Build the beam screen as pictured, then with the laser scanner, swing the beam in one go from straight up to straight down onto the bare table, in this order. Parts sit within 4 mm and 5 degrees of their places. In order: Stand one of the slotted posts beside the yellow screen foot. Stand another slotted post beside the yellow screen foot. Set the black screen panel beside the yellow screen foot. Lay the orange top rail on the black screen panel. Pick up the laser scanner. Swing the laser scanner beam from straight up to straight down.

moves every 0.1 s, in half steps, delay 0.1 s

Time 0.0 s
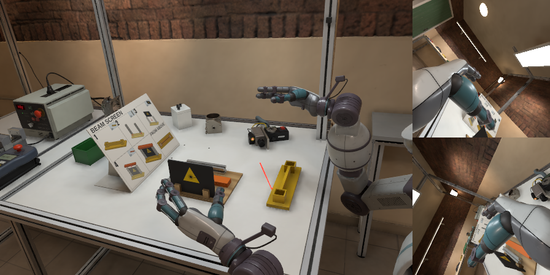C526 R540600516402486486484512598119t521486652i530630654m506630655e631713516 L477622419486485598593533518119t521513652i530370654m506370654e542742328

hold
R506498508
R518494522
R533486544
R549480563
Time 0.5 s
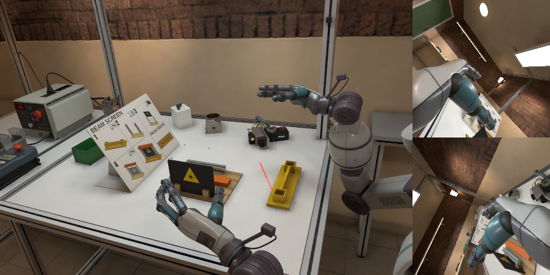C526 R542599519402486486484512598119t521486652i530630654m506630655e632713517 L477622419486485598593533518119t521513652i530370654m506370654e542742328

R559476575e557482530
R564474582e563480532
R564472582
R562476577
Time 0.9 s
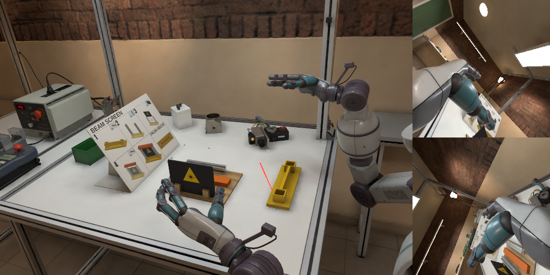C526 R554594534402486486484512598119t521486652i530630654m506630655e642709522 L477622419486485598593533518119t521513652i530370654m506370654e542742328

R550480564
R538484548
R523490529
hold
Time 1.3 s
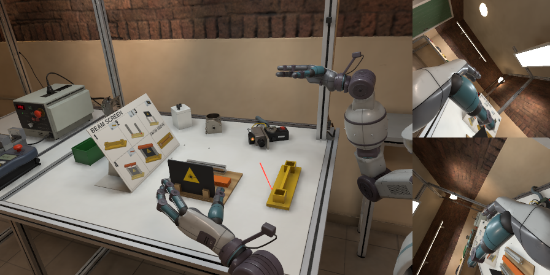C526 R564590547402486486484512598119t521486652i530630654m506630655e651706526 L477622419486485598593533518119t521513652i530370654m506370654e541742328

R500500503
hold
hold
R501494499 L500494500e505498510
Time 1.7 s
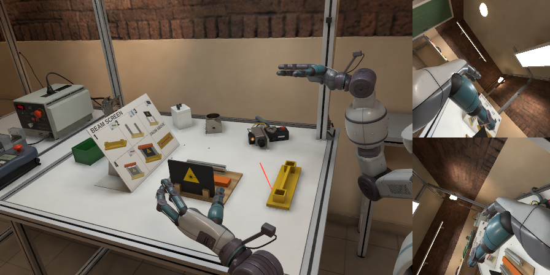C526 R565590547402486486484512598119t521486652i530630654m506630655e651706526 L477622419486485598593533518119t521513652i530370654m506370654e541742328

R501480499e493484496 L501480499e508490526
R503464497e487470494 L501464499e510476536
R501450499e484458494 L501452499e506466538
R501442499e483448498 L501442499e499458540
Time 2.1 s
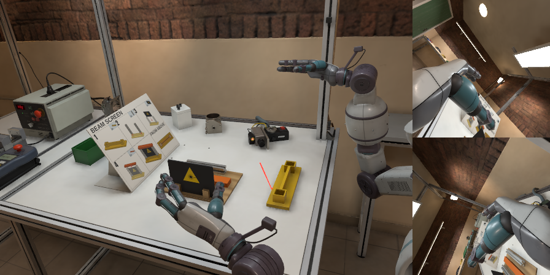C526 R565585547402485486484512598119t521486652i530630654m506630655e650703526 L477618419486485598593533518119t521513652i530370654m506370654e542740332

R500444500e486450498 L500446500500500500500e500458533
R500452500e488456495 L499452501e503460524
R500458500e491460492 L499458501e507462519
R500458500e490462491 L500458500e510462519
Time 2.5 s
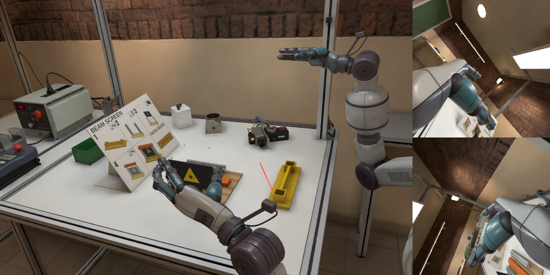C526 R565574547402485486484512598119t521486652i530630654m506630655e647692525 L477607419486485598593533518119t521513652i530370654m506370654e543731339

R499460501e490462491 L500460500e511462518
R499468501e491470486 L500466500e518464516
R497484503e492484485 L499482501e522478514
Re494496489 L499496501e515492511
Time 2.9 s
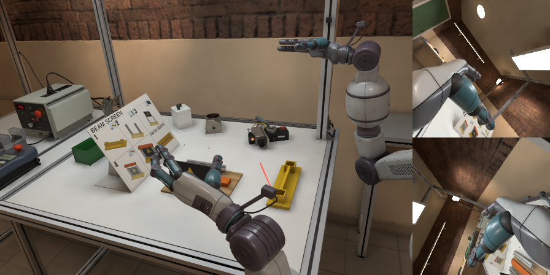C526 R565565547402485486484512598119t521486652i530630654m506630655e645684523 L477598419486485598593533518119t521513652i530370654m506370654e545723343

hold
hold
L500498500
hold
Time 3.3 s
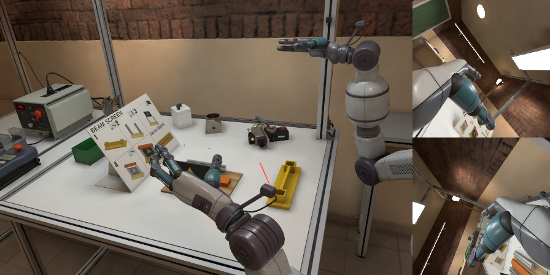C526 R565566547402486486484512598119t521486652i530630654m506630655e644684522 L477598419486485598593533518119t521513652i530370654m506370654e547722344

B499502499
B497507496
B493514491
B490521487
B487527483
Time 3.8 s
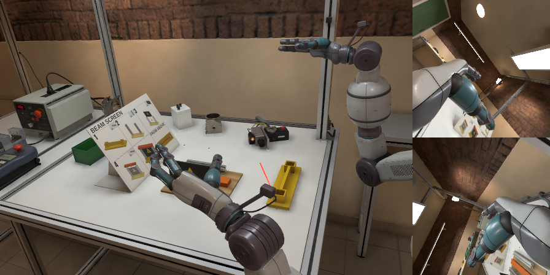C526 R566566546402485487486512598119t521486652i530630654m506630655e645684519 L477598419487485598593533517119t521513652i530370654m506370654e546722343

B485532480
B484535478
R498500499 B484536478
B484534479
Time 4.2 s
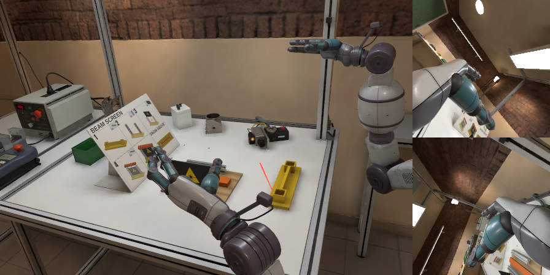C526 R572566536401485493491512599119t521486652i530630654m506630655e650684505 L476598414493485599594533512119t521513652i530370654m506370654e541722335

B485531481
B488527484
B491521487
B494513491
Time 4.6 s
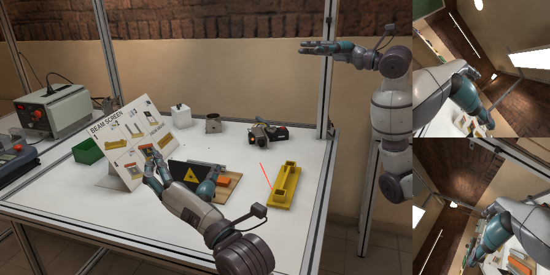C526 R578565526401485498497512599119t521486652i530630654m506630655e653684491 L475598409498484599594533507119t521513652i530370654m506370654e536722327

B497506496
hold
hold
hold
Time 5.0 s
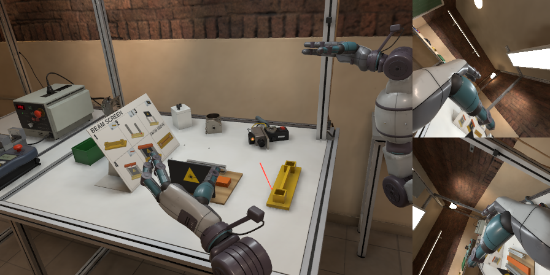C526 R579566523401486500498512599119t521486652i530630654m506630655e654684487 L475598408500485599594533505119t521513652i530370654m506370654e534722324

hold
hold
hold
hold
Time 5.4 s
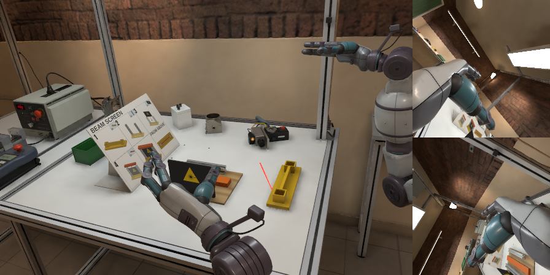C526 R579566523401486500498512599119t521486652i530630654m506630655e654684487 L475598409500485599594533506119t521513652i530370654m506370654e534722325

R488512504499502494500t500501500i500499500m500499500
R473526508499502487500t500504501i500496501m500495500
R453544512498504477500t500508501i500493501m500492500
R438560516496506471500t500510501i500491501m500490500
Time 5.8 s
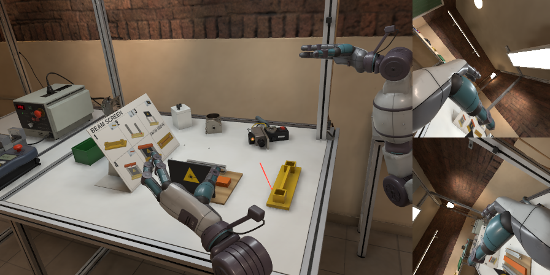C526 R577568524401490501500513599119t521488652i530628654m506629654e655684487 L475598409500485599594533506119t521513652i530370654m506370654e534722325

R428570517495508468500t500510500i500490500m500490500
R424572519495508468500t500510500i500490500m500489500
R422572519497506469500t500510500i500490500m500489500
R422572519497506472500t500511500i500490500m500489500
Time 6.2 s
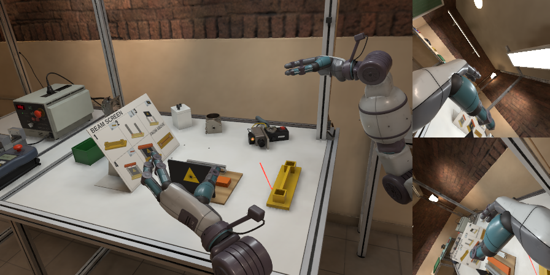C526 R561585529401514506508515599090t522503653i530613655m506613654e655681489 L475598409500485599594533506119t521513652i530370654m506370654e534722325

R423576521497506472500t500511500i500490500m500490500
R423576521496508473500t500511500i500490500m500490500
R422574519496508473500t500510500i500489500m500489500e471488504
R420574518498506474500t500509500i500489500m500489500e469486503
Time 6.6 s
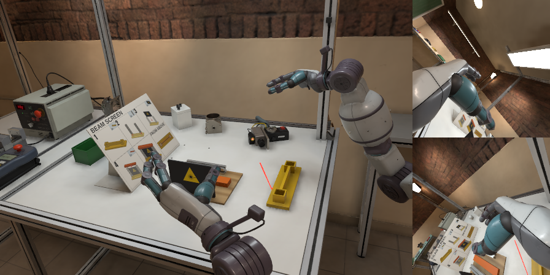C526 R547599533405531509514515598066t522515653i530601655m506601654e650679490 L475598409500485599594533506119t521513652i530370654m506370654e534722325

R422574519497506476500t500508500i500495500m500495500e463488501
R422574519497506476500t500502500i500496500m500496500e457490500
R422576519497508476500t500502500e453488497
R422576519498508474500i500496500
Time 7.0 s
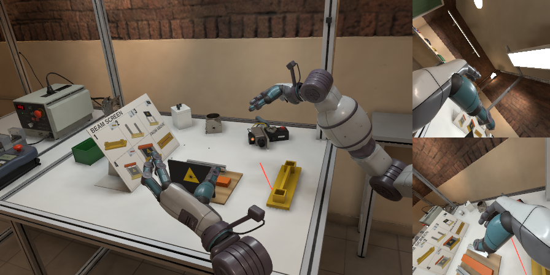C526 R529618537414549513522514597047t522524653i530591655m506591654e643677490 L475598409500485599594533506119t521513652i530370654m506370654e534722325

R422576519498508474500t500510498i500493498m500496499
R422578519497506476500t500502500i500500499m500499500
R422578519497506476500i500503500m500501500
R423578518500508476500i500504501e441480491
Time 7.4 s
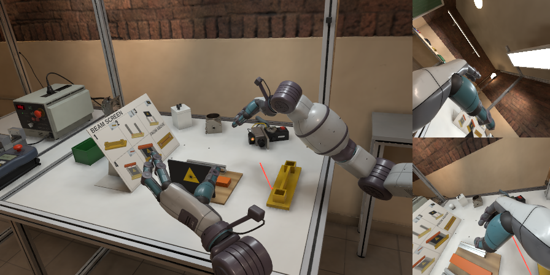C526 R513635542425564515529512595039t522529653i530587654m506588654e632674489 L475598409499485599594533506119t521513652i530370654m506370654e534722325

R423578518500508476500m500501500e437476489
R424578519498508474500t500499500e432474486
R424580519497508472500e424470480
R424580519499510473500e421466478
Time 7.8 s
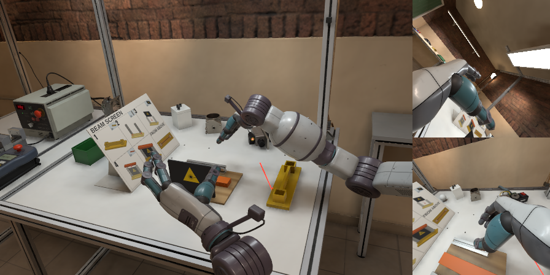C526 R498652546439577517535507593043t521527653i530590655m506590654e619670486 L475598409499485599594533506119t521513652i530370654m506370654e534722325

R427580518499510473500
R436576517500508476500
R455562513500506483500
R474546506
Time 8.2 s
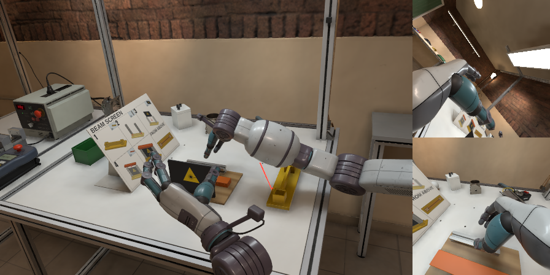C526 R486667549454587519541501591043t521526653i530590655m506590654e602662481 L475598409499485599594533506119t521513652i530370654m506370654e534722325

R491526503
hold
hold
hold
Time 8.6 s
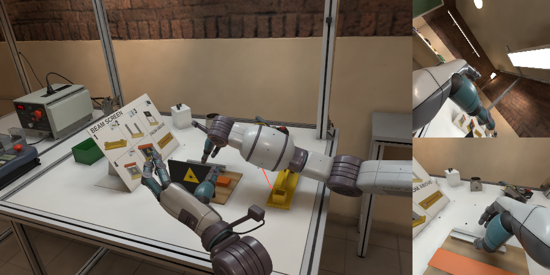C526 R482673550457588520542500591043t521526653i530590655m506590654e598662479 L475598409500485599594533506119t521513652i530370654m506370654e534722325

R492512494
R484526492
R483536493
R487534498
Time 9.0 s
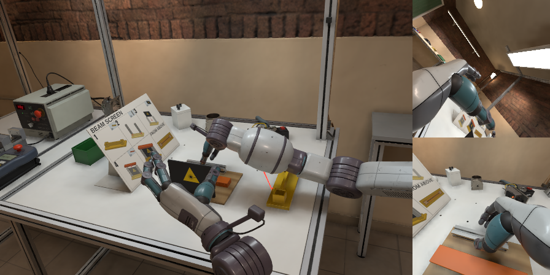C526 R480677549457588520542500591043t521526653i530590655m506590654e597662478 L475598409500485599594533506119t521513652i530370654m506370654e534722325

R492528502
R494522501e500500500
hold
R499504502
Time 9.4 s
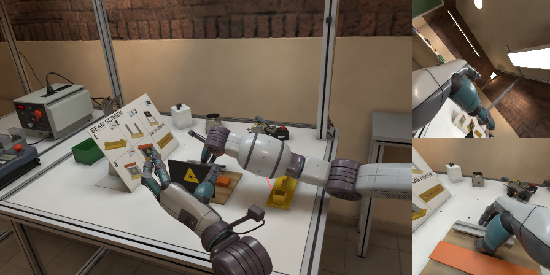C526 R479682549457588520542500591043t521526653i530590655m506590654e596664476 L475598409500485599594533506119t521513652i530370654m506370654e534722325

R500500500
Rt500503500i500496500m500497500
Rt500507500i500493500m500493500
Rt500510500i500490500m500491500
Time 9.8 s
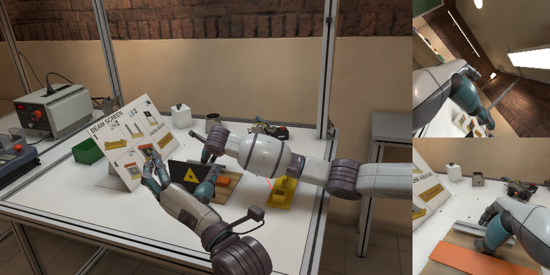C526 R479682549457588520542500591040t521528653i530588655m506588654e596663476 L475598409500485599594533506119t521513652i530370654m506370654e534722325

Rt500511500i500490500m500490500
Rt500503500i500495500m500495500
Rt500504498i500496498m500499499
Rt502519494i500488496m500495497
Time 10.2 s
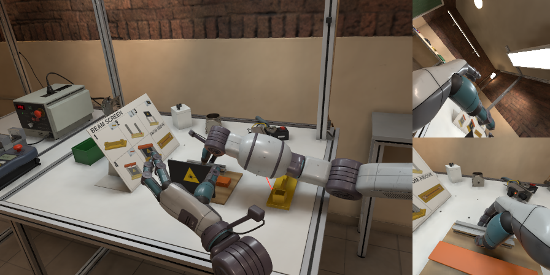C526 R479682549457588520542500591026t521534654i530581655m506581655e596663477 L475598409500485599594533506119t521513652i530370654m506370654e534722325

Rt503532489i500480493m500491496
Rt504534487i499478492m500490496
Rt504534487i499477492m501489496
hold
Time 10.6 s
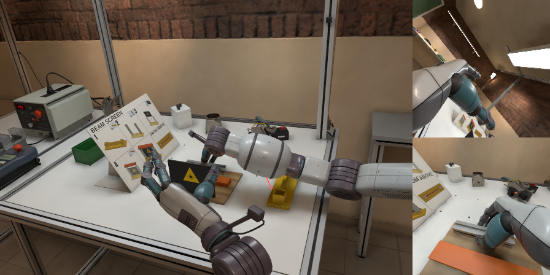C526 R479683549457588520542500591023t521536652i529580654m506580654e596664476 L475598409500485599594533506119t521513652i530370654m506370654e534722325

Rt504533488i500476492
Rm500488496
hold
hold
hold
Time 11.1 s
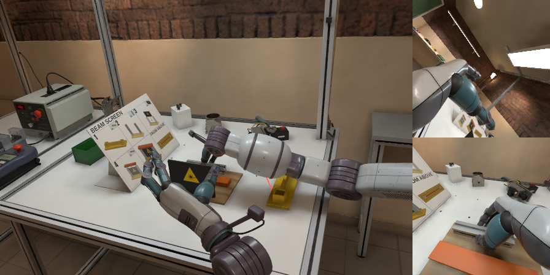C526 R479682549457588520542500591023t521536653i530580655m506580654e596663476 L475598409500485599594533506119t521513652i530370654m506370654e534722325

R500484500501500498500
R503464499502498497500
R511436495509494494500
R526424491516488487500
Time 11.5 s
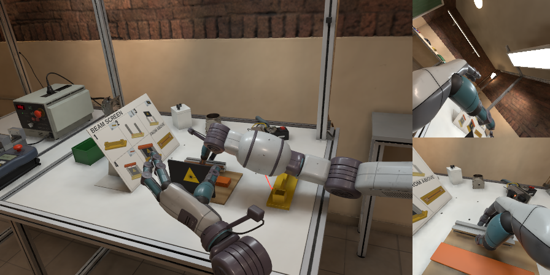C526 R479678549458589521541498591023t521536653i530580655m506580654e596662477 L475598409500485599594533506119t521513652i530370654m506370654e534722325

R541430486526478479500
R554448484533472472500e571504545
R566462482534468467500e585504550
R571462480533468465500e589498550
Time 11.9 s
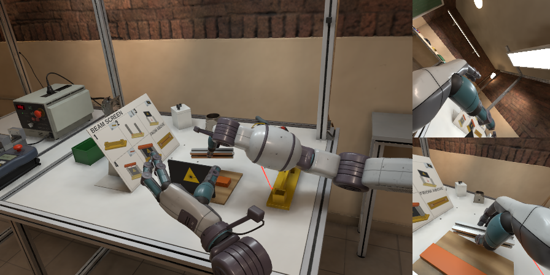C526 R488665547468589533524474593023t521536653i530580655m506580654e605662483 L475598408500485599594533505119t521513652i530370654m506370654e534722324

R575464478533468462500e593492548
R579466479531468461500e596486548
R584466479528470459500e597478546
R588470477525470456500e596472543
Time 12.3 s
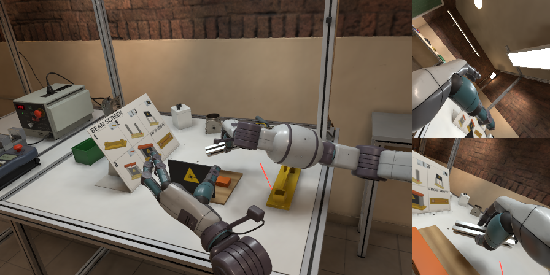C526 R504657543483586549494450586023t521536653i530580655m506580654e624660493 L475598408500485599594533505119t521513652i530370654m506370654e534722324

R588472477524472454500e597466539
R589472478522472452500e595460535
R591476477521474451500e595456531
R591480477518474449500e591454526
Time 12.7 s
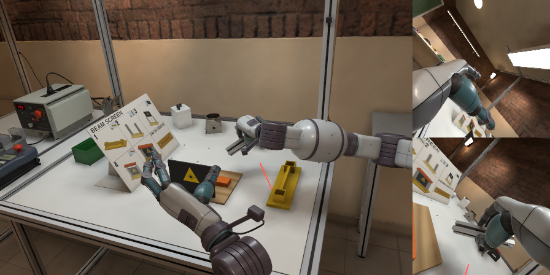C526 R523651539499578562460443571023t521536653i530580655m506580654e644654501 L475598409500485599594533505119t521513652i530370654m506370654e534722325

R587482479516476448500e580452520
R584486479514478447500e575452517
R581492480513480446500e569454513
R578494481509480443500e559456509
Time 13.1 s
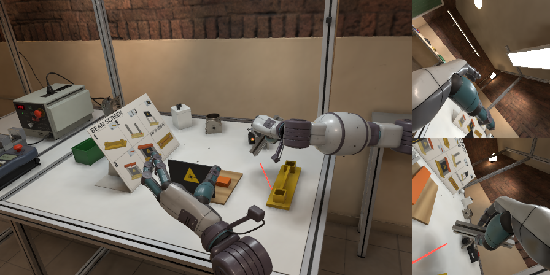C526 R539647535512569572433452557023t521536653i530580655m506580654e661645506 L475598409500485599594533505119t521513652i530370654m506370654e534722325

R573498482508482442500e549458506
R566502484506486444500e540462505
R558512486504488447500e529468503
R548522489502490451500
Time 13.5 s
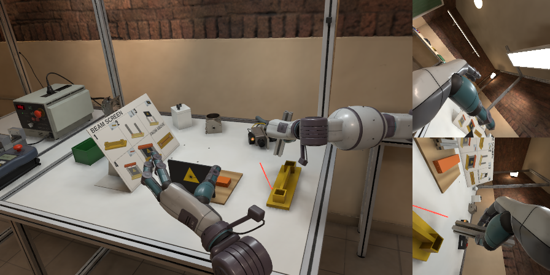C526 R557646531529553580412483543023t521536653i530580655m506580654e673636507 L475598409500485599594533505119t521513652i530370654m506370654e534722325

R532532492501494467500
R514536497500498486500
R503526499
R500510500
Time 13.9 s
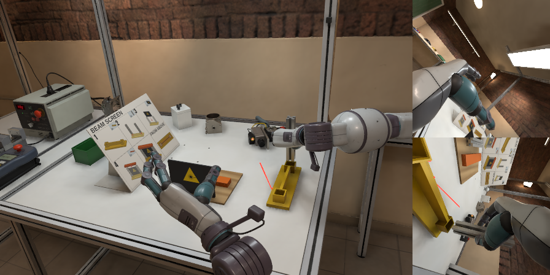C526 R562653530535546582408500539023t521536653i530580655m506580654e676635507 L475598409500485599594533505119t521513652i530370654m506370654e534722324

hold
hold
hold
R502502501
R503508502499498502500
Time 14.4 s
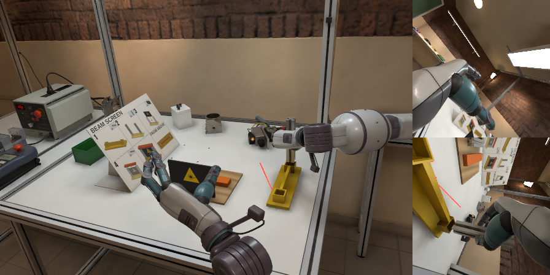C526 R562653530535546581408500540023t521536653i530580655m506580654e676635507 L475598409500485599594533506119t521513652i530370654m506370654e534722325

R503510502501496503500
R503510502
R500510500501498503500
R500512500
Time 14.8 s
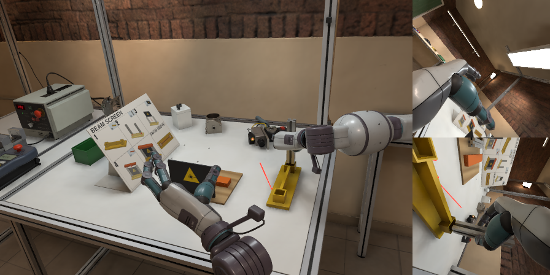C526 R563655531533547582408499538023t521536653i530580655m506580654e678636506 L475598409500485599594533505119t521513652i530370654m506370654e534722325

R500510500
R500510500
R500510500
R500512500
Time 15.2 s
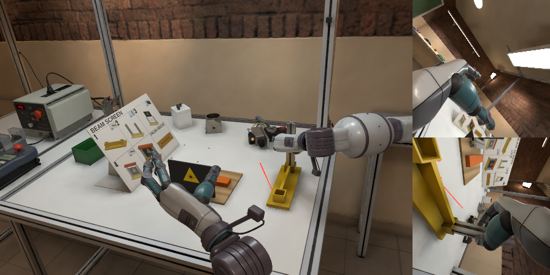C526 R563657531533547582407498538023t521536653i530580655m506580654e679637506 L475598409500485599594533506119t521513652i530370654m506370654e534722325

R500510500
R500510500
R500510500
R500512500
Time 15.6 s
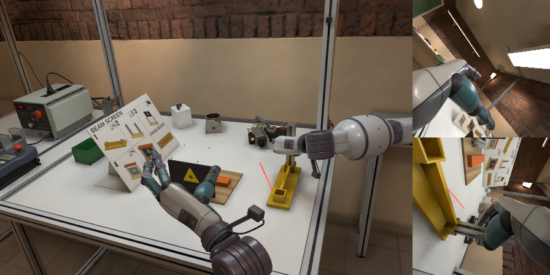C526 R563660531533547582407498538023t522536653i530580655m506580654e679638506 L475598409500485599594533506119t521513652i530370654m506370654e534722325

R501510498e502498501
R501510498e502496501
R500508500
R500510500
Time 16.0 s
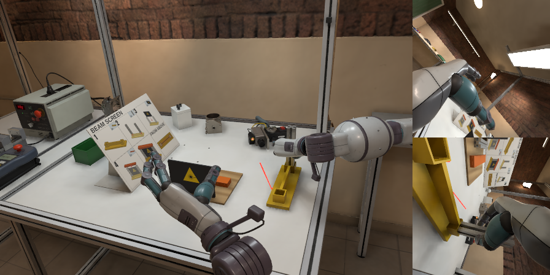C526 R563662531533547582407498538023t522536653i530580655m506580654e680638506 L475598409500485599594533506119t521513652i530370654m506370654e534722325

R500512500
R500512500
R500510500
R500508500
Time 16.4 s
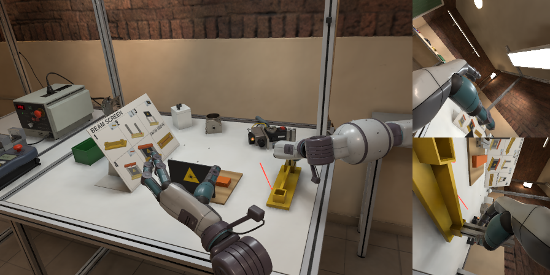C526 R563665531533547582407498538023t522536653i530580655m506580654e680639506 L475598409500485599594533506119t521513652i530370654m506370654e534722325

hold
R500504500
R500504500
hold
R500500500
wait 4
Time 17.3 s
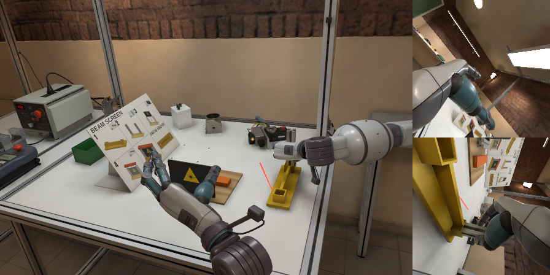C526 R563665531533547582407498538023t522536653i530580655m506580654e680640506 L475598409500485599594533506119t521513652i530370654m506370654e534722325

R500500500
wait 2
Rt505531489i499477491m501488495
R500502500t502515496i499489497m500494498
R500504500t499500500i501500500m499500500
Rt500499500i501501500m500501500
hold
Rt501500500i500501500m500501500
Rt501499500m500501500
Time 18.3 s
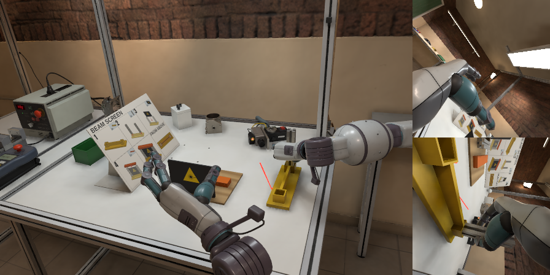C526 R563666531533547582407498538028t521534653i530582655m506582655e680640506 L475598409500485599594533506119t521513652i530370654m506370654e534722325

Rt501495500i500505500m500505500
Rt500491500i499509500m500509500
Rt500493500i499507500m500507500
Rt500497500m500503500
Ri500500499
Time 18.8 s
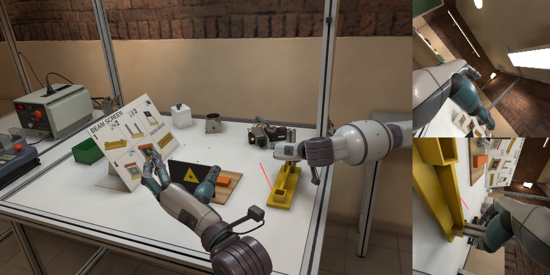C526 R563666531533547582407498538043t521526653i530590655m506590655e680640506 L475598409500485599594533506119t521513652i530370654m506370654e534722325

Ri500499500
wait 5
R494492484 L500504510494496508500t500498501i500502501m500502500
R488480468 L502508523488494518500t500495501i500505501m500506500
R482460452 L501514537481490528500t500492501i500508501m500509500
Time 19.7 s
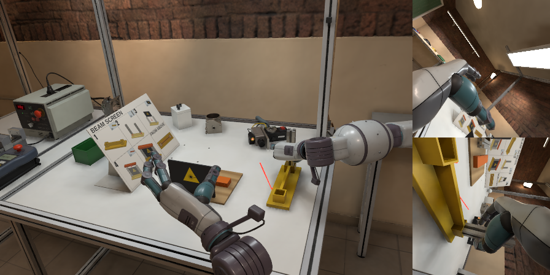C526 R563665530533547582407498538043t521526653i529590655m506590655e679640506 L475598409499486599593535506119t521513652i530371654m506370654e534722324

R483440450 L502518547474486538500t500491501i500509500m500510500
R494416469e474466509 L504520558470484545500t500490500i500510500m500510500
R511402495e496452509 L504522565469486546500t500490500i500510500m500510500
R527396521e522450507 L505524571467488545500t500489500i500510500m500511500
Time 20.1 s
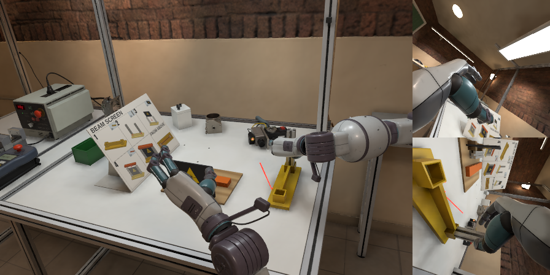C526 R559654521532547582407498537043t521526653i529590655m506590655e672637507 L475602419491502600581559506098t522502654i530383655m506382654e528719319

R536404532e534454504 L506526577464490546500t500489500i500510500m500511500
R543418544 L506528581461494546500t500489500i500510500m500511500
R546436550 L504530583461496544500t500490500i500510500m500510500
R541466547 L502532586459498542500t500491500i500511500m500510500
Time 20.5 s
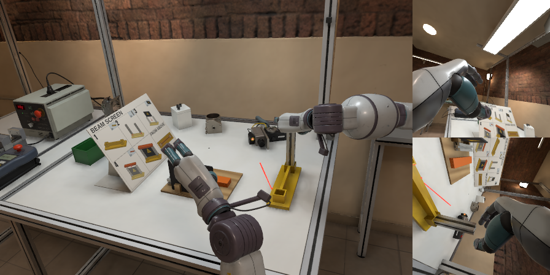C526 R566634527532547582407498538043t521526653i529590655m506590655e679627508 L476609434479522595557582494071t522488653i530397655m506397654e517712314

R531492536 L503532589458500541500t500491500i500511500m500511500
R518504520 L503532592456504540500t500491500i500511500m500511500
R506504506 L503532592455506537500t500491500i500510500m500511500
L502534590454510536500t500490500i500506500m500505500
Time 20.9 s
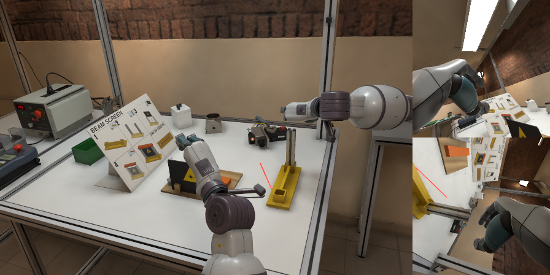C526 R573630534533547582407498538043t521526653i529590655m506590655e688626506 L476616453468541586530590468045t522476653i530411655m506410655e500698314

L501536592452512535500t499500500i500502500m500501500
L501536592452512532500t500493498i500508498m500504499
L502536590453514531500t500499500i500502500m500502500
L503538589449516529500t500498500i500501500m500501500
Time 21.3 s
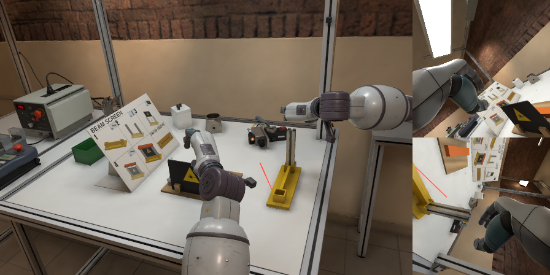C526 R573630534533547582407498538043t521526653i529590655m506590655e687626506 L476624471460557571505579439032t521470653i530418654m506416654e484677321

L501538585449518526500t501489498i500506499m500503499
L502536583448520523500t500499500i500499500m500501500
L501538580448522520500t500498500i500500499m500501500
L501538578447524517500t499504501i500495501m500499501
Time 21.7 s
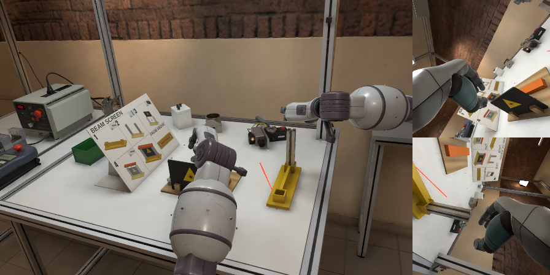C526 R573630534533547582407498538043t521526653i529590655m506590655e687626506 L476633488453571553483551416020t522462652i530423654m506420654e476656336

L500540575447524515500
L499542569449522514500m500499500
L497544561453520512500
L494544542469514506500e518464566
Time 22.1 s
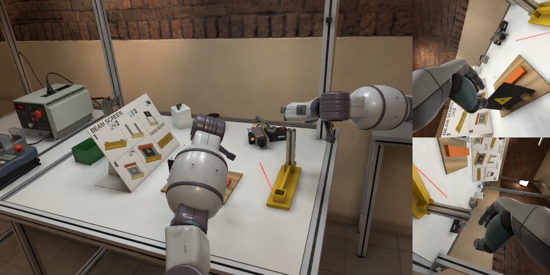C526 R573630534533547582407498538043t521526653i529590655m506590655e687626506 L475643503450580532464515408027t521465653i530418655m506419655e476639357

L491540520486506503500
L492526504
L497510501
hold
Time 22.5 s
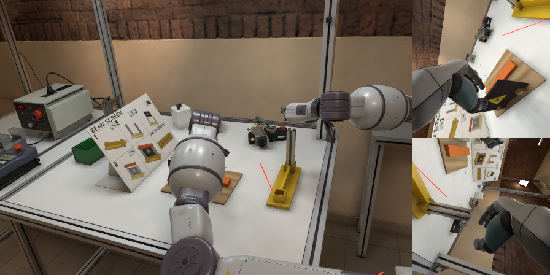C526 R573630534533547582407498538043t521526653i529590655m506590655e687626506 L474651508449583523458500409027t521466653i530418655m506418654e479635365

hold
hold
hold
L494510494
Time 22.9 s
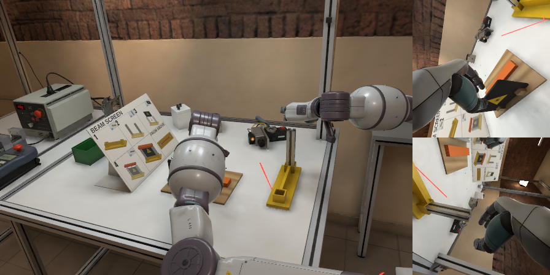C526 R573630534533547582407498538043t521526653i529590655m506590655e688626506 L474651509449583524458500409027t521466653i530418655m506418654e479636365

L490522491498500499500
R500500500 L486534493
L487540498
L490538500
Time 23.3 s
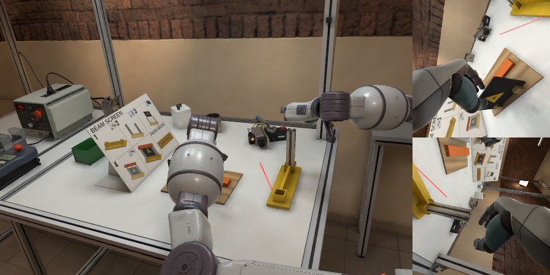C526 R573630534533547582407498538043t521526653i529590655m506590655e688626506 L472655507449583523458500409027t521466653i530418655m506418654e479638364

L492528502
L493518503
L496516502
L497510501
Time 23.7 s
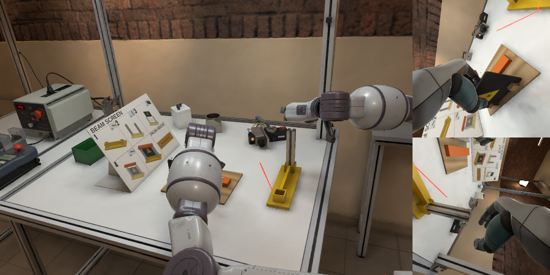C526 R573630534533547582407498538043t521526653i529590655m506590655e688626506 L470661508449583523458500409027t521466653i530418655m506418654e479641363

hold
L500502500
Lt500498500i500502500m500501500
Lt500495500i500506500m500505500
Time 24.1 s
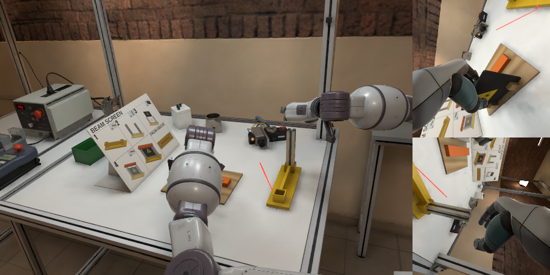C526 R573630534533547582407498538043t521526653i529590655m506590655e688626506 L470662508449583523458500409027t521466653i530418655m506418654e479641363

hold
Lt500496500i500506500m500505500
Lt500496500i500506500m500505500
Li500506500m500505500
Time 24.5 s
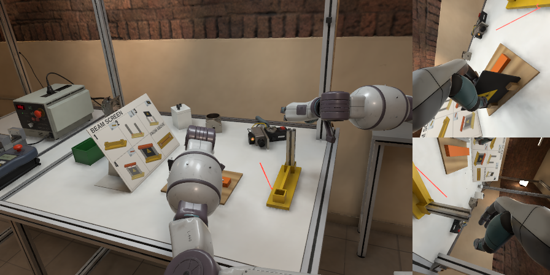C526 R573630534533547582407498538043t521526653i529590655m506590655e688626506 L470662508449583523458500409017t521461653i530424655m506423654e479641363

Lt500496500i500506500m500505500
Lt500496500i500506500m500505500
Lt500496500m500505500
Lt500496500i500501499m500505500
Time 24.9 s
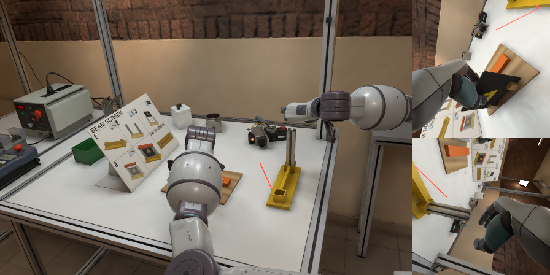C526 R573630534533547582407498538043t521526653i529590655m506590655e688626506 L470662508449583523458500409007t522457653i530430655m506429654e479641363

Lt500495499i500506498m500501499
Lt502482493i499515494m500505497
Lt503470487i499523490m501509495
Lt504467484i499525488m501511494
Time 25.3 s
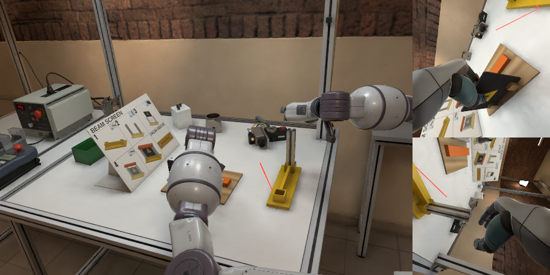C526 R573630534533547582407498538043t521526653i529590655m506590655e688626506 L470663508450583523458500409000t522453653i529433655m506433654e479641363

Lt504467485i500526488
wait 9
R481496507499502509500t500503500i500497500m500497500 L498484499
R459494514497504522500i500496499m500498499e473504504 L499464497
R431490523495508535500t501512498i500491498m500496499 L502438494500502500500
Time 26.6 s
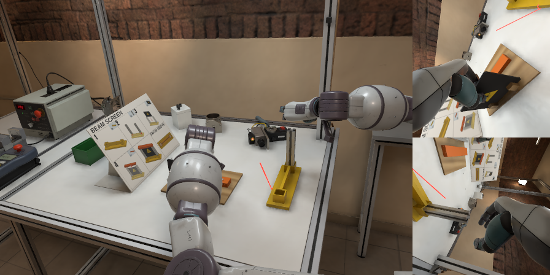C526 R571629535531549581408494539040t522527653i529588655m506589655e687626507 L470661508450583523458500409000t521453653i529434655m506433653e479641363

R412490530493512546500t500501500i501500500m500499500 L504424483498506499500
R396492529491514552500t500504500i500498500m500498500 L511424455495514497500e481464468
R389494524492516555500t499496501i500504501m500500501 L519440421493524496500e472472442
R384500518491518557500e400538498 L522458399493528493500e471486422
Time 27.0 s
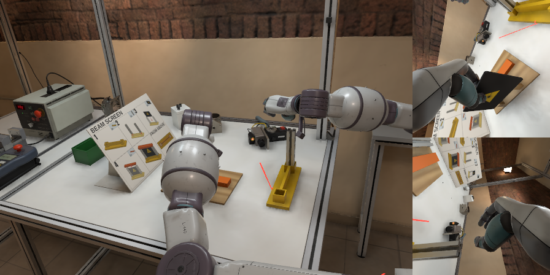C526 R552629541520562575418468548032t522533653i530584654m506586654e673631508 L472647502452584525452499412000t522453653i529434655m507433653e477635361

R383504513489520555500m500501500e395538492 L525470391493528493500e474496417
R385510506487522552500e389540485 L528480391493528493500e478502415
R385518502485522550500t500499500e385544478 L530486392493528493500e481504414
R385524495484524549500e385544470 L528490391494526494500
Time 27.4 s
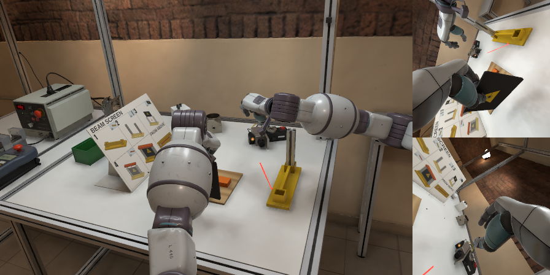C526 R527631543506575566443448564037t521530653i530587655m506587654e651638506 L477641480461587531435498424000t522453653i529434655m507433653e471633344

R386526490482524548500e382540464 L528492391494524494500
R389532483480526544500e383540455 L529496389494526494500m500509496
R394538479478528543500e385538449 L529498389494526494500
R395544473475528544500e389536442 L529496389496528495500
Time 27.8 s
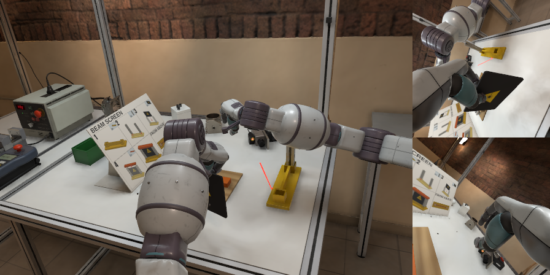C526 R504637540490583554475445580037t521529653i530587655m506587654e627647499 L483639457469588535422498437000t522453653i529434655m506433653e469635326

R400552469474530543500e393534437 L528498391496528495500
R406554463470532540500e396530432 L526498394496530495500
R414562459470532538500e404532428 L526498401496530495500
R425568454466532535500e414530427 L519498421496526495500
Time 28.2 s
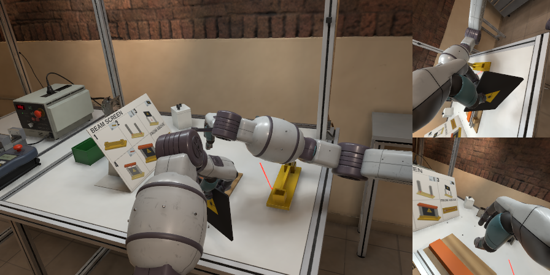C526 R483648533475588540508461592037t521529653i530587655m506587654e605653487 L489639435478589539411499454000t522453653i529434655m506433654e469635307

R433572452465532534500e426530428 L514496447498518496500
R444576450464532531500e435528432 L508500474498510496500
R452576453468530526500e448526438 L504500491498504499500
R465564466476520518500
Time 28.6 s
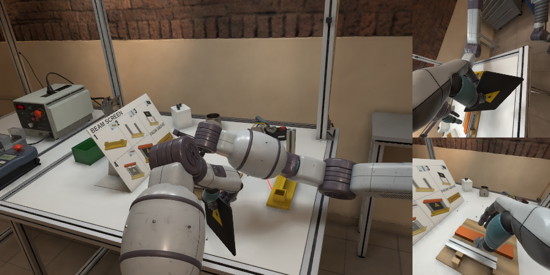C526 R469663523461589524535490593037t521529653i530587655m506587654e589660472 L492639426484590541407500464000t521453653i529434655m506433654e470635298

R478552485489510509500 L502500501
R492526497
R500510500500500500500
hold
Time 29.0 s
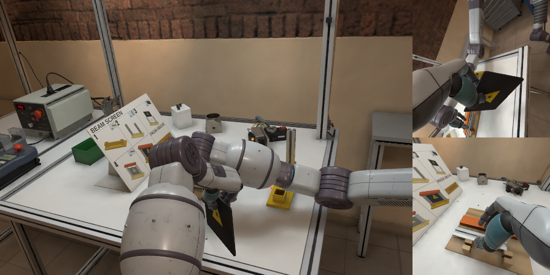C526 R465672519457588520542500591037t521529653i530587655m506587654e584663466 L492639426484590541407500464000t521453653i529434655m506433654e470635298

hold
R497516498
R493532496
R491540496
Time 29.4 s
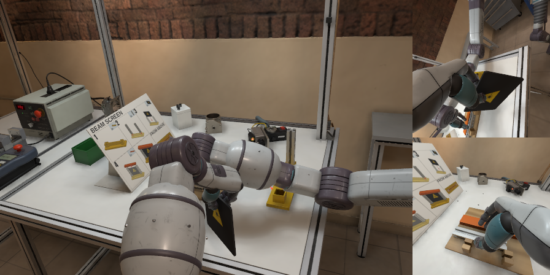C526 R464674519457588520541500591037t521529653i530587655m506587654e584664465 L492639426484590541407500464000t521453653i529434655m506433654e470635298

R490536500
R492530502
R494524501500502500500
R497512501
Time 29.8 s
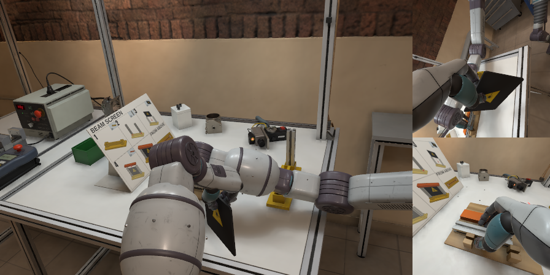C526 R463681519457588520542500591037t521529653i530587655m506586654e583666463 L492639426484590541407500464000t521453653i529434655m506433654e470635298

hold
Rm500501501
Rt500501500i500498500m500500501
Rt500505500i500494500m500496501
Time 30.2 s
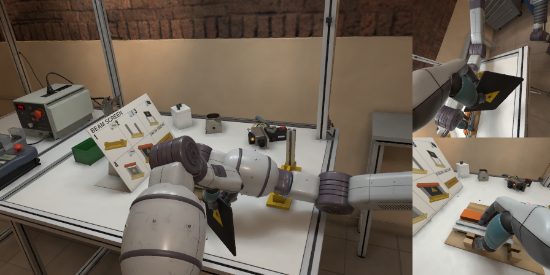C526 R462681519458588521542499591037t521529653i530587655m506586654e583666462 L492639426484590541407500464000t521453653i529434655m506433654e470635298

Rt500508500i500491500m500493500
Rt500510500i500499500m499490500
Rt501505499i500496499m499499499
R498510499t502517494i500487495m500497497
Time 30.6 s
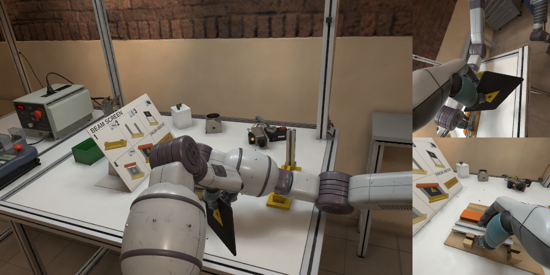C526 R463681519458588521542499591027t521535654i530582655m506581655e583666463 L492639426484590541407500464000t521453653i529434655m506433654e470635298

Rt503529489i500479493m500492496
Rt503531488i500478492m500490496
Rt503532489i499476492m500489497
hold
Rt504531488m500489496
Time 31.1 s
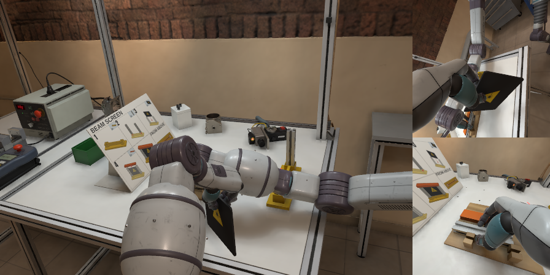C526 R463681519458588521543499591024t521537653i530581654m506582654e583666462 L492639426484590541407500464000t521453653i529434655m506433654e470635298

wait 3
R500492500
R502470501499498502500e504488512
R506438499502492501500e509480523
R515410496507484500500e519482532
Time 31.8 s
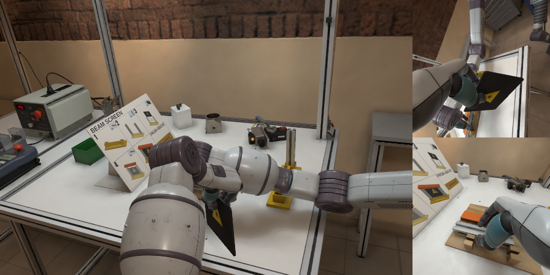C526 R463678519458588521542499591023t521537652i529581654m506581654e583665463 L492639426484590541407500464000t521453653i529434655m506433654e470635298

R527394489514472500500e540492544
R538390487523462498500e560500555
R545390487528454497500e574498565
R548394486530450499500e581494567
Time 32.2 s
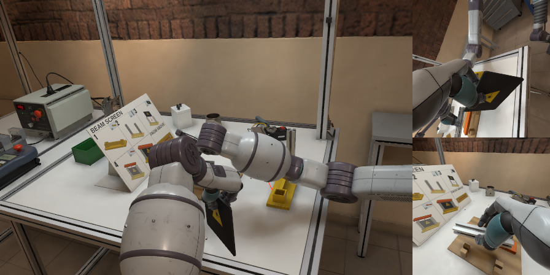C526 R468656517454586522521486597023t521537652i529581654m506581654e590663472 L492639426484590541407500464000t521453653i529434655m506433654e470635298

R552400484531450497500e586490565 Lm500508496
R554406481531450497500e588488562
R557414480534450496500e592486560
R559420480534450496500e596484558
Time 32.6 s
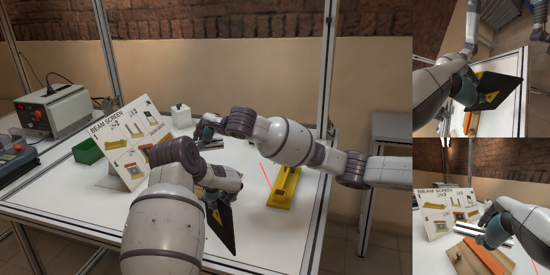C526 R478636514448582525487464592023t521537652i529581654m506581654e607661485 L492639426484590541407500464000t521453653i529434655m505433654e470635298

R562426479534452496500e601480554
R563434478536452497500e605478549
R566442477537452496500e610474545
R566452477538454494500e615476541
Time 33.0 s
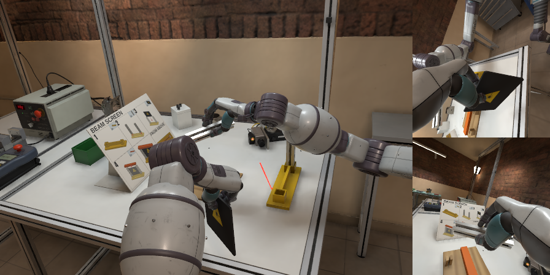C526 R490621509442577527458443570023t522537652i529581654m506581654e627657496 L492639426484590541407500464000t521453653i529434655m505433654e470635298

R568458478538454494500e615470537
R569468477538454494500e621466531
R569476477539456495500e621460524
R567484475541456494500
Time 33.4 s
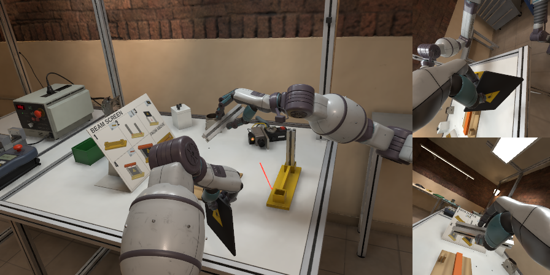C526 R504613504437572530438430535023t522537652i529581654m506581654e650651503 L492639426484590541407500464000t521453653i529434655m505433654e470636298

R567494475541456494500
R568502478541458494500t503531488
R566510477542458492500
R565518479542460492500
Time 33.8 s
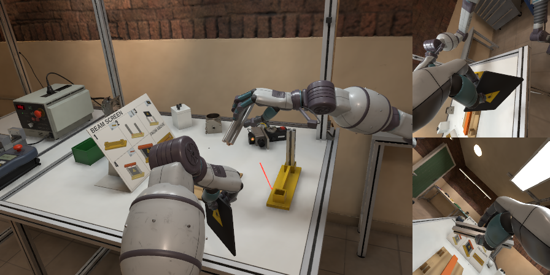C526 R516612499432566531430429499023t521537652i529581654m506581654e674641506 L492639426484590541407500464000t521453653i529434655m505433654e470635298

R563528478542460492500
R558536479542462492500 Lt503467484m501508497
R551538481539466492500e576432488
R546540485536470493500e559442487
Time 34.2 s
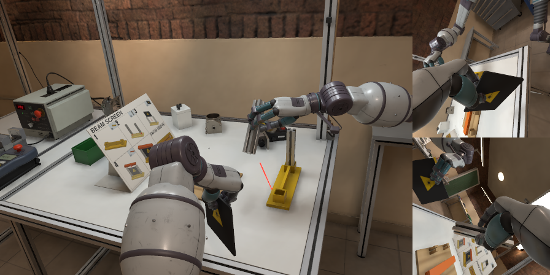C526 R530618494426559532433442454023t521537652i529581654m506581654e694629504 L492639426484590541407500464000t521453652i529434655m505433654e470635298

R543542486536472493500e548466486
R542550485537472491500e538500487
R542562485538472490500
R542574485543472490500
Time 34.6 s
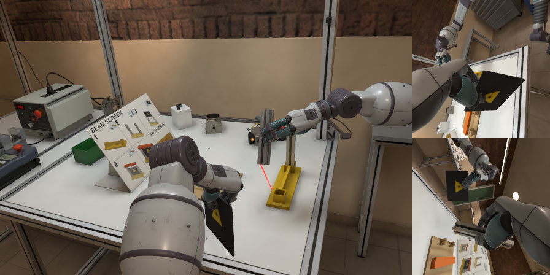C526 R538628491423554534442461429023t521537652i529581654m506581654e705622502 L492639426484590541407500464000t521452652i529434655m506433654e470635298

R542584485547470491500
R539592485544472491500
R533590486539474492500
R523576491526482494500
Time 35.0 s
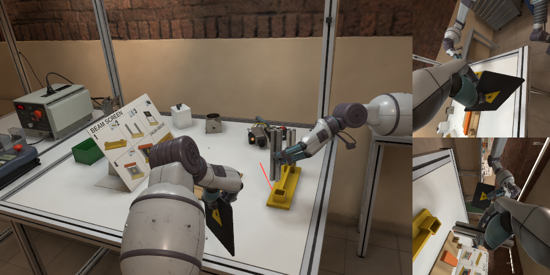C526 R545642488420548535454487412023t521537652i529581654m506581654e712628498 L492639426484590541407500464000t521452652i529434655m506433654e470635298

R511556498e508508496
R503532499
hold
R501500498501500498500
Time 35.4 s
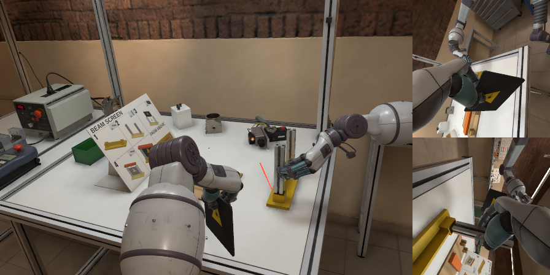C526 R548655487418546534461498408023t521537652i529581654m506581654e714630497 L492639426484590541407500464000t521452652i529434655m506433654e470635298

hold
R500498500
hold
R501500503498498499500
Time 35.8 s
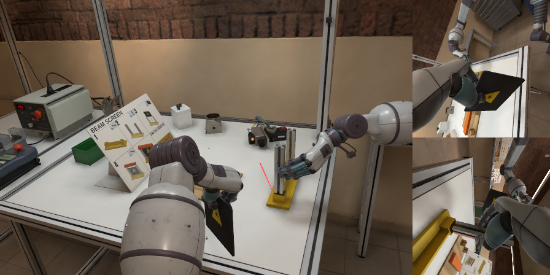C526 R548655487419547534461499408023t521537652i529581654m506581654e714630497 L492639426484590541407500464000t521452652i529434655m506433654e470635298

R502502504498496499500
R502506504500496500500t502531488
R502508501
R501512498
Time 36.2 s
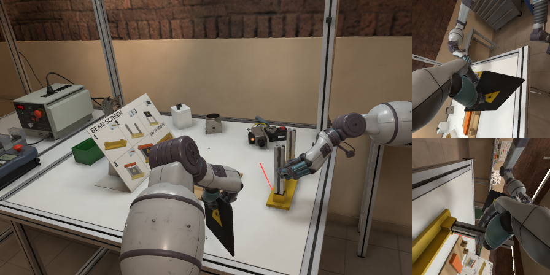C526 R549656487418547532463499407023t521537652i529581654m506582654e713631497 L492639426484590541407500464000t521452652i529434655m506433654e470635298

R501512498
R501512498
R500510500
R500510500
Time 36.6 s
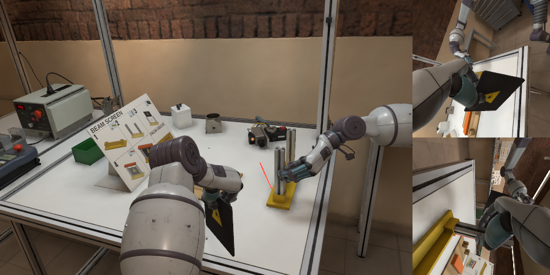C526 R549659487418547532463499407023t521537652i529581654m506582654e714632497 L492639426484590541407500464000t521452652i529434655m506433654e470635298

R500510500
R500510500
R500512500
R503512499
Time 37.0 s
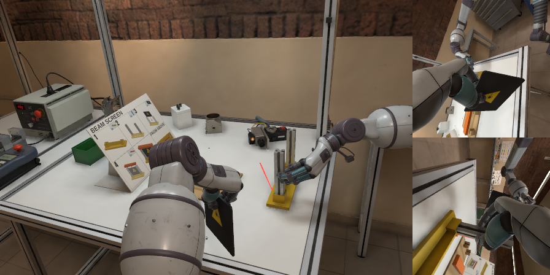C526 R549661487418547532463499407023t521537652i529581654m506582654e713633497 L492639426484590541407500464000t521452652i529434655m506433654e470635298

R503512499
R500510500
R500510500 Lt504467485m501510495
R500510500
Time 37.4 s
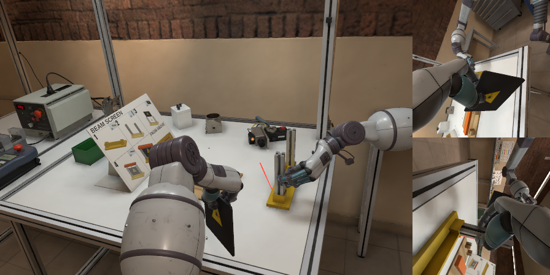C526 R549663487418547532463499407023t521537652i529581654m506582654e714633497 L492639426484590541407500464000t521452652i529434655m506433654e470635298

R500510500
R500508500
hold
hold
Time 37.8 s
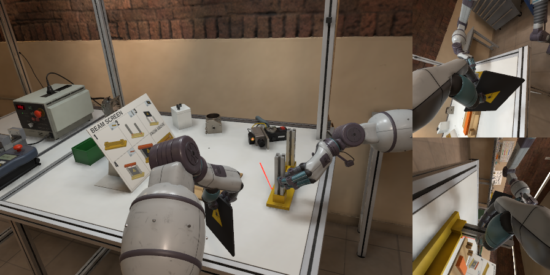C526 R549665487418547532463499407023t520537652i529581654m506582654e714634496 L492639426484590541407500464000t521452652i529434655m506433654e470635298

hold
R500500500
hold
hold
hold
R500500500
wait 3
Rt502525491i500480493m501492497
R500502500t501510497i500492498m500497499
R500504500t500499500i500501500m499500500
Rm500501500
Ri500501500
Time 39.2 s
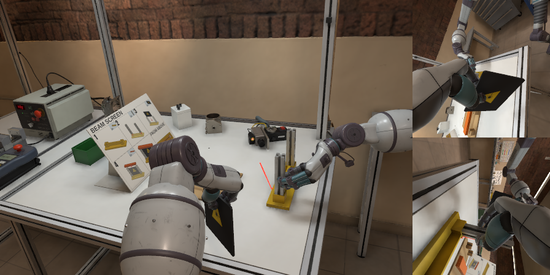C526 R549665487418547532463499407027t520535652i529582655m505582654e714634496 L492639426484590541407500464000t521452652i529434655m506433654e470635298

Rt501500500i500501500m500501500
Rt500499500i500502500m500503500
Rt501493500i500506500m500507500
Rt501491500i500507500m500507500
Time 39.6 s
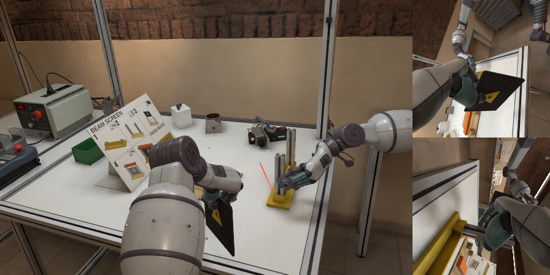C526 R549665487418547532463499407031t520533653i529584655m506585654e714634496 L492639426484590541407500464000t521452652i529434655m506433654e470635298

Rt501494500i500505500m500504500
hold
Rt500500501
hold
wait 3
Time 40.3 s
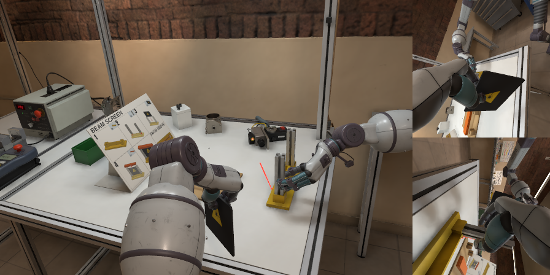C526 R549665487418547532463499407043t521526654i529590655m506590654e714634496 L492639426484590541407500464000t521452652i529434655m506433654e470635298

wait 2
R516490494 L510492514501506498500
R534480489 L522484532501512498500
R559468487 L541472554501518496500
R577462494 L551464571501522496500
R585460521500498500500 L561458582502524497500e495490618
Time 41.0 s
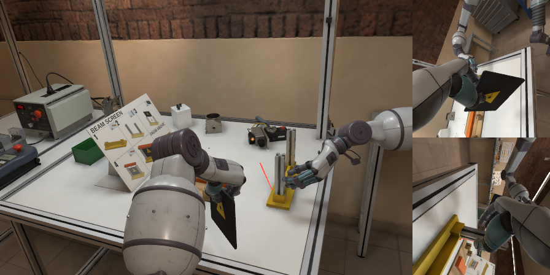C526 R553663485418547532463499407043t521526654i529590655m506590654e720631494 L495637430488590542405501470000t521452652i529434655m506433654e469636307

R583466549 L563456586504524498500e501486616
R578470570 L562456587504522498500e507484618
R576474578 L560458586505522496500e513484617
R569478580 L561458585505520496500e518480613
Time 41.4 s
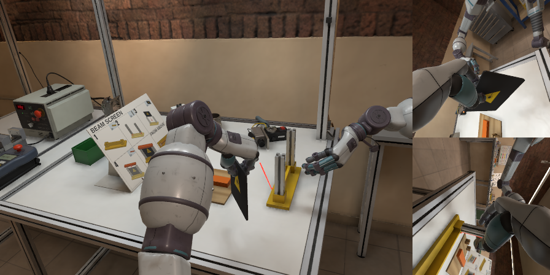C526 R573654493418547532463499407043t521526654i529590655m506590654e736621485 L509627449499589545401504489000t521452652i529434655m506433654e469634332

R562480576 L563456586505520496500e523476612
R551484561 L563456586504520498500e529474611
R537488542 L563458586506520499500e534474607
R517494521 L563458586507520497500e539472603
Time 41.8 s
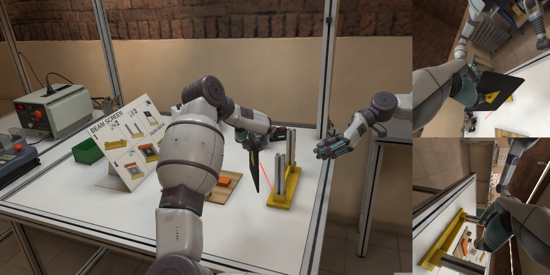C526 R585650507418548532463499407043t521526654i529590655m506590654e743615479 L521619465507588546400507502000t521452652i529434655m506433654e474630355

L563460586507520497500e546474603
R500500500 L563464589508520498500e552472602
L565468590508520498500e557472599
L565470590511522498500e560468594
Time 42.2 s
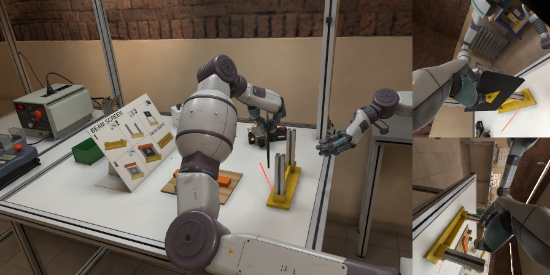C526 R588649511418548532463499407043t521526654i529590655m506590654e744614478 L536610485517586548402509519000t521452652i529434655m506433654e483624377

L563476589511524498500e567472591
L559488584511524498500e568478582
L553508572511522498500e561492567
L532524546508514498500e535502538
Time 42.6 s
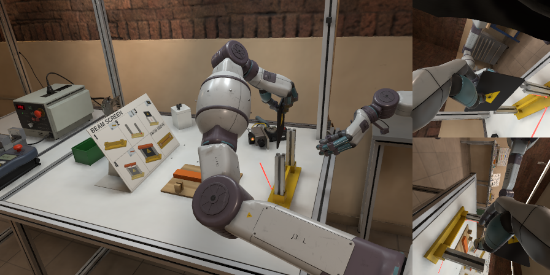C526 R588649511418548532463499407043t521526654i529590655m506590654e744614478 L550605503528582550407510536000t521452652i529434655m506433654e497618397

L512532518
L499522502
hold
hold
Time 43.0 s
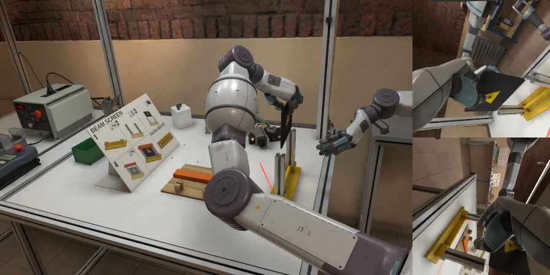C526 R588649511418548532463499407043t521526654i529590655m506590654e744614478 L555611510532580550410509543000t521452652i529434655m506433654e502619402

hold
hold
hold
L497502498
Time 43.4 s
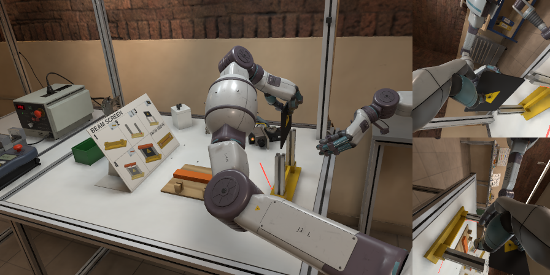C526 R588649511418548532463499407043t521526654i529590655m506590654e744614478 L555610510532580551410509542000t521452652i529434655m506433654e502620401

L498504496501502498500
L499506494
L499508494
L498508496501500498500
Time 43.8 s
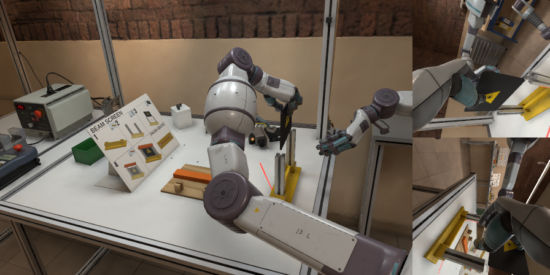C526 R588649511418548532463499407043t521526654i529590655m506590654e744614478 L554611509533580551410509543000t521452652i529434655m506433654e501621401

L498508496
L499510497
L500510500
L502510501
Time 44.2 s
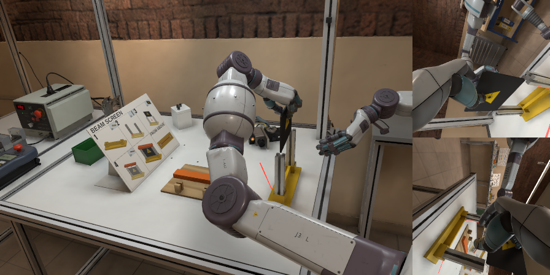C526 R588649511418548532463499407043t521526654i529590655m506590654e744614478 L554613508533579551410510543000t521452652i529434655m506433654e501623400

L502508501
L501510498
L500510500
L500510500
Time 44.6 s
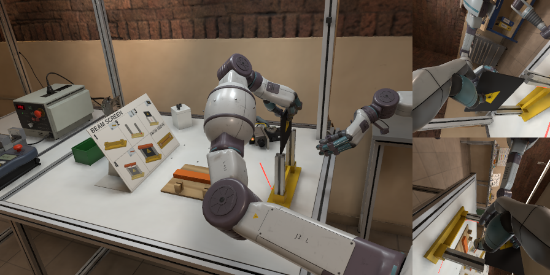C526 R588649511418548532463499407043t521526654i529590655m506590654e744614478 L554615508533579551410510543000t521452652i529434655m506433654e501624400

L500508500
L501506498
hold
L498500499
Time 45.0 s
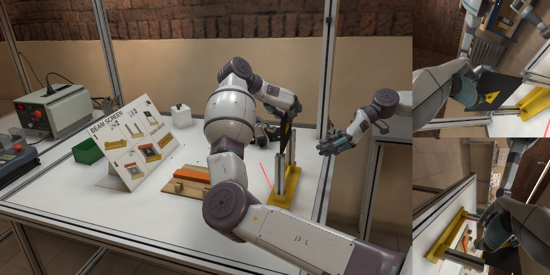C526 R588649511418548532463499407043t521526654i529590655m506590654e744614478 L554618508533579551410510543000t521452652i529434655m506433654e501626399

hold
hold
L500512500
L500526500497500501500
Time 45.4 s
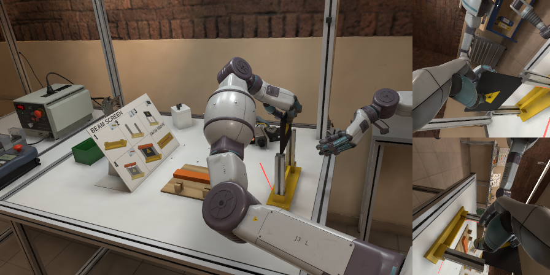C526 R588649511418548532463499407043t521526654i529590655m506590654e744614478 L554618508533579551410510543000t521452652i529434655m506433654e500626399

L500542500
L500550500e495526489
L500556500
L499554497
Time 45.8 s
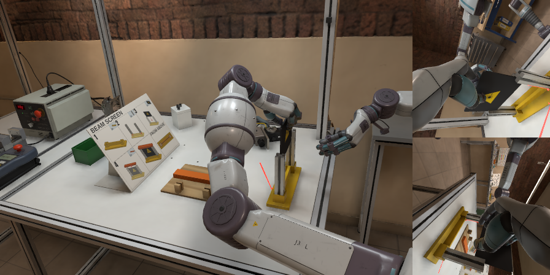C526 R588649511418548532463499407043t521526654i529590655m506590654e744614478 L554624508533580550410510543000t521452652i529434655m506433654e500630398

L501554498
L500554500
L500554500e498530489
L499554497e498530489
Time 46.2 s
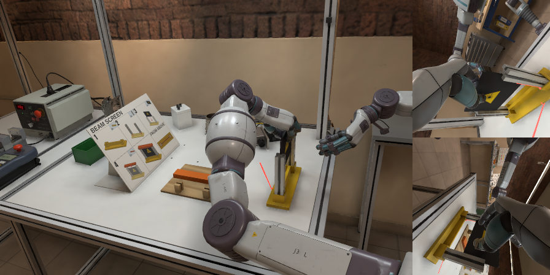C526 R588649511418548532463499407043t521526654i529590655m506590654e744614478 L554637508533580550410510543000t521452652i529434655m506433654e500638396

L499548497e500526490
L501544498e500522493
L500530500
L500522500
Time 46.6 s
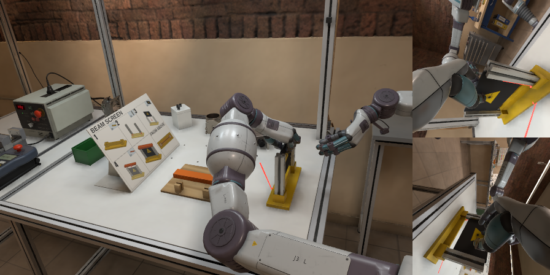C526 R588649511418548532463499407043t521526654i529590655m506590654e744614478 L554646508533580550410510543000t521452652i529434655m506433654e500643394

R500500500 L500512500
L500510500
L498504499
hold
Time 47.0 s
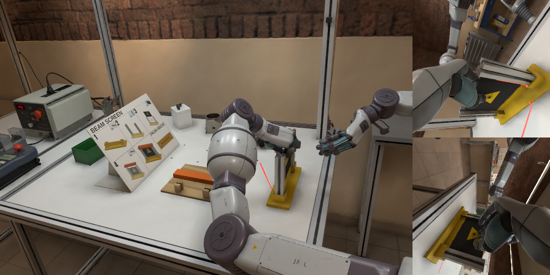C526 R588649511418548532463499407043t521526654i529590655m506590654e744614478 L554651508533580550410510543000t521452652i529434655m506433654e500645394

hold
L500502500
Lt504475490i500519492m500507497
Lt501491497i500506498m500503499
Lt500501500i499500500m500499500
Li499499500
Lm500499500
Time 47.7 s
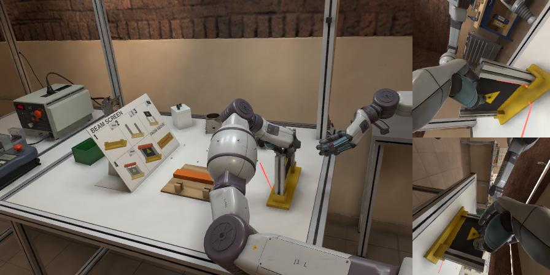C526 R588649511418548532463499407043t521526654i529590655m506590654e744614478 L554651508533580550410510543002t521455653i529433655m506432654e500645394

Lt500500499i500499500m500499500
Lt500502500i500497500m500497500
Lt501507500i501489500m500493500
Lt501508501i501490499m500493500
L500500500t500504500i501494499
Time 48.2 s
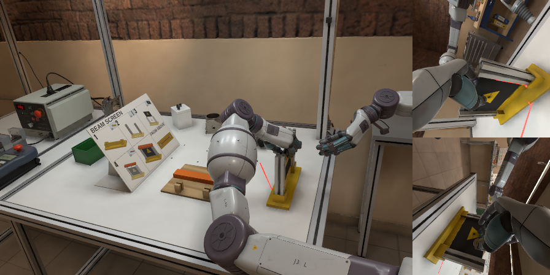C526 R588649511418548532463499407043t521526654i529590655m506590654e744614478 L554651508533580550410510543009t521457653i529428655m506428654e500645394

Lt500501500
Lt500499500i500501500
hold
hold
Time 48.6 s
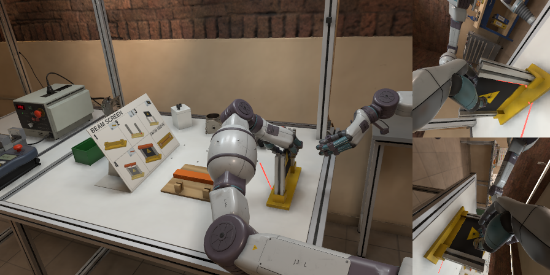C526 R588649511418548532463499407043t521526654i529590655m506590654e744614478 L554651508533580550410510543018t521461653i530423654m506423654e500645394

hold
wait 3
L496480495
L492458490
L486434488497492501500
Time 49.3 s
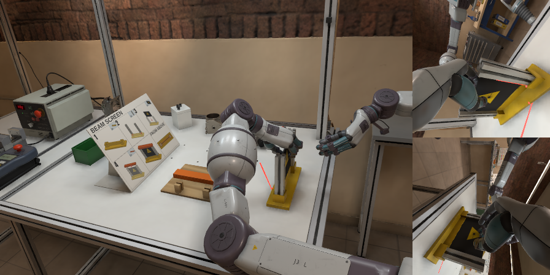C526 R588649511418548532463499407043t521526654i529590655m506590654e744614478 L554650508533580550410510543018t521461653i529423654m506423654e500645393

L481426492492480502500e478452493
L476436508484464502500e478448490
L474454524481452504500e483450493
L474470535481444504500e486454495
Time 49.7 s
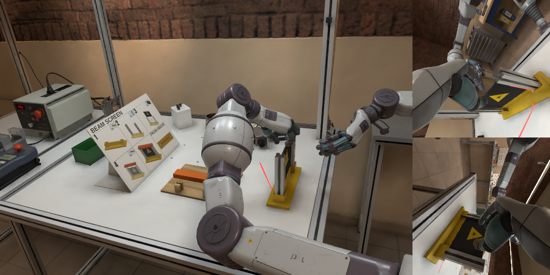C526 R588649511418548532463499407043t521526654i529590655m506590654e744614478 L550638506527582550406511534018t521461653i529423654m506423654e496636392

L471474539485444504500
L474476535489444505500
L476478532491446506500
L484486523494458506500
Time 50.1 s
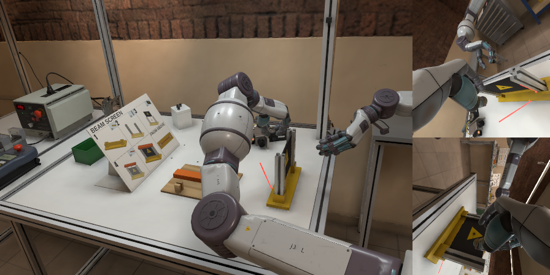C526 R588649511418548532463499407043t521526654i529590655m506590654e744614478 L543631514504590544401509489018t521461653i529423654m506423654e494627392

L492490516498470503500
L496498509501484503500
L498498503502494501500
hold
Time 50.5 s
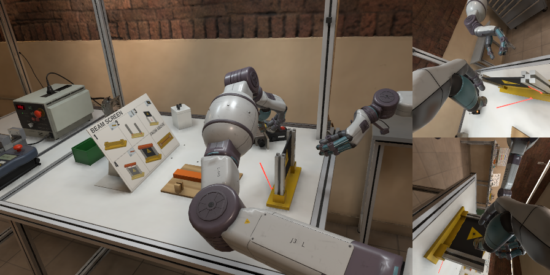C526 R588649511418548532463499407043t521526654i529590655m506590654e744614478 L541629517492591540406506467018t521461653i529423654m506423654e493622391

hold
Lt500502501i500497501
Lt500512503i499484504m500509493
Lt499530503i496466503m501522471
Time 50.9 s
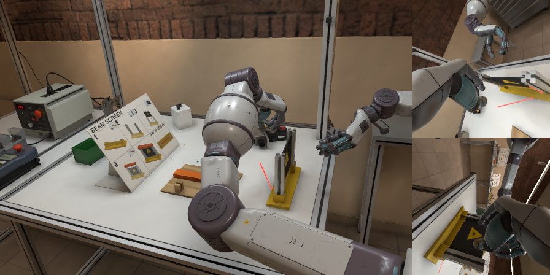C526 R588649511418548532463499407043t521526654i529590655m506590654e744614478 L540629518491591541406506466019t521462653i529422655m506423654e493622391

Lt501539500i494458498m502523451
Lt501539496i494466494m502510454
Li496482495m501501475
Lt500512497m501500492
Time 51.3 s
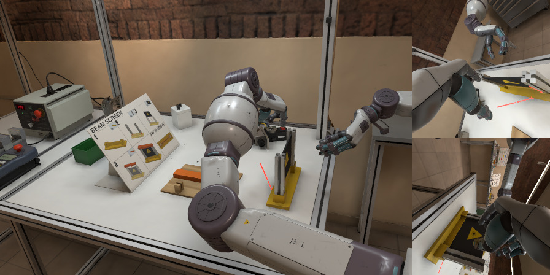C526 R588649511418548532463499407043t521526654i529590655m506590654e744614478 L540629518491591541406506466069t522502655i524377655m508448605e493622391

Lm500499495
hold
hold
hold
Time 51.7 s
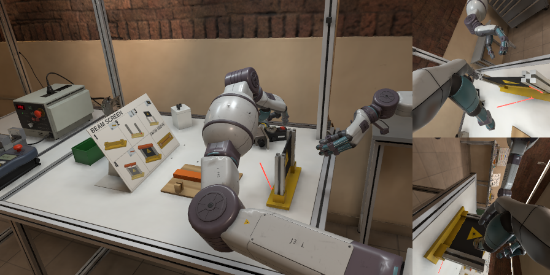C526 R588649511418548532463499407043t521526654i529590655m506590654e744614478 L540629518491591541406506466085t522514652i522371653m508446594e493622391

R500480500 L486508503499494502500t500498501i500509502
R500462500 L472518505499486502500t500495501i500512502e491496489
R500452500 L453530509499476504500t500492501i500513501
R500454500 L437540511499472504500t500490501i500511500
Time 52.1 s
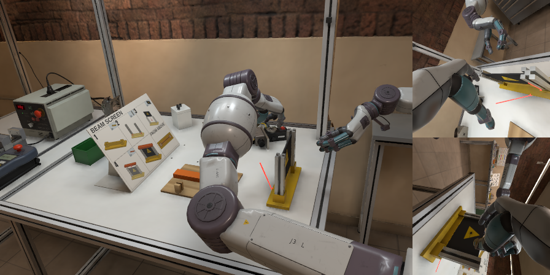C526 R588645511418548532463499407043t521526654i529590655m506590654e744614478 L538631518489591540408505462079t522512652i522379655m508445593e492622390

R500470500 L426548513499470504500t500489501i500510500
L419552516501468506500i500510500
L418552517503468507500i500510500
L418552517503470507500t499498498i499510500e488508482
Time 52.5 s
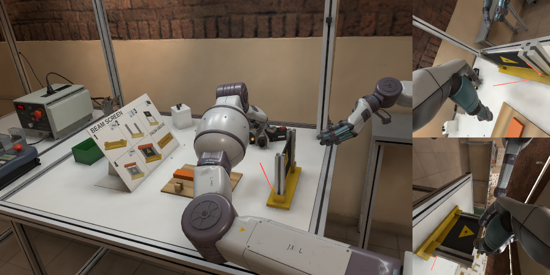C526 R588639511418548532463499407043t521526654i529590655m506590654e744613478 L520641521476591535419502441057t522498655i522395655m508445593e489624386

L419554516503472507500t499494499i499505500e490508483
L418554514503472507500t500491500i500505500
L419558516504472508500t500490500
L421560517506474509500t500490500
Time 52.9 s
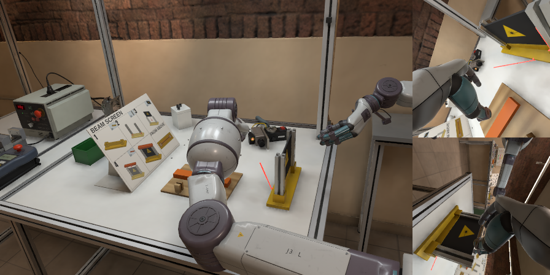C526 R588639511418548532463499407043t521526654i529590655m506590654e744614478 L505651524467589531431500427048t521492653i521402655m508445593e487626383

L426562517506474509500t500496500
L428564517506472509500t501494500i501509499m500500498
L434566516506474509500t500499500i500501500m500500499e503520499
L443562512506476509500t500497500
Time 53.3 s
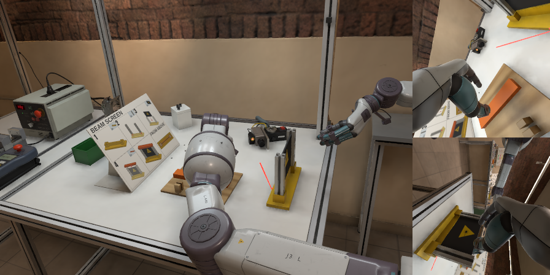C526 R588639511418548532463499407043t521526654i529590655m506590654e744614478 L487665528456586525449499414035t522483653i522409654m508445592e487631382

L460550509504484508500t500497500m500500501
L481540507
R500500500 L492520504502498501500
Li500499500
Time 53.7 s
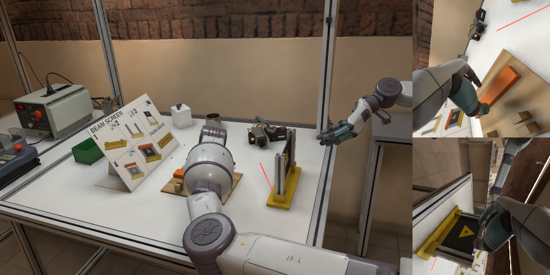C526 R588639511418548532463499407043t521526654i529590655m506590654e744614478 L480674530451584523457499410034t521480653i522406655m508446593e488635382

L500498500502500501500
hold
hold
L493514503
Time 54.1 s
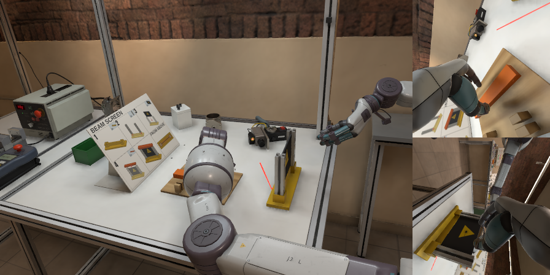C526 R588639511418548532463499407043t521526654i529590655m506590654e744614478 L479675530450584523457500409034t522480653i522405655m508446593e488636382

L488526504
L488532504
L489530505
L491526503
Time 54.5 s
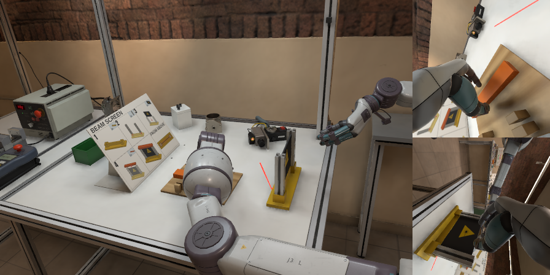C526 R588639511418548532463499407043t521526654i529590655m506590654e744614478 L477680531450584523457500410034t522480653i522405655m508446593e489638383

L494520501
L497510501
hold
hold
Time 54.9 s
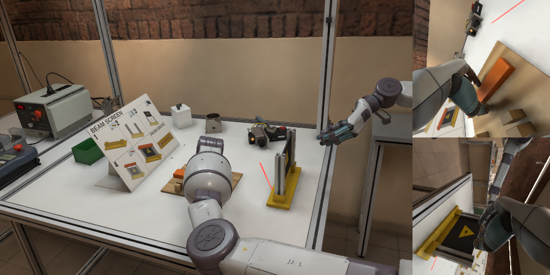C526 R588639511418548532463499407043t521526654i529590655m506590654e744614478 L476683531450584523457500410034t522480653i522405655m508446593e490640383

Lt500498500i500502500
Lt500494500i500505500
Lt500491500i501508500
Lt500490500i501510500
Lt500498500i500504500
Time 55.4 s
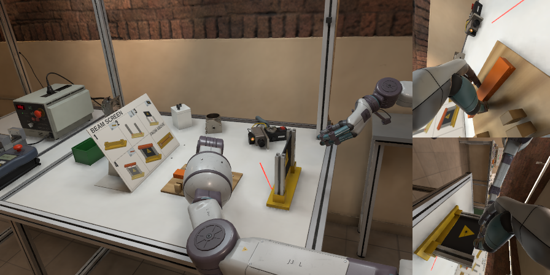C526 R588639511418548532463499407043t521526654i529590655m506590654e744614478 L476683531450584523457500410024t522473654i522411655m508446593e490640383

Lt501492498i501509498m500500499
Lt502478494i503522494m500501496
Lt503466489i505533489
L500500500i505532489m500500496
Lt503465488i506534488m500500496
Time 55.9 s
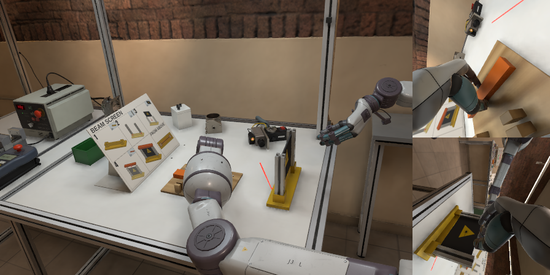C526 R588639511418548532463499407043t521526654i529590655m506590654e744614478 L476683531450584523457500409019t522469653i522414654m508446590e490640383

Lm500500496
Lm500500496
hold
Lm500500496
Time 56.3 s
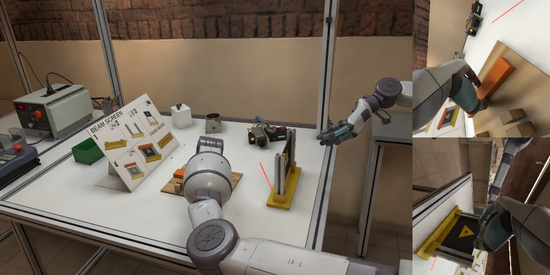C526 R588639511418548532463499407043t521526654i529590655m506590654e744614478 L476683531450584523458500409018t522469653i523414654m509446585e490640383

hold
Lm500499497
hold
hold
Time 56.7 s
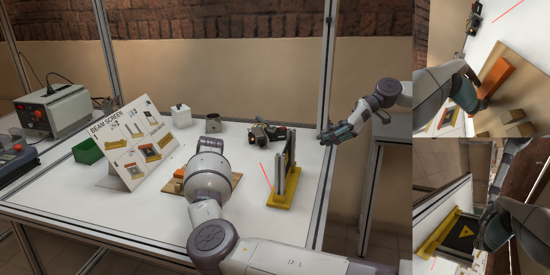C526 R588639511418548532463499407043t521526654i529590655m506590654e744614478 L476683531450584523458500409019t522469653i523414654m509445580e490640383

R500480500 L500484500m500499499
R500462500 L503464499498502499500
R500450500 L512436496498510496500e492464502
R500454500 L527420492496520495500e489458498
R500470500 L549412485493534493500e491460499
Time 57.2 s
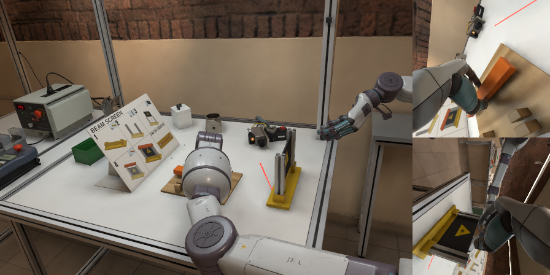C526 R588633511418548532463499407043t521526654i529590655m506590654e744613478 L477677531452584524455500411019t522469653i523414654m509444579e489637383

L568416481490546491500e498468503
L581422477490550491500e500470510
L586424476491550492500
L589428476494550491500
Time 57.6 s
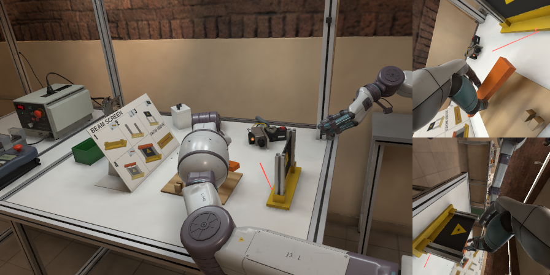C526 R588629511418548532463499407043t521526654i529590655m506590654e743613479 L490660527464588531432498427019t521469653i523414654m509444579e488630383

L592432475496550492500
L592436475496548492500
L592438475496548495500e515478524
L594440474499548494500e515478524
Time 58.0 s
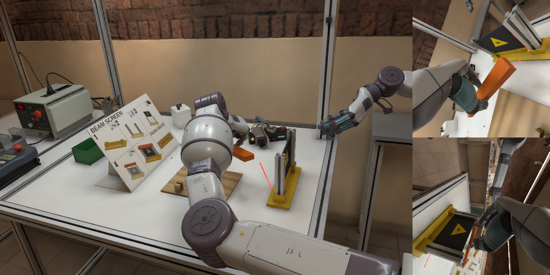C526 R588629511418548532463499407043t521526654i529590655m506590654e743613479 L507648523478590538413499451019t521469653i523414654m509444579e489627386

L597442474501548496500
L598446472502550497500
L600450473507554497500
L597458474509556497500
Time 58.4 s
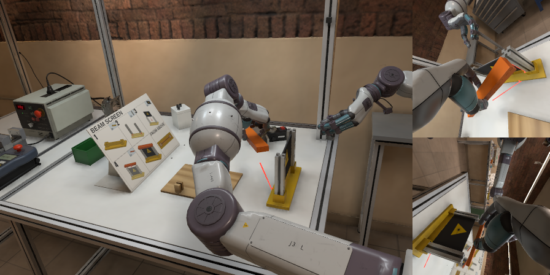C526 R588629511418548532463499407043t521526654i529590655m506590654e743614479 L529635517496590544401502488019t521469653i523414654m509444579e492624391

L593468473511556498500e526498532
L581484477510554500500t505466489
L567500483512546501500
L541522489507530500500
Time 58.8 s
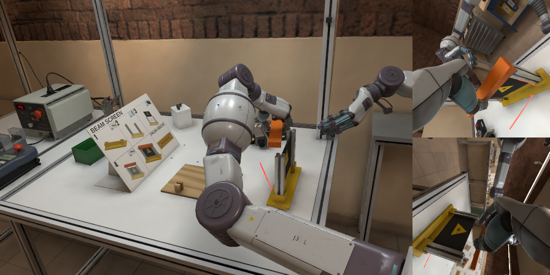C526 R588629511418548532463499407043t521526654i529590655m506590654e743613479 L548627511515586550404501527019t522469653i523414654m509444579e498624396

L519532496503514499500
L504524498
hold
hold
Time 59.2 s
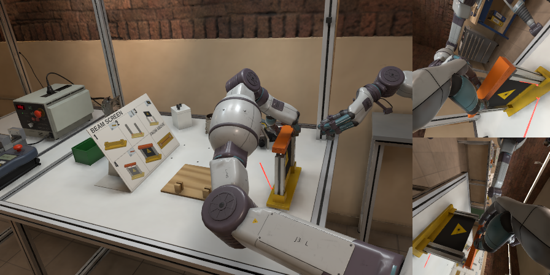C526 R588629511418548532463499407043t521526654i529590655m506590654e743613479 L554632510522584550408500540019t522469653i523414654m509444579e500628398

hold
hold
hold
L500502500
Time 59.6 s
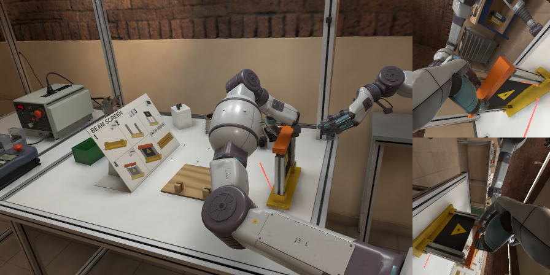C526 R588629511418548532463499407043t521526654i529590655m506590654e743613479 L554632510522584550408500540019t522469653i523414654m509444579e500629398

L502506501501502498500
L504508501
L503508502
L502508501
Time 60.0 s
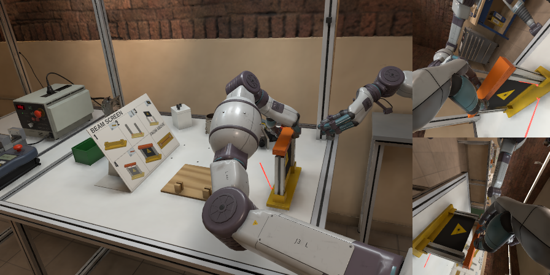C526 R588629511418548532463499407043t521526654i529590655m506590654e743613479 L555634510523583550409501541019t522469653i523414654m509444579e500630398

L500510500
L501510498
L500510500
L500510500
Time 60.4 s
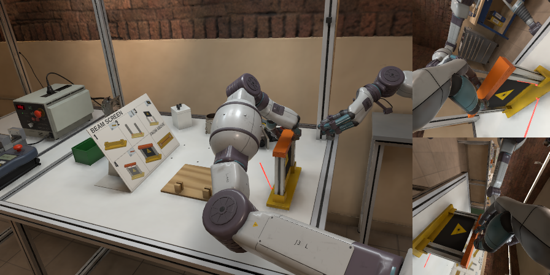C526 R588629511418548532463499407043t521526654i529590655m506590654e743613479 L555636510523583550409501541019t522469653i523414654m509444579e500631398

L500510500e496502495
L501510498e494502494
L500510500
L500510500
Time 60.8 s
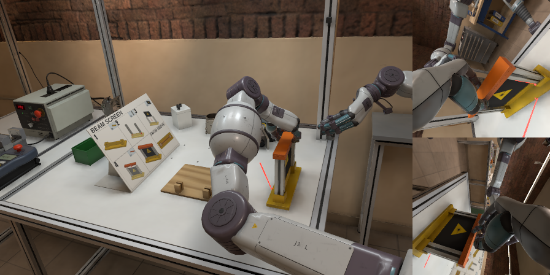C526 R588629511418548532463499407043t521526654i529590655m506590654e743614479 L555638510523583550408501540019t522469653i523414654m509444579e500632397

L500510500
L501508498
hold
hold
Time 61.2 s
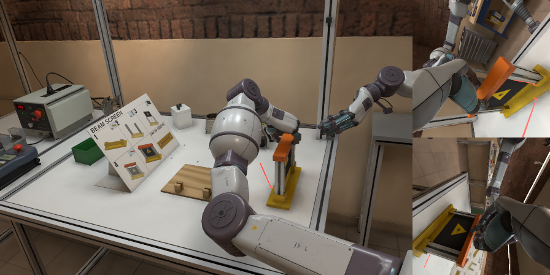C526 R588629511418548532463499407043t521526654i529590655m506590654e743614479 L555640510523583550409501540019t522469653i523414654m509444579e499633397

hold
R500500500 L500500500
hold
L500500500
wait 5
Lt503475493i503525493
L500502500t501493499i501507499
L500504500t500501500i501500500
Li501500500
Li500499500
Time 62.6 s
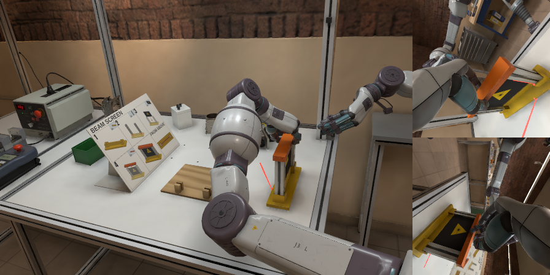C526 R588629511418548532463499407043t521526654i529590655m506590654e743614479 L555640510523583550409501540022t522471653i523413655m509444579e500633397

Lt501500500
Lt500503500i499497500
Lt501508500i499493500m500501505
Lt500511500i499489500m500502509
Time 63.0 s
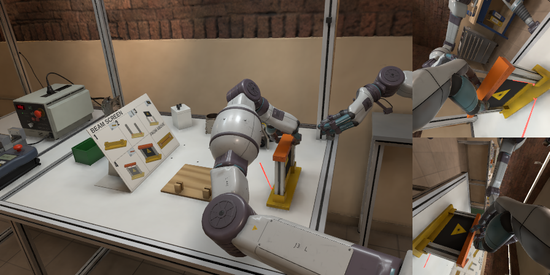C526 R588629511418548532463499407043t521526654i529590655m506590654e743614479 L555640510523583550409501540025t522473653i523410655m509444579e500633397

Lt500507500i499493500m500502509
Li499498500m500500507
Li500502500m500499505
hold
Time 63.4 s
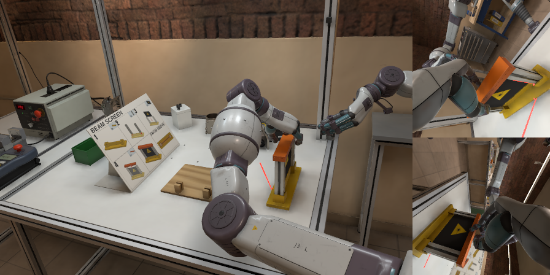C526 R588629511418548532463499407043t521526654i529590655m506590654e743614479 L555640510523583550409501540037t522481653i521402655m509446590e500633397

Lt500499500i500501500m500500502
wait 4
L500496500
L499480494
L493460488
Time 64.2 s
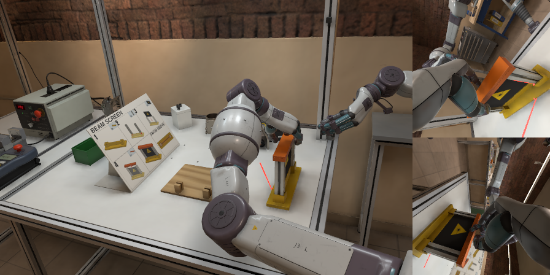C526 R588629511418548532463499407043t521526654i529590655m506590654e743614479 L555640510523583550409501540036t522481653i522404655m509446593e500633397

L482434476
L474414468e480456484
L462404460e476448479
L456406458500500500500e477452477
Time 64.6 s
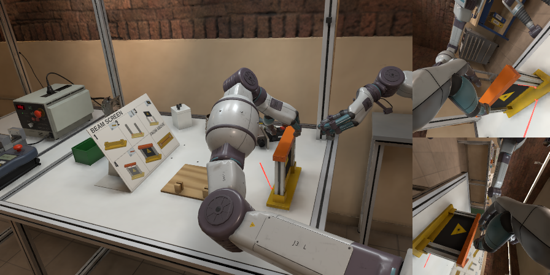C526 R588629511418548532463499407043t521526654i529590655m506590654e743614479 L552628506523583550409500540036t522481653i522404655m509446593e497627396

L454410457e478454478
L456420461e482456480
L465436469e487464484
L477456480e492474490
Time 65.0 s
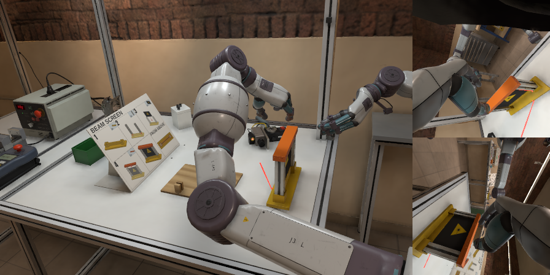C526 R588629511418548532463499407043t521526654i529590655m506590654e743614479 L543609497523583551409500540036t522481653i522404655m509446593e492618391

L488480492500500500500
hold
L500500500
hold
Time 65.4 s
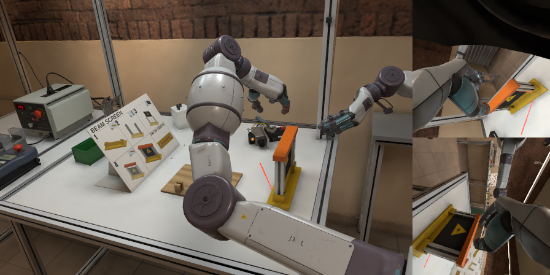C526 R588629511418548532463499407043t521526654i529590655m506590654e743614479 L540603495523583551409500541036t522481653i522404655m509446593e491614390

hold
Rt500495501i499507502m500493497
Rt500482502i497520502m501476482
Rt500469500i494531499m502469462
Rt501471498i494529496m502475448
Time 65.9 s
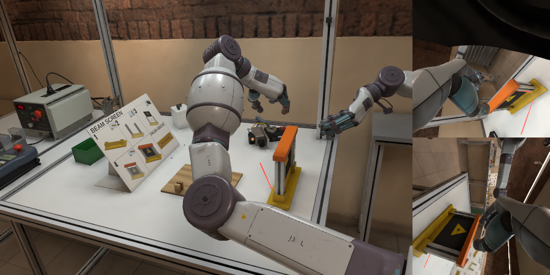C526 R588629511418548532463499407049t521520655i528600657m506579648e743614479 L539603494523583551409500541036t522481653i522404655m509446593e491614389

Rt501478496i496518496m502488465
Ri498508498m501497484
Rm500500493
hold
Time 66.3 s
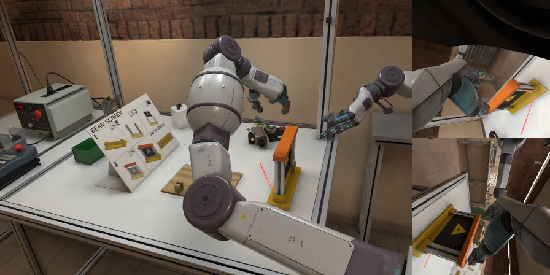C526 R588629511418548532463499407083t522488652i522629653m508554598e743614479 L539603494523583551409500541036t522481653i522404655m509446593e491614389

hold
hold
R496502509491504499500t500504501i500499500
R491506520481510499500t500511502i500496501
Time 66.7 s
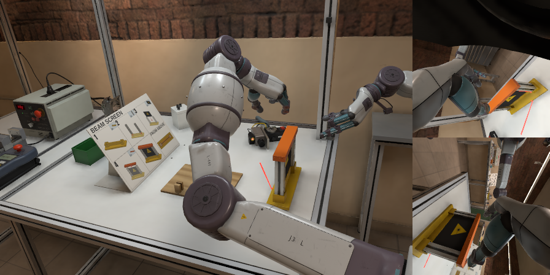C526 R588629511418548532463499407085t522487652i522630653m508554593e743614479 L540603494523583551409500541036t522481653i522404655m509446593e491614389

R485510536471518500500t500513502i500493502
R482512548463526497500t500513501i500491502
R480514559456530497500t499511500i499490501
R476514564455532499500t499504500i499490500
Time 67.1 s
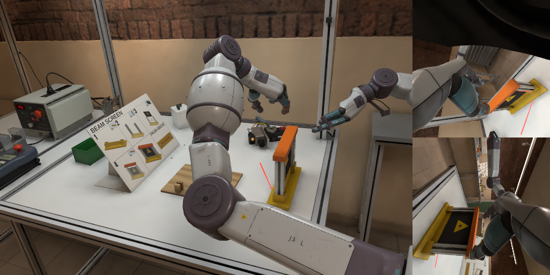C526 R585631519423556531450479416065t522502654i522620655m508554593e740616481 L540603494523583551409500541036t522481653i522404655m509446593e491614389

R476516568456534497500t500503500i500490500
R473516571457536495500t500506500i500499500m500500499
R470518576459538496500t501518499i501489501m500500497
R468520580459538496500t500499500i500499500m501500500e464512524
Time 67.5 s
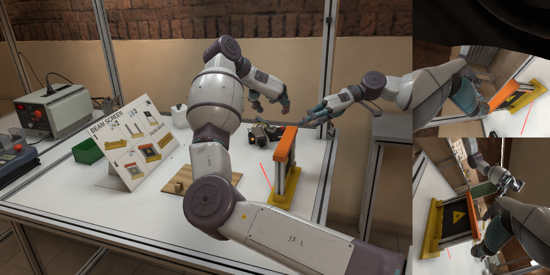C526 R580635533432568528432457441053t521509654i521611655m508554593e734621486 L540603494523583551409500541036t522481653i522404655m509446593e491614389

R468520582462540496500t500495500i500499499m500500501
R469518585462542496500
R469522585465544495500
R468522590466546494500
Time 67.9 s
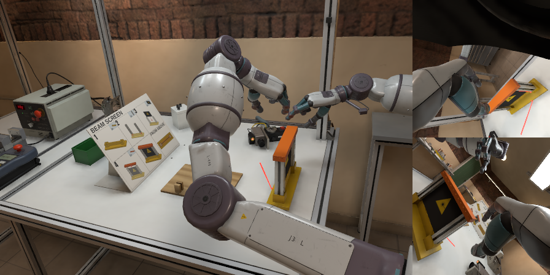C526 R574640550442578524419446477052t522508653i521608655m508554593e726624491 L540603494523583551409500541036t522481653i522404655m509446593e491614389

R468522590468546493500
R467522591468548493500
R467524589471550493500e442484528
R467524589474550492500e438484528
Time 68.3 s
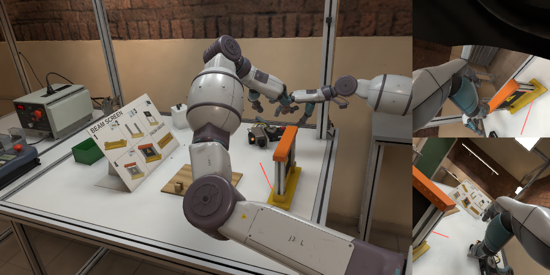C526 R568645569453586520415449517053t522508653i521608654m508554593e715625497 L540603494523583551409500541036t522481653i522404655m509446593e491614389

R469526588475550490500e429482530
R470528588476552489500e423488528
R469528585479554488500
R470528581481554489500
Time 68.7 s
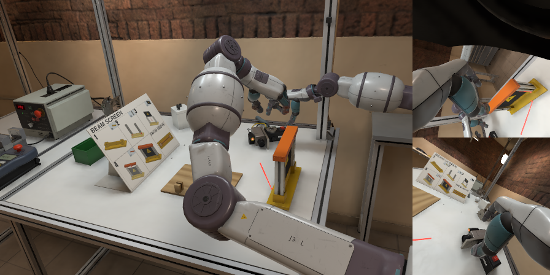C526 R562651586465592517425462554053t522508653i521608654m508554593e700622503 L540603494523583551409500541036t522481653i522404655m509446593e491614389

R472528577483554489500
R473528576485554487500
R473532571486554485500e392488514
R475534565486554485500e385488509
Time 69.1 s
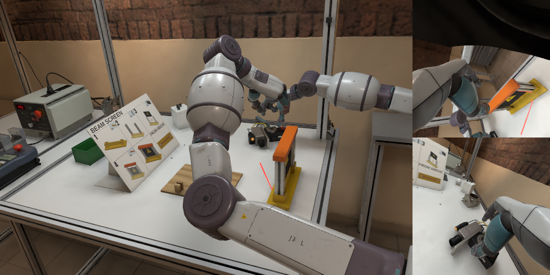C526 R557657600476596513445475580053t522508653i521608654m508554593e681621508 L540603494523583551409500541036t522481653i522404655m509446593e491614389

R476534561488552485500e380488503
R479536553490548486500
R486538534495532489500
R494540515500516493500
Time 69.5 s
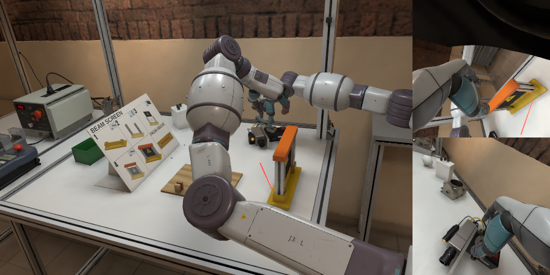C526 R553665613489599507478490597053t522508653i521608654m508555593e656619509 L539603494523583551409500541036t522481653i522404655m509446593e491614389

R501528506
hold
hold
hold
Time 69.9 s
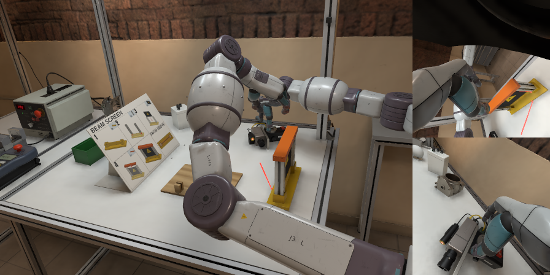C526 R553670615492599508482490598053t522508653i521608654m508555593e650621509 L540603495523583551409500541036t522481653i522404655m509446593e491614389

hold
hold
R503502499500502500500
R503506499
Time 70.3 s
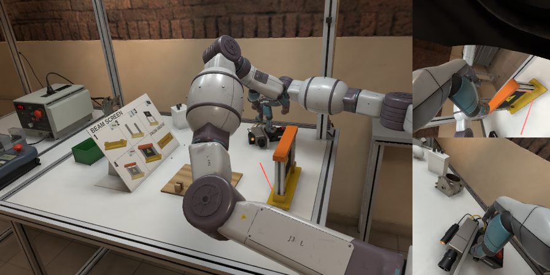C526 R552670614492599509482490598053t522508653i521608654m508555593e650621509 L539603494523583551409500541036t522481653i522404655m509446593e491614389

R501510498
R501512498
R501512498
R501512498
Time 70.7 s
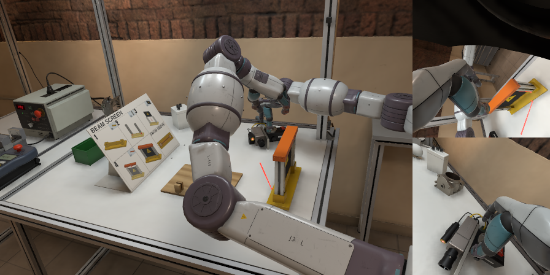C526 R553672614492599509482490598053t522508653i521608654m508555593e651622509 L539603494523583551409500541036t522481653i522404655m509446593e491614389

R501512498
R501512498
R500512500
R500514500
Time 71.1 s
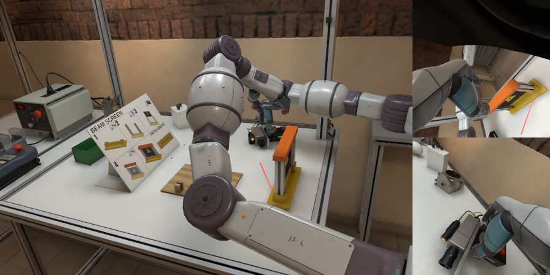C526 R553674614492599509482490598053t522508653i521608654m508555593e651623509 L540603494523583551409500541036t522481653i522404655m509446593e491614389

R500514500500502500500
R500512500
R500510500
R500510500
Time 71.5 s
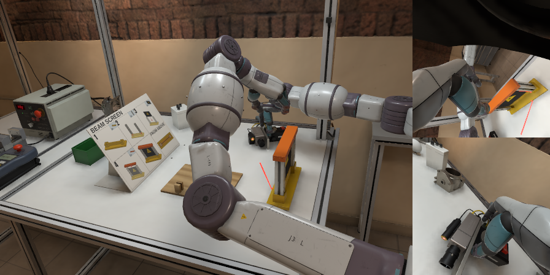C526 R553677614492599509483490598053t522508653i521608654m508555593e651624509 L539603494523583551409500541036t522481653i522404655m509446593e491614389

R500512500
R500512500
R500512500
R500512500
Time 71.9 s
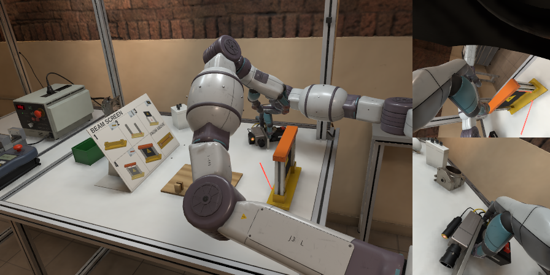C526 R553679614492599509483490598053t522508653i521608654m508555593e651625509 L540603494523583551409500541036t522481653i522404655m509446593e491614389

R500512500
R500512500
R502512501e504498498
R502514501
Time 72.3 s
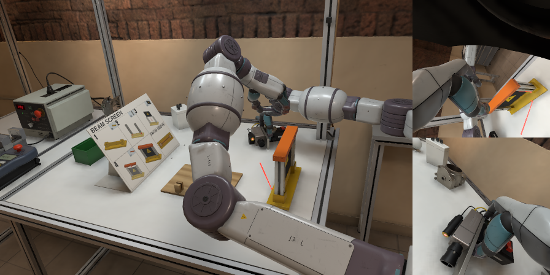C526 R553682614492599509483490598053t522508653i521608654m508555593e651626508 L539603494523583551409500541036t522481653i522404655m509446593e491614389

R502508501
R500508500
R500500500
hold
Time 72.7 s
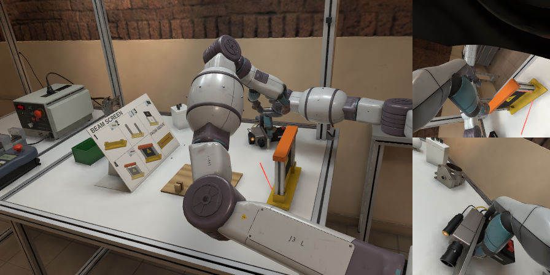C526 R553683614492599509483489598053t522508653i521609654m508555593e651626508 L540603494523583551409500541036t522481653i522404655m509446593e491614389

hold
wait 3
Rt500503500i500496500
Rt500506500i500492500
R500500500t500509500i500489500
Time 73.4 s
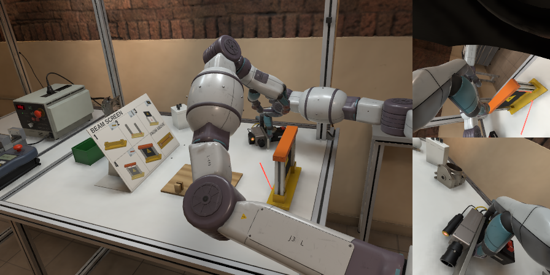C526 R553683614492599509483490598052t522508653i521608654m508555593e651626508 L539603494523583551409500541036t522481653i522404655m509446593e491614389

Rt500511500i500488500
Rt500498500i501488500
R502502501499500502500t500505500i501494500
Rt501520498i503481498m500500497
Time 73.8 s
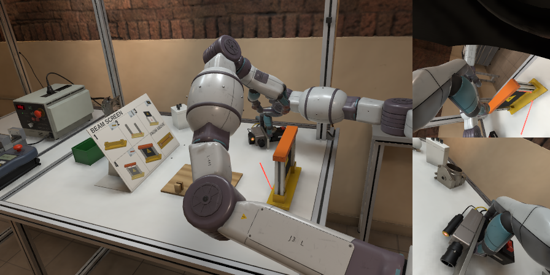C526 R553682614492599509483490598043t522514654i521600655m508555593e651626508 L540603494523583551409500541036t522481653i522404655m509446593e491614389

Rt502535494i504469494m500499496
Rt502537492i505465492m500500496
Rt502539491i505463491m500500496
Rm501500496
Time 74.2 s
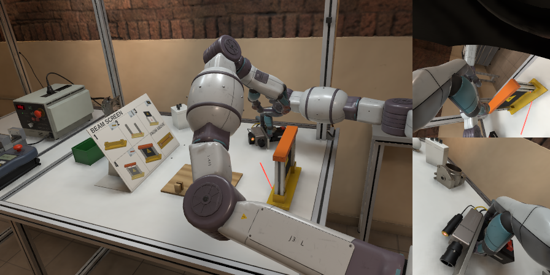C526 R553682614491599509483490598039t523516653i521597654m508554590e652626508 L540603494523583551409500541036t522481653i522404655m509446593e491614389

Rm501500496
Rm500500496
hold
Rm500500496
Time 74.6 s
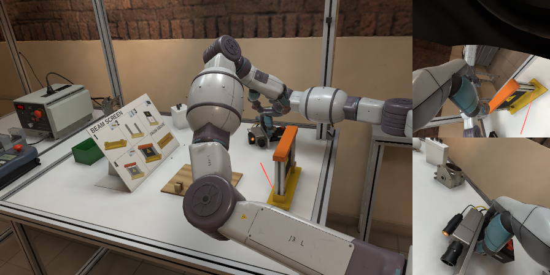C526 R553682614491599508483490598036t522518653i522594654m509554584e651626508 L540603494523583551409500541036t522481653i522404655m509446593e491614389

hold
hold
Rm500501498
hold
hold
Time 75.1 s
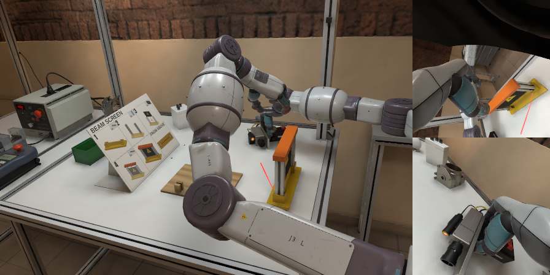C526 R553682614491599508483490598036t522518653i522594654m509555579e651626508 L540603494523583551409500541036t522481653i522404655m509446593e491614389

R497492501
R497482501498502499500
R497472501498504499500
R498460496497504501500
R499446494497506505500
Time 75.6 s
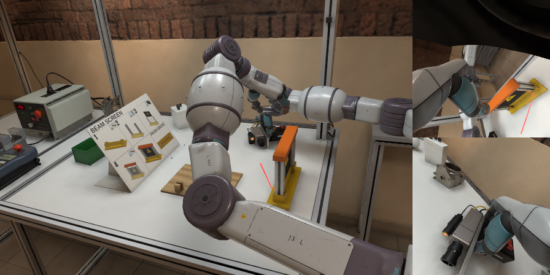C526 R553682614492599507485491598036t522518653i522594654m509555578e650625508 L539604495523583551409500541036t522481653i522404655m509446593e491614389

R498432492497508508500
R498410492497512515500
R498400492499514523500e528470505
R500400493500516532500e547476503
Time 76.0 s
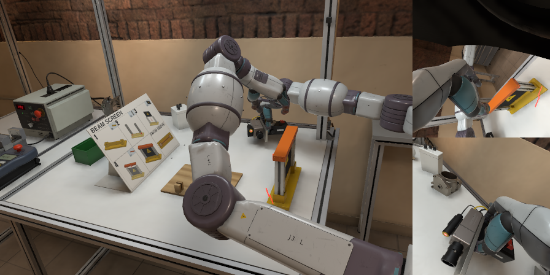C526 R552673613488599505490493599036t522518653i522594654m509555578e651622509 L539603495523583551409500541036t522481653i522404655m509446593e491614389

R503410492501516537500e553486504
R504420491502516540500e559498501
R504428491504516541500e557504502
R504436491504516541500e552508501
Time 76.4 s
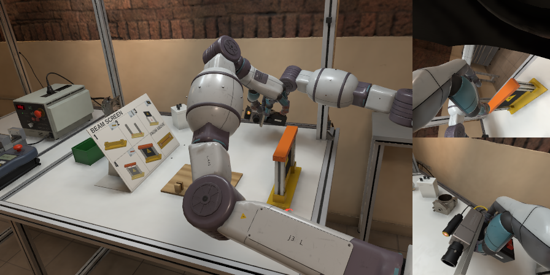C526 R551654612462592507504494600036t522518653i521594654m509555578e661619509 L539603495523583551409500541036t522481653i522404655m509446593e491614389

R504438491505518539500e552504499
R502440489503518538500t504537492e546506497
R502440489502518540500e541510496
R502442489502518540500e533514498
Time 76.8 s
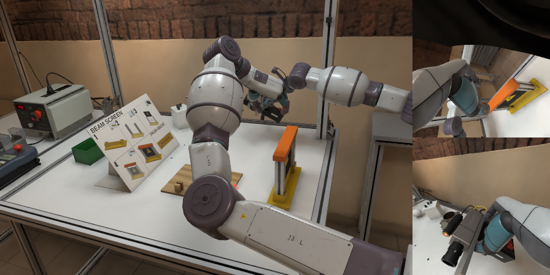C526 R550644612442580513517496599036t521518653i521594654m509555578e671621509 L539604495523583551409500541036t522481653i522404655m509446593e491614389

R501444488500518539500e528510497
R498446489497520537500e518508498
R497446491493520536500e507506500
R495450487489520534500e503506499
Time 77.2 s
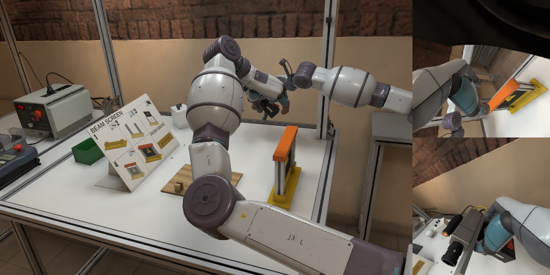C526 R549633610424561520529505596036t522518653i521594654m509555578e676623509 L539603495523583551409500541036t522481653i522404655m509446593e491614389

R495450487485520533500e497502501
R495454487480520530500e486500503
R493456488477520528500e482498502
R492458490475518526500e482492502
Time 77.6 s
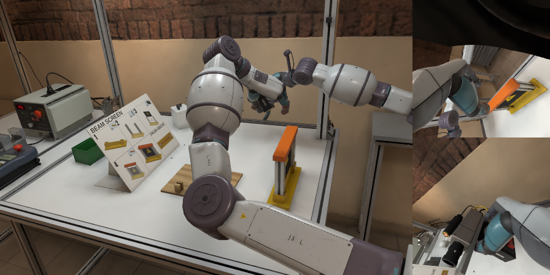C526 R547623609413543526540528587035t521519653i521595654m509555578e675624509 L539604495523583551409500541036t522481653i522404655m509446593e491614389

R492462490474518524500t506534492e479490503
R493464488470516523500e477492502
R492468487468514522500e472492503
R493470488468514522500t509534492e477488502
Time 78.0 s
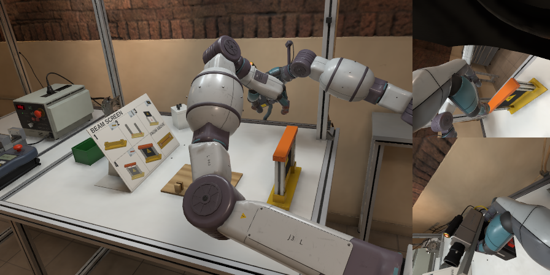C526 R545617608410532530543552574035t519520653i521596654m509555578e671623509 L539604495523583551409500541036t522481653i522404655m509446593e491614389

R492472487468512522500
R492474487465512523500
R492476487464510521500t511536491i506460490
R490478486463510523500
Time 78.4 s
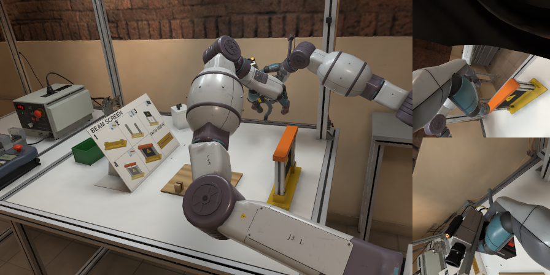C526 R543612607408525531539574555034t518522653i522597654m509555578e666621509 L539604495523583551409500541036t522481653i522404655m509446593e491614389

R488478485463508523500
R488482485463506523500
R488482485462506525500e476496500
R488486485460506526500e481498499
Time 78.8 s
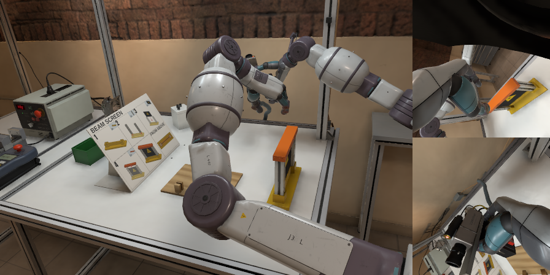C526 R541610606407518532529590532033t518522653i523597654m509555578e661621509 L539604495523583551409500541036t522481653i522404655m509446593e491614389

R487486484460504526500t513535491e478500500
R487488484463502523500e479500498
R488488485467502521500
R492488487473502518500t514535491
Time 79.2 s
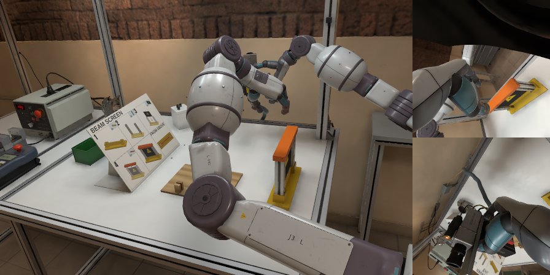C526 R539609605406511532514599509033t518523653i524597655m509555578e657621509 L539604495523583551409500541036t522481653i522404655m509446593e491614389

R493490488480500515500
hold
hold
Rt515535491i502460490
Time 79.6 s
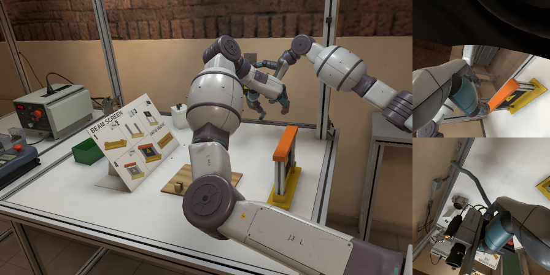C526 R537608604406507532506600497033t519523653i525597655m509555578e656622509 L539604495523583551409500541036t522481653i522404655m509446593e491614389

hold
hold
hold
hold
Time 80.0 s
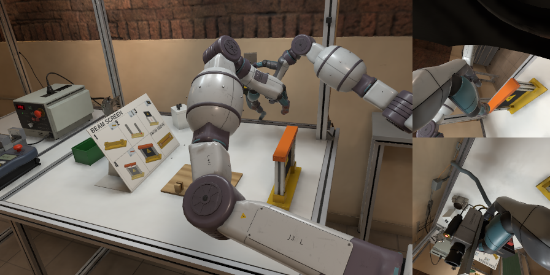C526 R538608604405507532506600498033t520523653i524597654m509555578e656622509 L539604495523583551409500541036t522481653i522404655m509446593e491614389

hold
Rt515535490
hold
hold
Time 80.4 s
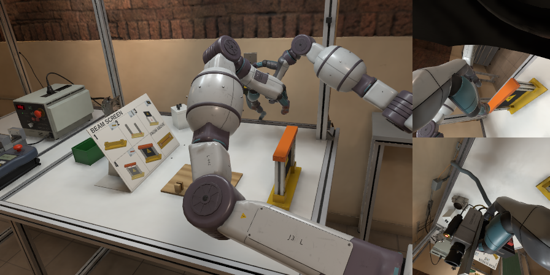C526 R538608604405507532506600498033t521523653i524597654m509555578e656622509 L539604495523583551409500541036t522481653i522404655m509446593e491614389

R498496492500498500500
R499500494507500493500
R501506496519500486500
R502510501528500480500
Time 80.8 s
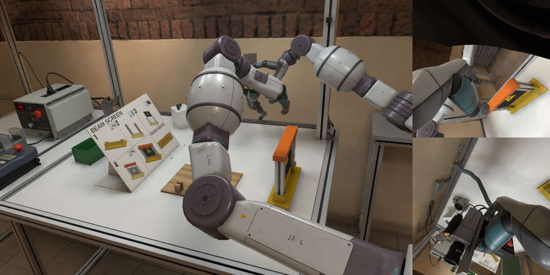C526 R538609604406509532510600502033t523523653i523597654m509555578e656622509 L539604495523583551409500541036t522481653i522404655m509446593e491614389

R506514509537500474500
R509510516541500472500
R510506517545500470500i505461491e516490501
R510500517547500469500e519490501
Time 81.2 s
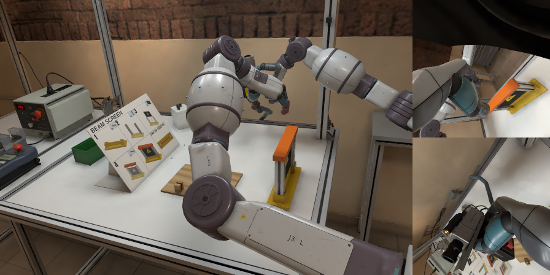C526 R538612607408517536528592527033t525523653i521597654m509555578e658622509 L539603495523583551409500541036t522481653i522404655m509446593e491614389

R512494518547500469500e517492500
R512492518546498468500e513496499
R514484519546498468500e513494499
R512482518547500469500e509494501
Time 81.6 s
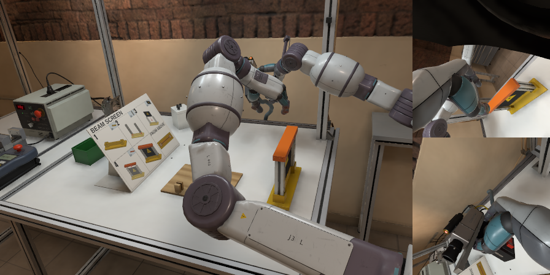C526 R541613612413525543547569556033t526523653i521597654m509555578e661620509 L539603495523583551409500541036t522481653i522404655m509446593e491614389

R512476518547500469500t508535491e510494500
R510472517548500468500e507492500
R513468516550500466500t505535491e510492500
R512466515550500466500e507496500
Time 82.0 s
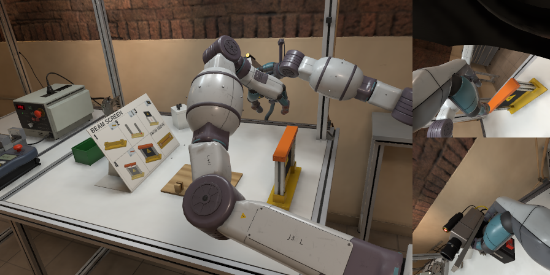C526 R543610617419529551558535573033t529523653i521597654m509555578e663619509 L539603495523583551409500541036t522481653i522404655m509446593e491614389

R511460512551502464500t502535491e506496499
R508460510552502465500e506496499
R506460506552502465500t500536490e506498499
R504464505552502465500e506498499
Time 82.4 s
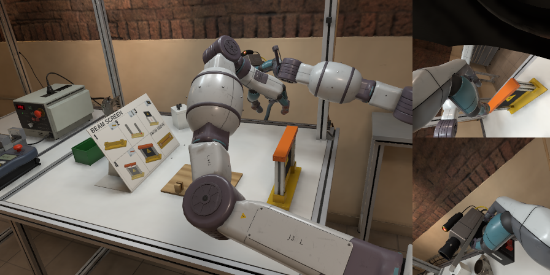C526 R545604621426529560562494578034t531521654i521595654m509555578e664618509 L539603495523583551409500541036t522481653i522404655m509446593e491614389

R501462503552502465500e500498500
R498464499552502465500t499538490
R496466495552502465500
R496470495554502466500t497540490e497504501
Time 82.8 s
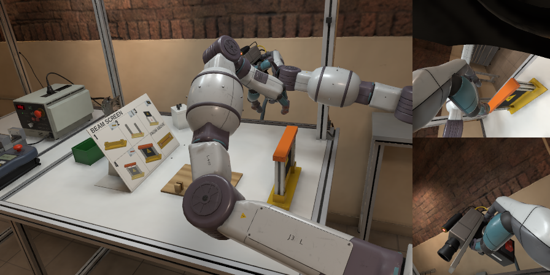C526 R545598623433525570555454569035t531519654i521593654m509555578e664617509 L539603495523583551409500541036t522481653i522404655m509446593e491614389

R494472494554504466500e496504499
R492476490554504466500e493504500
R489482488556502468500t496540490e490504500
R491486489556502468500e490504500
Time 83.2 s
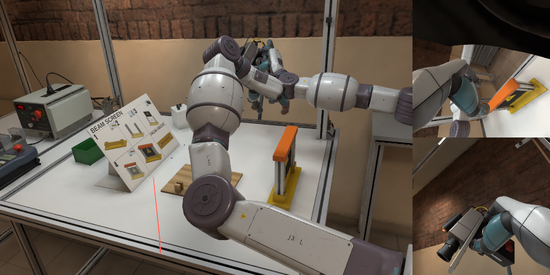C526 R543595623439515578541422547035t531518654i522592654m509555578e663618509 L539604495523583551409500541036t522481653i522404655m509446593e491614389

R492494487556502468500t494541490e487506501
R493496488556502468500e484502502
R493500488552502470500e483500500
R495502489547502474500e480500501
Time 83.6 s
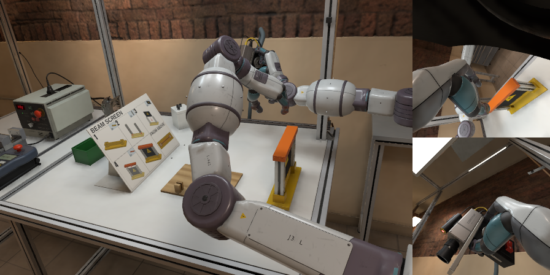C526 R541595622441502581520403516036t531516654i522590654m509555578e662618509 L539603495523583551409500541036t522481653i522404655m509446593e491614389

R497502491537502481500t493543490i505469491e481500499
R498498492528500487500e487500498
hold
hold
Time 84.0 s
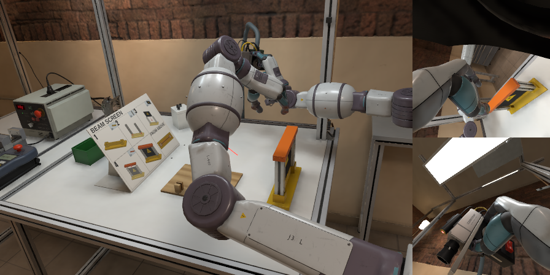C526 R539597621441492581504400494036t530515654i522589654m509555578e660618509 L539603495523583551409500541036t522481653i522404655m509446593e491614389

R503486495509502501500t492543490
R503488495
R503490495511500502500
hold
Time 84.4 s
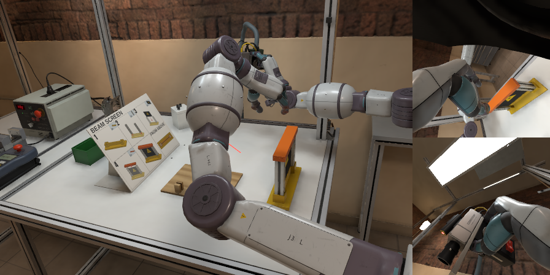C526 R539597621441492581503400492036t529515654i522589654m509555578e659619509 L539604495523583551409500541036t522481653i522404655m509446593e491614389

R501490496509500501500
R502488494
hold
Rt493543489i505469490
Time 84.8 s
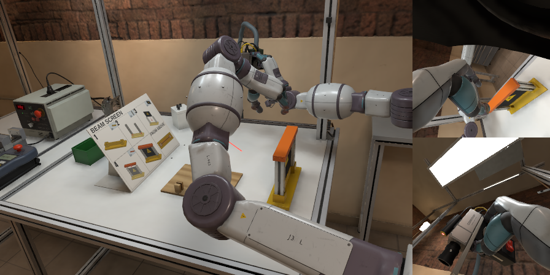C526 R539597621441490580503401490037t527515654i522589654m509555578e659619509 L539604495523583551409500541036t522481653i522404655m509446593e491614389

hold
hold
hold
hold
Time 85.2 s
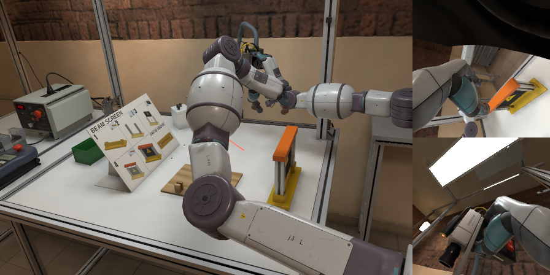C526 R539597621441490580503401490037t525514653i522588654m509555578e659619509 L539604495523583551409500541036t522481653i522404655m509446593e491614389

R502488494508500503500
hold
R504492493504502505500
R508498491497504508500
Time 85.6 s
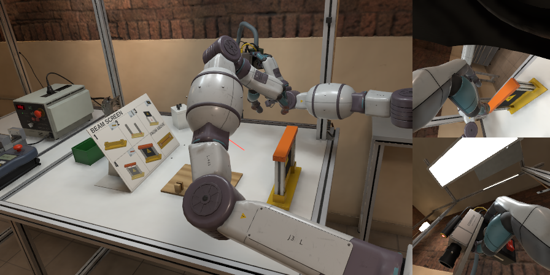C526 R539597621441490580503401490037t525514653i522588654m509555578e658619509 L539604495523583551409500541036t522481653i522404655m509446593e491614389

R512506489485508514500
R516514487477512520500e521514497
R518520483468512522500e520512499
R516528484462512520500e522512496
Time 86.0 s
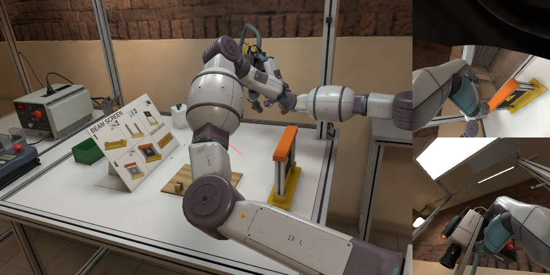C526 R541600620446496584512401503037t524514653i522589654m509555578e662621509 L539603495523583551409500541036t522481653i522404655m509446593e491614390

R516524487460512519500t501544490i505468490e517504497
R515534486459510514500
R513536487457508510500
R515538488456506504500
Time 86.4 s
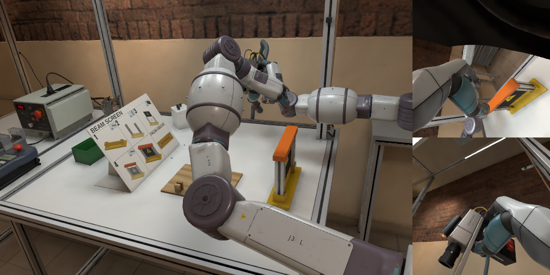C526 R544608618451514586525408529037t525514653i522588654m509555578e666623509 L539604495523583551409500541036t522481653i522404655m509446593e491614389

R517540490456502501500
R516542491456500497500e516484501
R513544492456500494500e512476501
R513548492456498490500
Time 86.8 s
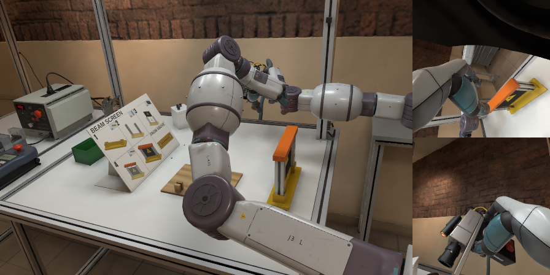C526 R548621617453545576530427562037t526514653i522588654m509555578e669622509 L539604495523583551409500541036t522481653i522404655m509446593e491614389

R514552493457494485500
R513554495457492481500
R511558495460490478500
R509562497461488476500e478480504
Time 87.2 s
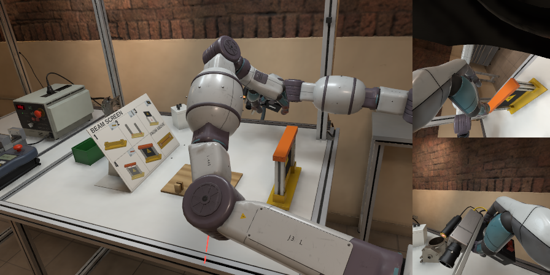C526 R550636616456572554522451584037t525515653i522589654m509555578e670618509 L539604495523583551409500541036t522481653i522404655m509446593e491614389

R508564496465486474500
R506566494467482470500
R506576494474480468500
R507584497479480467500
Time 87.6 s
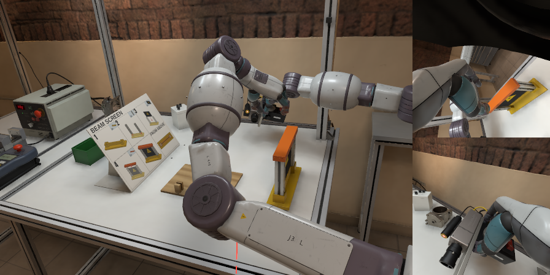C526 R551653615467591525506476597037t524515653i522589655m509555578e664616510 L539603495523583551409500541036t522481653i522404655m509446593e491614390

R505586496486482471500e445514496
R502576494492486480500e455514499 Le497498501
R502554494498492489500e473514501
R506540492e483518503
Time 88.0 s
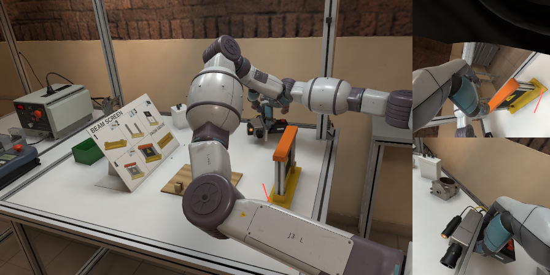C526 R552672614483598508490490599036t523516653i522590655m509555578e654619509 L539603495523583551409500541036t522481653i522404655m509446593e491613389

R503514499504498498500e493506503 Le496500502
R502508497e493504507
R503512495e494508506
R498498499e494500506 Le496498502
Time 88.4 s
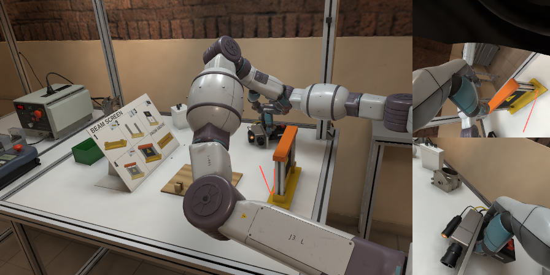C526 R553681614487599508488491599036t523516653i522590655m509555578e653623509 L539604495523583550409501541036t522481653i522404655m509446593e491614389

R503502495498500499500e491504506
R503500495e494504506
Re496498502
hold
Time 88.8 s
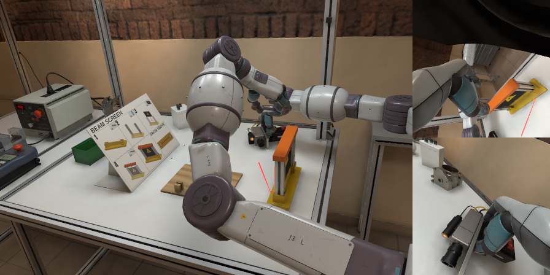C526 R553682614487599507488491599036t523517653i522591655m509555578e653623509 L539603495523583551409500541036t522481653i522404655m509446593e491614389

hold
hold
hold
hold
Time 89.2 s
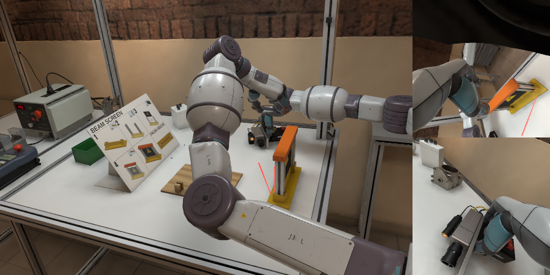C526 R553682614487599507488491599035t523517653i522591655m509555578e653624508 L539603495523583551409500541036t522481653i522404655m509446593e491614389

R502492497498500506500t501533494i505471493
R504500498492502512500t500513499i501489499
R507502497495500514500t500499500i499500500
R506504492502500516500i499501500
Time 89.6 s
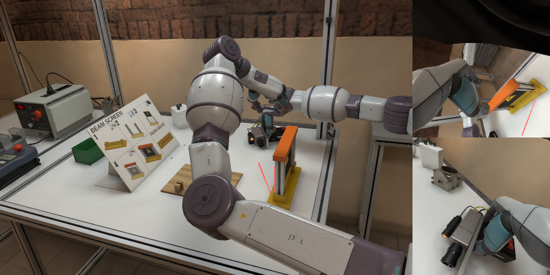C526 R553682614482598505489493599036t523517654i522592655m509555578e654624509 L539603495523583551409500541036t522481653i522404655m509446593e491614389

R508506491505500521500t501499500
R511506491505498528500t501498500i500499500
R511506491505498532500t501496500i500500499
R509504490503498536500t500494500i500503500m500499504
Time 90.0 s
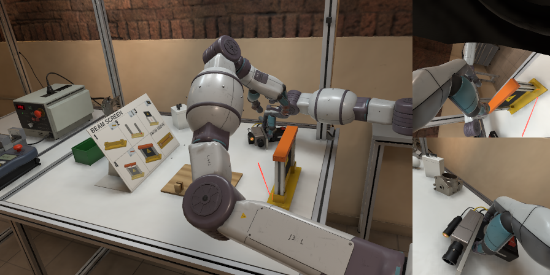C526 R553682613472596507489489599039t522517653i521596655m509555578e663627509 L539603495523583551409500541036t522481653i522404655m509446593e491614389

R508504491500496539500t499495500i500507500
R508504491498496542500t499495500i501510500m500499511
R506510494496496541500t499498500i502509500e553524490
R504514498495498540500i502508499m501500508
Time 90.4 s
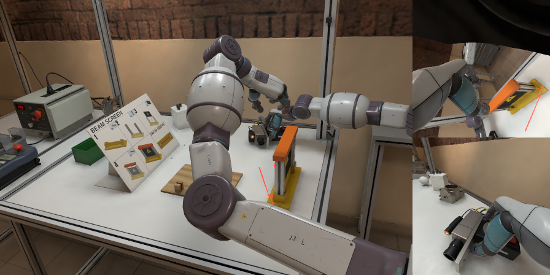C526 R555681611451587508488484598048t522510653i520603655m508554584e674631507 L540603494523583551409500541036t522481653i522404655m509446593e491614389

R502514501494498537500m501501508
R503504502494498530500m500502509
R502500501498498521500i504501500m500502510
R501496503i504499500m499503510
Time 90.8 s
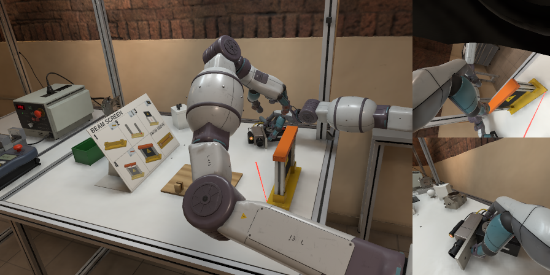C526 R555680610437578505489485598052t522509653i519610654m509553590e680634507 L539603494523583551409500541036t522481653i522404655m509446593e491614389

R497492501i503498501
R497482501499498502500i502497501m499501504
R496468499498500496500m500499497
R497454498499500494500i501498500m500499493
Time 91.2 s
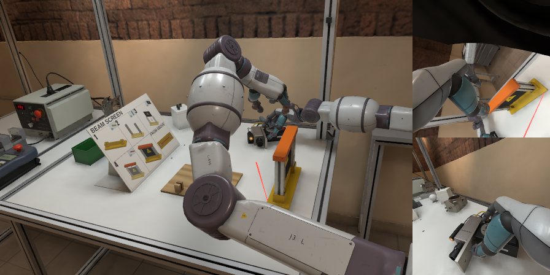C526 R555678611433574505490485598053t522509653i522609654m508556600e681634506 L540603495523583551409500541036t522481653i522404655m509446593e491614389

R499436494499500494500i499499500m501499493
R506422492i498499500e512462503
R514418476499500497500m500499499
R524426458
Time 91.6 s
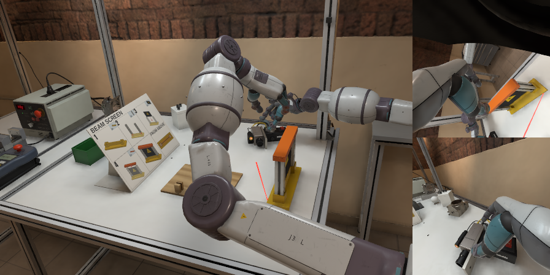C526 R555665610436576504490486598051t522509653i522607655m509555593e681628507 L539603494523583551409500541036t522481653i522404655m509446593e491614389

R531432444
R531432439
R531436439
R530440441e555474486
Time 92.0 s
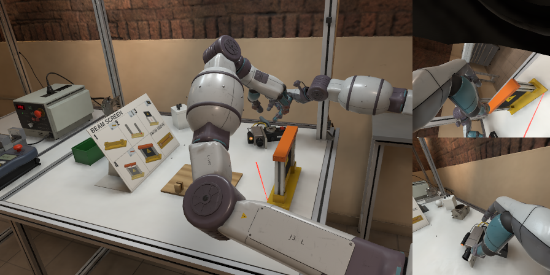C526 R560652601436577505490486598051t522509653i522606655m508554593e693623505 L540603494523583551409500541036t522481653i522404655m509446593e491614389

R524454451
R516464465
R510482482
hold
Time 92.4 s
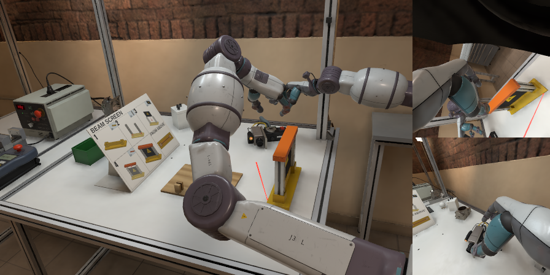C526 R565639589436577505490485598051t522509653i522606655m508554593e702619503 L540603494523583551409500541036t522481653i522404655m509446593e491614389

hold
hold
hold
hold
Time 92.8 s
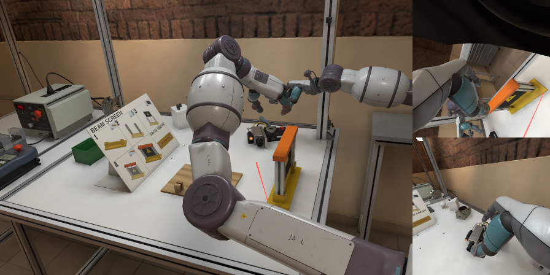C526 R566639589436577504489486598051t522509653i522606655m508554593e703619503 L539603494523583551409500541036t522481653i522404655m509446593e491614389

hold
hold
hold
hold
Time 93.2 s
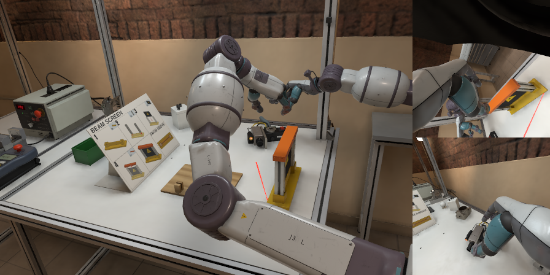C526 R566639589436577504489486598051t522509653i522606655m508554593e703619503 L540603494523583551409500541036t522481653i522404655m509446593e491614389

hold
hold
hold
hold
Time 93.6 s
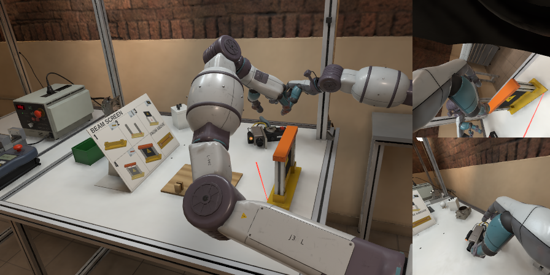C526 R566639589436577504489486598051t522509653i522606655m508554593e703619503 L539603494523583551409500541036t522481653i522404655m509446593e491614389

done
